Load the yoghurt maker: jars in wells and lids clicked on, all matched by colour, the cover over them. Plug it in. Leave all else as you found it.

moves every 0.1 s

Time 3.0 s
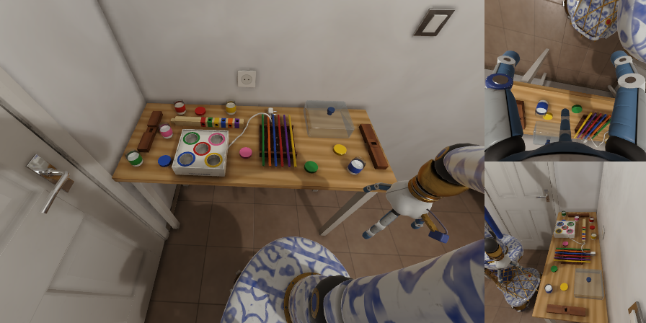C555 R597635303501600500405501532142t500418647i571541647m429541647e551526253 E520555

hold
B502499502
B509497508
B518494516
B527491524
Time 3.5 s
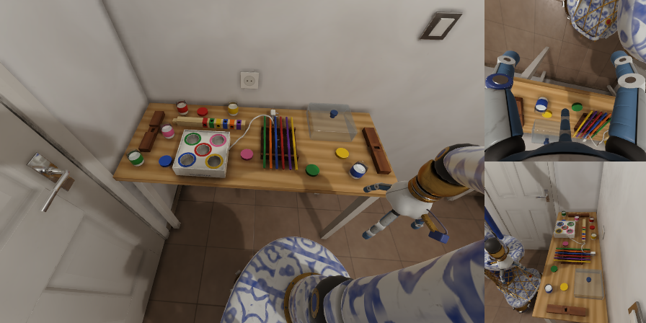C555 R597634303501600501405501532142t500418647i571541647m429541647e550526251 E520555

B533489530
B539488535
B543487538
B545486540
B545486541
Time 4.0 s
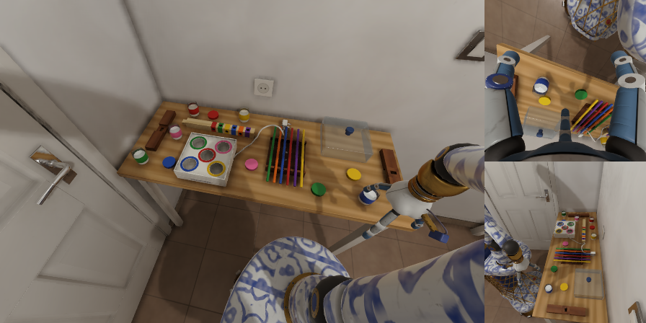C555 R597635303501600500405501532142t500418647i571541647m429541647e549526251 E520555

B543486539
B540487536
B535489531
B528491525
B519493518
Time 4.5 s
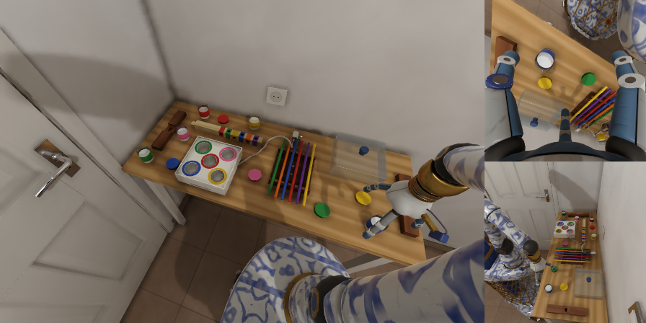C555 R597635303501600500405501532142t500418647i571541647m429541647e550526252 E520555

B511496510
hold
hold
hold
hold
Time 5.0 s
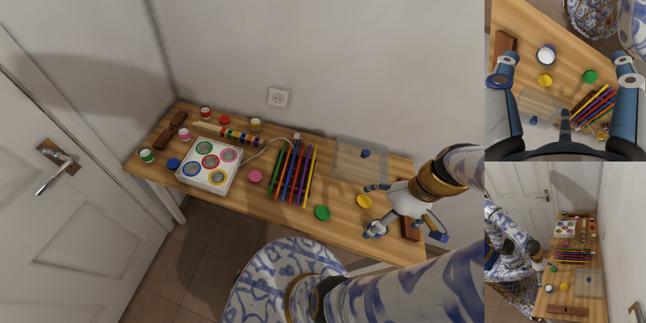C555 R597635303501600500405501532142t500418647i571541647m429541647e551526253 E520555

hold
hold
E499499
E484492
E458479
E434466
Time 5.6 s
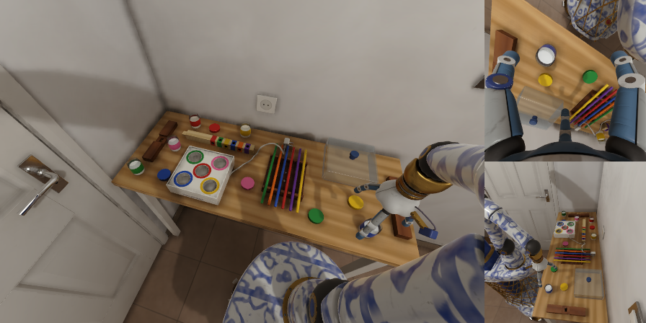C553 R592635308501600500404501526142t500418647i571541647m429541647e549527255 E516553

E426462
E441470
hold
hold
hold
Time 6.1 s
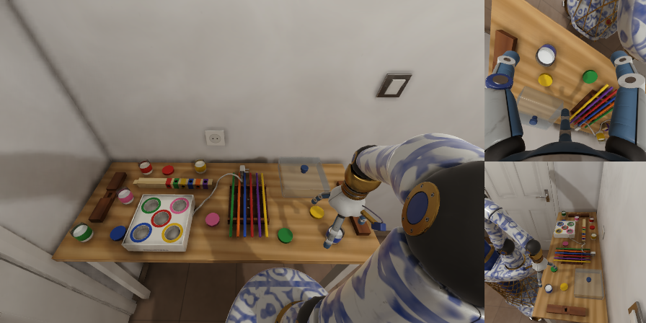C545 R568638328501600501400501499142t500418647i571541647m429541647e541530266 E500545

hold
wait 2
R502501500
R510505502500502500500t500506500i495497500m505497500
R518511505500505500500t500512500i490494500m510494500
R521516506499506501500t500511500i490494500m510494500
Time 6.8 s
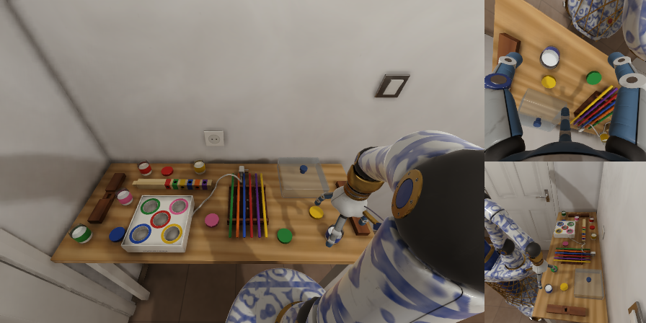C545 R571640330500600501400500502135t500425647i565538647m435538647e541530271 E500545

R520518506499505500500t500509499i491495499m509495499
R514520504500504500500t500506500i491495500m509495500
R508521502t500505500i490495500m510495500
R504513500t500506500i490494500m510494500
R501504500t500507500i490494500m510494500
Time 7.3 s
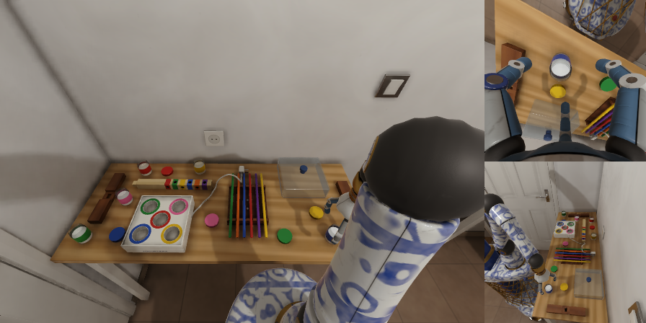C545 R578650331499600499400500508107t500436647i552530647m448530647e542533284 E500545

Rt500508500i490494500m510494500
Rt500508500i490494500m510494500
Rt500508500i491495500m509495500
Rt500508500i496497500m504497500
Rt500508500i497498500m503498500
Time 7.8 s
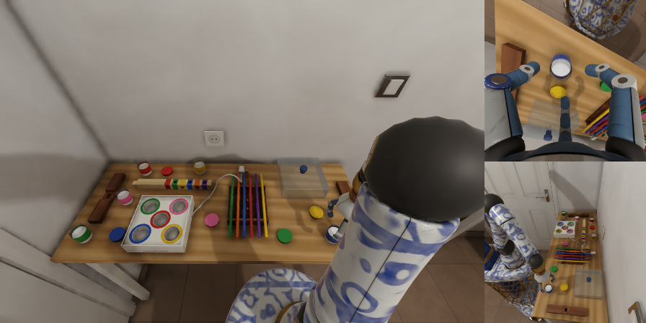C545 R578650332500600500400500508076t500448647i537522647m463522647e542533284 E500545

Rt500506500i499500500m501500500
Rt500507499i488493497m512493497
Rt500502500i499500500m501500500
R500501500t500505500i499500500m501500500
R502508502t500502500i500500501m500500501
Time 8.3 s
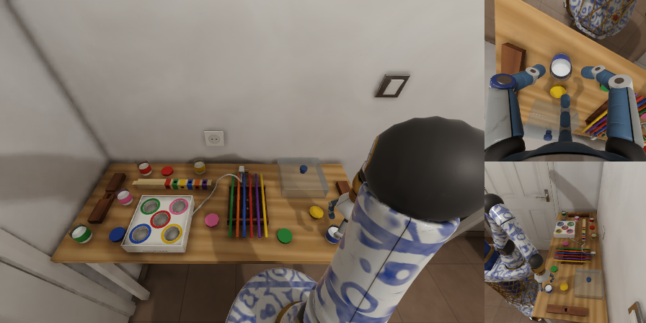C545 R578650332500600500400500508062t500457646i532518646m468518646e542533284 E500545

R503517503t500508498i490494497m510494497
R503525503t500501500i500499500m500499500
R502528502t500501501i504502501m496502501
R502523501t500499501
R501516500
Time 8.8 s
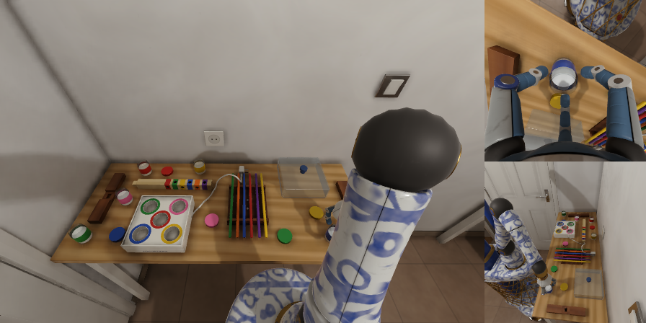C545 R579663333500600499400500508059t500461647i532518647m468518647e544537295 E500545

R500508500
hold
R500500500
Rt500503500i497498500m503498500
Rt500508500i495497500m505497500
Rt500505500
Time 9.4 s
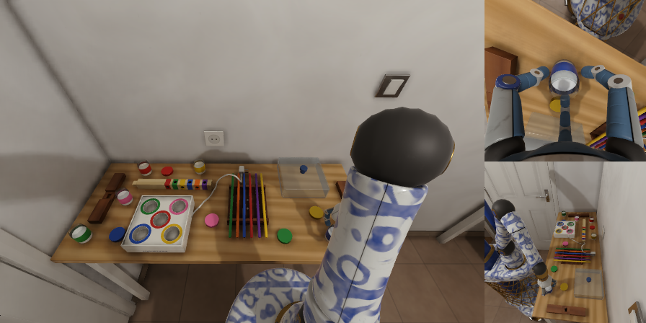C545 R579665333500600500400500508055t500465647i531518647m469518647e545538297 E500545

Rt500505500i495497500m505497500
Rt500502500i498499500m502499500
Rt500508497i489494496m511494496
Rt500520492i476486488m525486488
Rt500529486i466481479m535479478
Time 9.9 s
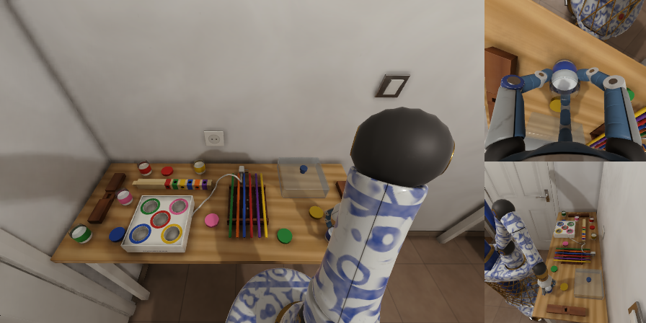C545 R579665333500600500400500508041t500471646i524514645m475515646e545538297 E500545

R500497500i469482480m533480479
R499487500500501500500t500526488i471483482m531481481
R496475500t500523489i473484484m529483483
R488463499500502500500t500522490i474485485m527483484
R480459499500505500500t500521491i475485486m526484485
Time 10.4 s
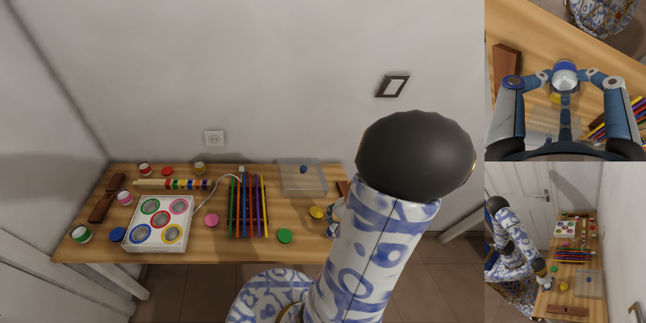C545 R577655333500600500400500510040t500472645i523514645m475515646e542534287 E500545

R468466498500508500500i476485487m526484486
R458476497499510500500
R452486496499510500500i476486487m525484486
R450494497500511500500
R449499496500512501500
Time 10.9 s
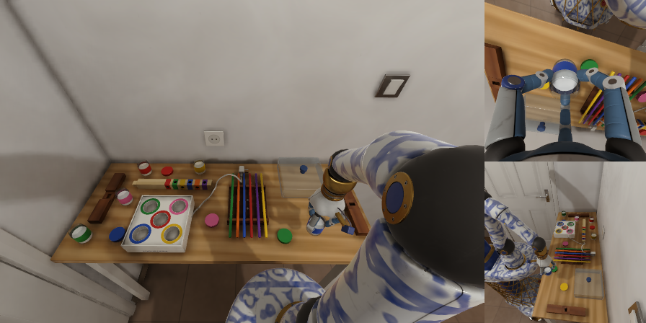C545 R555643331501600501404501527040t500472645i523514645m475514646e539530269 E500545

R449500496499512501500
R449500496499511501500
R451500497500511501500
R460500497500509501500
R471500498500507501500t500520492i477486488m524484487
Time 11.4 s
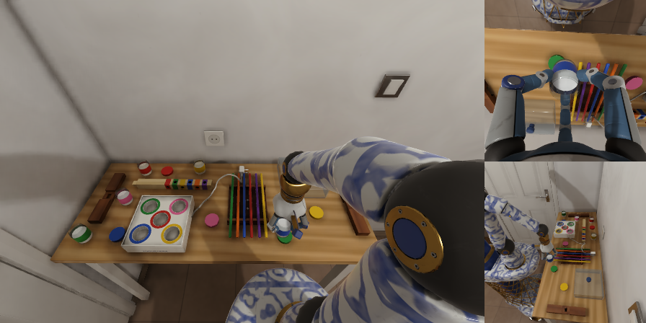C545 R529643329501600500412500547040t500472645i523514645m475514646e537530266 E500545

R484500499
hold
hold
Ri478486488m524485487
Rt500520492
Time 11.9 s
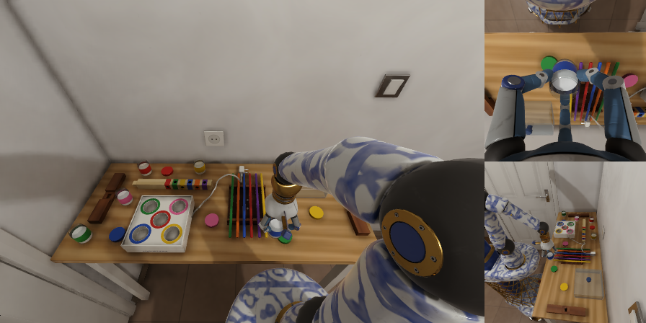C545 R525643329500600500413500549040t500471646i523513645m475514646e536530266 E500545

Ri479486488m523486488 B500503500
B500508500
B500513500
B500519500
B500524500
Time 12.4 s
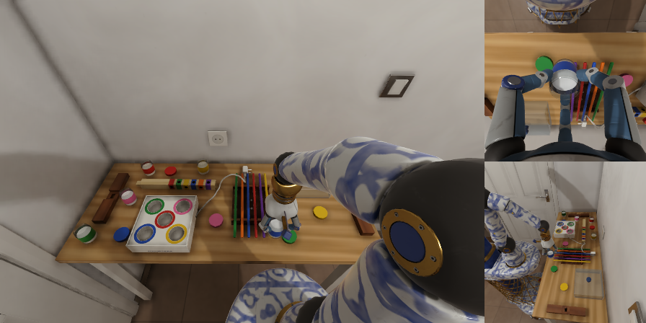C545 R525643329500600500413499549040t500471646i523513645m475514646e536530266 E500545

B500529500
B500533500
B500538500
B501542499
B501545499
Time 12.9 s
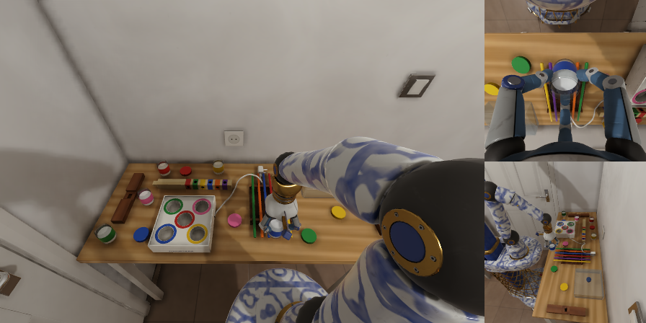C545 R525643329500600500413500549040t500471646i523513645m475514646e536530266 E500545

B500548500
B500550500
B500552500
Rt500519492m522485488 B500553500
B500554500
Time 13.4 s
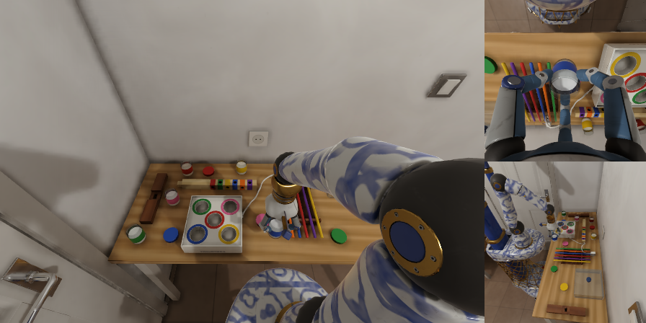C545 R525644329500600500413500549040t500471646i523513645m475514646e533530266 E500545

B501554500
B501554500
Rt500520491i478486488m523484487 B500552499
B500551499
B500549500
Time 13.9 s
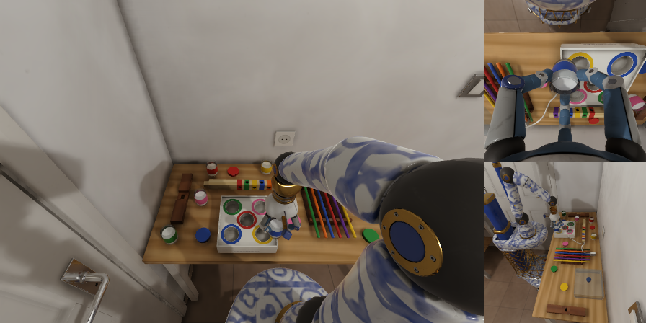C545 R525643329500600500413500549040t500471646i523513645m475514646e536530266 E500545

B500546500
B500543500
B500539500
B500535500
B501531500
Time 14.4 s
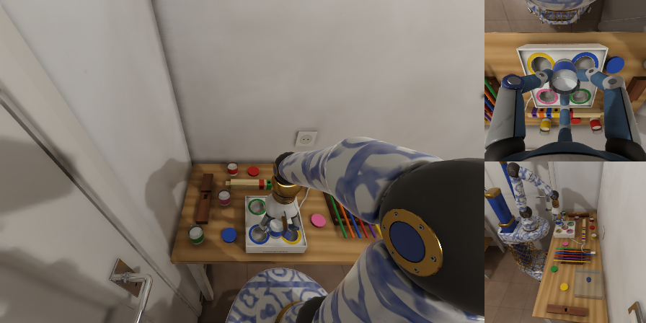C545 R525643329500600500413500549040t500471646i523513645m475514646e537530266 E500545

B501526500
B500521500
B500515500
B500510500
Rt500521491i478485487m524484487
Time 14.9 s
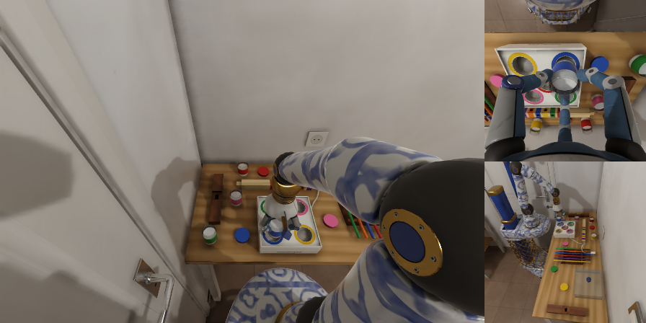C545 R525643329500600500413500549040t500471646i523513645m475514646e537530266 E500545

hold
hold
hold
hold
R500507503
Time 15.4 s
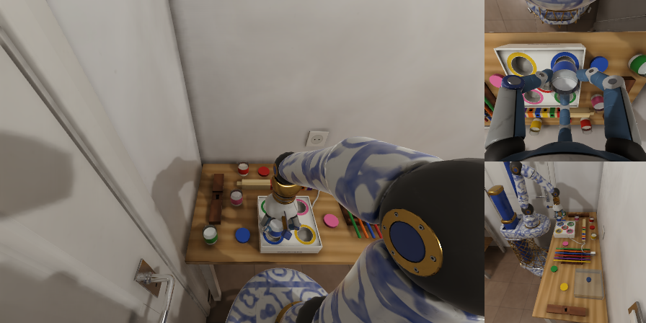C545 R525643329500600500413500549040t500471646i523513645m475514646e537530266 E500545

R499513506
R499510505
hold
hold
hold
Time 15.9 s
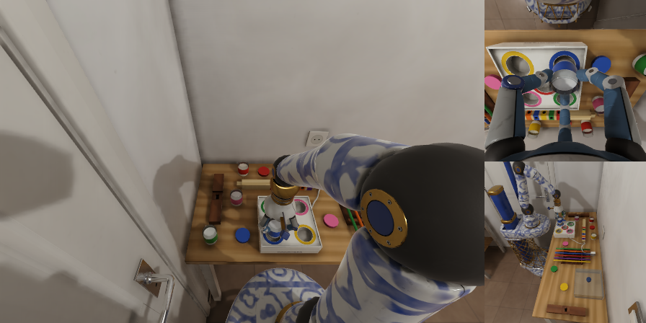C545 R525647330500600500413500549040t500471646i523513645m475514646e535530271 E500545

hold
hold
hold
R500505501
R500511502
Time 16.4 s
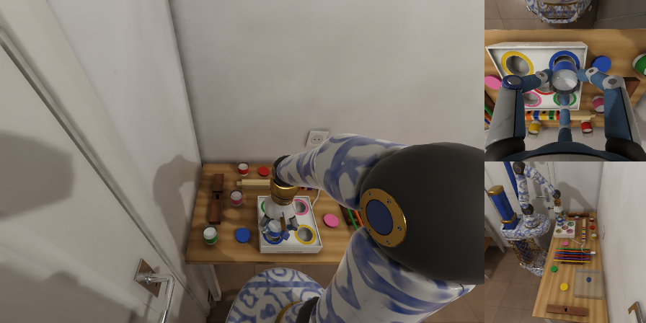C545 R525648331500600500413500549040t500471646i523513645m475514646e534530272 E500545

R500514502
R500514500
R500515500
R501515500i478485488m523485488
R500513501t500525489i473485485m524485488
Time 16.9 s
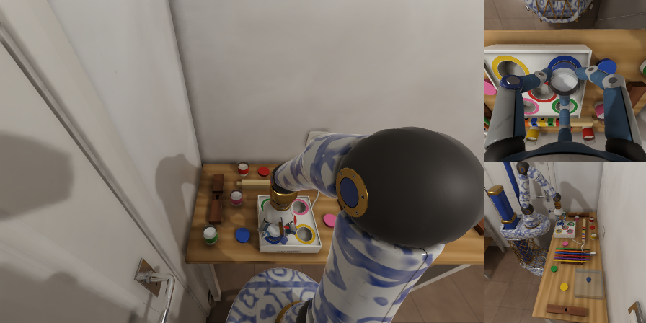C545 R525655331500600501413499549040t500470646i526510645m477512643e532531278 E500545

Rt500530486i466484480m527484486
Rt500531485i463485478m532484481
Ri464484477m533483480
Rt500526487i468480479m533483479
Rt500523489i470480481m532483481
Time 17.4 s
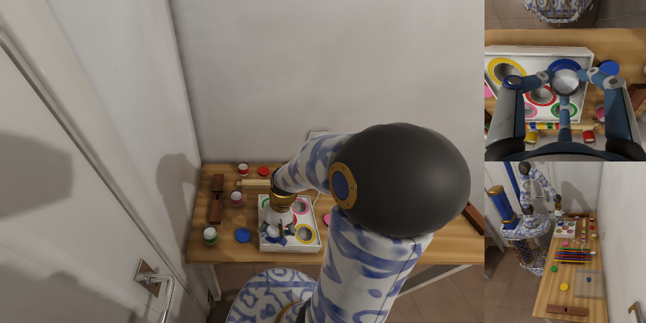C545 R525657331500600500413500549040t500473645i524514645m475513645e531532280 E500545

Rt500523490i471481482m531484482
Rt500522490i471482483m531484481
Ri472482483
Rt500522491m530484482
Rt500521491i472482484
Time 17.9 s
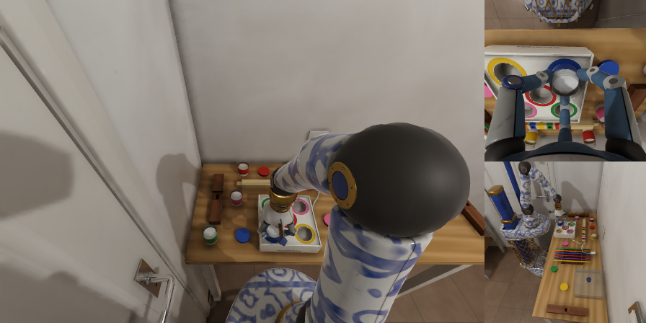C545 R525657331500600500413500549040t500472645i525513645m476513645e531532279 E500545

hold
hold
Rt500521491i473483485m529486483
hold
Rt500512496i485490493m517492492
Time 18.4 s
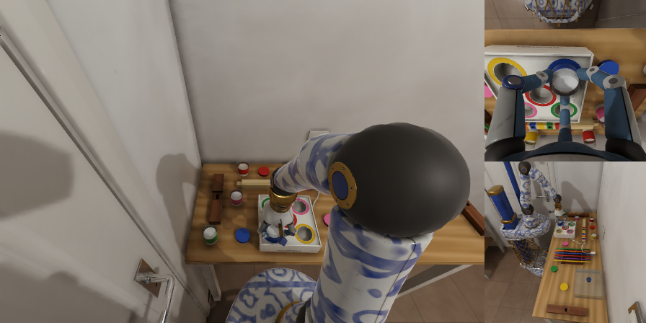C545 R525657331500600500413500549040t500472645i526513645m476513645e531532279 E500545

Rt500501500i498499500m502499500
Rt500499500i500501500m499500500
Rt500499500i500501500m499500500
Rt500498500i501500500m499500500
Rt500498500i502500500m499501500
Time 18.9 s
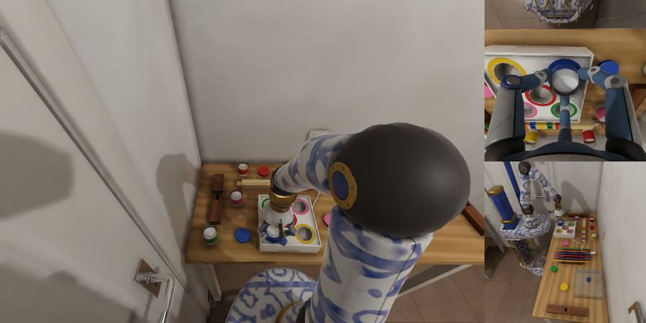C545 R525657331500600500413500549045t500470646i527514646m473514646e531532279 E500545

Rt500492500i507504500m494504500
Rm492505500
Ri504504500m493505500
Rt500498501m497503501
R500494501m500501501
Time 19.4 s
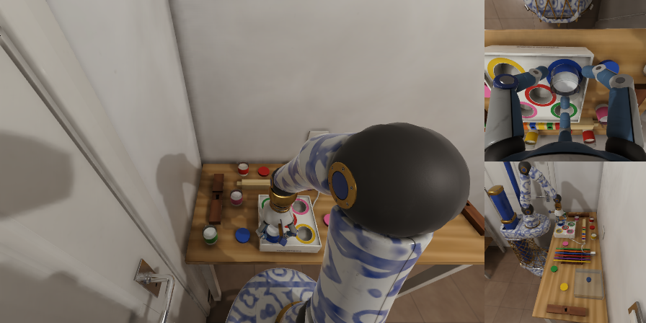C545 R525657331500600500413500549062t500462646i533519646m465520646e531532279 E500545

R500480502
R497472510500498500500m501499500
R492472526500494500500i501501501
R487480542500491500500
R484491550500490500500
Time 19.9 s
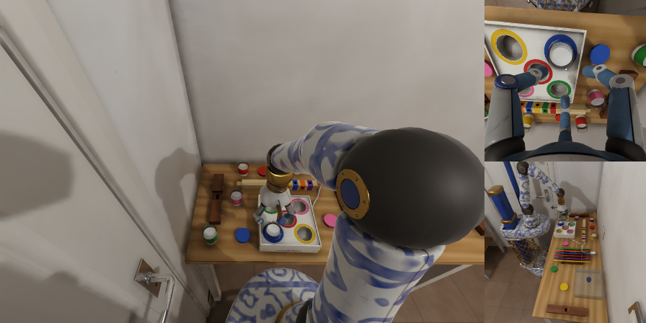C545 R522646339500600501410499544062t500461647i534519647m466520647e531532279 E500545

R483498552500489500500
R483500553500489500500
R483501553500489500500
R483501553501489501500
R483501553501489501500
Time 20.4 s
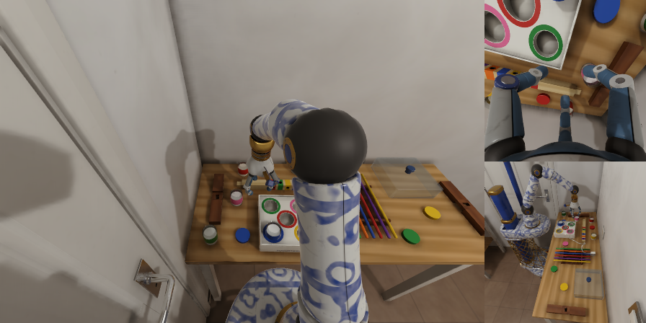C545 R512645370500600499403500523063t500461647i534520647m466520647e524541301 E500545

R483501553501489500500
R483501553501488500500
R483501553501488501500e489535537
R483502553502489501500e489541538
R482503554502489500500
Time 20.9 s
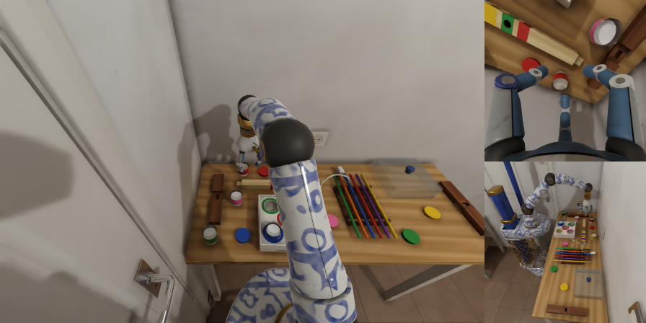C545 R503645396500600499400500504063t500461647i534520647m466520647e518560323 E500545

R486508545501491500500
R492517529501494501500
R496518514501497501500
R498510505
hold
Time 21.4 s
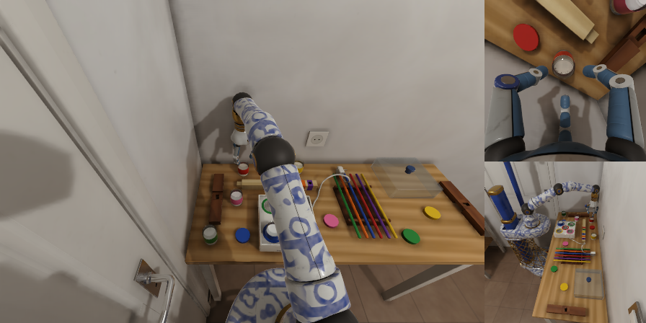C545 R497651412500600499400500492062t500461647i534520647m466520647e516579334 E500545

R500500500501500500500
hold
hold
hold
hold
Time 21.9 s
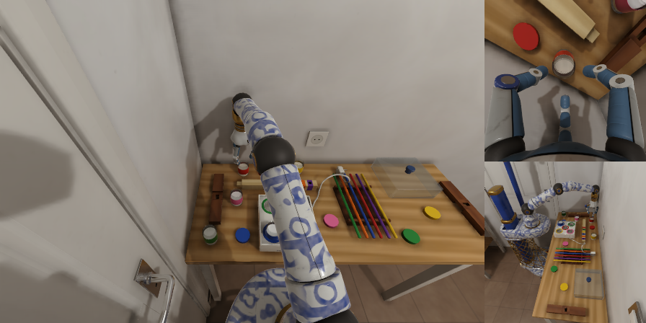C545 R497651412500600500400500492062t500461647i534520647m466520647e516578334 E500545

R502508500t500502499i497498499m502499499
R503516499t500508498i490494497m510494497
R503523499t500503499i496498499m503498499
R502525499t500499501i501501501m499501501
R501522500
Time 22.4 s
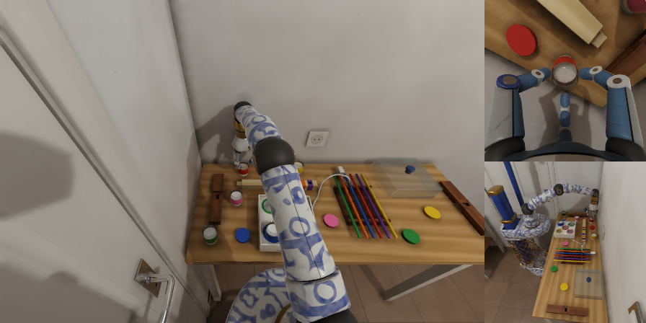C545 R498660412500600500400500492053t500465646i529517646m470517646e516580335 E500545

R501516500
R501508500
hold
hold
Rt500503500i497498500m502499500
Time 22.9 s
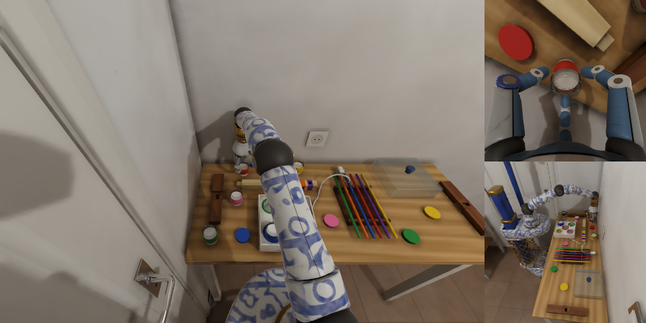C545 R499664412500600500400500492058t500463647i532518647m468519647e516581335 E500545

Rt500506500i495497500m504497500
hold
Rt500505500i495497500m504498500
Rt500501500i499499500m502499500
Rt500508497i490494496m509495497
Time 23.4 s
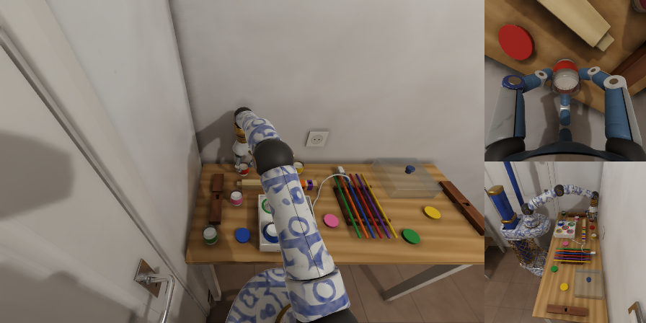C545 R498664412500600500400500492046t500470647i527516647m473516647e516581335 E500545

Rt500516494i480488491m519489492
Rt500520491i475485487m523487488
R500497500t500518492i477486488m521488489
R500485499t500517493i479487489m519489490
R502471496500502500500t500516494i479487490m519490492
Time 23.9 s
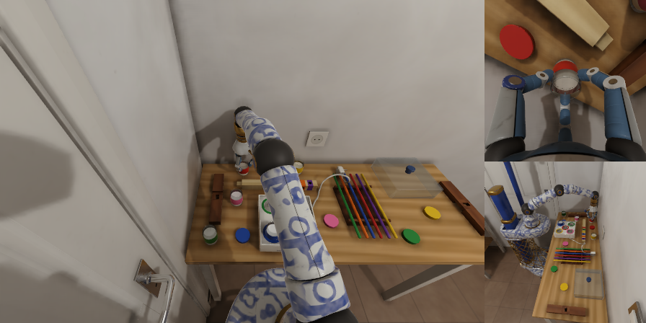C545 R499662412500600500400500492040t500472646i525515646m476514645e516580335 E500545

R507461487500505500500t500515494m518490492
R513457478500508500500i480487490
R519464468500513500500
R523476460499517500500
R525488455499518499500
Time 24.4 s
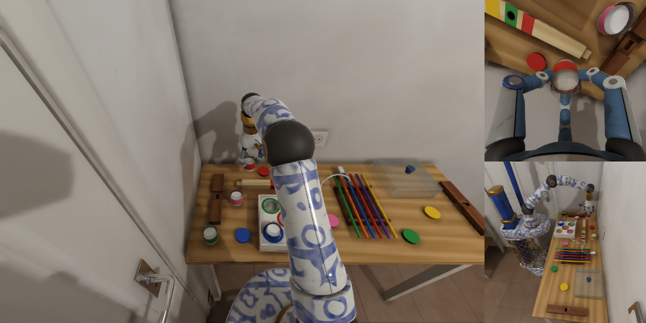C545 R506644399500600501401499511040t500472646i525515646m476514645e520558321 E500545

R527495453499519499500
R527498453499519500500
R527499453499519500500e506474465
R527499453499519500500
R526499453499519499500t500514495i481488491m518491492
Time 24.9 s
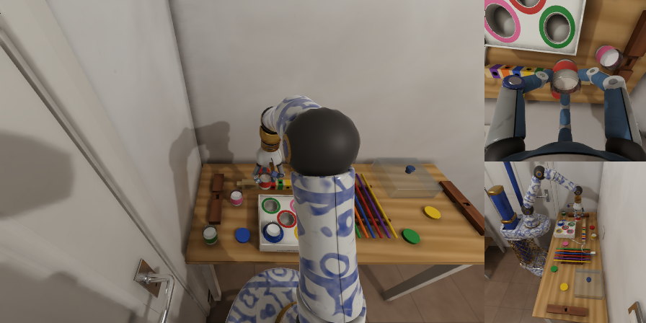C545 R521643374499600501411499545040t500472646i525515646m476514645e526541302 E500545

R527500453499519499500
R526500453499519500500
R526501453498519500500
R525503456498517499500
R518511469499512499500
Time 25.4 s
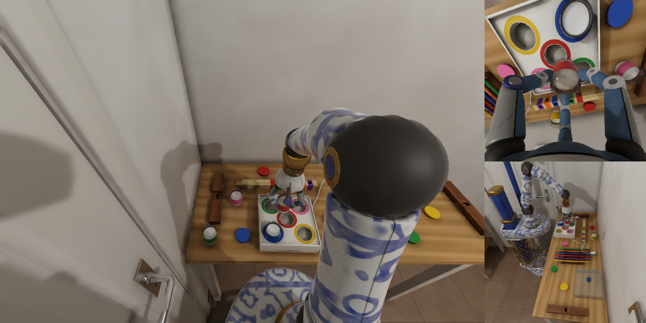C545 R536643349500600500431500573040t500472646i525514646m476514645e532533283 E500545

R510518483499507500500i482488491m517491493
R504513494499503500500
R501504499
R500500499
hold
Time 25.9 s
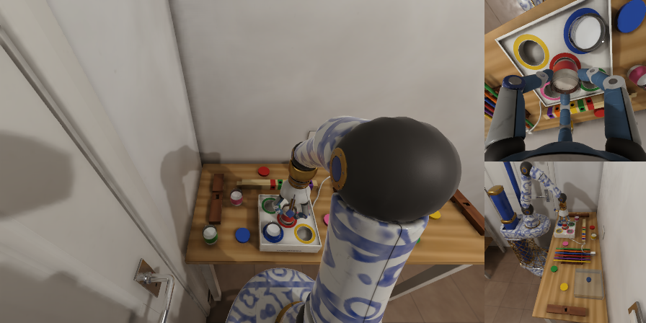C545 R538649345500600500436500577040t500472646i525514646m476514645e533533283 E500545

hold
hold
hold
R501504503
R502508505
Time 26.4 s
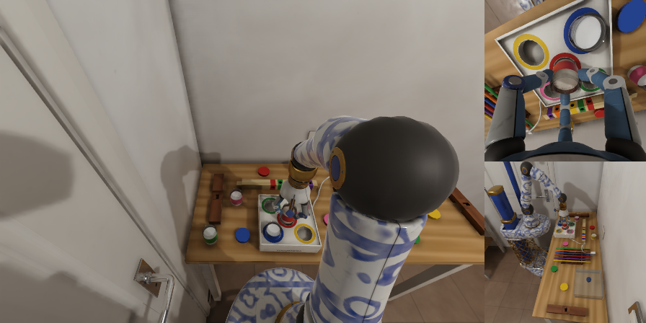C545 R538649345500600500436500577040t500472646i525514646m476514645e533533284 E500545

R502511504
R501512501
R500513499
R500514500
R500509500
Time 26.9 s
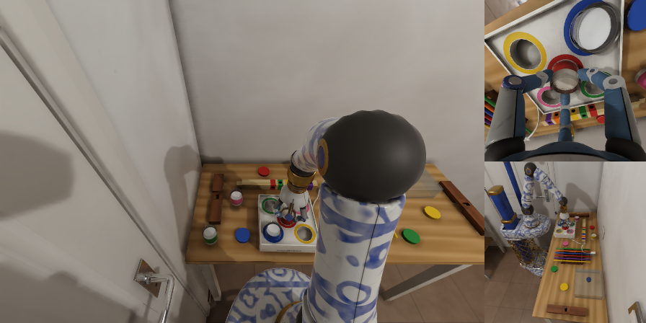C545 R539657346500600500436500577040t500472646i525514646m476514645e531535290 E500545

hold
hold
hold
hold
hold
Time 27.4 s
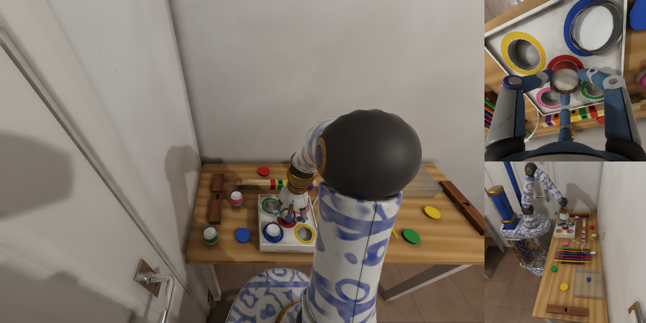C545 R539657346500600500436500577040t500472646i525514646m476514645e531535291 E500545

hold
Rt500507498i491494497m509496497
Rt500501500i499500500m501500500
Rt500499500i501500500m499500500
Rt500498500i501500500m499501500
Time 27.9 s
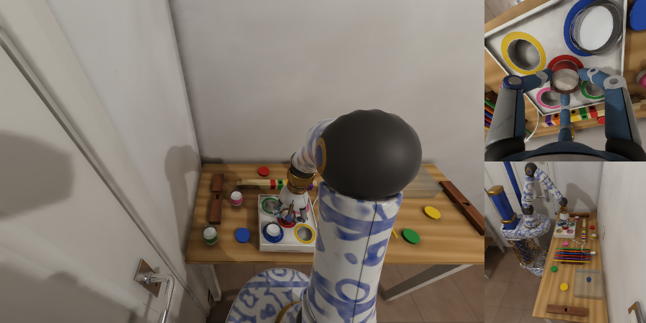C545 R539657346500600500436500577043t500471646i526515646m475514646e531535291 E500545

Rt500498500i501501500m499501500
Rt500498500i502501500m498501500
Rt500493500i507504500m493504500
Rt500493500
Rm495503501
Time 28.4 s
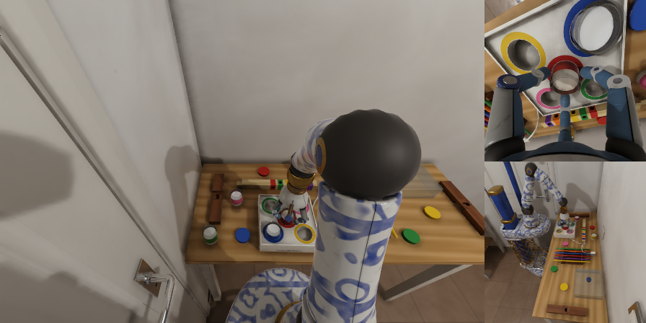C545 R539657346500600500436500577057t500464646i532518646m469518646e531535291 E500545

hold
R499492500t500499500
R498479500
R489470498500497500500m499500500
R474467496500492500500
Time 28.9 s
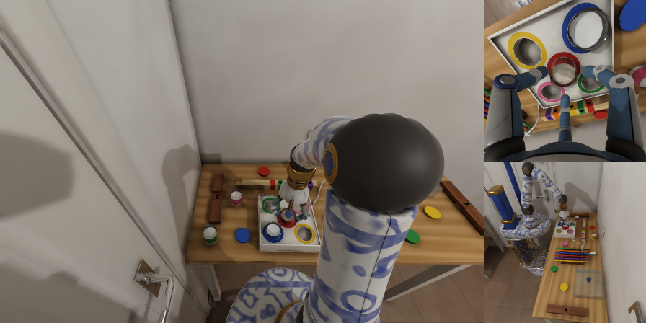C545 R537650345500600500435500576061t500461646i534519646m467519647e532533284 E500545

R461474494500487500500
R452487492500484500500
R447497491499483500500
R446500491499483500500
R446501491500483501500
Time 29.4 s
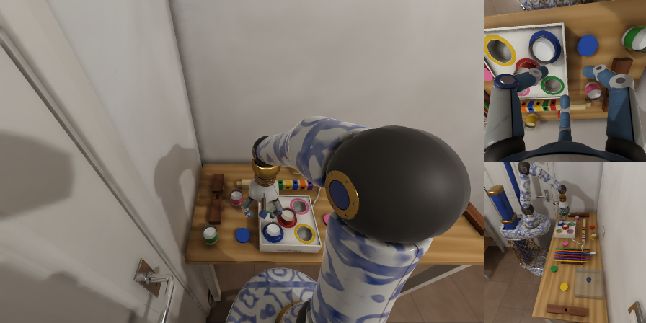C545 R511642341501600500416501554062t500461646i534519646m466519647e529532278 E500545

R446500491500482501500
R446500492500482501500
R446501492500483501500
R446503491500483501500
R447506491500483501500
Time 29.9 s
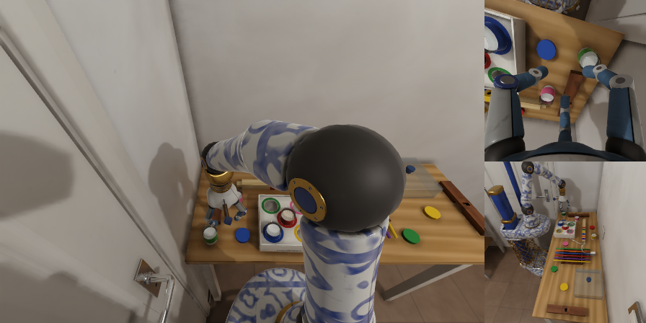C545 R484643336501600500404501527062t500461646i534519646m466519647e520534282 E500545

R459513493499487501500e477508511
R477521496500493501500
R491519499500497501500
R498509500
R500502500
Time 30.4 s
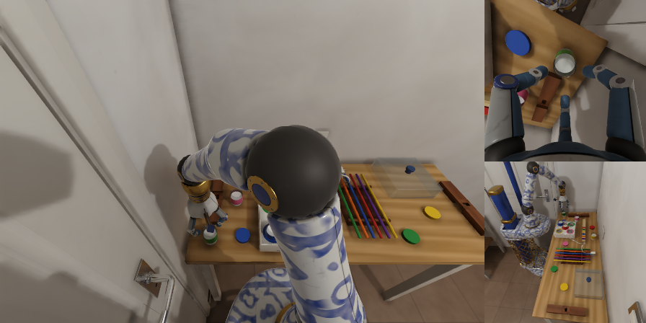C545 R469651333501600500401501510062t500461646i534519646m466519647e512538287 E500545

hold
hold
hold
hold
hold
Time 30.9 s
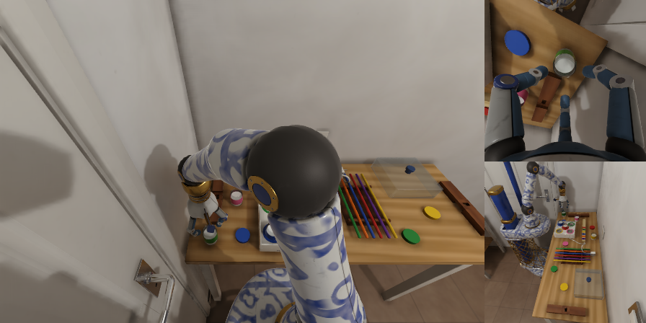C545 R469651333500600500401500510062t500461646i534519646m466519647e512538287 E500545

R501508499t500502500i497498500m504498500
R502517497t500509498i488493497m513493497
R502524497t500503499i496498499m505498499
R502527497t500499501i502501501m498502501
R501523499m494504501
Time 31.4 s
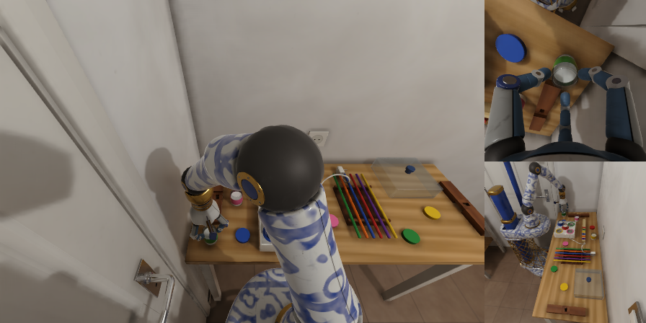C545 R469661332500600500401500510050t500465646i528516646m472516646e509540291 E500545

R501516500
R501508499t500499500m498501500
hold
hold
Rt500503500i497498500m502499500
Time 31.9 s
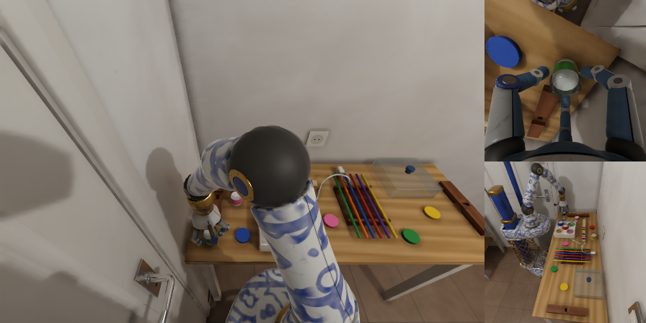C545 R470665332500600500401500510058t500463647i532518647m468519646e507542293 E500545

Rt500505500i495497500m504497500
Rt500505500
Rt500505500i495498500m504497500
Rt500504500m504498500
Rt500508498i490494496m509495497
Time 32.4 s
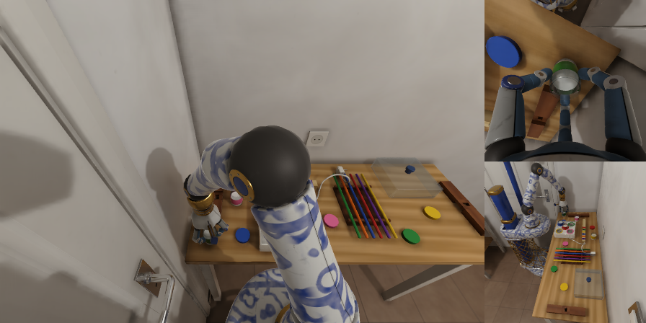C545 R470665332500600500401500510045t500470647i526516647m473515646e507542293 E500545

Rt500517493i478487489m521488490
Rt500522490i472483484m526485486
R500497500t500518492i477486488m522488489
R501487501t500516493i479487489m521488490
R503474502t500515494i480488490m519489491
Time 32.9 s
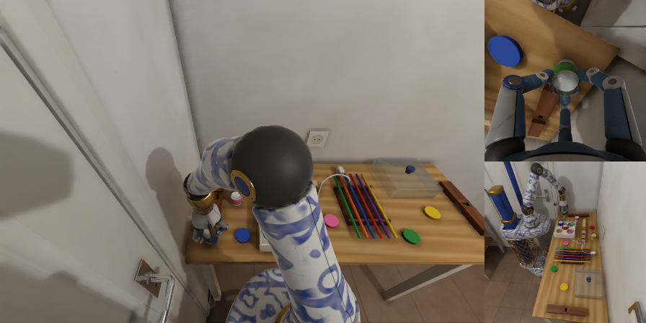C545 R470663332500600500401500510040t500472646i524514646m475514645e508541291 E500545

R510463505
R518459508
R528464513500501500500
R536474518500502500500
R542485521500502500500
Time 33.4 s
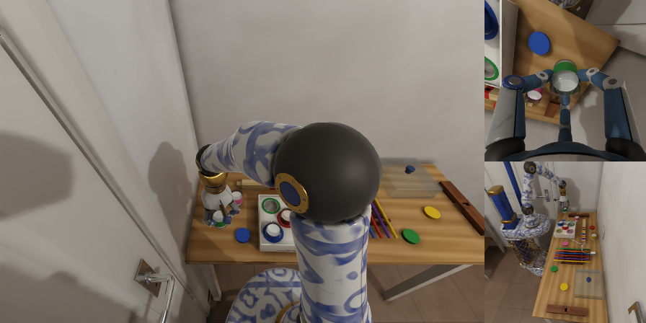C545 R482645338499600500401499512040t500472646i524514646m475514645e520535284 E500545

R545493522500502499500
R546498522500502499500
R545499522500502500500t500514495i481488491
R546500522500503500500
R546500522
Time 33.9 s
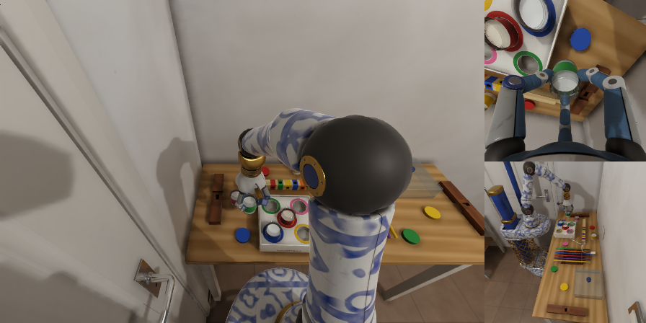C545 R507643351499600500401499516040t500472646i524514646m475514645e526534287 E500545

R545502522500502499500m518490492
R542505520500502499500i482489491
R529511514m518491492
R514516507501501500500t500514495i482489492
R505512502
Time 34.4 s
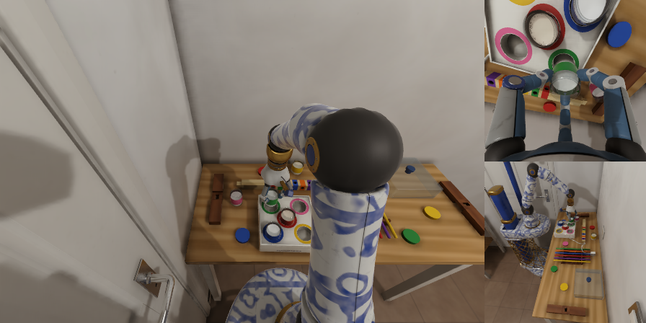C545 R525648360500600500402500519040t500472646i524514646m475514646e530537294 E500545

hold
R500500500
hold
Rt500513495i482489492m517491493
hold
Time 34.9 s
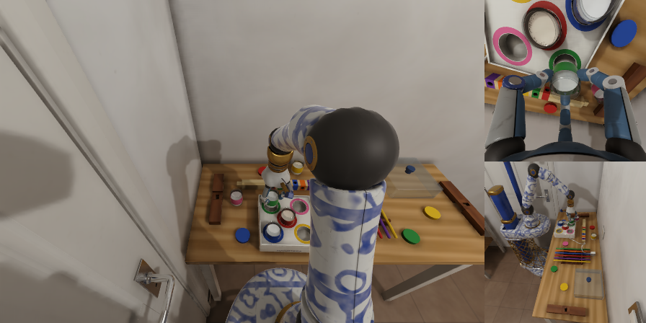C545 R525649360500600500402500519041t500472646i524514646m475514646e529537295 E500545

hold
R501504498
R502509497
R501512498
R500512500e494504507
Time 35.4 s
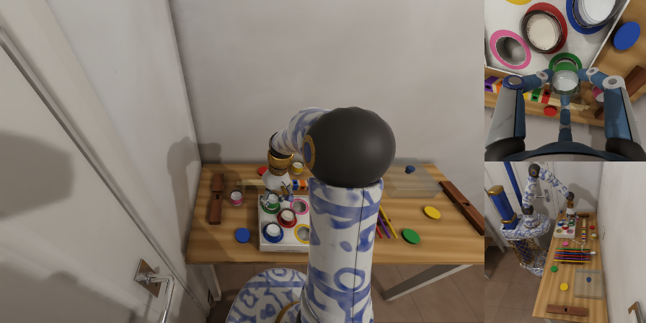C545 R525653359500600500402500519041t500472646i524514646m475514646e529538297 E500545

R500513500
R500514500
R501508500
R500502499
hold
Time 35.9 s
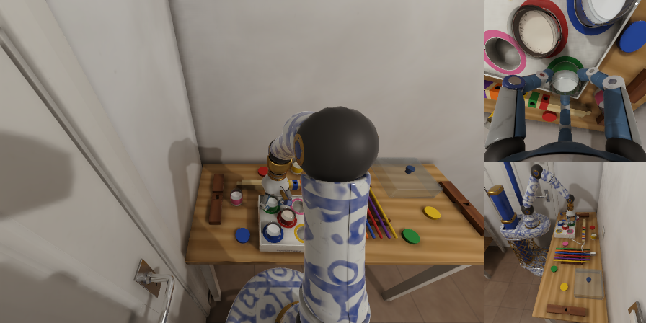C545 R525658359500600500402500519041t500472646i524514646m475514646e528540299 E500545

R500500500
hold
hold
hold
Rt500507498i491495497m508495497
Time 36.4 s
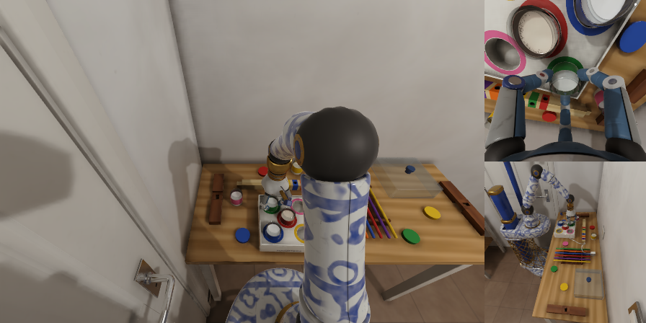C545 R525658359500600500402500519041t500472646i524514646m475514646e528540299 E500545

Rt500499500i499500500m501500500
Ri501500500m499500500
Rt500498500i501500500m499501500
Rt500498500i501501500m499501500
Rt500498500i502501500m498501500
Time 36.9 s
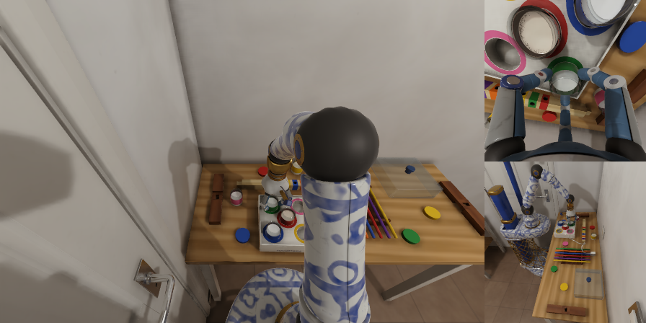C545 R525658359500600500402500519046t500469646i526515647m473516646e528540299 E500545

Rt500493500i507504500m493504500
hold
R500500500t500495500
hold
R500494500
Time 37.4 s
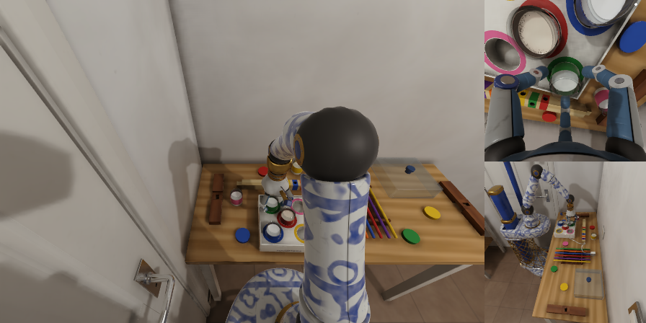C545 R525658359500600500402500519061t500462646i533519647m467519646e528540300 E500545

R499483500m500500501
R494474502
R485468507500501500500
R474472512500503500500
R464483515500504500500
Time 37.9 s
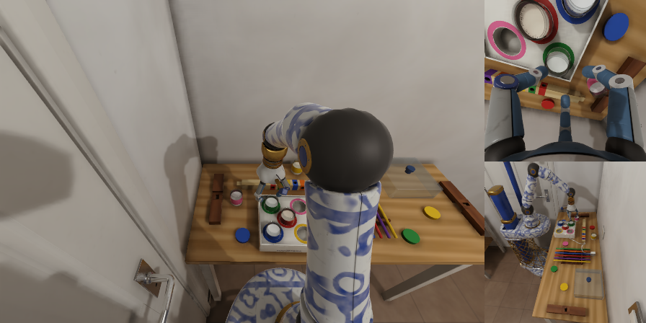C545 R519645362500600500402500521061t500462646i533519647m467519647e527537294 E500545

R458494517499504500500
R456499518499504500500
R458503518500504500500
R461509517501504500500
R470514512501503500500
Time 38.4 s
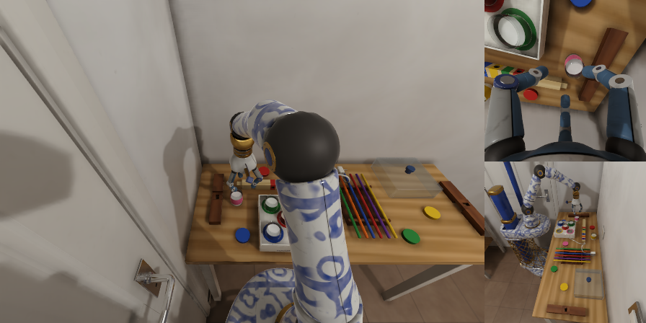C545 R496645371501600499404501529061t500462646i533519647m467519647e517544303 E500545

R484518506
R494515502
R499508501
hold
hold
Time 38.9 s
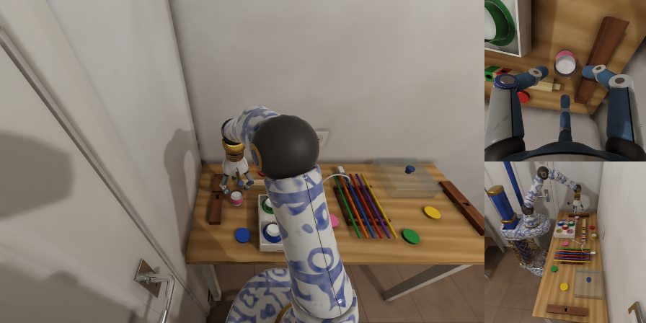C545 R492651373500600500404500530061t500462646i533519647m467519647e514547306 E500545

hold
hold
hold
hold
R500508499t500501500i497498499m503498499
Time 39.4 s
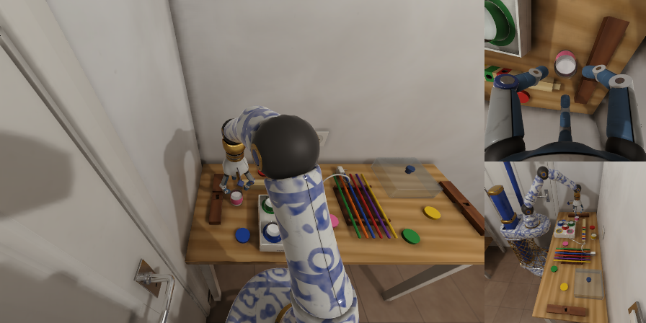C545 R492651373500600500404500530061t500462646i533519647m467519647e514547306 E500545

R500516497t500507499i490494498m511494497
R500523498t500502500i497498499m504498499
R500525498500501500500t500499501i502501501m498501501
R501522499t500497501
R500515500
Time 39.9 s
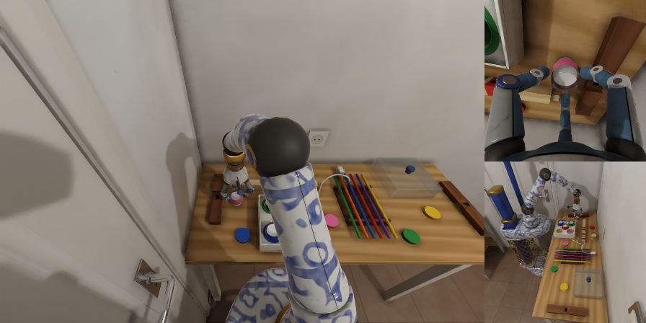C545 R492662372500600500405501530055t500463647i531518646m470518647e512551310 E500545

R500508500
hold
hold
Rt500503500i497499500m503498500
Rt500505500i495497500m505497500
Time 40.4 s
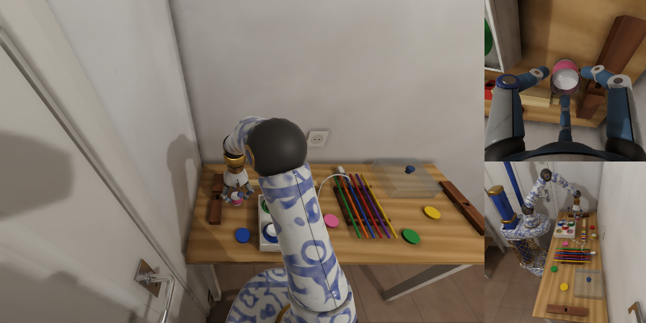C545 R492664372500600500405500530056t500464647i531518647m469518647e512551311 E500545

Rt500505500
Rt500505500i495497500m504497500
Rt500504499i495497498m505497498
Rt500513495i483490493m517490493
R500498500t500520492i475485487m525486487
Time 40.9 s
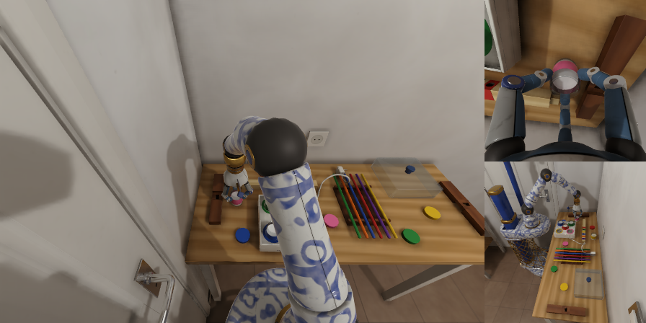C545 R492664372500600500405500530042t500471646i525514646m475514646e512551311 E500545

R500487500i476486488
R501473500i477487488m523487488
R504460499t500517493i478488489m522488489
R508452498500502500500t500516494i479489490m521488490e508483479
R518453496500505500500t500515494i480489491m520489491
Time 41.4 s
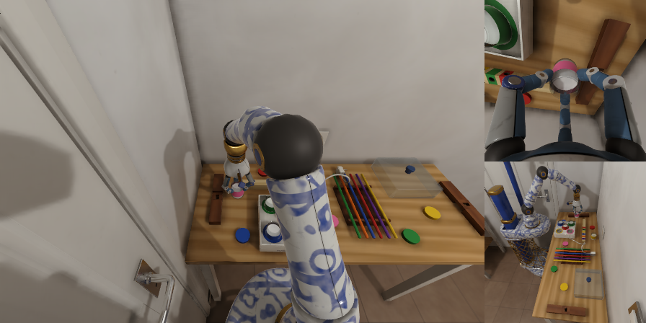C545 R494648371500600500405500532040t500472646i524514646m476514646e515545304 E500545

R527460493500508500500i481490491m519489491
R539472491499511500500
R546482490499513500500
R549491490499515500500
R550497489500515500500
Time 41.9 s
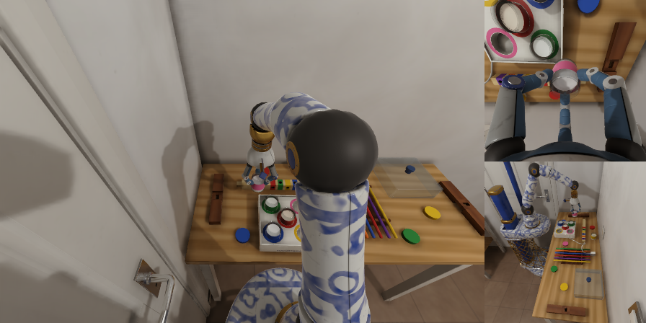C545 R512635367500600500413500548040t500472646i524514646m476514646e525537294 E500545

R550499488500515499500
R551500488499515499500
R550501488499514500500
R549504489500514500500
R543516490500512499500
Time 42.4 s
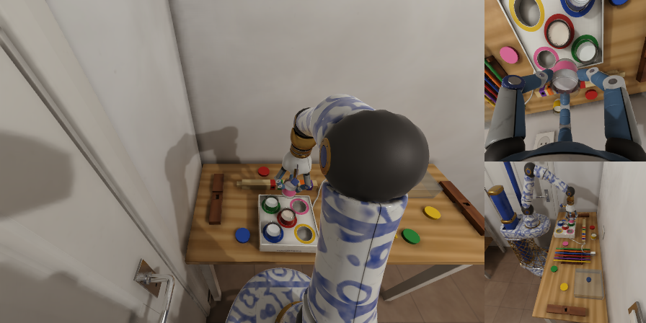C545 R540635361499600500429499571040t500472646i524514646m476514646e533535290 E500545

R534527492500510499500
R521530496500506499500
R509525498500503499500
R502514499
hold
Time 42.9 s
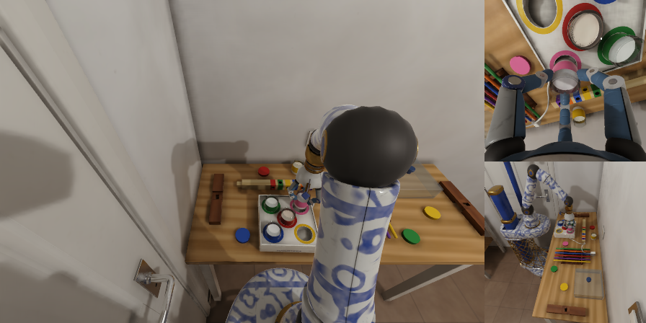C545 R553649359500600500439500580040t500472646i524514646m476513646e535537296 E500545

hold
hold
hold
hold
hold
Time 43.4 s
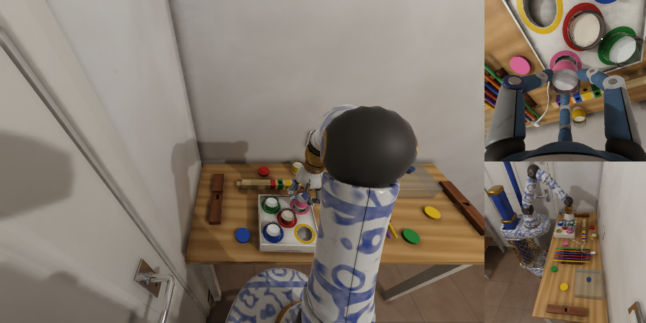C545 R553649359500600500439500580040t500472646i524514646m476513646e535537296 E500545

R499505500
R499510501
R499511501
R500511500
R500513499
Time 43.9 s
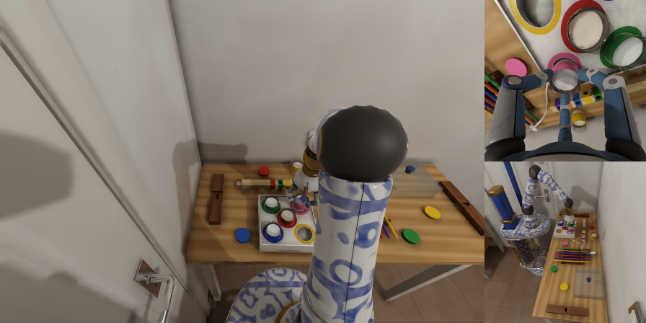C545 R552654359500600500439500579040t500472646i524514646m476513646e534539299 E500545

R500513500e497505509
R500507500
hold
hold
R500500500
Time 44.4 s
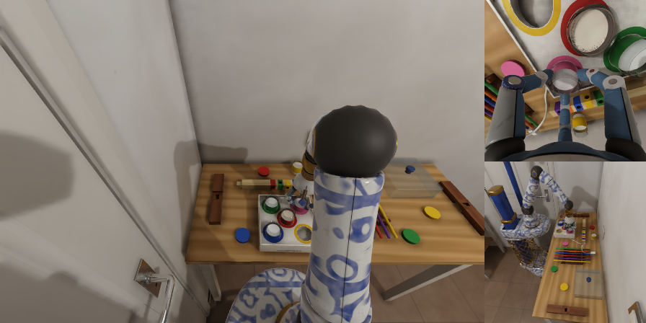C545 R552657359500600500439500580040t500472646i524514646m476514646e533540301 E500545

hold
hold
hold
R500501500t500507497i490494496m510494496
Rt500501500i499500500m501500500
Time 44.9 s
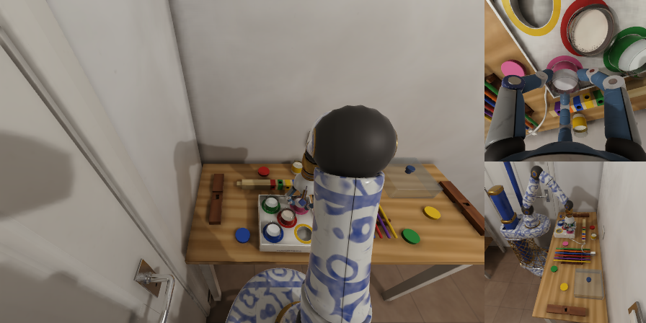C545 R552657359500600500439500579040t500472646i524514646m476514646e534540301 E500545

Rt500499500i501500500m499500500
Rt500499500i501501500m499501500
Rt500498500i501501500m499501500
Rt500497500i502501500m498501500
Rt500492500i507504500m493504500
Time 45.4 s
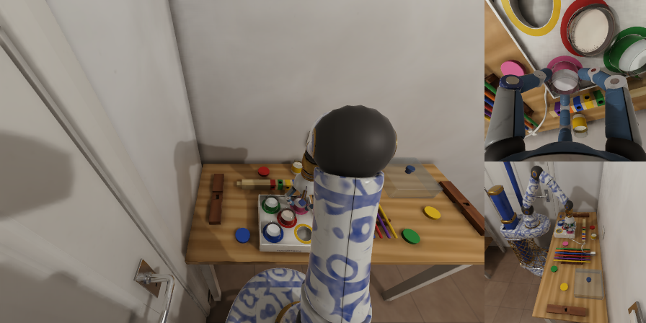C545 R552657359500600500439500579047t500468646i527515646m473515646e534540301 E500545

hold
hold
hold
R501492501m499501500
R501480502
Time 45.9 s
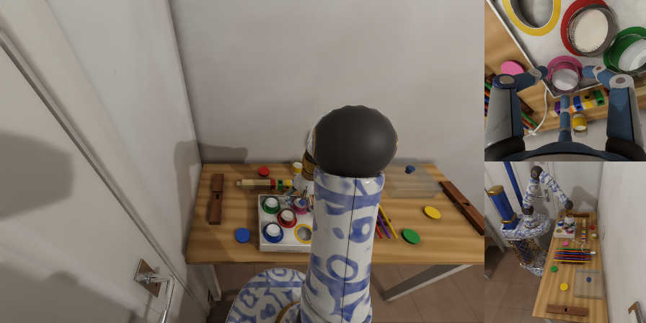C545 R552657359500600500439500579061t500461646i533519646m467519646e534540301 E500545

R502472511500502500500
R504472526500505500500
R507480540499507500500
R508491548500509500500
R509498552500510500500
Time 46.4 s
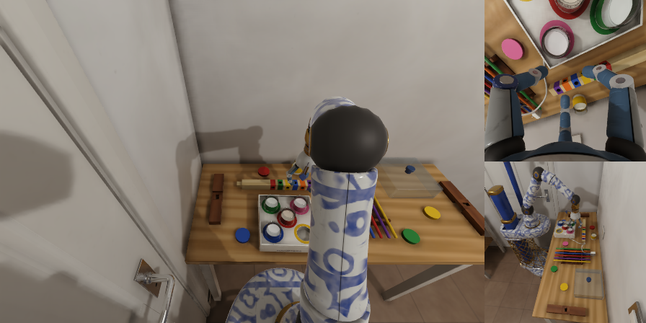C545 R555644375500600500448501585061t500461646i533519646m467519646e534543306 E500545

R509500552500510500500
R509501553501510500500
R510501553501510500500
R510502552501510500500
R510504552502510500500
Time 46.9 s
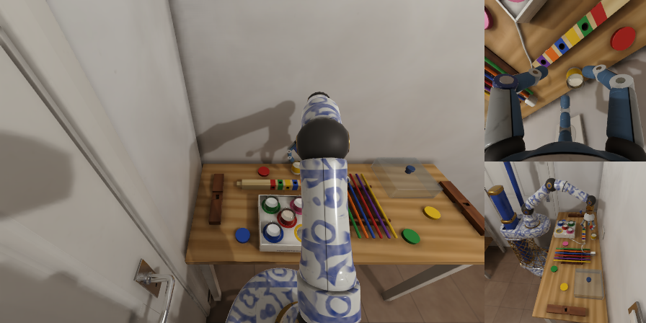C545 R559644400500600499463501593061t500461646i533519646m467519646e537563328 E500545

R508510542502508500500
R505519525501505500500
R502518511
R500509504
hold
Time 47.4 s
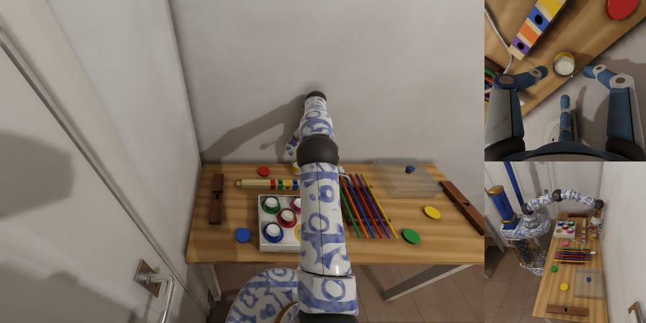C545 R561651415500600499472501596061t500461646i533519646m467519646e542580337 E500545

R500500500
Rt500500501
hold
hold
hold
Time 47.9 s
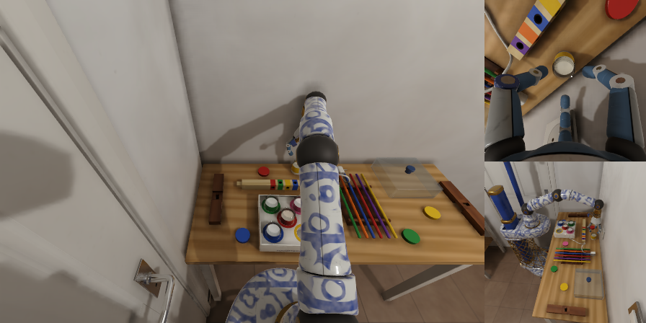C545 R561651415500600500472500596061t500461647i533519646m467519646e542579337 E500545

R501508499t500502500i499499501m501499501
R501517498t500506499i494497499m506497499
R500525498t500513497i485492496m515491496
R500527498t500499500i500501500m500501500e495507503
R501523499t500495501i505503501m495503501
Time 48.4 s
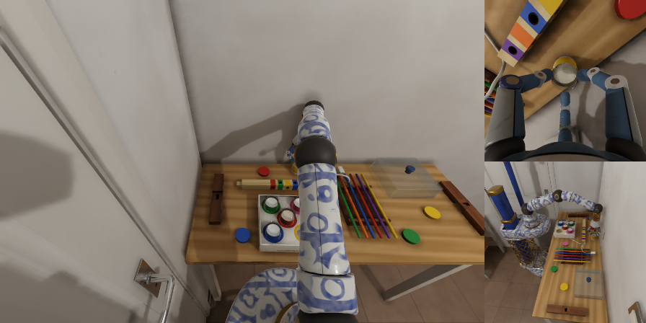C545 R562660415500600500472500596043t500469645i525515645m475514645e541581338 E500545

R501516499i508504502
R500508500i503501501
hold
hold
Rt500503500i498499500m502499500
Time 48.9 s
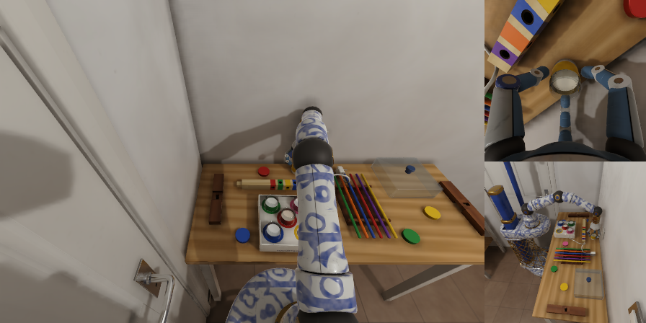C545 R562665415500600500472500596058t500463647i532518647m468519646e541583339 E500545

Rt500505500i495497500m504498500
Rt500505500
Rt500505500i495497500m504498500
Rt500504500i496498500m503498500
Rm503498500
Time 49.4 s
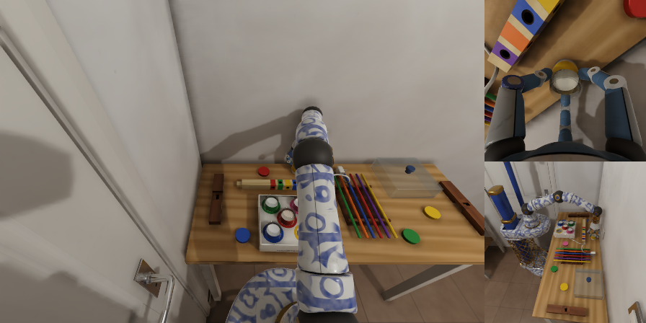C545 R562665415500600500472500596046t500469647i526515647m473516646e541583339 E500545

Rt500506498i492495497m506496498
Rt500517493i479487489m519489491
R500498500t500524489i471483483m527484485
R500487500t500521491i475485486m524487488
R500473499t500519492i477485488m522488489
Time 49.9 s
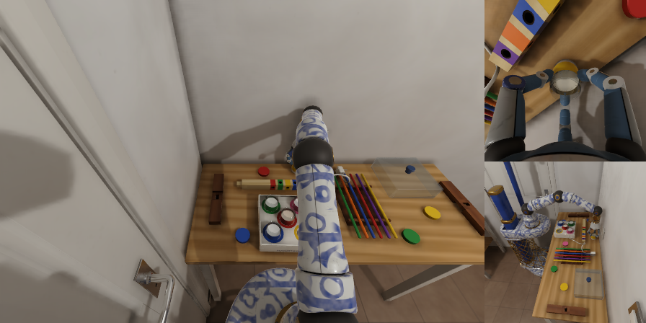C545 R562663415500600500472500596040t500472646i524515646m475514645e541582338 E500545

R500460496t500518493i478486489m521489490
R500452493t500517493
R498453484500498500500i479486489m520489491
R496459473500496500500
R494469462499495500500m520490491
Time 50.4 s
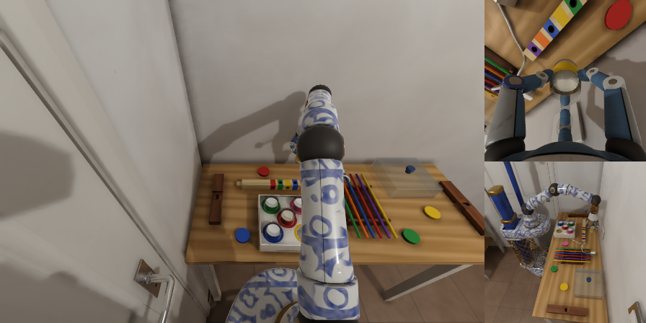C545 R561642409500600501470500596040t500472646i524514646m475514645e539566330 E500545

R494480454499495500500
R494490450499494500500
R493496448499494500500
R493499448499494500500e492469460
R493499448499494500500e494473460
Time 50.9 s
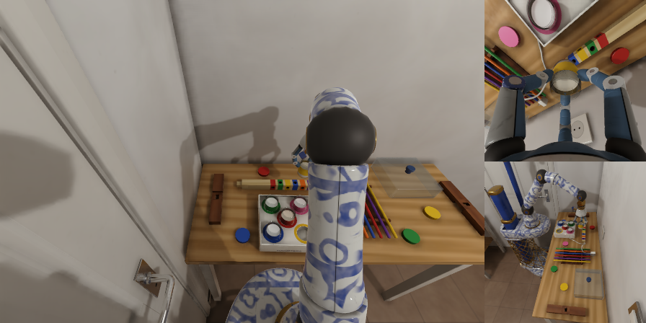C545 R558635381500600501459499591040t500472646i524514646m476514645e534544308 E500545

R494499448499494500500
R494500448499494500500
R494500448499494500500
R493500448499493500500
R493501448499493500500
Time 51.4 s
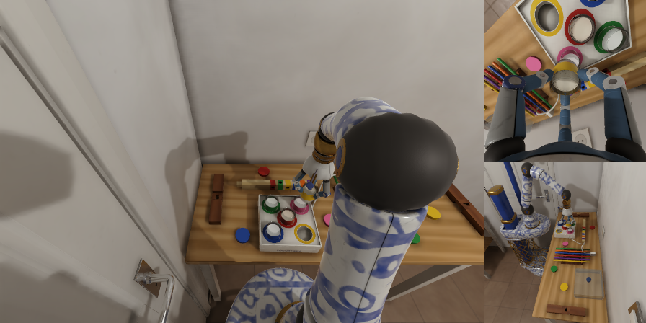C545 R555635356500600501450499587040t500472646i524514646m476514645e536533284 E500545

R494504449499494500500
R495516456498495500500
R495528465498496500500
R497530479
R499525490499499500500
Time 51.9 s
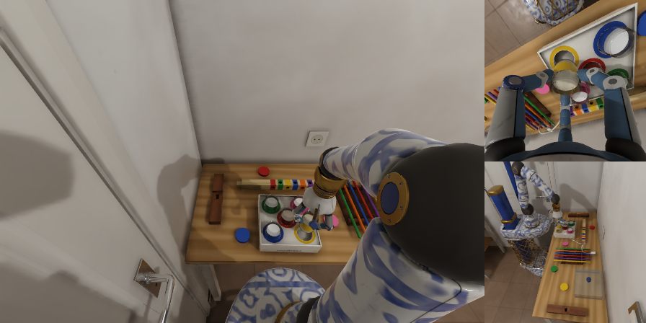C545 R552645332500600500442500581040t500472646i524514646m476514645e538530271 E500545

R500514497
hold
Rt500516493i480486489m520490491
hold
hold
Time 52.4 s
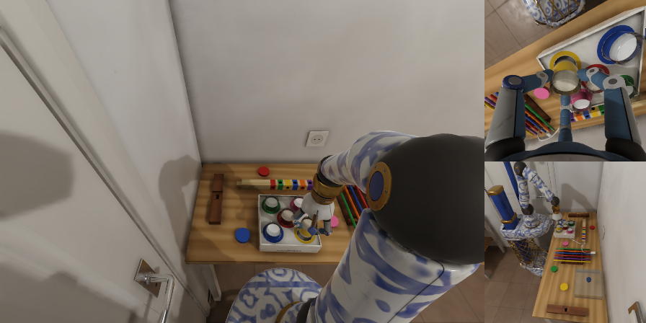C545 R552649332500600500442500581040t500472646i524514646m476514645e538531274 E500545

hold
Rt500518493i478485488m521489490
hold
hold
R501505500
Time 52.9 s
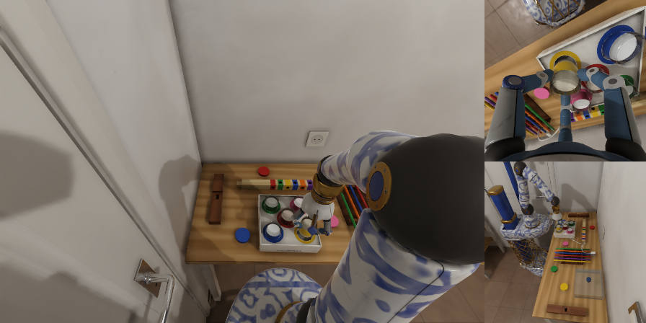C545 R552649332500600500442500581040t500472646i525514646m476515645e538531274 E500545

R501511500
R500513500
R500512500
R500513500
R500514500
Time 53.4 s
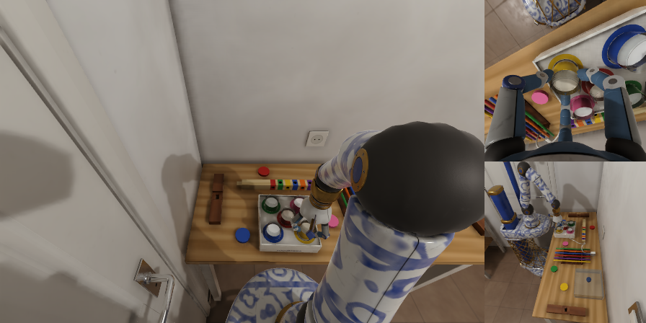C545 R552655332500600499441500581040t500472646i525514646m476515645e536532281 E500545

R500508500
R500502500t500517493i478486489m520489491
hold
hold
hold
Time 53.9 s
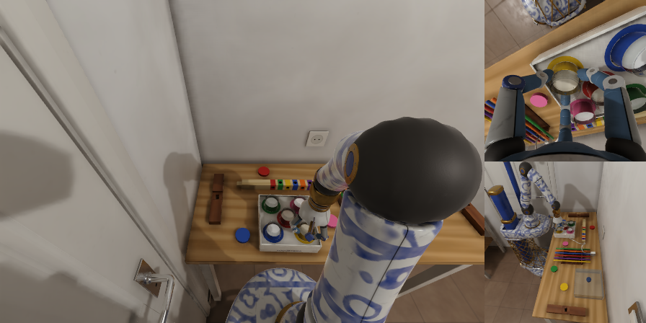C545 R552658332500600500441500581040t500472646i525514646m476514645e536533283 E500545

hold
hold
Rt500509497i488493495m510494496
Rt500501500i499500500m501500500
Rt500499500i501500500m499500500
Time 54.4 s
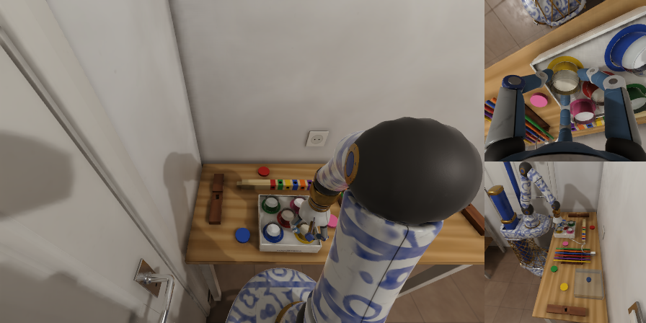C545 R552658332500600500441500581041t500471646i525514646m476514645e536533283 E500545

Rt500499500i501500500m499501500
Rt500498500i501500500m499501500
Rt500498500i502501500m498501500
Rt500492500i507504500m493504500
Rm493503501
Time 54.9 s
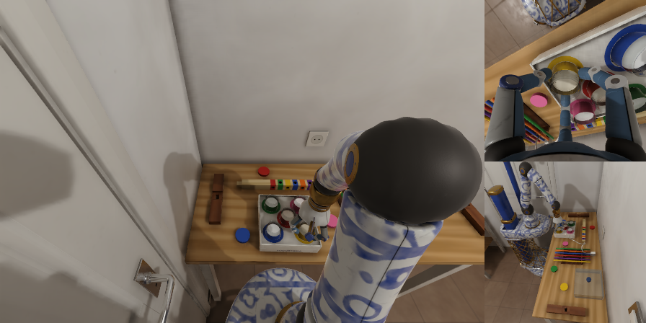C545 R552658332500600500442500581050t500466646i529516646m472517646e536533283 E500545

Ri505503500
hold
R500493500m499501500
R500479502
R497469510501501500500t500498500i501501500m498501500
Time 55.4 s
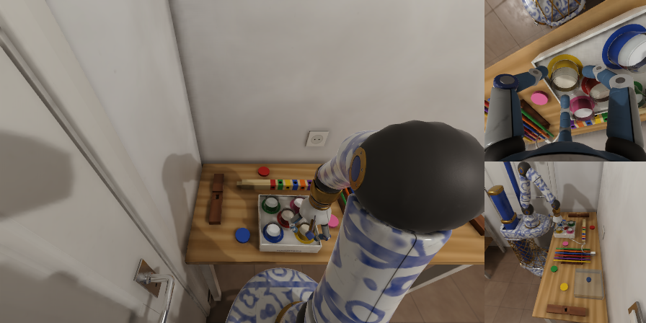C545 R552655332500600499442500581061t500461646i534519646m467519646e537532279 E500545

R492467524500502500500
R487475538500503500500
R484488547500504500500
R482497551500505500500
R482500552500505500500
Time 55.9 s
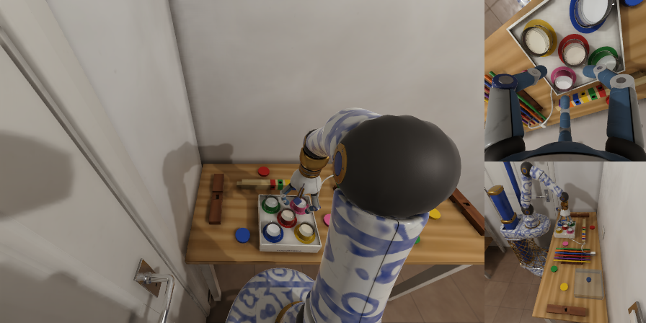C545 R545643352500600499447501585064t500460646i535520646m465520646e533534287 E500545

R482501552501505500500e484517540
R482501552501505500500e484519539
R481501552501504500500e486522538
R482501552501504501500
R482501552501505501500
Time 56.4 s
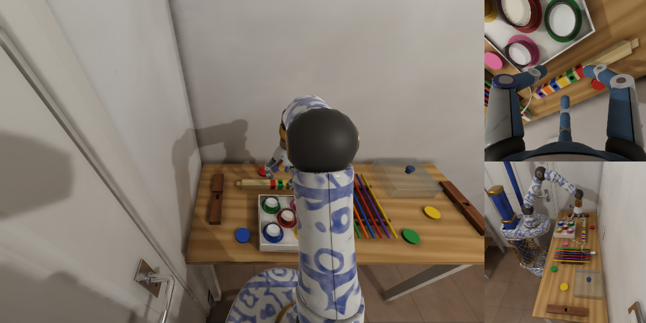C545 R535643380500600499454501589064t500460646i535520646m465520646e525545308 E500545

R483501552501505500500
R483503552501505500500
R482506552501505500500
R484517547501504500500
R487531538502503500500
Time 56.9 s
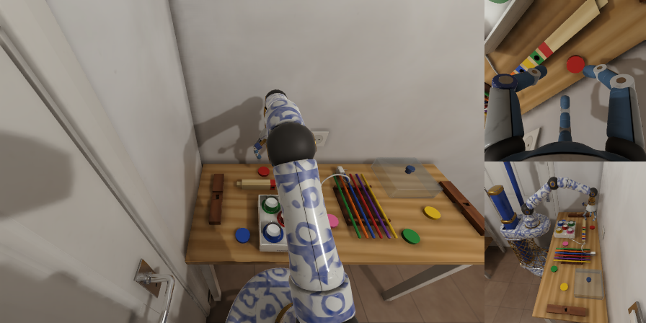C545 R525646407501600498463502593064t500460646i535520646m465520646e522567328 E500545

R492537526502502501500
R496534513
R499524505
R500511501
hold
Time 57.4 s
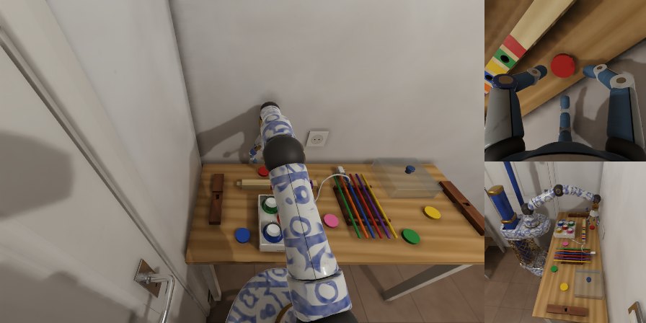C545 R522660414500600500464500593064t500460646i535520646m465520646e522579335 E500545

hold
hold
hold
hold
hold
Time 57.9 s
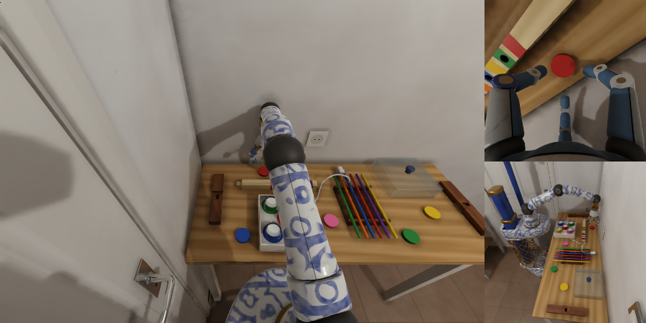C545 R522660414500600500464500593064t500460646i535520646m465520646e522578335 E500545

R501508498i499500500m501500500
R501517496t500508499i489494498m511494498
R501524497t500502500i498499500m502499500
R501526498500501500500t500507499i492495498m508495498
R501523498t500499501i504502501m497502501
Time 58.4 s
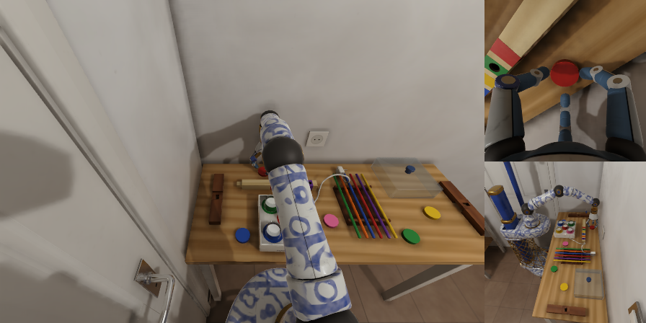C545 R523668413500600500464500593054t500464646i529517646m470517646e522581336 E500545

R500516499t500498501
R500508500
hold
hold
R500501500m498501500
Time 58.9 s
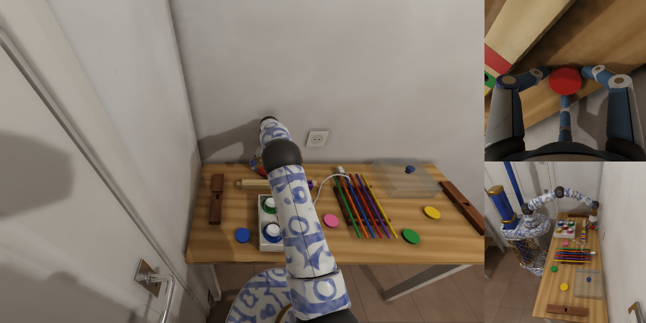C545 R523674413500600500465500594058t500462647i532519647m469518646e522583337 E500545

R500503500
hold
Rm498502501
hold
hold
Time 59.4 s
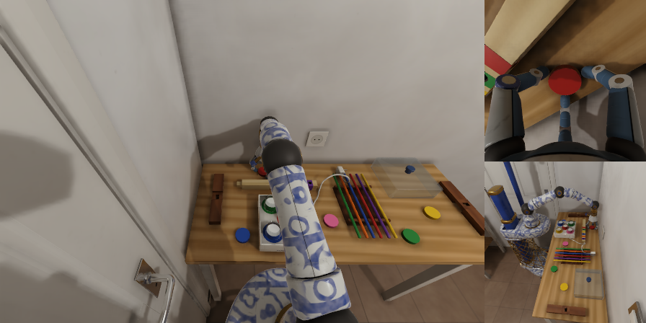C545 R523674413500600500465500594058t500462647i532518646m469518646e522583337 E500545

R500501500m497502502
R500500500t500503500i498499500m500500501
Rt500505500i496498501m503498501
Rt500505500i496498500m504498500
Rt500504500i496498500m505498500
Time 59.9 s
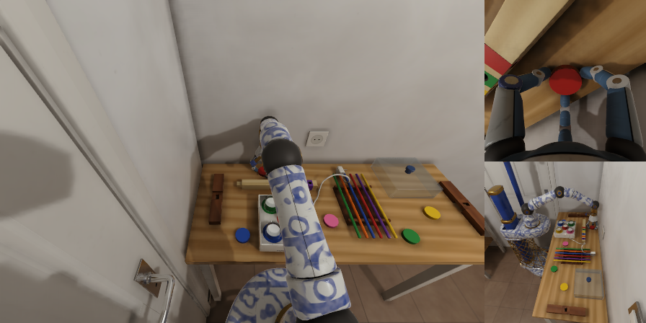C545 R523674413500600500465500594052t500466647i530517647m470517647e522583337 E500545

Rt500507498i492495497m509495497
Rt500519493i477486490m523487490
R500498499t500528487i465480480m534480480
R500487499i467481481m532482482
R500473499t500524489i468482482m530483483e497489495
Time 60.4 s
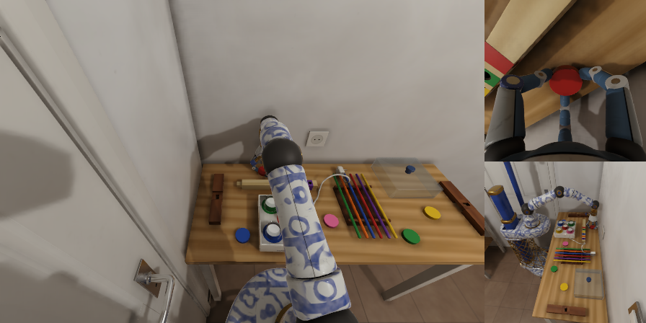C545 R523672413500600500465500594047t500470646i528517646m472515646e522581336 E500545

R500460498t500523490i470482484m529484484
R501453493500499500500t500522491i471482485m529484485
R505453483i471482484
R507458473499498500500
R508469462499497500500
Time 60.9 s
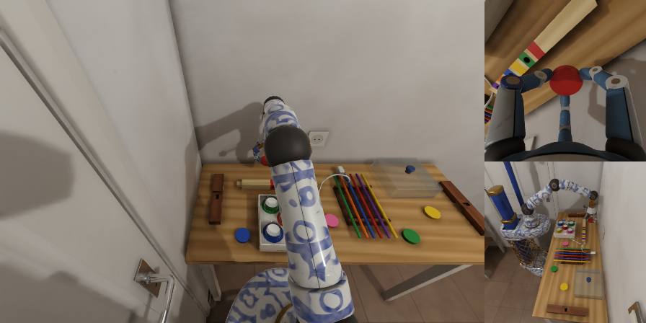C545 R524649406499600500463499593047t500470646i528517646m473516646e521565327 E500545

R510481454499496499500
R511490450499496499500
R511496449499496500500
R512499448499496500500
R512500448499496500500
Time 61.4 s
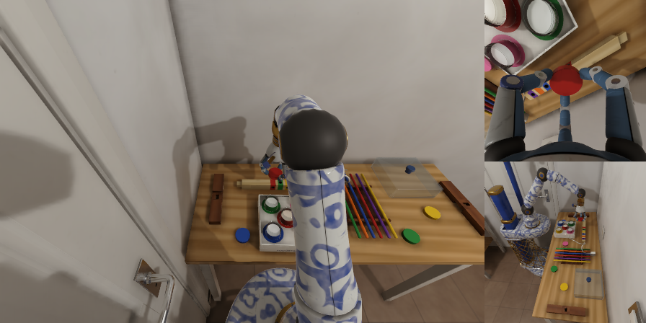C545 R531644380500600501457499590047t500470646i528517646m473516646e524545307 E500545

R511500448499496500500
R512500448499497500500m529485485
R512500448499497500500
R511501451499496499500
R509504462499497499500
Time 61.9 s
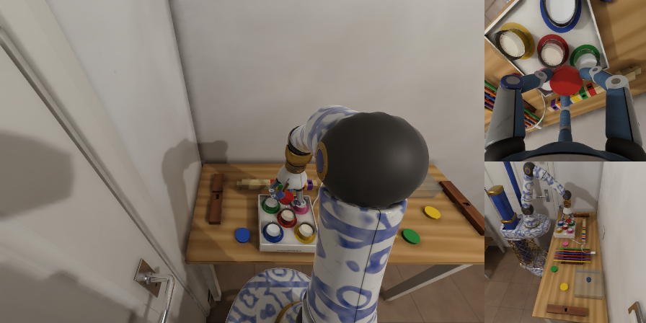C545 R537644352500600501451499587047t500470646i528517646m473516646e531534286 E500545

R506507475499498500500
R503506488
R501502496
hold
hold
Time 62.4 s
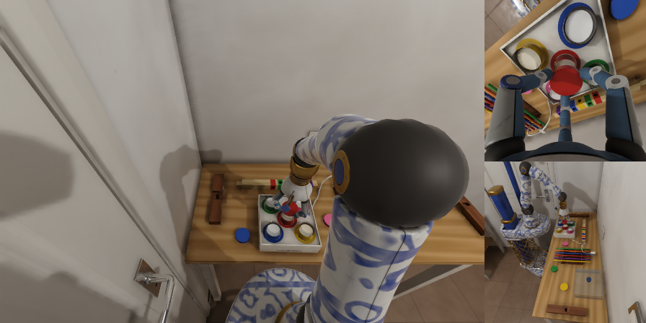C545 R539646345500600500449500586047t500470646i528517646m473516646e533532282 E500545

hold
hold
hold
R500507500
R500514500
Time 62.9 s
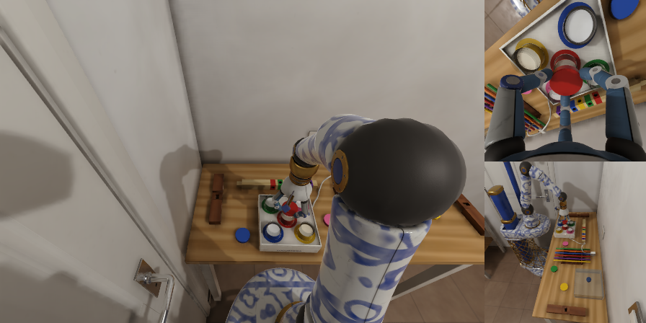C545 R539646345500600500449500586047t500470646i528517646m473516646e533533283 E500545

R500515500
R501512500t500516494i477486489m523488490
R501507499t500506499i492495498m508496498
Rt500499500i501500500m499500500
Rt500499500i501501500m499501500
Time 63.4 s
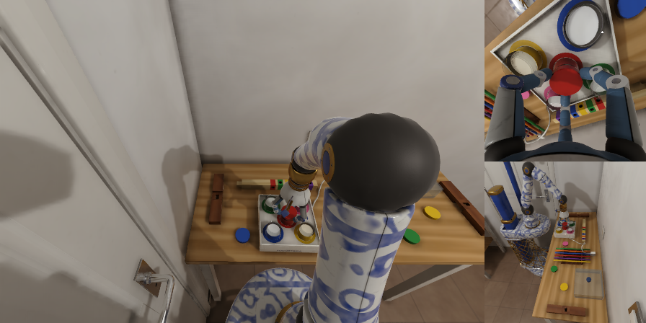C545 R539652345500600500449500586049t500469646i529517646m472516646e532534286 E500545

Rt500499500i501501500m499501500
Rt500498500i501501500m499501500
Rt500494500i504502500m496502500
Rt500493500i505503500m494503500
Ri504502500m496502500
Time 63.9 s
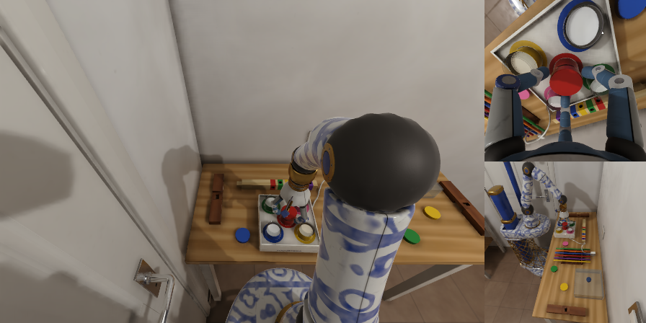C545 R539652345500600500449500586058t500464646i532519646m468518646e532534286 E500545

hold
R500498501
R500489501
R504479501
R517475502500499500500
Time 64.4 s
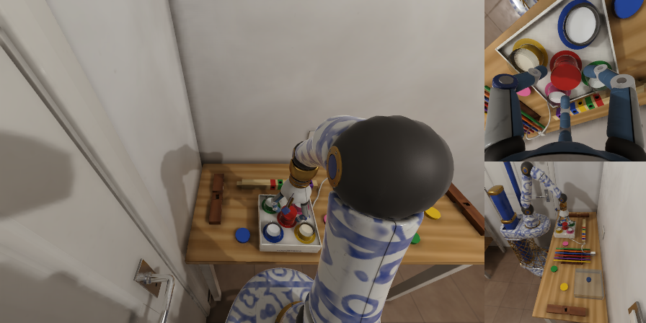C545 R540648345500600500449500586064t500460646i535521646m465520646e533533283 E500545

R532478504500497500500
R542488506500496500500
R546496507500497500500
R548500507500497500500e504505519
R548503506500496499500e505507522
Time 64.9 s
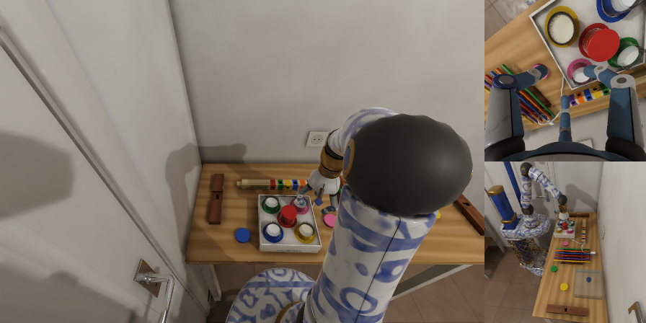C545 R562642349499600500444499583064t500460646i535521646m465520646e537534286 E500545

R545510506500496499500
R542519505500497499500
R533529504500498499500
R523536503501498499500
R512533502
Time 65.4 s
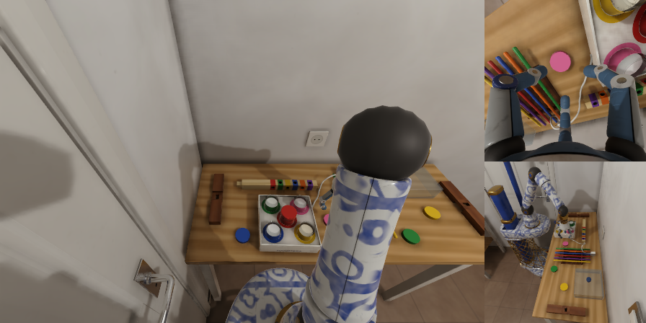C545 R582654351500600500439500580064t500460646i535521646m465520646e543541301 E500545

R505525500
R500514500500500500500
hold
hold
hold
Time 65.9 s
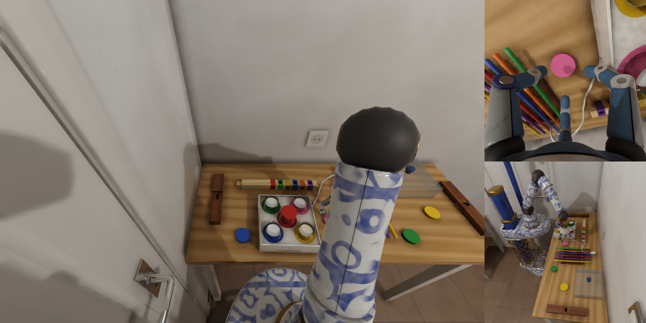C545 R583661352500600500439500579064t500460646i535521646m465520646e545543306 E500545

hold
hold
hold
R501508497i499499500m501499500
R502516495t500509498i489493497m511494497
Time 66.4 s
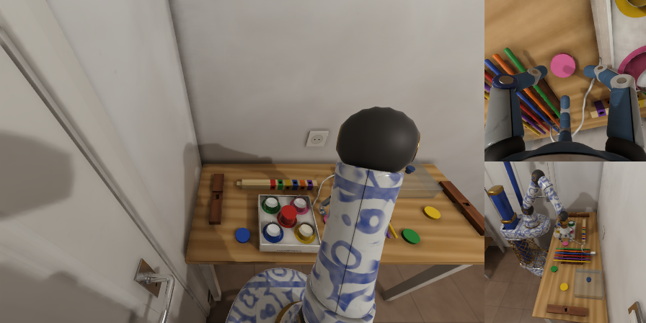C545 R583662351500600500439500579064t500460646i535520646m465520646e545544306 E500545

R501523496t500502500i498499500m502499500
R501526498t500507499i491495498m509495498
R501522499t500497501i503502501m496502501
R500515499i503502501
R500508499
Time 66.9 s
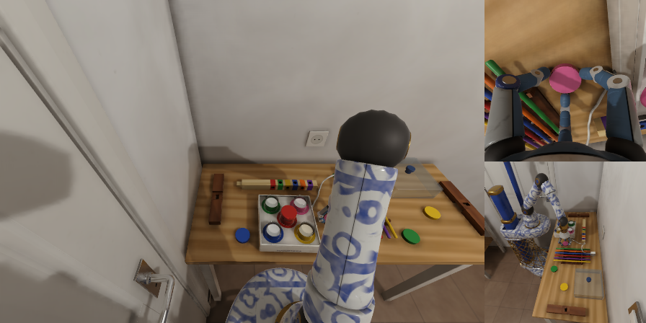C545 R583674350500600500439500579055t500464646i530518646m470517646e548548312 E500545

Rm498501501
hold
Rt500502500i498499500m501499500
Rt500504500i496498500m504498500
Rt500504500
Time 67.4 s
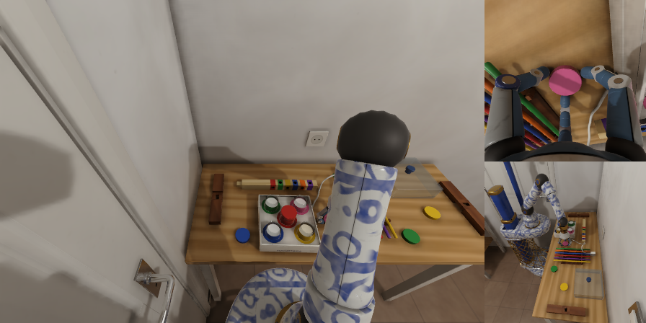C545 R584675350500600500439500579055t500464646i530518646m469518646e549549312 E500545

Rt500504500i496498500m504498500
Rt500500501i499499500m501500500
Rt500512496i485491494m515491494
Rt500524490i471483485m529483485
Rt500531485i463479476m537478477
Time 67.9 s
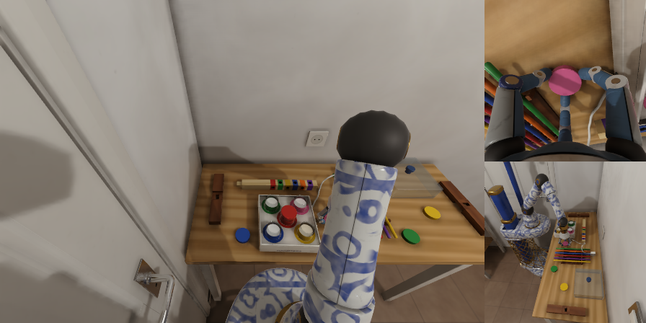C545 R584675350500600500439500579048t500468646i528516646m472516646e549549312 E500545

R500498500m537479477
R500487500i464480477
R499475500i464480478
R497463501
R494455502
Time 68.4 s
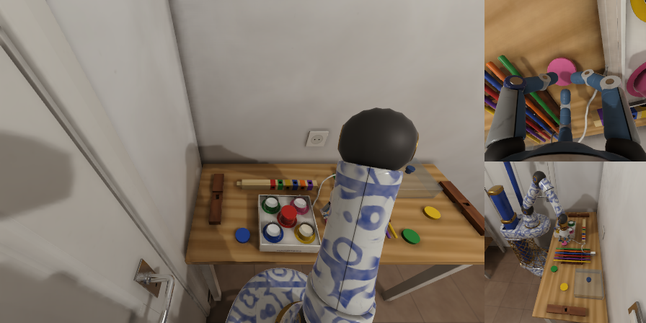C545 R583667350500600500439500579025t500479642i517508642m483511642e546544307 E500545

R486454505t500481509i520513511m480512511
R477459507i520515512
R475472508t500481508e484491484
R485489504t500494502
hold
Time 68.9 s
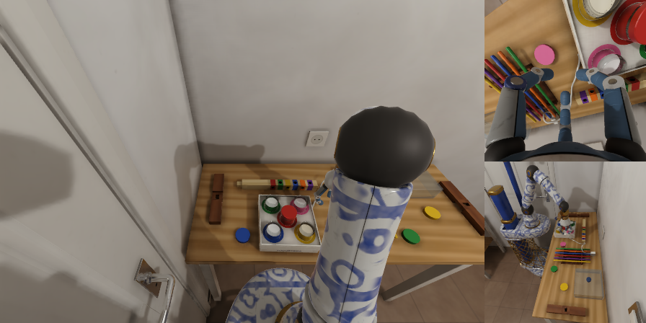C545 R574647353500600500439500579042t500470647i525515646m475515646e539537296 E500545

hold
Rt500499500
Rt500498500i501500500m499500501
R507501495500502500500t500493500i506503500m494503501
R516503488500506500500t500490500i509505500m491505500
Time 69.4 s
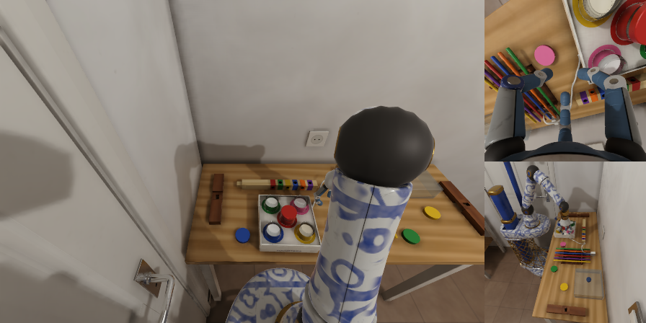C545 R574647352500600500440500580045t500469647i526515647m474515647e539538296 E500545

R522513483500508500500
R525525482500509500500
R519529487500507500500m498501500
R509526494t500499500
R502517497500501499500
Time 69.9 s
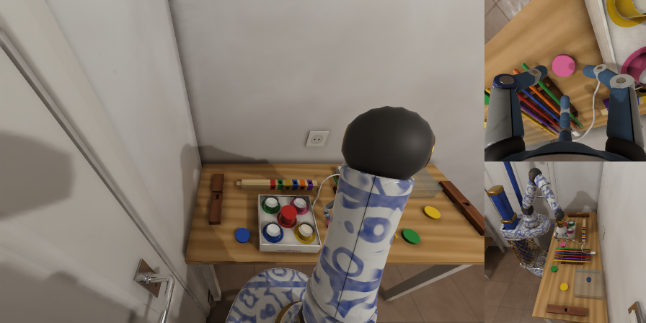C545 R585659345499600500450500587064t500460647i535520647m465520646e544541302 E500545

hold
R500500500
hold
hold
hold
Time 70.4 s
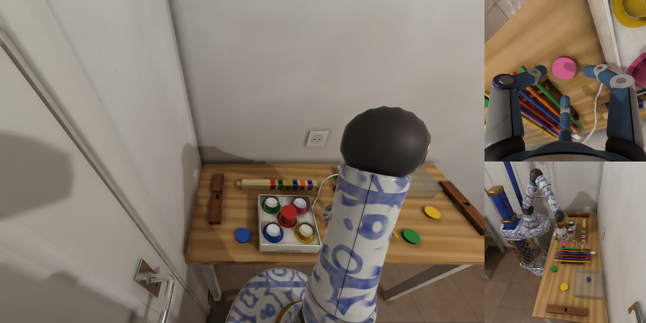C545 R585661345500600500451500587065t500459647i535520647m465520646e545541302 E500545

hold
R501508500t500503500i498499500m502499500
R502517501t500508499i490494498m510494498
R502524501t500502500i498499500m502499500
R501526500t500509498i489494497m510494497
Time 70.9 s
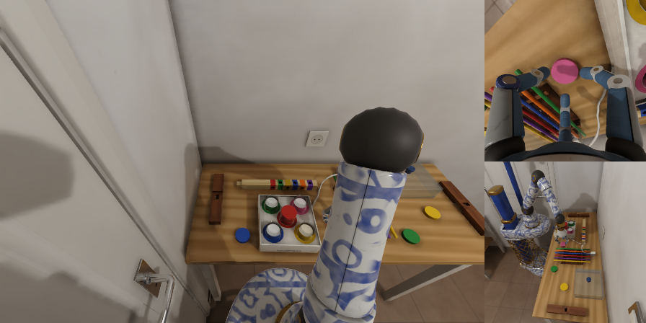C545 R585667345500600500451500587053t500465646i529517646m471517646e547544307 E500545

R501522499t500498501i503502501m497502501
R500515499t500497501
R500507500t500495501
R500503500m497502501
R500500500
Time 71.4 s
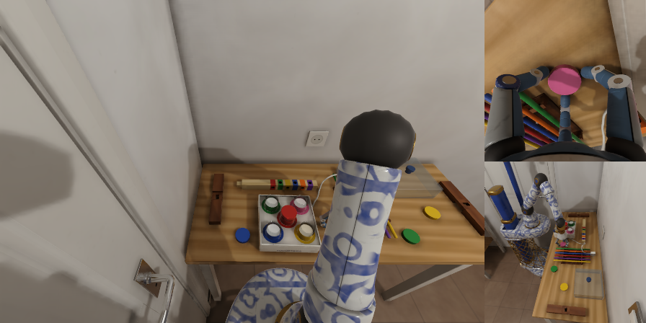C545 R586675345500600500451500587057t500463647i532518647m469518646e549548311 E500545

Rt500503500i498498500m502499500
Rt500505500i496497500m504498500
Rt500505500i496497500
Rt500502500i499500500m501499500
Rt500512496i485492494m515491495
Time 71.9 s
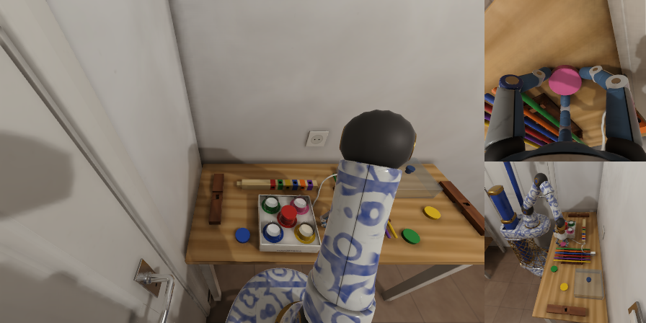C545 R585674345500600500451500587052t500466647i529517647m471517647e549547311 E500545

Rt500524490i471483485m529483486
R500498500t500530485i464479477m536479477
R500487500t500529487i466480480m534480479
R500473500t500527488i467480481m533481481
R497460501m532481481
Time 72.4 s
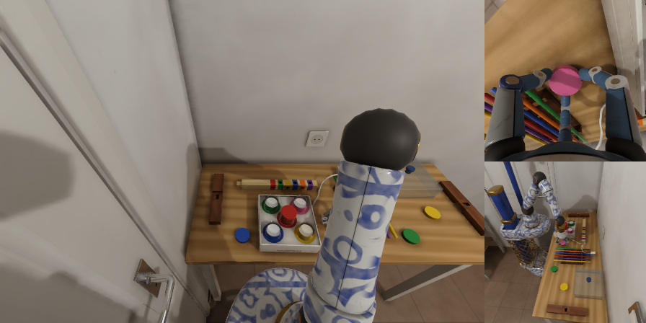C545 R585669345500600500451500587047t500469646i527516646m473516646e547545307 E500545

R493452503t500526488i468480481
R484453508500499500500
R474459513500498500500i468480482m531481482
R463470516499497500500i468480481m532480481e482492485
R456481519499496500500
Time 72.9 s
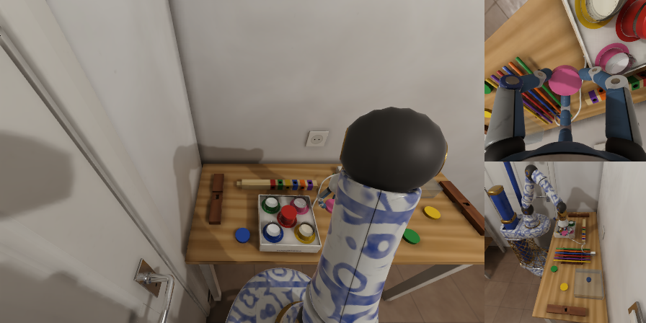C545 R574646350501600500449500586047t500469646i527516646m473516646e539536293 E500545

R453491521500496501500
R455498521500496501500
R465504516
R476507510500498500500
R488505505
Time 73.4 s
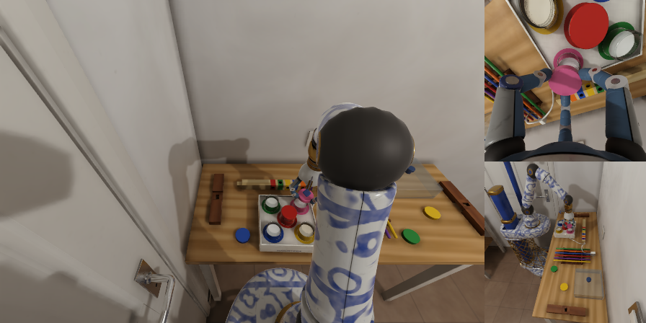C545 R553646358501600500444501583047t500469646i527516646m473516646e532537295 E500545

hold
hold
hold
hold
hold
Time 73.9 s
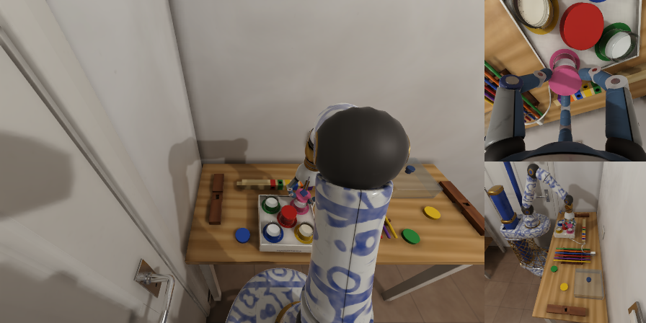C545 R552646359500600500443500582047t500469646i527516646m473516646e532537295 E500545

hold
R500507499
R500513498
R500514498
R500512499t500521492i475484488m525484487
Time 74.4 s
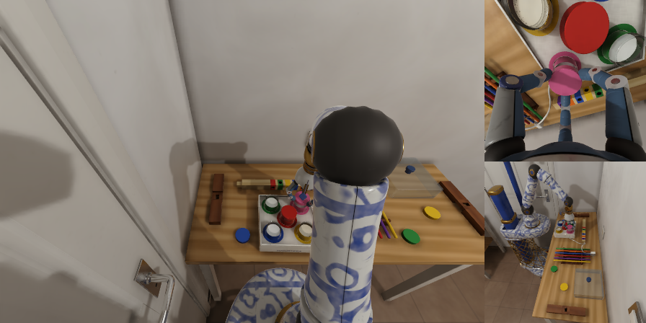C545 R552650358500600500443500582047t500469646i527516646m473516646e532538297 E500545

R500507500t500507498i491494497m509494497
Rt500499500i500500501m500500501
R500500500t500499500i501501500m499501500
Rt500499500i501501500m499501500
Rt500498499i501501499m499501499
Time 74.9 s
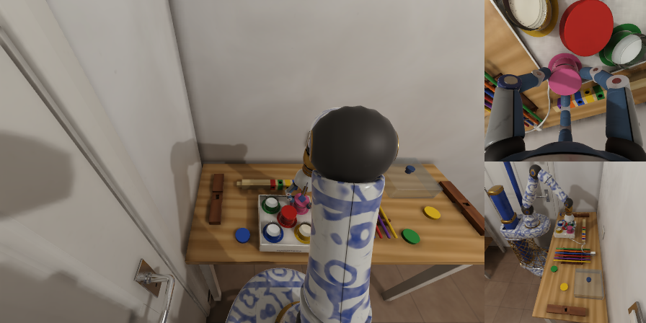C545 R552652359500600500443500582052t500466646i529517646m471518646e532539298 E500545

Rt500495500i504503500m495503500
Rt500494500i505503500m494503500
Rt500496501
hold
R500498500m499500500
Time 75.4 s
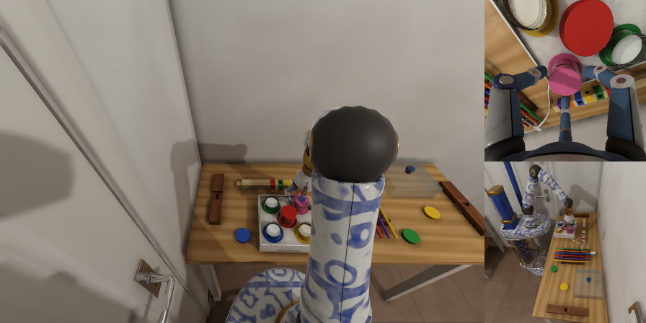C545 R552652359500600500443500582064t500460646i534520646m466521646e532539298 E500545

R502487500
R506476500500501500500
R520475499500504500500
R537480498500507500500
R547489498500509501500
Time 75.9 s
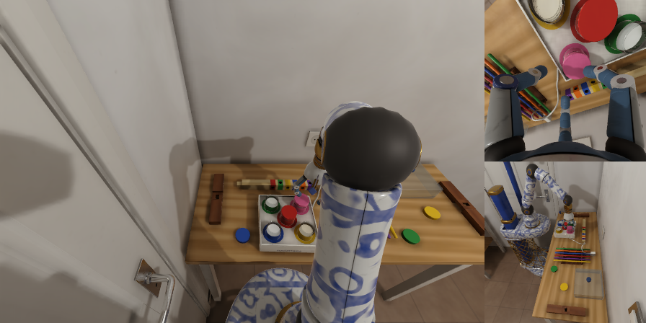C545 R561642358500600500448500585064t500460647i534520646m465520646e535537294 E500545

R550497497500510500500
R551500497500510500500e512508516
R552500498500510500500
R552500498500509499500
R549500498500509499500
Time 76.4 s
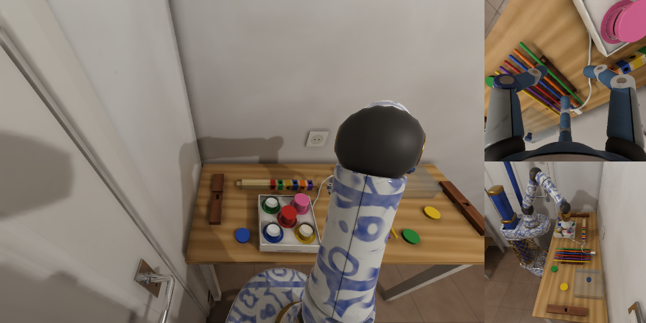C545 R589642357499600500464500593064t500460647i534520646m465520646e543541302 E500545

R540500498500508499500
R529500498500505500500
R516500499500503499500
hold
hold
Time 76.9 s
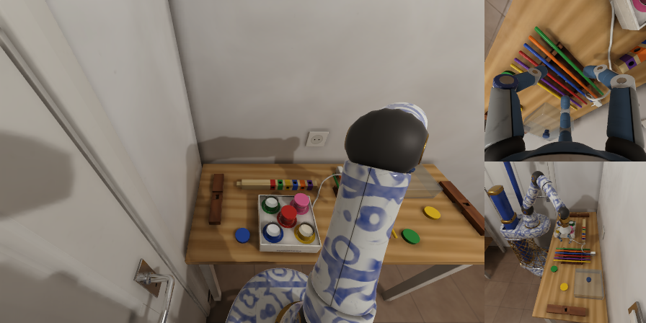C545 R603642356500600500473500596064t500460647i534520646m465520646e549544307 E500545

hold
hold
B500496500
B500488500
B501479500
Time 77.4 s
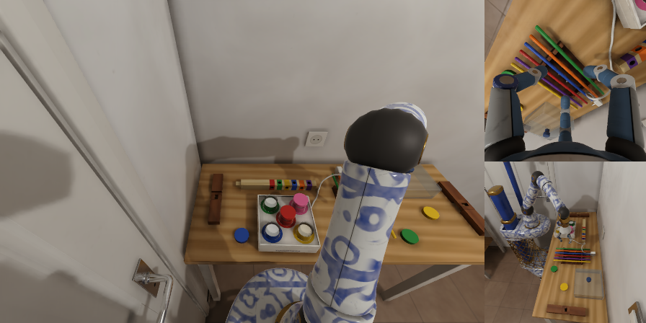C545 R603642357501600500473500596064t500460647i534520646m465520646e549544306 E500545

B502471500
B502464500
B501457500
B501452500
B502447500
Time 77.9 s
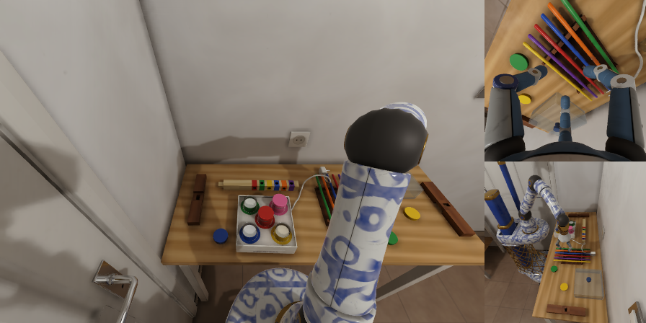C545 R602642357501600500473500596064t500460647i534520646m465520646e548544307 E500545

R500500500 B503445500
B502443500
B502443500
B502444500
B502446500
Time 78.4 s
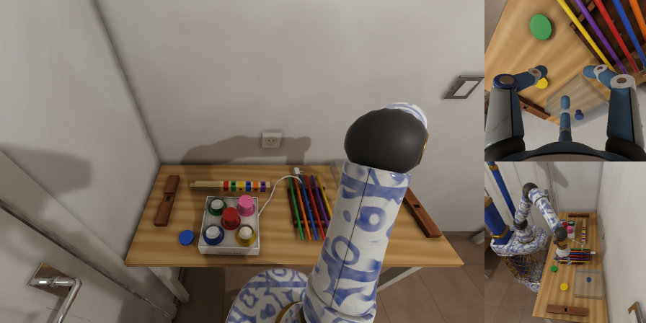C545 R602642356500600500473500596064t500460647i534520646m465520646e551544307 E500545

B502449500
B502455500
B502461500
B501468500
B501475500
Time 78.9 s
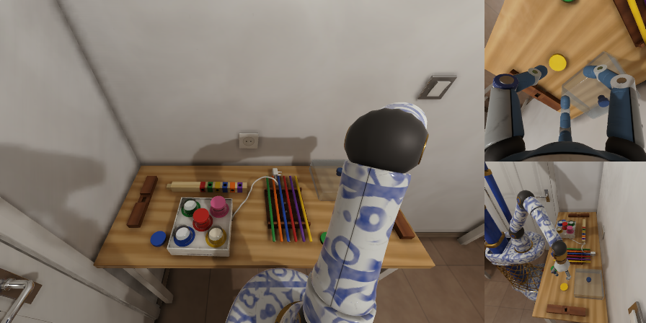C545 R602642356500600500473500596064t500460647i534520646m465520646e548544306 E500545

B501483500
B500492500
hold
hold
hold
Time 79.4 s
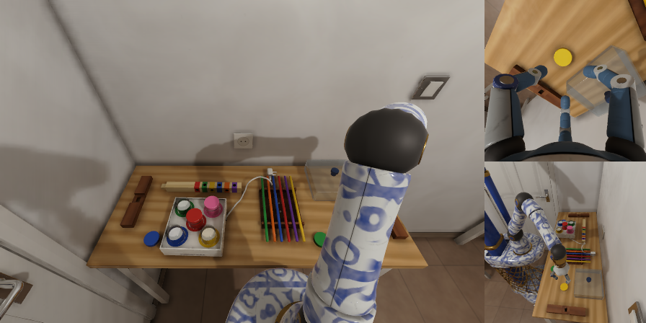C545 R602642356500600500473500596064t500460647i534520646m465520646e549544307 E500545

hold
hold
R501513499t500501500
R502527499t500503500i497498500m503498500
R503539499t500513497i484491496m516491496
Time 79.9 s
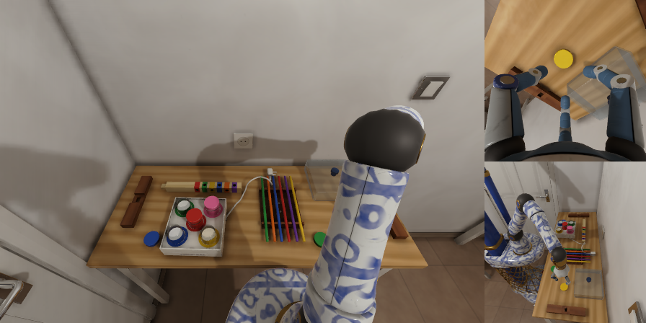C545 R603648356500600500473500596063t500461647i534520646m466520646e550546309 E500545

R503546499t500502500i498498500m502498500
R503549498t500498501i503501501m498501501
R502546498
R501536499
R500524499t500499500
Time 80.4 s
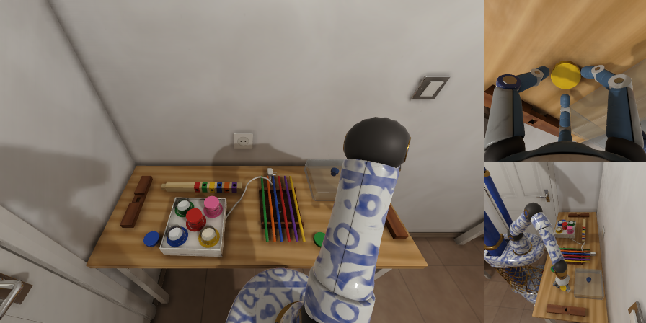C545 R604670356500600499473501596057t500463647i532518646m469518646e556556318 E500545

R500512500
R500503500
hold
Rm498501501
Rt500503500i498499501m501499501
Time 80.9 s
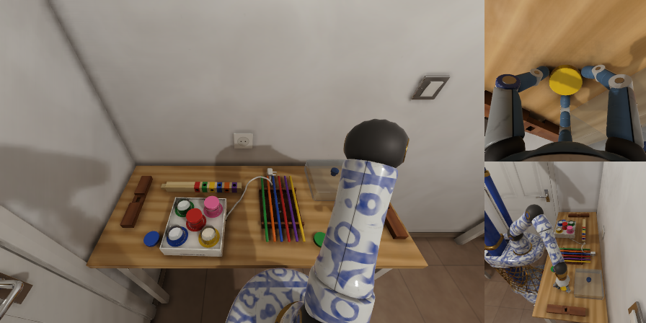C545 R604675356500600500473500596058t500463647i533518646m469518646e557557319 E500545

Rt500505500i496498501m504498501
Rt500505500i496498500m504498500
Rt500504500i495497500m505497500
Rt500507498i490495497m509495497
Rt500519493i476486490m524486490
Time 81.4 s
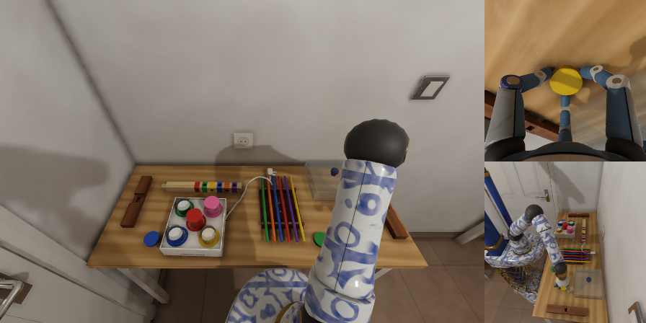C545 R604674356500600500473500596050t500468647i530517647m471517647e557557319 E500545

R500499500t500528487i465480480m534480480
R500486500t500525488i468481482m532482482
R500471500t500523490i470483485m529484485e489487491
R496457499t500521491i472484486m527485486
R490450499500498500500t500520492i473484487m526485487
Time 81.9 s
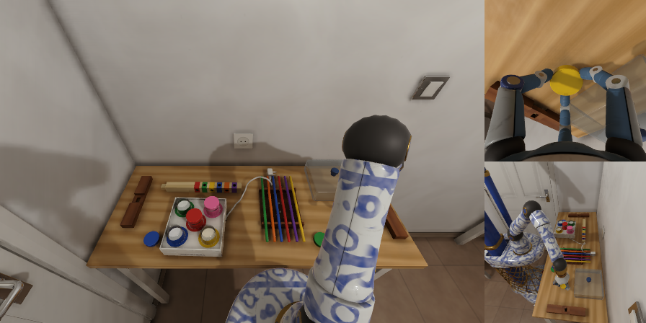C545 R604666356500600500473500596047t500470646i529517646m473515646e553552315 E500545

R479452496500496500500m526486487
R468459493499494500500t500519492i474484487
R456472491499492500500
R449484490499490501500
R446493490499490501500
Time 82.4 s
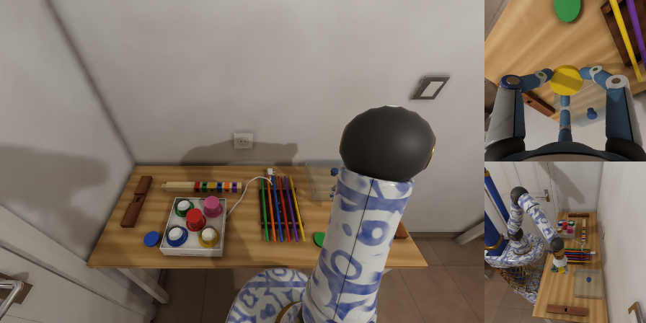C545 R585645352501600500461500592047t500470646i529516646m473516646e542538298 E500545

R445498490499490500500t500521492i472484486m527485487
R445500489499489500500
R445500489500489501500
R445500489500490501500
R445500489499490501500
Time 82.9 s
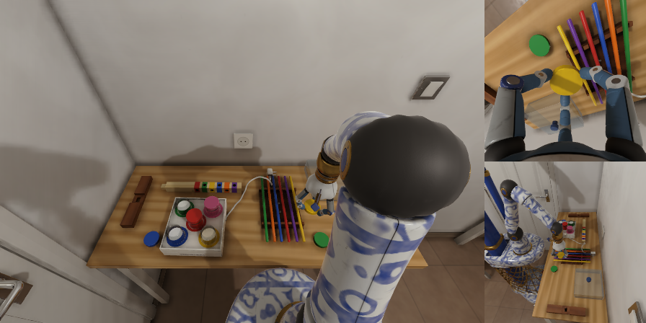C545 R555644346501600501444500583047t500470646i529516646m473515646e535533283 E500545

R446500489499490501500t500520492i473484487m526486487
R446500490500490501500
R446500490500490501500
R445499490499490501500
R445500489499490501500
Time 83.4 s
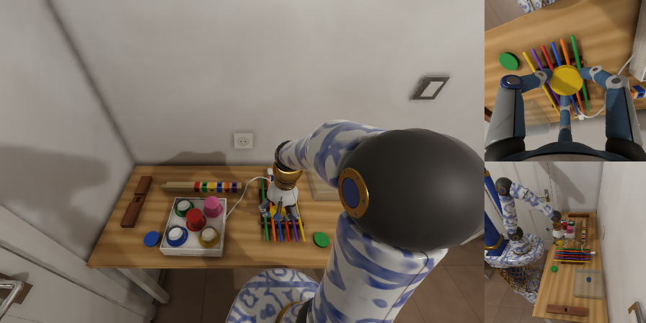C545 R525644339501600500429501571047t500470646i529516646m473515646e532531276 E500545

R445500489500490501500
R446500490500489501500
R446500490500489501500
R445500490500490501500
R445500490500490501500
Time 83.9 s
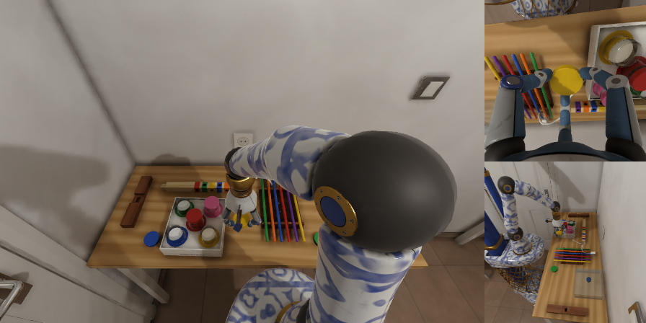C545 R498644334501600501418501557047t500470646i529516646m473515646e525532277 E500545

R445500491499490501500e478506506
R448500491499490501500
R458504492500492501500
R472507495500495501500
R486505498
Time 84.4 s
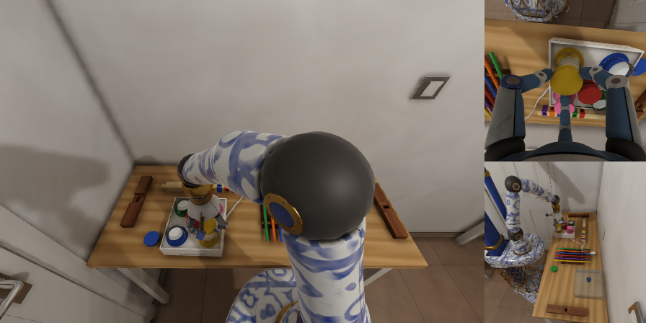C545 R470646328501600500409501542047t500470646i529516646m473515646e515535280 E500545

hold
hold
hold
hold
hold
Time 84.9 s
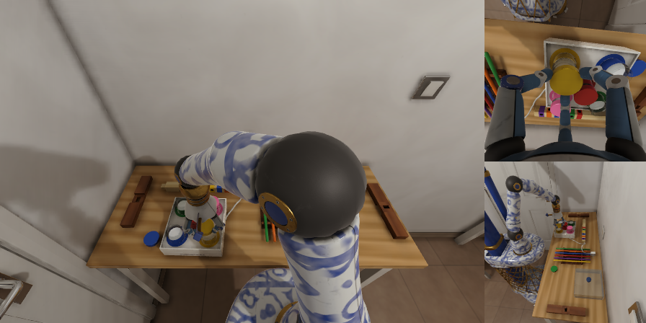C545 R469646328500600500409500541047t500470646i529516646m473515646e514535281 E500545

hold
R502506499
R503513498
R502515498
R501512499t500515495i480487491m520490492
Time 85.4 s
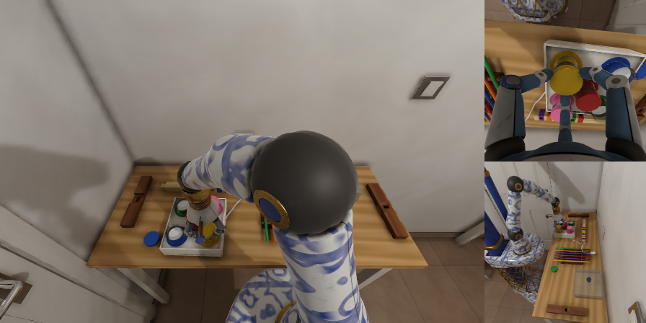C545 R470651328500600500409500541047t500470646i529516646m473515646e513536282 E500545

R501506499t500505499i493495498m507496498
Rt500499500i500501500m499500500
R500501500i501501500
R500501500t500499500i501501500m499501500
Rt500498500i501501500m499501500
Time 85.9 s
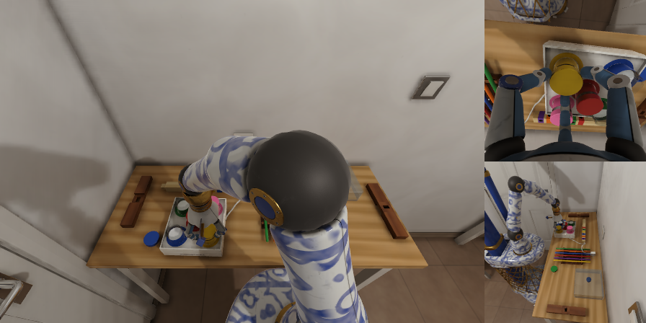C545 R470652327500600500409500541052t500467646i531518647m471516646e512536283 E500545

Rt500494500i504502500m495503500
Rt500493500i505503500m494504500
Ri503502500
Rm498501500
R500498500
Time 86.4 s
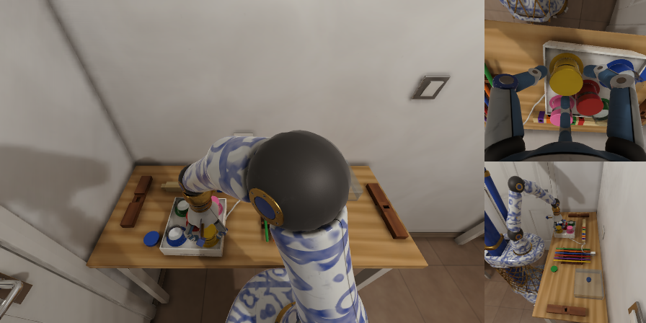C545 R470652327500600500409500541065t500460646i535520647m465520646e512536283 E500545

R502487500
R507477500500499500500
R524478501500498500500
R540486502500497500500
R549494502500496500500
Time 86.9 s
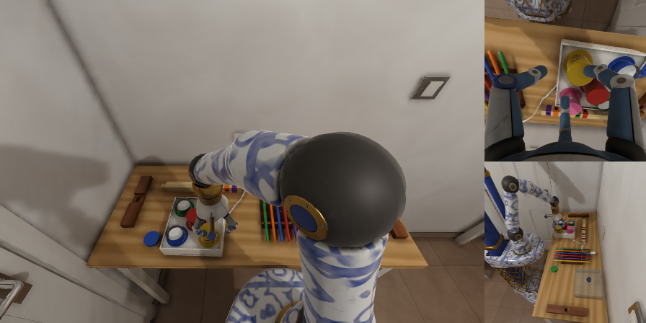C545 R480644328500600500408500539065t500460646i535520647m465520646e521533277 E500545

R552498502500496500500
R552500502500496499500
R552500502500496499500
R552500502500496499500
R553500502500495499500
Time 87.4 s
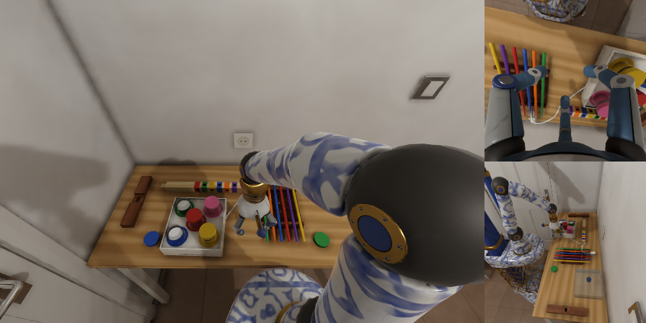C545 R509644329500600501405499531065t500460646i535520647m465520646e532530270 E500545

R552500502499495499500
R552500502499496499500
R552500502500496499500
R553500502500496499500
R553500503500496499500
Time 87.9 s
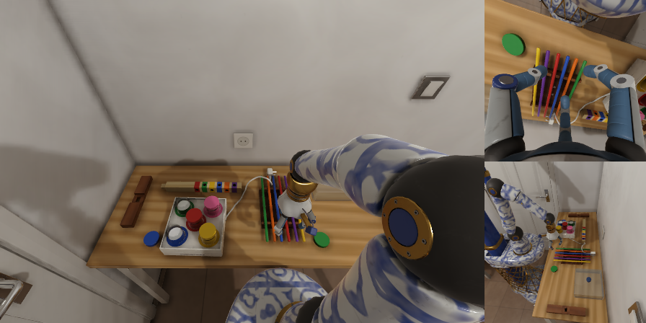C545 R537644331499600500403499523065t500460646i535520647m465520646e538530267 E500545

R552501503500496499500
R551505503500496499500
R550511503500496499500
R542524502500497499500
R532534502501498499500e497509543
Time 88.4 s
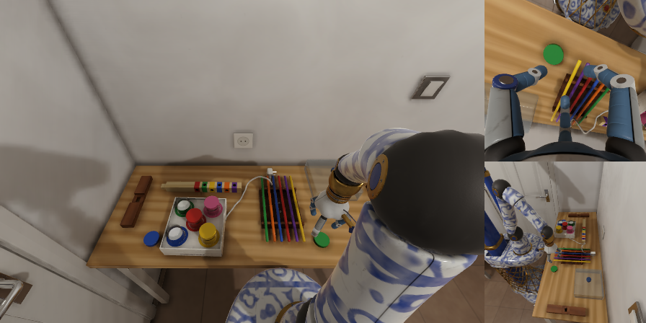C545 R562647332499600500401499516065t500460646i535520647m465520646e539531278 E500545

R519534501
R508528501500499499500
R503516500
R501505500
hold
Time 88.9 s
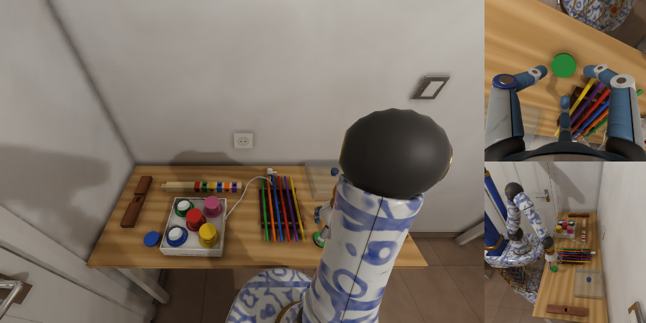C545 R569661332500600500401500514065t500460646i535520647m465520646e538535291 E500545

hold
hold
hold
hold
R501508499t500501500i499499500m501500500
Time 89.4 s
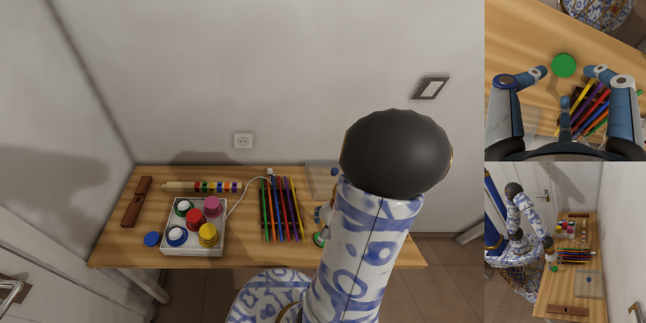C545 R569661332500600500401500514065t500460646i535520647m465520646e538535291 E500545

R503517498t500509498i489493497m511494497
R503524498t500502500i498499500m502499500
R502527499t500507499i490495498m509495498
R501523499t500497501i503502501m497502501
R500516500m497502501
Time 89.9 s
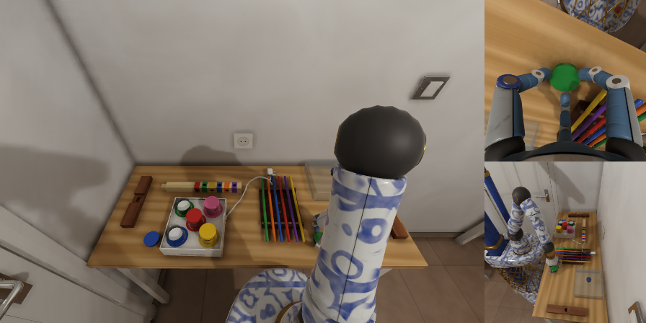C545 R570672331500600500401500514049t500466646i527516645m472516645e542540301 E500545

R500507500
R500502500i503501501
R500501500m498501501
Rt500502500i498499500m501499501
Rt500504501i496498501m503498501
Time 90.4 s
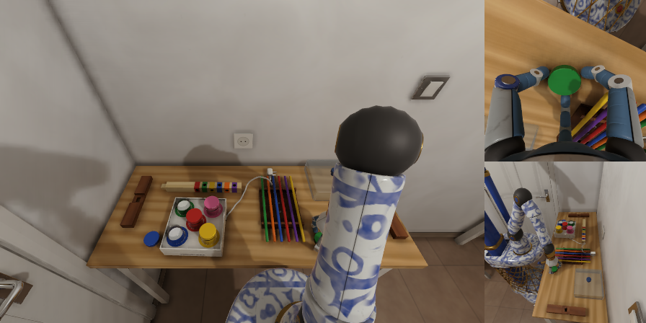C545 R570675331500600500401500514057t500463646i531518646m469518646e543541303 E500545

Ri496498500
Rt500505500i496498500m504497500
Rt500507498i492495498m508495498
Rt500519493i477486490m523486490
R500499500t500529487i465480479m535479480
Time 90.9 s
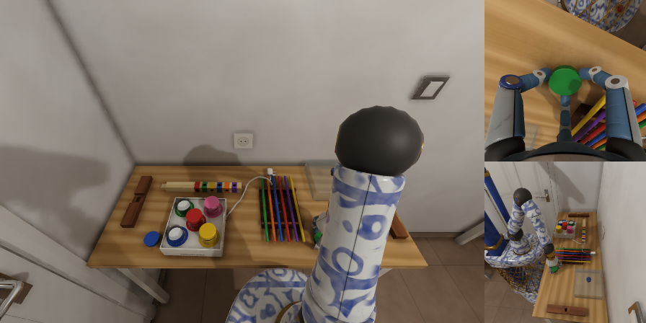C545 R570675332500600500401500514049t500467647i528516647m472517646e543541303 E500545

R500487500t500529487i465480479m535480479
R500473500t500527488i467481480m533481481
R498459500t500525489i469482482m531482482
R495451502t500524490i470482483m530483483
R485450503m530483484
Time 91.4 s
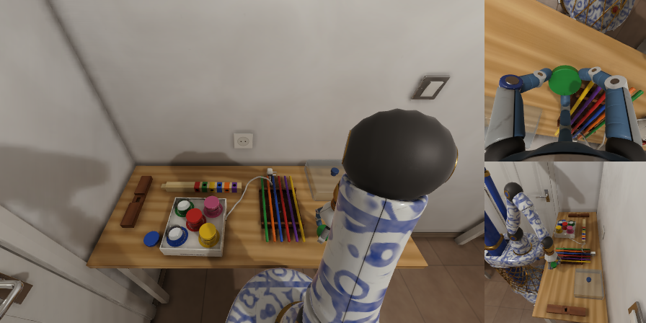C545 R569658332500600501401500514047t500469646i527516646m473516646e539534288 E500545

R475455505499499500500
R464466507499498500500
R454478509499498500500
R449489510500498500500
R447496511500498500500
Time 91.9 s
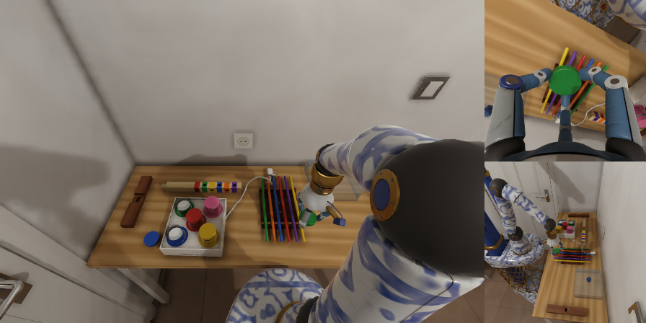C545 R548642336501600500401501512047t500469646i527516646m473516646e537530272 E500545

R446499511500498501500
R446500510500498501500
R447500510500498501500
R446500511500497501500
R446501511
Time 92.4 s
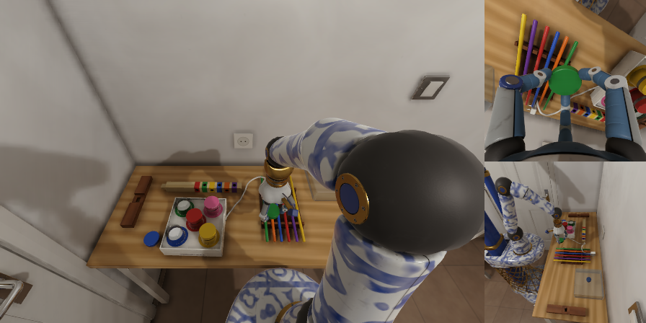C545 R519642341501600500400501508047t500469646i527516646m473516646e530531277 E500545

R446501510500498501500
R446500510500498501500e476507514
R447500511500498501500
R447500511500498501500
R447500511500497501500
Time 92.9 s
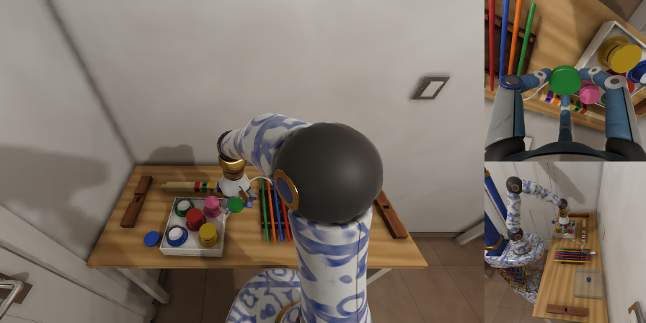C545 R492642346501600500400501504047t500469646i527516646m473516646e518535285 E500545

R446500511
R447501510501498501500
R447501510501498501500
R447500511501498501500
R447500511500498501500e470521513
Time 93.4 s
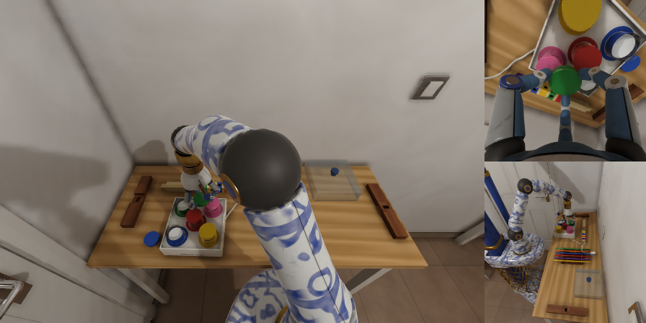C545 R460642352501600500400501500047t500469646i527516646m473516646e503544293 E500545

R450501510500498501500e470523512
R463508508
R478514505501499501500
R491510502
R498503501
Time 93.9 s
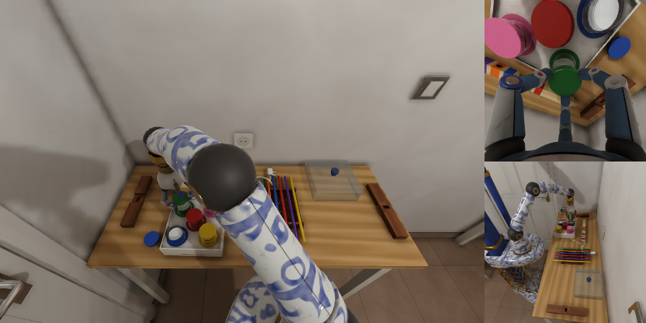C545 R443646355501600500400501497047t500469646i527516646m473516646e492553298 E500545

hold
hold
hold
Rt500523491m530484484
hold
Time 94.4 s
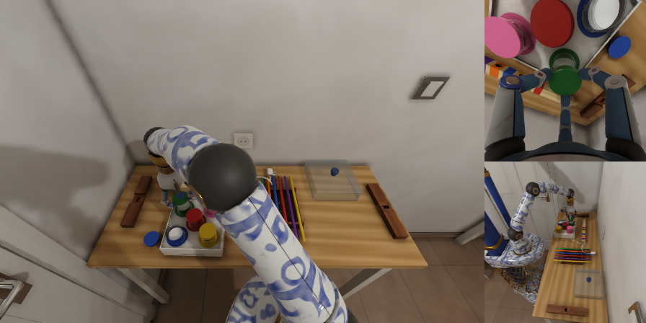C545 R443646355500600500400500497047t500469646i527516646m473516646e492553298 E500545

hold
R502507499
R503513499
R502514499
R501512499t500517494i477487489m523487489
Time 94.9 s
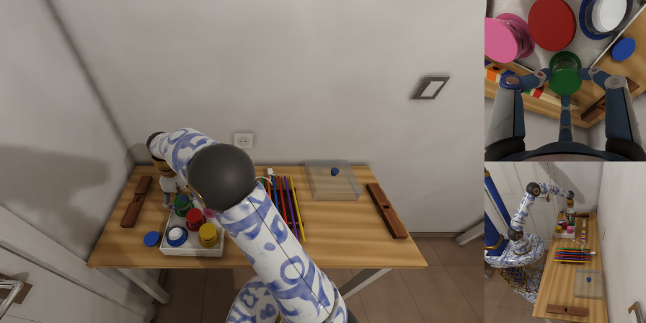C545 R443650355500600500400500497047t500469646i527516646m473517646e491554298 E500545

R501507500t500506498i492495497m508495497
R500502500t500499500i501500500m499500500
Rt500499500i501501500m499501500
Rt500499500i501501500m499501500
Rt500498500i501501500m499501500
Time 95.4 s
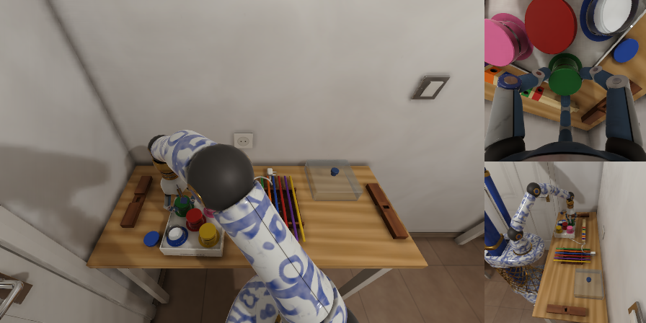C545 R443652355500600500400500497052t500466646i529517646m471518646e491554299 E500545

Rt500495500i505503500m495503500
Rt500494500i505503500m494503500
Rm496502500
Ri502501500
R500498500
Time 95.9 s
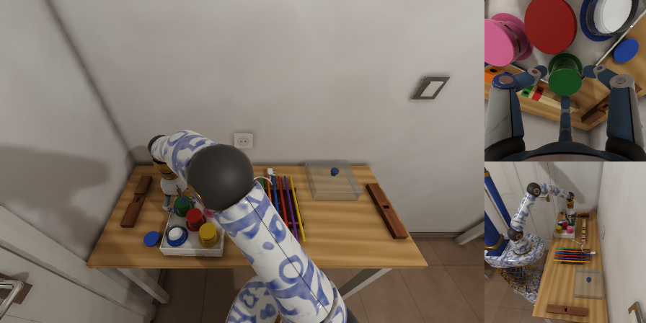C545 R443652355500600500400500497064t500460646i534520646m466520646e491554299 E500545

R499487499500501500500
R496477497500504500500
R491479492500510500500m499500500
R485487488500515500500
R482494486500518499500
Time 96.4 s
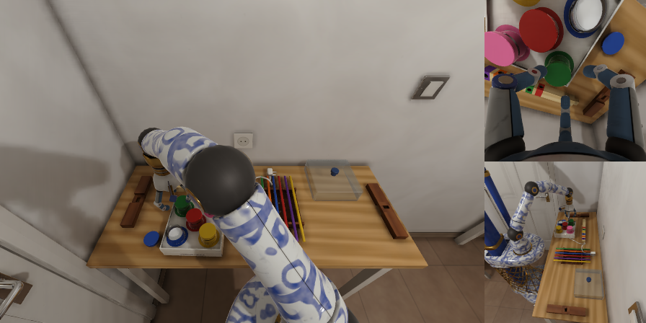C545 R440645352500600500400500508064t500460646i535520646m465520646e491552295 E500545

R482498485500518499500
R483500485500518500500
R483500486500518501500
R483500486500518500500
R483500485500518500500
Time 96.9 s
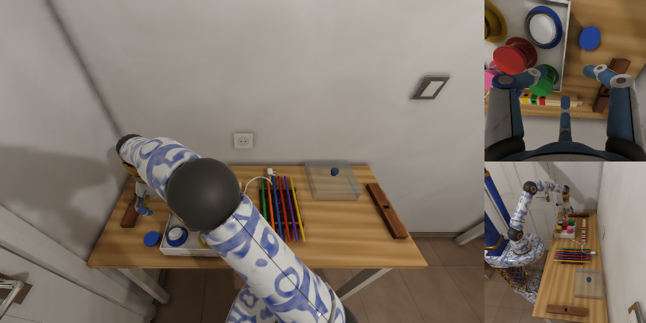C545 R431644344500600500409500541065t500460646i535520646m465520646e485554290 E500545

R482502485500518500500
R482503485500518500500
R483507486500518500500
R483512486500518500500
R483522486500517500500e483513491
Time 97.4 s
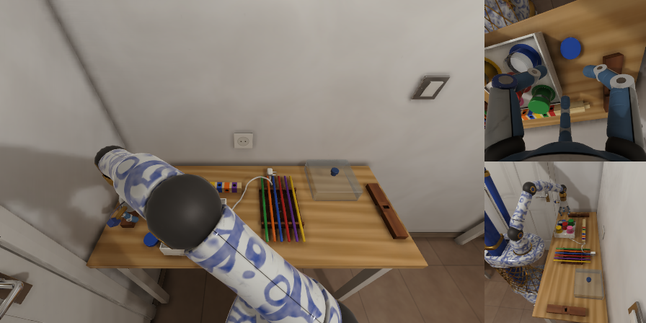C545 R420647335500600500431500572065t500460646i535520646m465520646e479558286 E500545

R485530488500515500500
R490531492500510501500
R496526496500505501500
R499515499
hold
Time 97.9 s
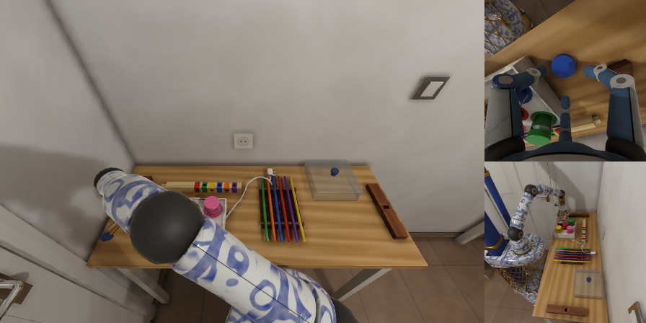C545 R416661331500600500444500583065t500460646i535520646m465520646e473565285 E500545

hold
R501499500
hold
hold
hold
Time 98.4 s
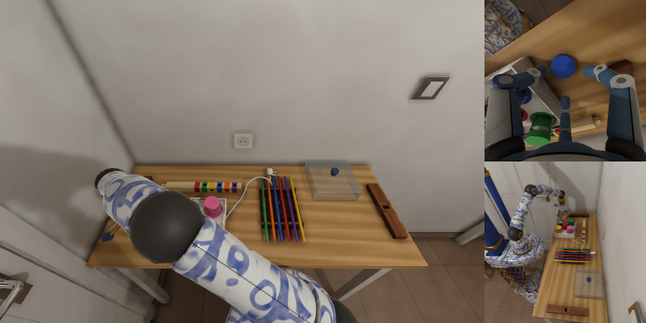C545 R416661331500600500443500582065t500460646i535520646m465520646e473564285 E500545

R501508498i499500500
R502517497t500508499i489494498m511494498
R501524498t500502500i498499500m501499500
R501527498t500507499i492495498m508495498
R501523499t500499501i504502501m497501501
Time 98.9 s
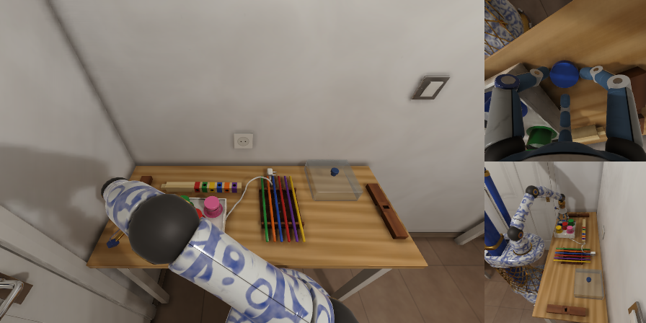C545 R416669330500600500443500582055t500464646i529517646m470518646e471568286 E500545

R501516500
R501508500t500497501
hold
Rt500505500i497498501m503498501
hold
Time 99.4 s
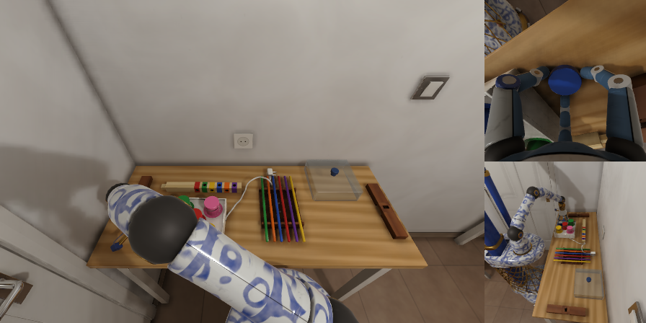C545 R416675330500600500443500582056t500463647i531518646m469517646e470569286 E500545

Rt500505500i496498501m504498501
Rt500505498i493497498m507497498
Rt500517494i478488491m522488491
Rt500527488i466481481m534481481
R500495499t500528487i465480479m535480479
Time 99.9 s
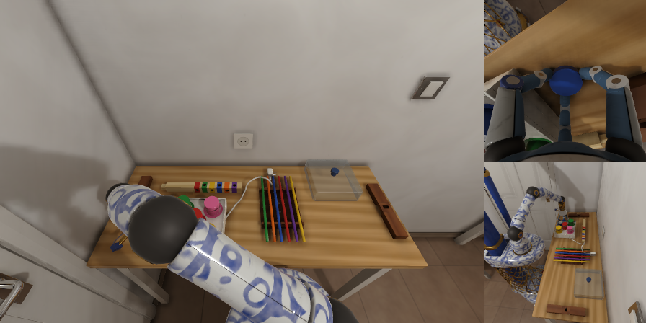C545 R416675330499600500443500582047t500470646i528516646m472516646e470569286 E500545

R500484500t500526488m534481481
R500470500t500525489i467481481m533482482
R501459500t500524489i467481482m532483482
R505454499500498500500i468481482m532483483
R513454499500495499500t500523490e517476490
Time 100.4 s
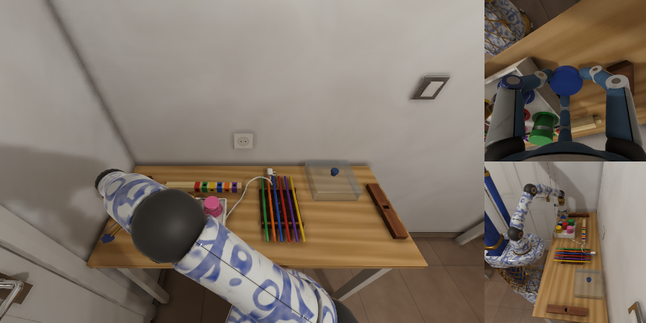C545 R417658330499600500442500582047t500470645i528516646m472516646e475561284 E500545

R523460497500491499500m531483483
R534471496500487500500i468482482
R541482495499485500500
R543492495499484499500
R537500496500486499500
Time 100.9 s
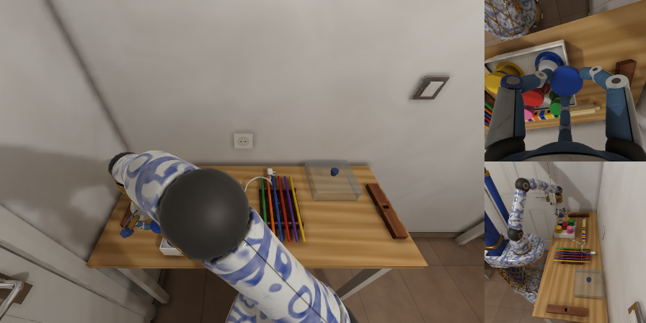C545 R435644328499600500425499566047t500470645i529516646m472516646e490546280 E500545

R527505496500490499500
R516506498500494499500
hold
R501501500
hold
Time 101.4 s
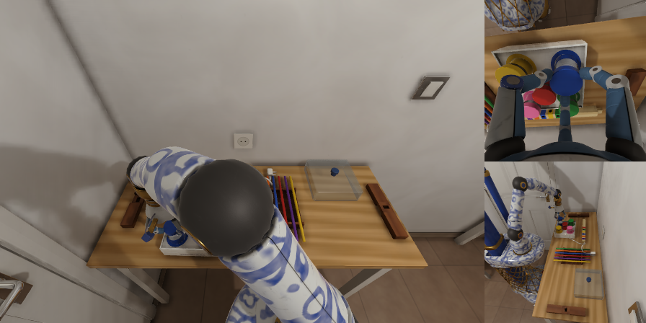C545 R443646327500600500418500558047t500470645i529516646m472516646e495543279 E500545

hold
hold
hold
hold
R500507499
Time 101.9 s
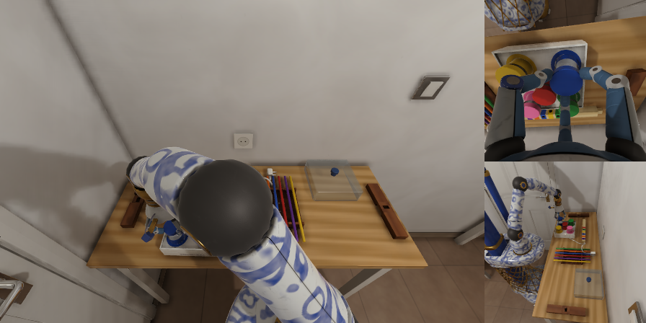C545 R443646327500600500419500558047t500470645i529516646m472516646e495543279 E500545

R499514499
R499515500
R500513500t500518493i474486488m524487489
R501507500t500506498i491495497m509495497
R500502500t500499500i501500500m499500500
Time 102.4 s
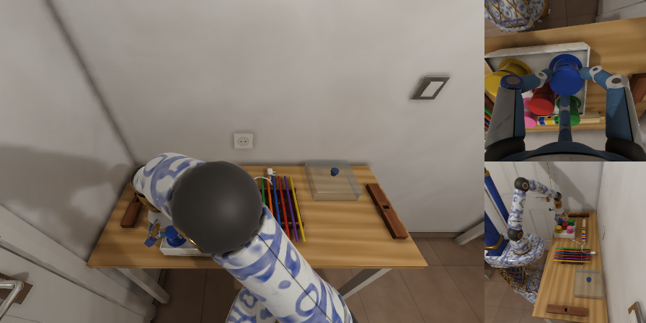C545 R443653327500600500419500558048t500470646i529516646m472516646e492545281 E500545

R500501500t500499500m499501500
Rt500499500i501501500m499501500
Rt500498500i501501500m499501500
Rt500494500i505503500m496503500
Rt500492500i505503500m495503500
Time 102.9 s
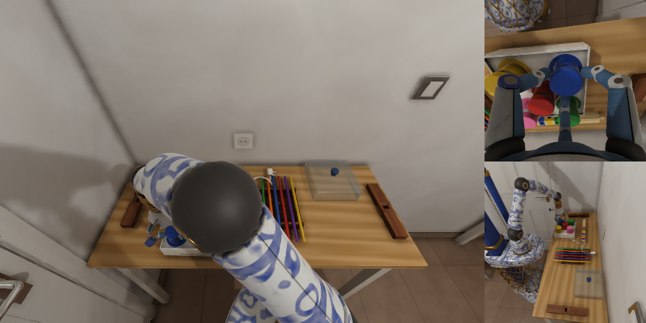C545 R443653327500600500419500558056t500466646i532518646m469518646e492545281 E500545

Ri503502500m496502500
hold
R500499500t500499501
R500493500
R500488500
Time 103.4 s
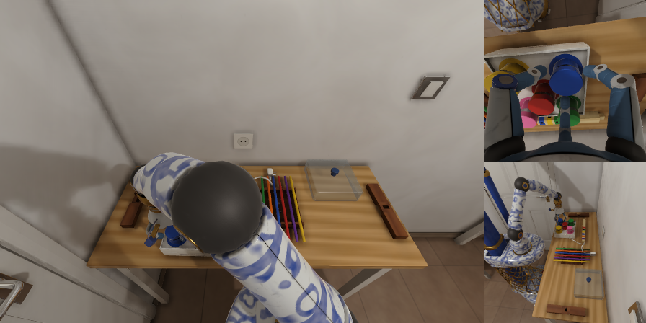C545 R443652327500600500419500558065t500459647i535520646m465520646e493545281 E500545

R500487501
R499490502
R499494501
hold
R500500500
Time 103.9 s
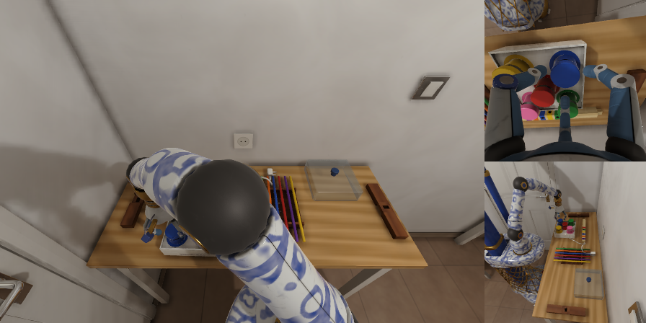C545 R442647328500600500419500558065t500459647i535520646m465520646e494544280 E500545

Rt500503500i498499501m502499501
Rt500509500i493496501m507497501
Rt500512500i490494500m510495500
Rt500513500i489494500m511494500
Rt500513500i489494500m511494500
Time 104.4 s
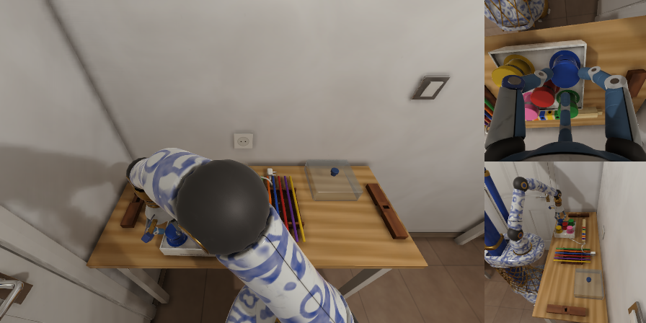C545 R442648328500600500419500558043t500471647i526515647m474515647e494544280 E500545

Rt500513500i489494500m510494500
Rt500506500i490494500m510494500
Rt500505500i495497500m505497500
Rt500501499i498499499
Rt500508497i492495496m508495496
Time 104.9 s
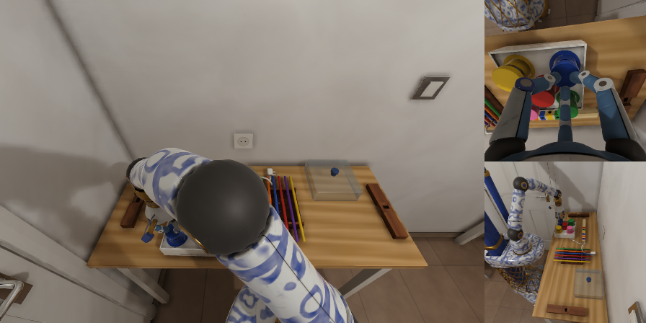C545 R442648328500600500419500558018t500484647i515508647m485509647e494544280 E500545

Rt500501500i498499500m502499500
Rt500505498i493496497m507496496
Rt500498501i502501501m498501501
Rt500498501
hold
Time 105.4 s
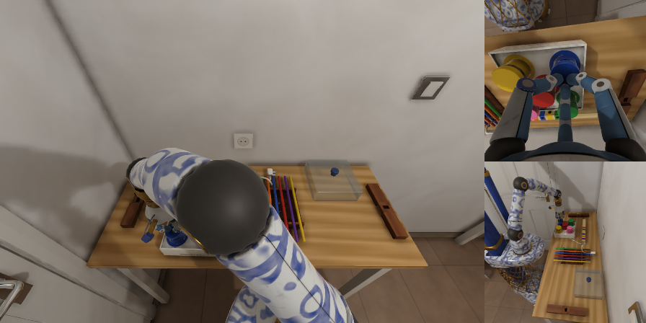C545 R442648328500600500419500558009t500487646i510506645m489506645e494544280 E500545

hold
Ri501501501
hold
hold
R500508500t500498500i501501500m498501500
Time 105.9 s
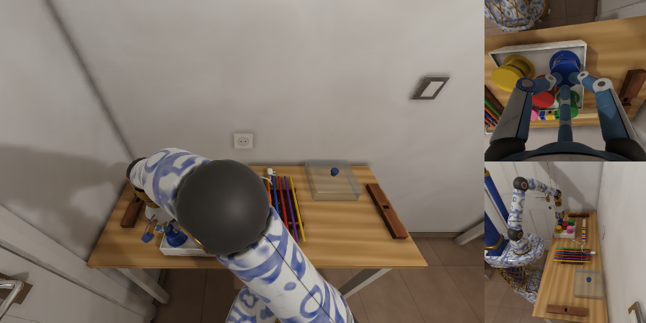C545 R442648328500600500419500558014t500485647i513508647m487508646e494544280 E500545

R500516500t500497500i503501500m497501500
R500516500
R501518500t500497501i503502501m498502501
Ri503502502m497502502
Rt500500501i498499500m502499500
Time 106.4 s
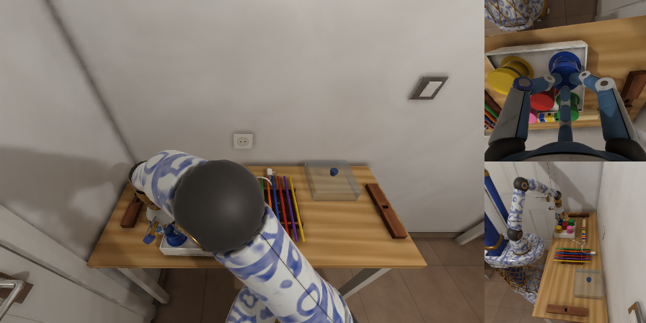C545 R442650328500600501419499558016t500485644i514508645m486508645e492545282 E500545

R500517500t500507497i490494495m510494495
Rt500514494i481489489m519489489
R499514501t500517491i478487485m521487485
R496502503t500513495i484491489m516491489e498501497
R497491505t500514493i481490485m519490485
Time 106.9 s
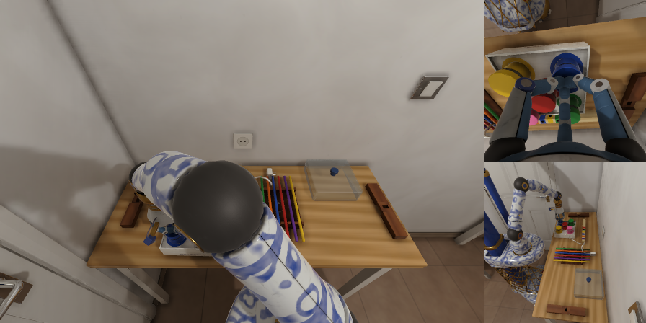C545 R443651328501600500419501558000t500492640i505502640m494502640e492545281 E500545

R499487516t500523484i471484472m529484472
R501489531t500522485i472485474m528485474
R501495544t500493504i504503504m495503504
R501500550t500504499i490496496m509495496
R501504545t500492505i507505505m493505505
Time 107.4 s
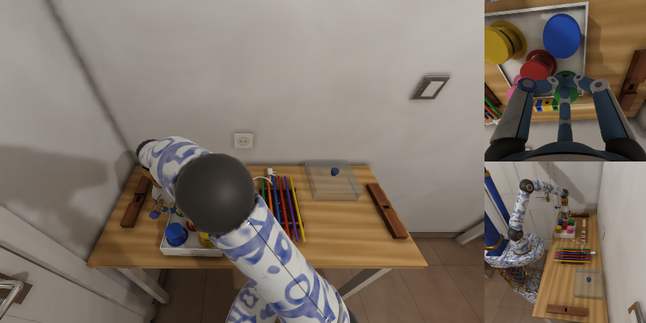C545 R443647345501600500419501558000t500491643i506503643m493503642e490550289 E500545

R501508534t500495502i503502502m497503502
R501511518t500495502i504503502m496503502
R500512506t500496501i504503501m496503501
R500512500t500496502i506504502m494503502
R500515500t500495502i507504502
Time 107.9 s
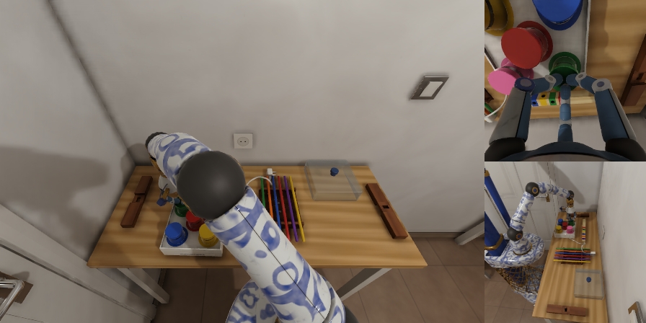C545 R443650355500600500419500558008t500487644i509506644m490506644e488555296 E500545

R500515501t500494503i508504503m492504503
R499513501t500493504i509505504m491504504
R499504501t500492505i510505505m490504505
R501494499t500495504i506503504m494502504
R507491492t500502499i495497498m504497498
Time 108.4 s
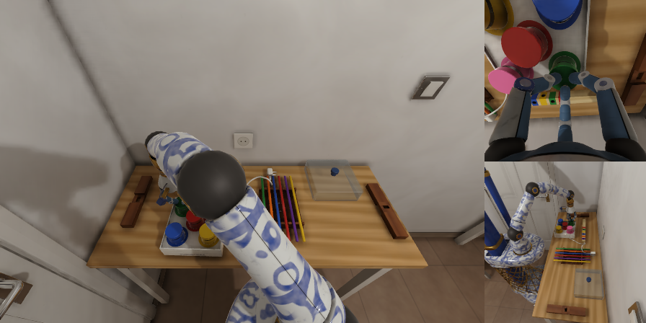C545 R443649354501600500419500558019t500482647i515509647m485508647e489554295 E500545

R515491484t500521489i474485483m526485483e510484485
R522494476t500530480i464479468m536479468e514479481
R526499472t500495504i507504505m494504505e518478480
R523504476
R516508483t500492504i509506505m492506505
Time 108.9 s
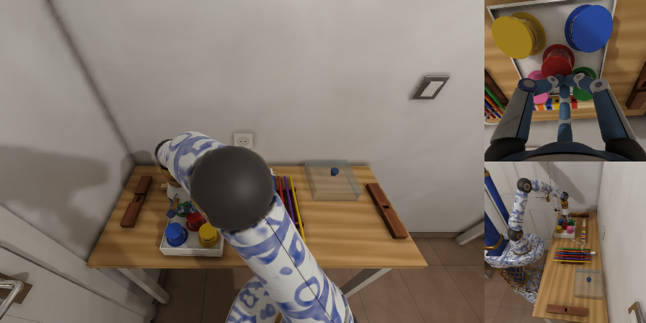C545 R454648343500600501419499558005t500488645i509504645m491504645e496544287 E500545

R508510492
R503511498m497502500
R501513499t500496501i503502501m496502501
R501516500t500495501i504502501m495502501
R500516499t500494502
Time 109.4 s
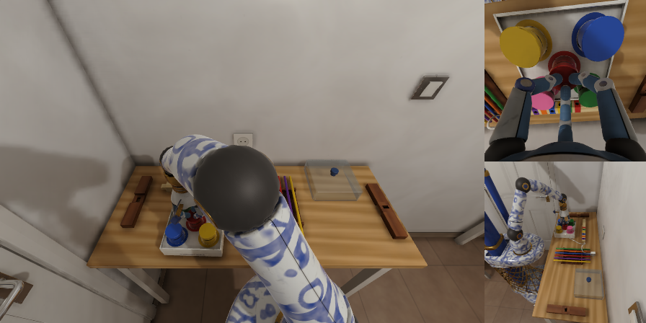C545 R456650341500600501418499558013t500486645i513508645m488508645e497544286 E500545

R500514499t500493502i505502502m494502502
R500505500t500494502i504501502m496501502
R502495498t500504499i493495497m507495497
R508491492t500519490i476486483m524485483
R515490485t500533477i462478463m538478463
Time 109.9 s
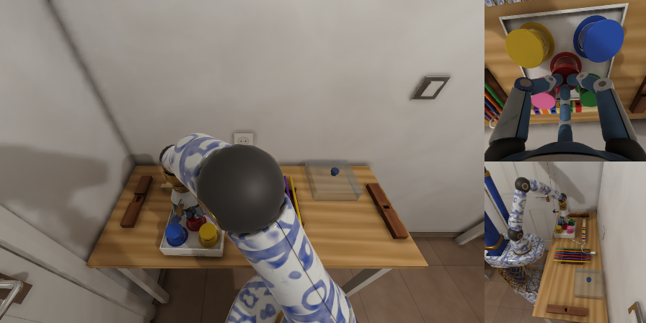C545 R458648339500600500418500558000t500491642i506503641m494503641e499542284 E500545

R522494477t500529476i467481463m533481463
R525499473t500494503i504503504m496504504
R522504476t500507497i489495495m512495494
R516508483t500491505i509506506m491507506
R508510492m492506505
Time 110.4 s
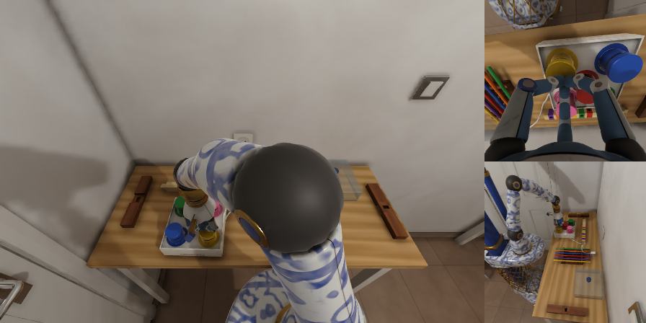C545 R469649328500600501419499558000t500490643i506503642m493503642e509536278 E500545

R503511498t500492503i509506504m491506504
R500511500t500494502
R500514500t500493503i506504503m493504503
R500514500t500492504i507504504m492504504
R500512500t500490504i508504504m491504504
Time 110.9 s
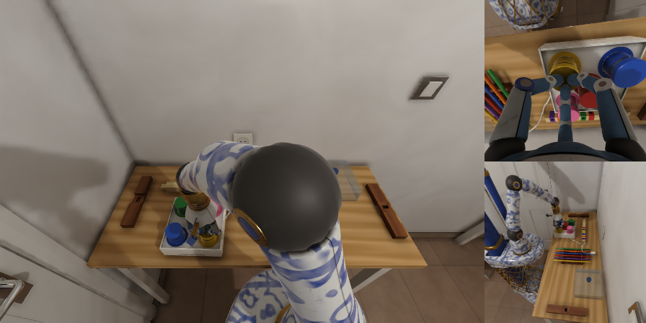C545 R469650328500600501419499558009t500488643i511507644m490507644e508536279 E500545

R500504500t500489505i509505505m490505505
R500494502t500494504i505503504m494503504
R500490515t500501500i497498499m503498499
R500491532t500521489i475485483m525485483
R501496545t500531480i464479468m537479468e485511520
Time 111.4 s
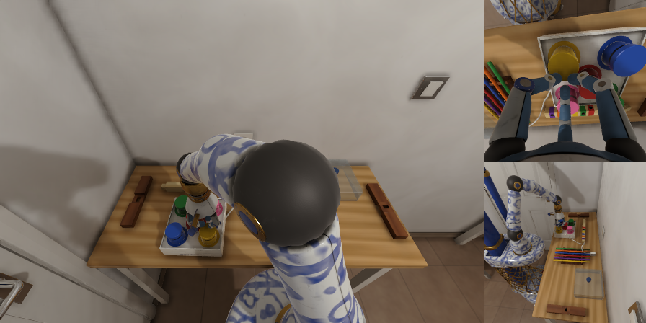C545 R469647332500600500419500558012t500485645i511507645m488507645e508537281 E500545

R501500550t500497502i503502502m497502502e482515525
R501504545t500505498i491496496m508496496e485516526
R501508534500500501500t500509495i486493491m514493491e489514523
R501511519t500507496i490495494m510495494
R500511506t500497501i502502501m499502501
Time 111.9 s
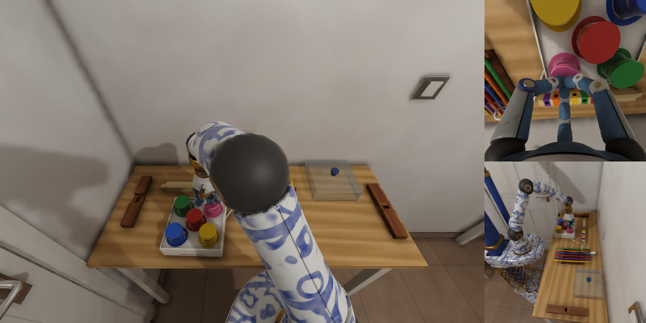C545 R470650354500600499419501558000t500491643i505502642m494502642e501545292 E500545

R500510500t500491503i510506504m491507504
R500513500t500489504i510506504m490506504
R500513500t500488506i511507505m489507505
Rt500487507i512508506m488508506
Rt500485508i513509507m488509507
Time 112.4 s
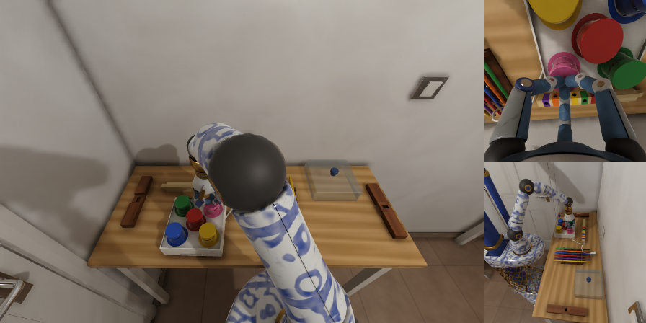C545 R469651355500600500419499558003t500490641i508504642m492504642e500545294 E500545

Rt500483509i514510508m486509508
Rt500481509i515510508m485510508
Rt500480509i516511508m484511508
R501512499t500478509i517512508m484512508
R501504499t500477509i518512508m483513508
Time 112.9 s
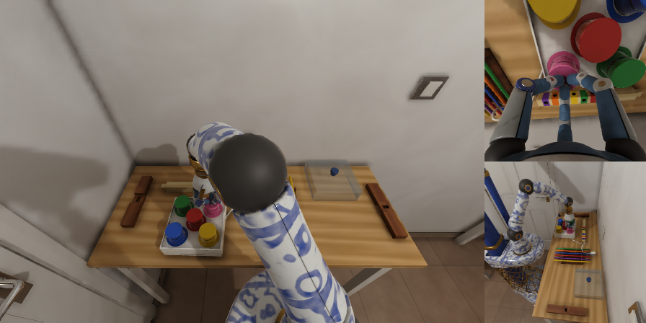C545 R469650355499600501419499558009t500488644i511506644m489506644e500545293 E500545

R501493499t500476508i518513507m483513507
R503483500t500481505m485510505
R507475502500501500500t500496500i503502500m495503501
R523478507500503500500t500505496i497497497m502497497
R539486512500504500500t500503496i499498496m501498496
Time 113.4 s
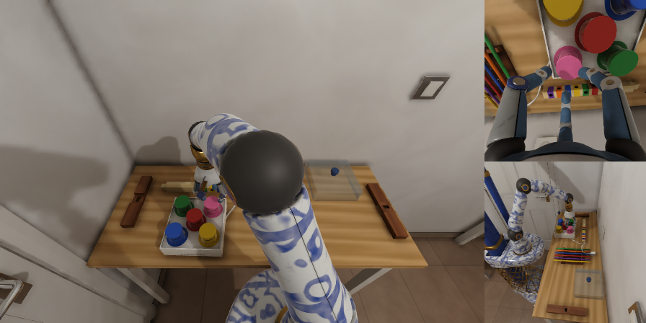C545 R474641356500600500420500560046t500469650i526516650m474516650e506542291 E500545

R547494515500505500500t500501497
R550498516500506500500
R550500517500506500500m499500499
R550500516500505499500e509501508
R550500516500505499500
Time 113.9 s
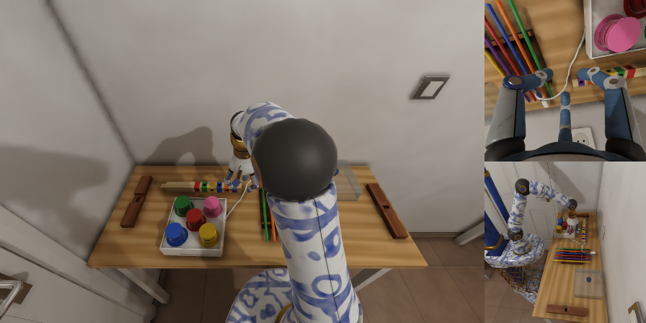C545 R501639365500600500426500567045t500470647i526515647m474515647e514540293 E500545

R549500517500506500500
R550500517500506500500
R550501516500505499500
R549501516500505499500
R549500517501506500500
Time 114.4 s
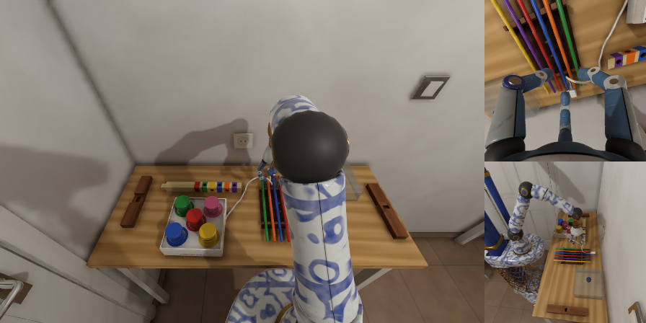C545 R526639373500600500433500574045t500470647i527515647m474515647e521542302 E500545

R550500517501506500500
R550500516500505499500
R550500517500505499500e513512521
R550500517501505500500e515514522
R550500516501506500500
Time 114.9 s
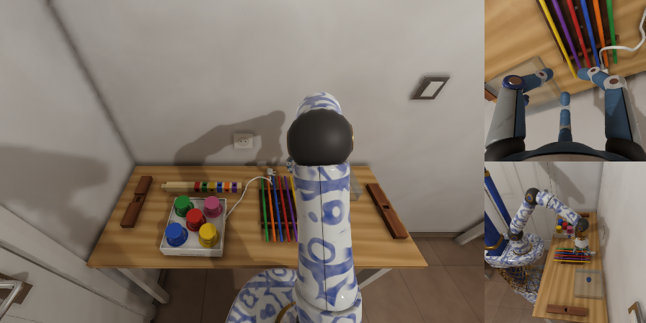C545 R556639384500600500441500581045t500470647i527515647m474515647e529548313 E500545

R550500516500506499500
R550500517500505499500
R550501517501505500500
R550501516501506500500
R547501515501505500500
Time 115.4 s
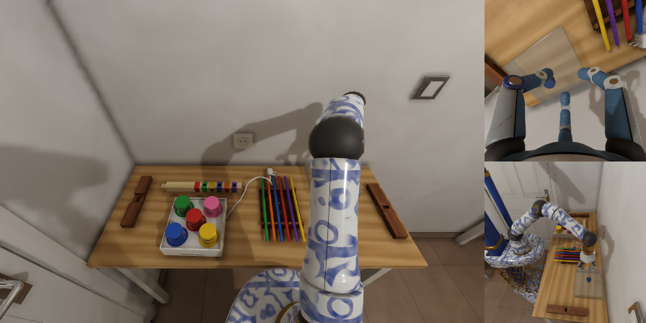C545 R583639393500600499450500587045t500470647i527515647m474515647e544560325 E500545

R535505512501504500500
R523509508
R511507504501501499500
hold
hold
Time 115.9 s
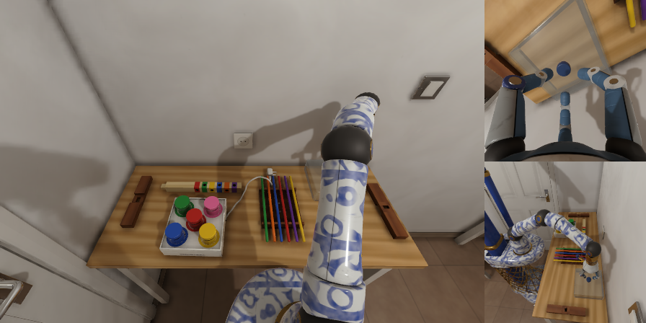C545 R595642397500600500454500589045t500470647i527515647m474515647e552567329 E500545

hold
hold
hold
hold
R501508500t500503499i497498499m502499499
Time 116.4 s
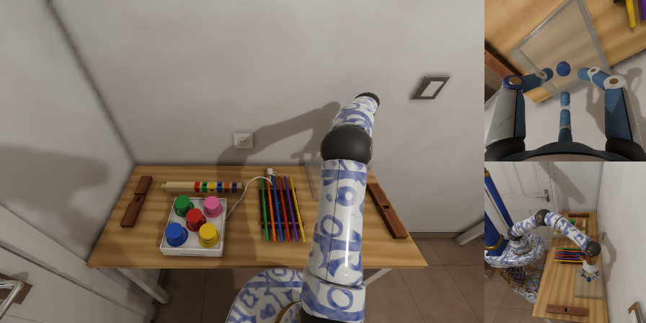C545 R594642397500600500454500589045t500470647i527515647m474515647e551567329 E500545

R503517500t500509497i490494496m509495497
R503524500t500503499i497498499m502499499
R502526500t500507498i491495497m509495497
R500522500t500496501i504502502m497502502
R500516500m497502502e497507505
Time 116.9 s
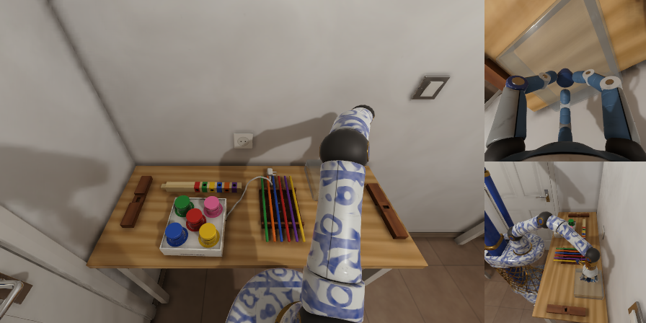C545 R596653397500600500454500589029t500477645i519511644m480511644e552571331 E500545

R500508500
hold
hold
Rt500502500i498499500m502499500
Rt500507500i496498500m504498500
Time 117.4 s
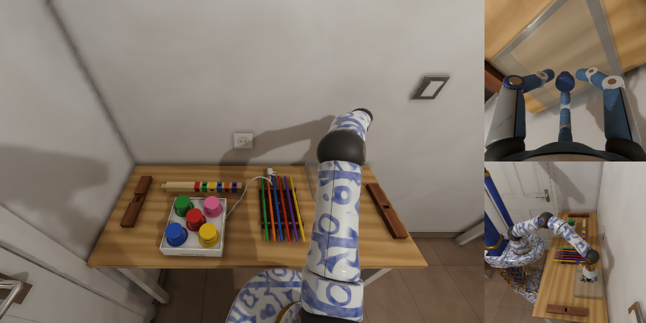C545 R595656397500600500454500589039t500472646i524514646m477514646e551572332 E500545

Rt500509500
Rt500504500i496498500m504497500
Rt500499500i496498500m504497500
Rt500499500i498499500m500499500
Rt500511496i488493494m512493494
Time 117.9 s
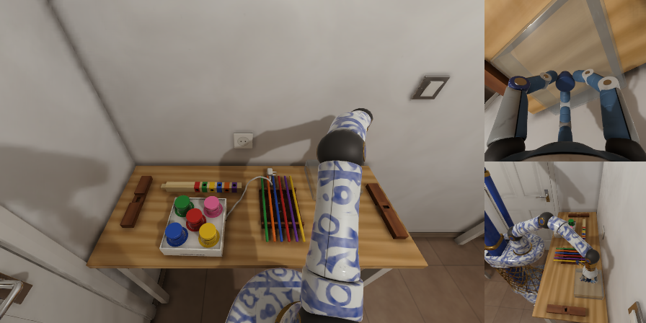C545 R595656397500600500454500589029t500477646i519511647m480511647e551572332 E500545

Rt500521490i476487485m524486485
R500498500t500523488i474485482m527485482
R500485500t500521489i475485483
R499470500
R497456498i476485484
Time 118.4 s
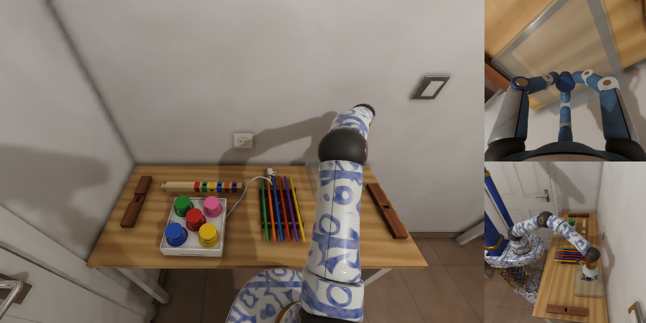C545 R595650397500600500454500589025t500480646i517510645m482511646e551570331 E500545

R492449497t500523487i472484481m529483480
R482450493t500526485i469482477m531481477
R470457489t500529483i466480474m534479473
R459470484499500500500
R453482481
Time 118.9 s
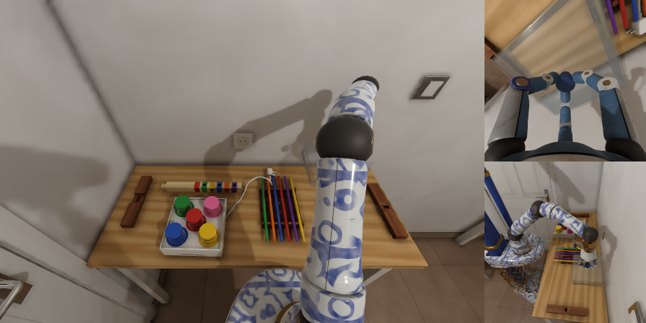C545 R583627392500600501454500589024t500481645i517510645m482511646e543556321 E500545

R450492480e468474475
R448497479e470478474
R447499479499501500500e474480473
R448499479
R448499480
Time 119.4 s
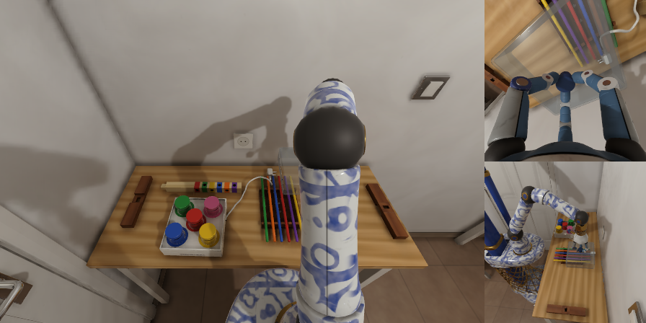C545 R555625381501600500455500589024t500481645i517510645m482511646e528543306 E500545

R449499480
R449499480
R449499479
R448499480
R448499480
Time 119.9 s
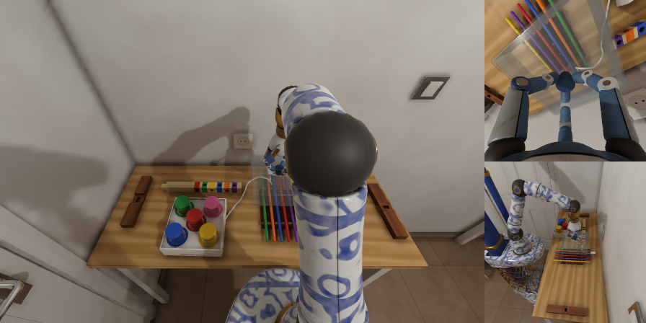C545 R527625369501600500455500589024t500481645i517510645m482511646e522537292 E500545

R449499480500501500500
R449499480
R449499479
R449499480499500501500e489499489
R449499480e487501491
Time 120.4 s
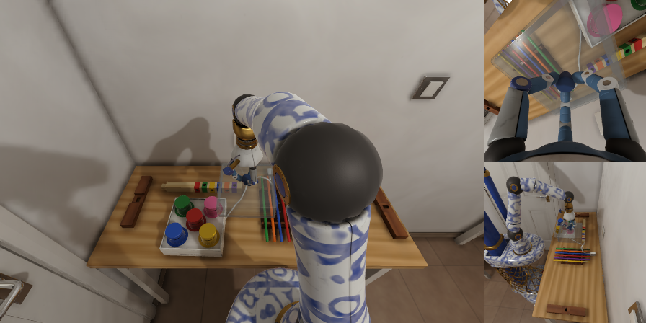C545 R501625359501600501456500590024t500481645i517510645m482511645e518535284 E500545

R449500480
R450500480
R449499480500501500500
R449499480
R450502480
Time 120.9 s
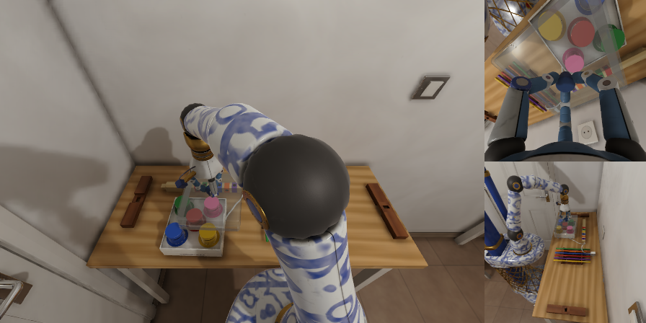C545 R471625346501600500457500590024t500481645i517511645m482511645e510536281 E500545

R458514483
R468526488
R483531493
R496528498
R501516500
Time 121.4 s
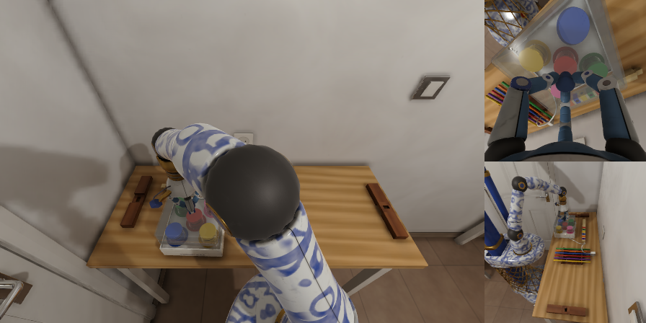C545 R456636341501600500457500590024t500481645i517511645m482511646e501541282 E500545

hold
hold
hold
hold
hold
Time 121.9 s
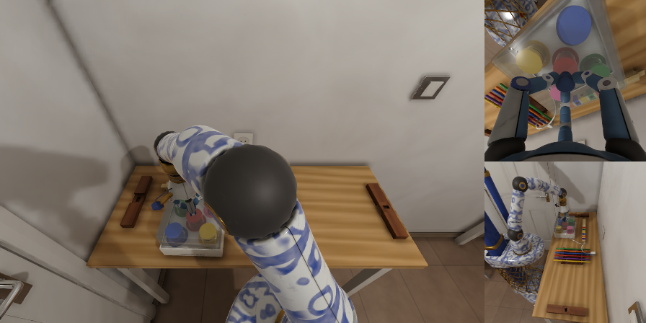C545 R456639341500600500456500590024t500481645i517511645m482511645e501541283 E500545

hold
R501503501
R501508501499499500500
R500510500
R500509500
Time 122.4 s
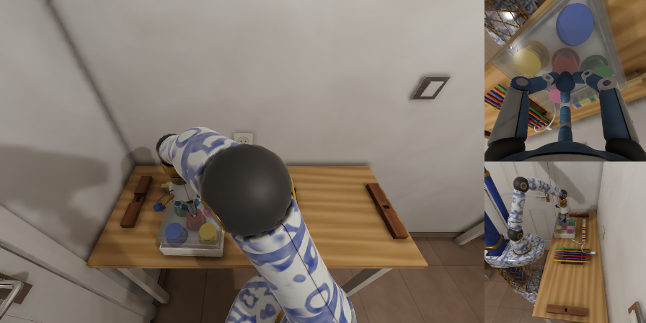C545 R456642341500600499456501590024t500481645i517511645m482511646e500542284 E500545

R501506500
hold
hold
hold
hold
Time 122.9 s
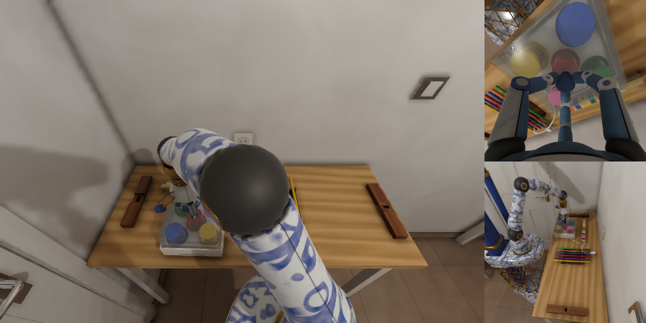C545 R456643341500600499456501590024t500481645i517511645m482511645e499542284 E500545

Rt500529482i468480475m534480474
hold
hold
Rt500516492i482489489m519489489
Rt500499500i499500500m500499500
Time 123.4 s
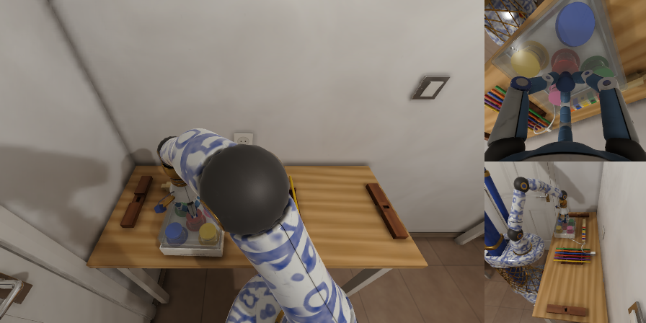C545 R456643341500600499456501590024t500481645i517511645m482511646e499542284 E500545

Ri501500500m499500500
Rt500499500i501500500m499500500
Rt500499500i501501500m499501500
Rt500498500i501501500m498501500
Rt500492500i506503500m494504500
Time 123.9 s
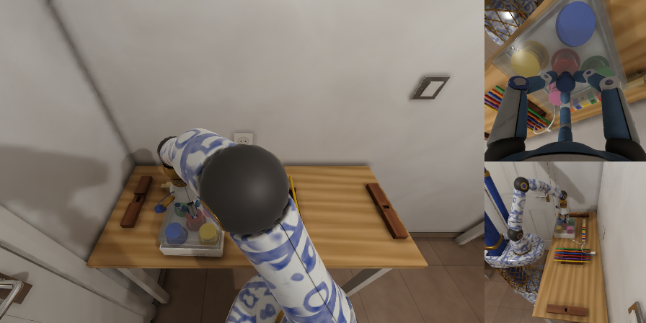C545 R457643341500600499456501590031t500478646i520512646m479512646e499542284 E500545

Rt500492500i508504500m494503500
Rt500494501i506503501
hold
R500493500
R501482502i500499500e503496494
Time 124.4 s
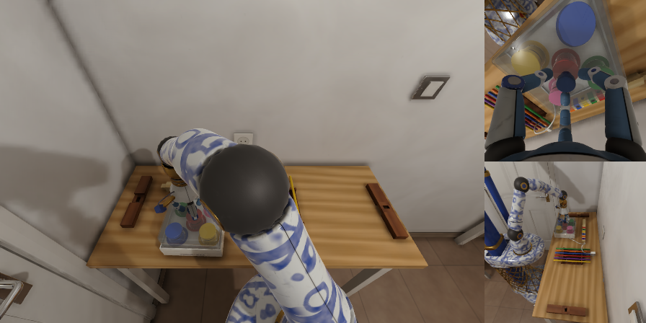C545 R457643341500600499456501590046t500469647i527516647m474515646e500542284 E500545

R509478510500500499500t500494500i505502500m495503501
R521482523500500496500t500492500i507504500m493504501
R530490533500500494500t500493500
R533496536499500494500m496502500
R534499537499500494500
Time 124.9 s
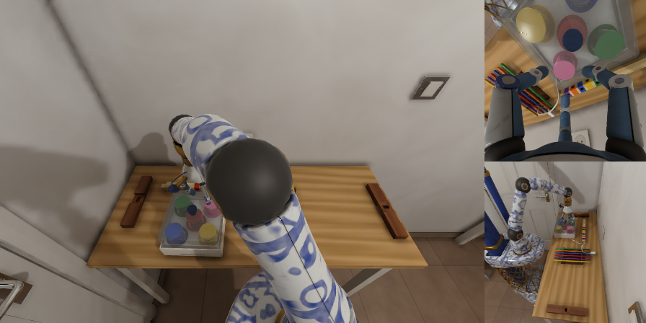C545 R468635354507600499456504590061t500462647i534519647m467519647e501543289 E500545

R535500538500501494500
R535501537500501494500
R534500537500500494500
R534500538500500494500
R534500537500500493500
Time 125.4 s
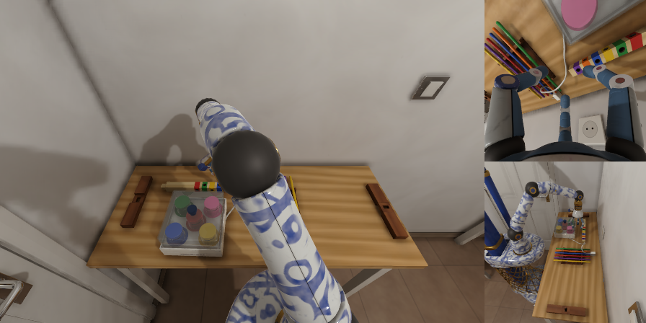C545 R487635375518598497457510590062t500461647i534520647m466519647e500551302 E500545

R534501537500500493500
R534501537501501494500
R534501537501501494500
R534502537500500494500
R533509536500500494500
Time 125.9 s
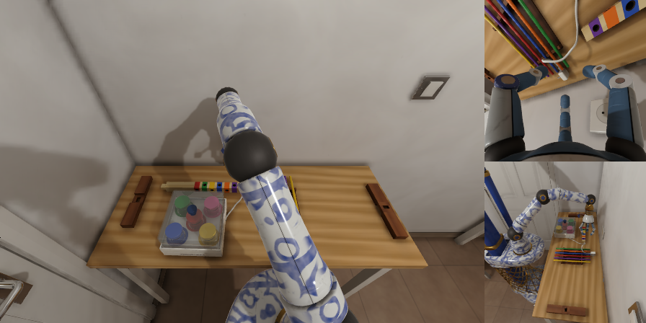C545 R504635393529596497460515590062t500461647i534520647m466519647e503563319 E500545

R531519534500500494500
R526529528501500495500
R519539520501500497500
R511539512501500498500
R504533506e495518506
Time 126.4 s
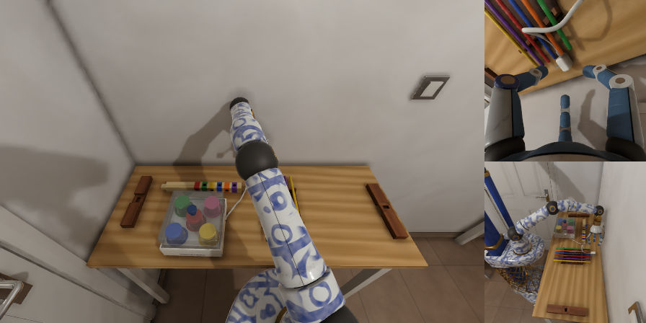C545 R519652409537593496462519590062t500461647i534520647m466519647e506581331 E500545

R501521501
R500508500
R500501500
hold
hold
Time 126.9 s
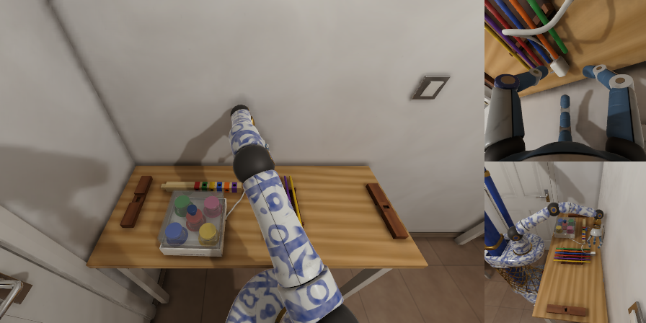C545 R519657409537593497462519590062t500461647i534520647m466519647e505583332 E500545

hold
hold
hold
R505510498t500503499i497498499m504498499
R510520496t500512497i485492496m515492496
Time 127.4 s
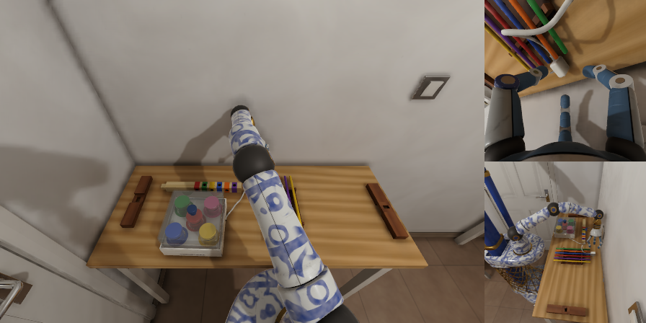C545 R519657409537593497461518590062t500461647i534520647m466519647e505583332 E500545

R511525496t500503499i496498499m504498499
R510524498t500511498i486492496m514492496
R509520499t500495502i506503502m494503502
R506514499
R504510498t500497501i502501502m495504503
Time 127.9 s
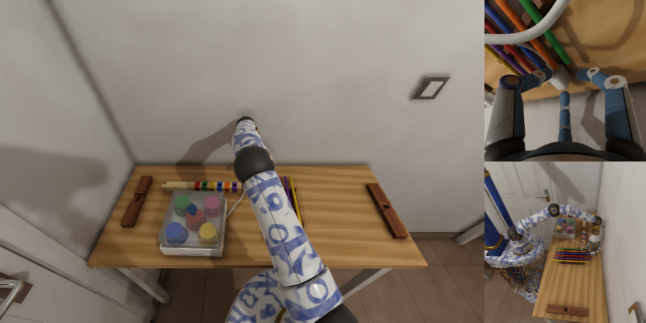C545 R524669408538593497461518590048t500466646i527516646m474515645e505585333 E500545

R503506500t500500501m497502502
Rt500501500i496498500
Ri496498500
Ri496498501
Ri496498500
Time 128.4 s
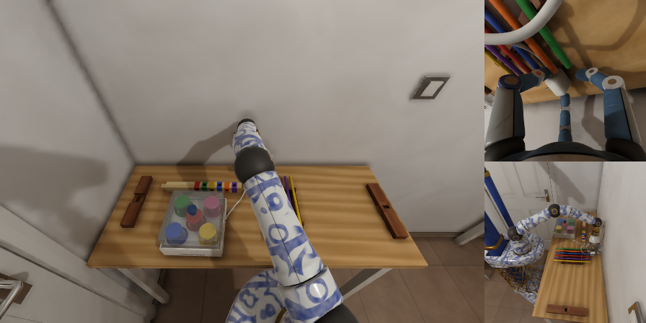C545 R525671408537593497461519590048t500466647i524514646m471517647e506585333 E500545

Ri496497500
Ri495497500
hold
Ri496497500
Ri495497500
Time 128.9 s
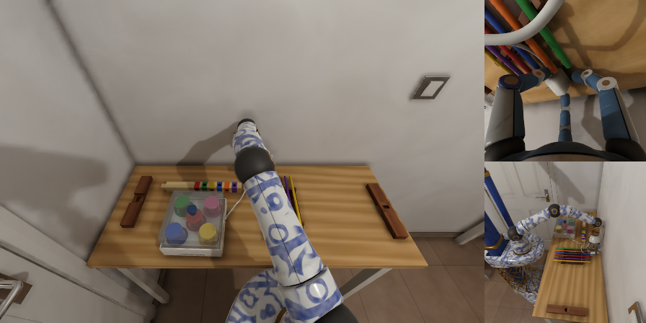C545 R525671408537593497461519590043t500466647i517510647m471517647e506585333 E500545

Ri495497500
Ri495497500
Ri495497500
Ri495497500
Ri495497500
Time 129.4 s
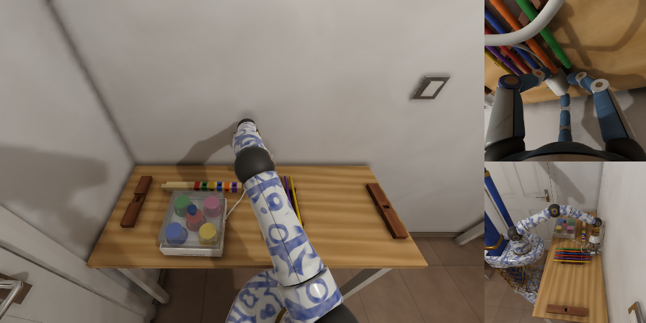C545 R525671408537593497461519590037t500466647i510506647m471517647e506585333 E500545

Ri495497500
Ri496498499m501500500
Rt500519494i479488484m523487490
Rt500535483i465480462m541476472
Rt500543472i462478446m547472455
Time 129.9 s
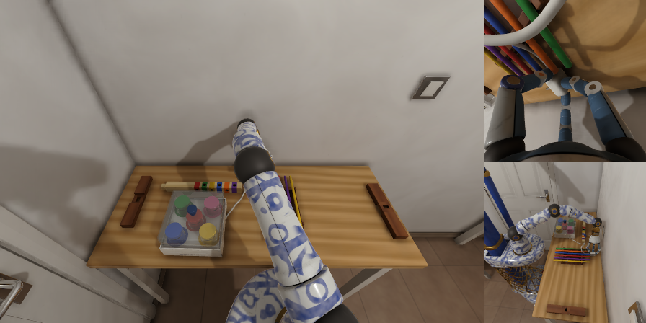C545 R525671408537593497461519590022t500471646i500500643m477515645e506585333 E500545

Ri464479451m545472458
R500497500i468481457m544471457
R500486500t500540474i469481458
R500475500
R498469496503497503500
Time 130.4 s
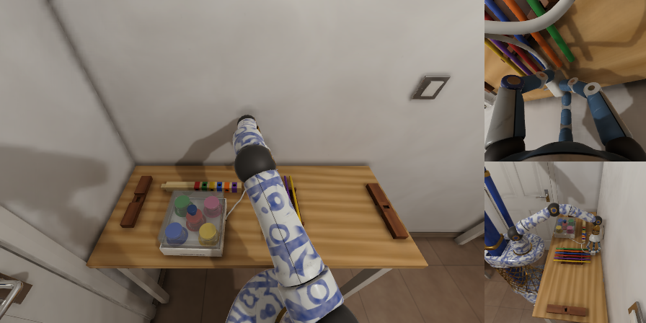C545 R525667408537593497461518590023t500472645i497499641m477516645e506582332 E500545

R496468493506494506500
R495475490508492508500
R494484489509491509500i469480459m544470456
R494490488510490510500
R494491487510490511500i469481460m544469456
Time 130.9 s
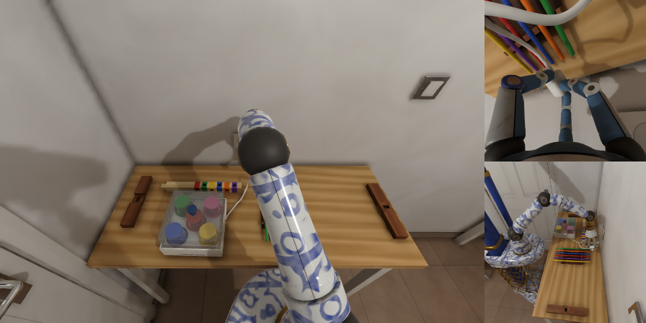C545 R522654403522596516446498584023t500472645i497499641m477516645e509560319 E500545

R494492487510490511500
R494493488510490511500
R494493489510490510500
R494493491510490511500i470481462
R494494492510489511500
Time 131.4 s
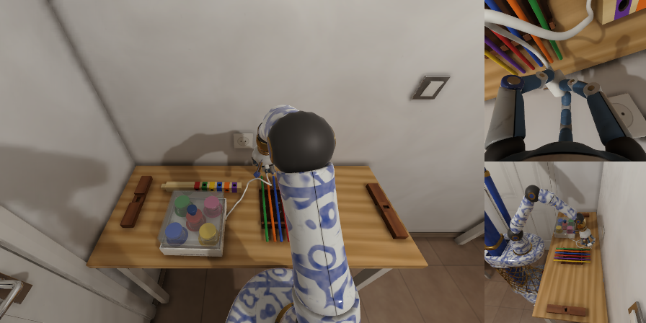C545 R518651398500594535435473571023t500472645i497499641m477516645e522546308 E500545

R494494493510489511500
R494494495510490511500
R494495496510490511500
R494496497510489511500t500540473i470481463m543468455
R494495499510489511500
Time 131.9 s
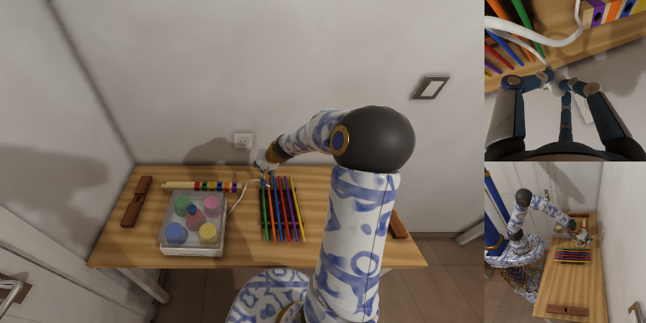C545 R514647395472582551431446548024t500472645i497499641m477515645e545542304 E500545

R494495501510489512500i471482465
R493495502511489512500
R494493504511489513500
R494493505511489513500
R494494507511489513500t500541472i472482466m544468454
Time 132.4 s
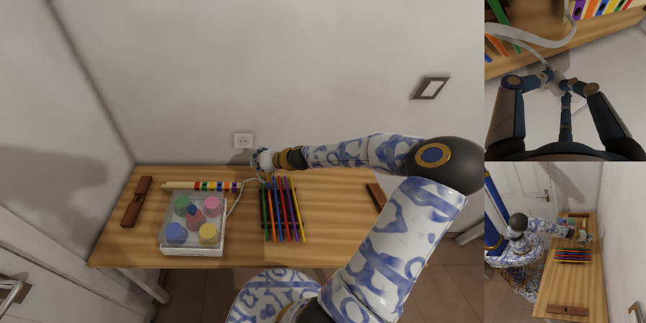C545 R510645396449565556435428525024t500472645i496499641m477515645e581558306 E500545

R494496508512489512500
R494497509512489512500i472483467
R494497510511489512500
R494498510510489512500
R494498511511490512500i473483468m544468453e515551508
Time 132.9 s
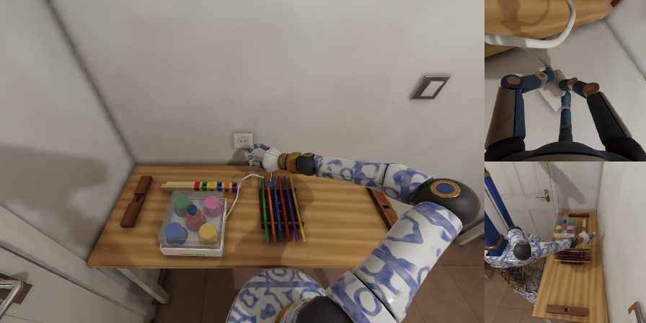C545 R506642401424538553452413494024t500472645i496499641m477515645e600587309 E500545

R494498512511490512500e508549510
R493498513511490511500t500540473i473483470e503548511
R493499512511490511500e498544512
R494499511510490510500
R495499510508492508500
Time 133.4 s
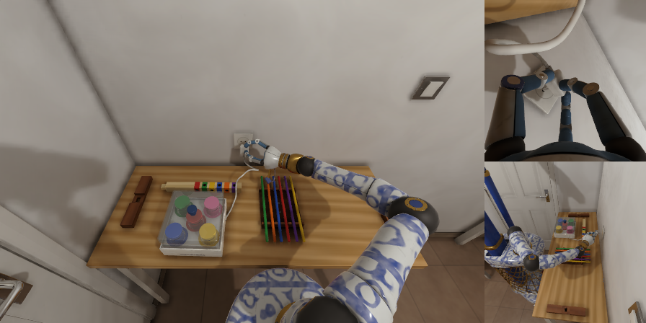C545 R502641407411514543472408471024t500472645i496499641m477515645e601610316 E500545

R496499507506494506500t500541472i474484471m543467452
R498500503504497504500
hold
R500499500t500540473i475484473
hold
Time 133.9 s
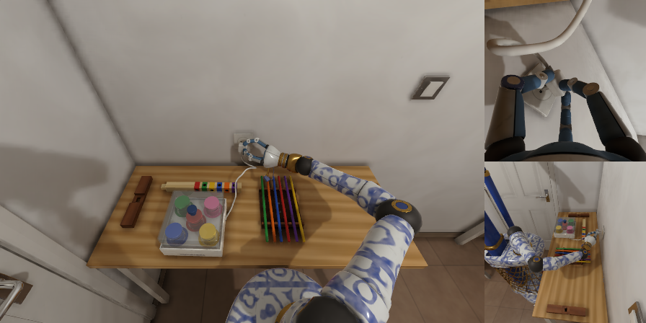C545 R500641409407504537481409462024t500472645i496499641m477515645e598617318 E500545

hold
hold
Ri476485474m543467451
hold
Rt500540472i476485475
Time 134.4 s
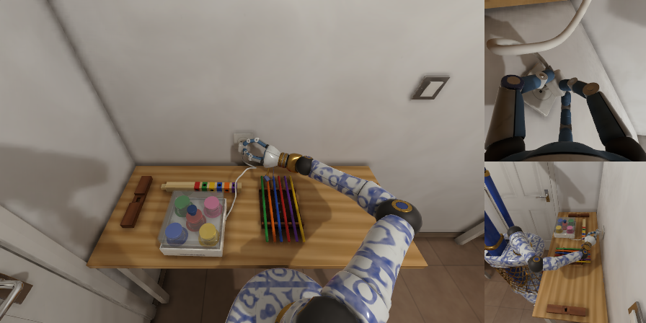C545 R500641409407504537481409463024t500472645i496499641m477515645e598616318 E500545

hold
Ri477485476
R501500501501498499500
R501500501503497497500
R501500502503497497500i477486478m543466450
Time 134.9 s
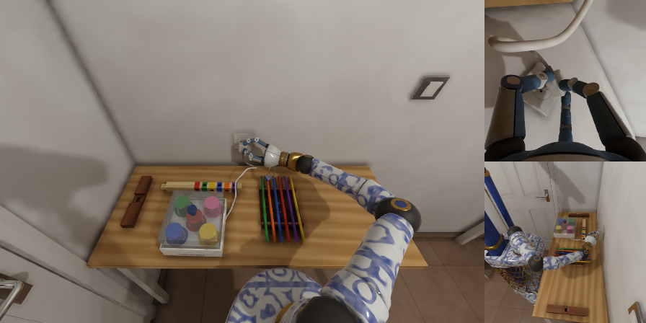C545 R501641409406505535480410460024t500472644i496499641m477515645e598615319 E500545

R501500502503496497500
R502501502503496497500
R501500503503497497500
R501499504503497497500i478486479m543466449
R501500506502498498500
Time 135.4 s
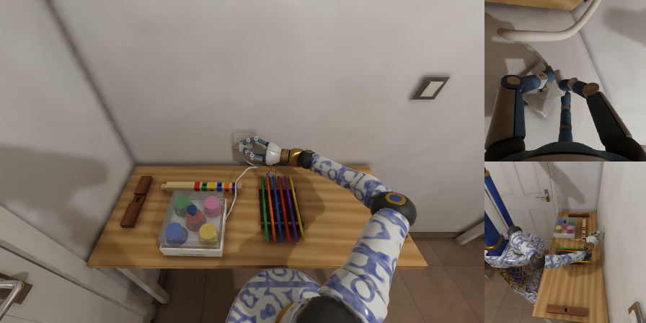C545 R501641410405508530478414455024t500472644i496499641m477515645e595613322 E500545

R500500509501499499500i479486480
R500500509
R500500506
hold
hold
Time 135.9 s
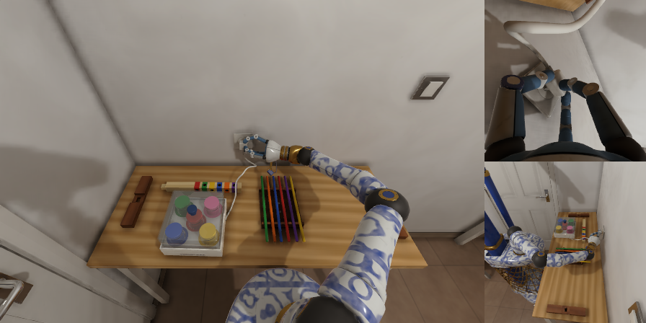C545 R501641414404510528478414453024t500472644i497499641m477515645e592613324 E500545

R500500508
R500500513
R500500516
R500500516t500539475i467480452m545472458
R499500515
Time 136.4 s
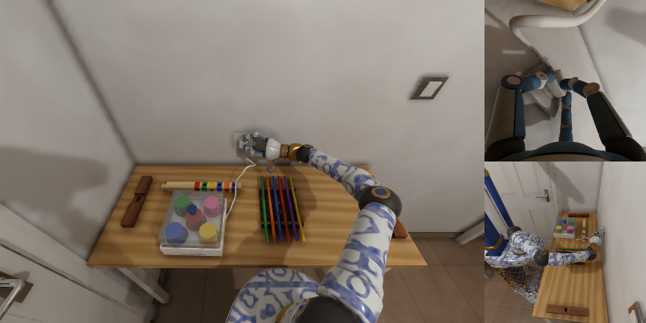C545 R501641418404509527478414453022t500473644i497500642m478516645e588614328 E500545

hold
R499499506
R499499502
R499499499
R500499496
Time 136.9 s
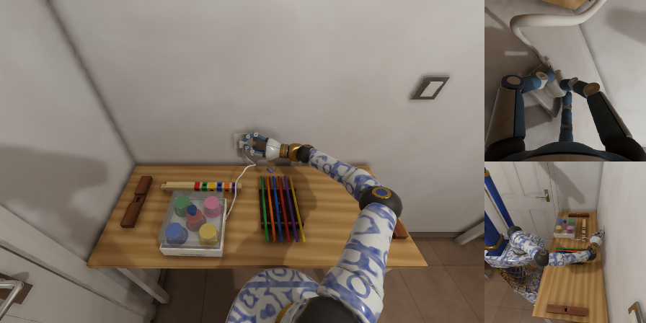C545 R501642417404509528478414453023t500473644i497500642m478517645e590614326 E500545

R500499496
Ri468480454
hold
hold
hold
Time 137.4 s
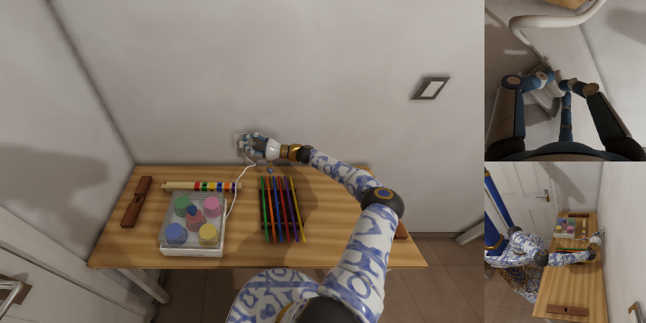C545 R501641416405509528478414453024t500473644i496499641m477516645e590614325 E500545

hold
hold
Rt500522490i481488480m528483484
Rt500500501i499500500m501500500
Rt500499500i501500500m499500500
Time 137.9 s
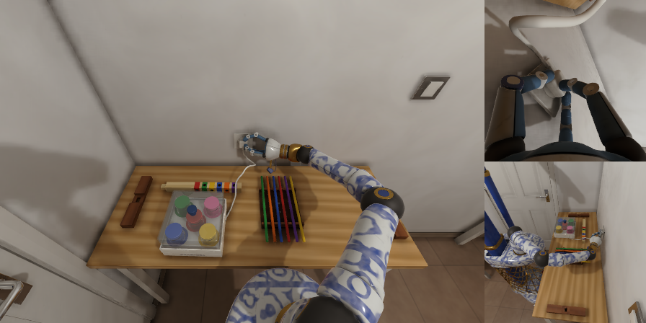C545 R501641416405509528478414453025t500471645i496499641m476516646e590614325 E500545

Rt500499500i502501500m499501500
Rt500499499i502501500
R500500500t500499499i503502500m499501499
Rt500491500i515508503m492504500
Rt500484501i524513505m488505501
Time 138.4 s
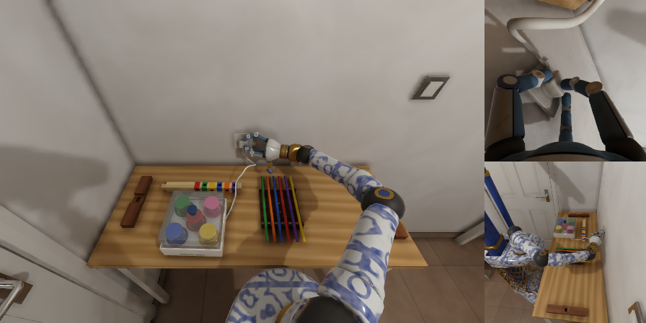C545 R501641416404509528478414453030t500466645i501502641m472518645e590614326 E500545

Rt500488502i528515505m491503501
Rt500496501i524513503m496501501
Rt500502500m501499500
Rt500504500m502498500
Rt500504500
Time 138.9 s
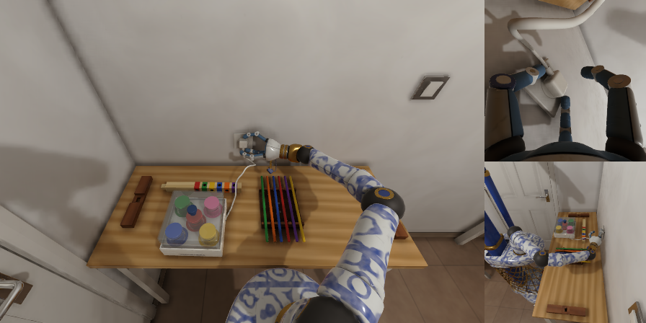C545 R501641416404509528478414453064t500457646i532519646m465521647e590614326 E500545

Rt500504500
R501499499
R502499498
R503499498i501500500
R503500497
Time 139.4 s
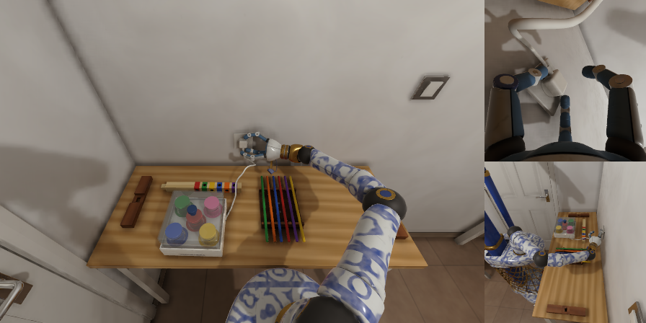C545 R502641416405509528478414453062t500461646i533519646m466520647e591613325 E500545

R506500496
R513498494
R518496489
R522494483
R523492478
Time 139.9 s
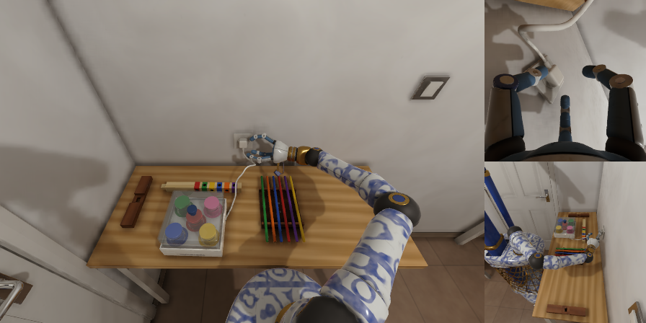C545 R510640410405510529478414453062t500461646i534519646m466520647e597611319 E500545

R522491475
R519491476
R515492480
R509495487
R504498495
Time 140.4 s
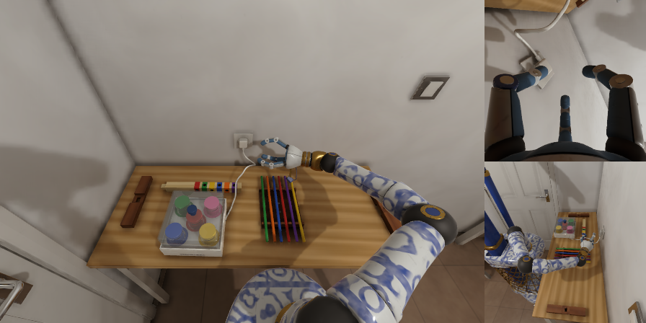C545 R519636400405510529477414453062t500461646i534519646m466520647e606607308 E500545

hold
hold
hold
hold
hold
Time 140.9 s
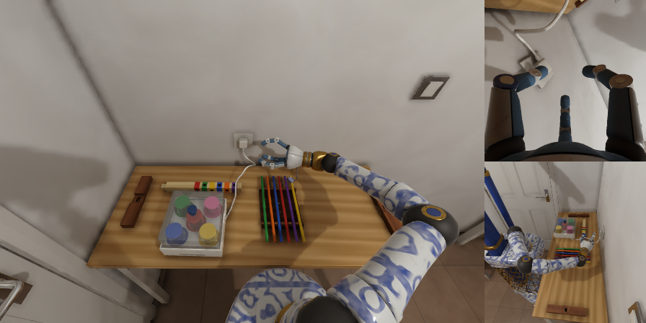C545 R519636399405510528478414453062t500461646i534519646m466520647e606607308 E500545

hold
hold
hold
hold
hold
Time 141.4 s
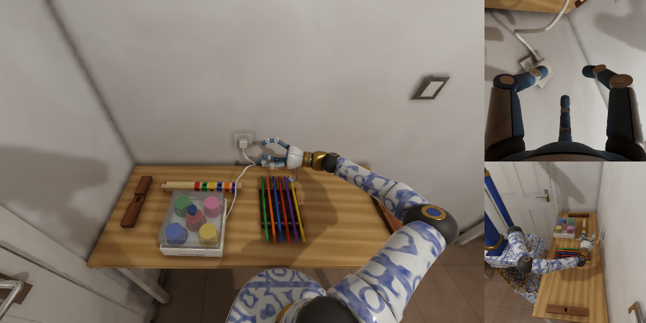C545 R519636399405510528478414453062t500461646i534519646m466520647e606607308 E500545

hold
hold
hold
hold
hold
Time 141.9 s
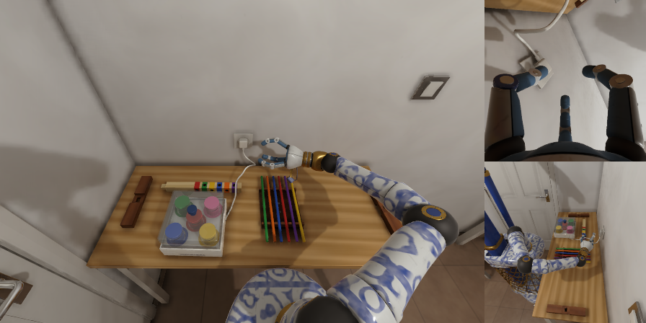C545 R519636399405510528478414453062t500461646i534519646m466520647e606607308 E500545

done
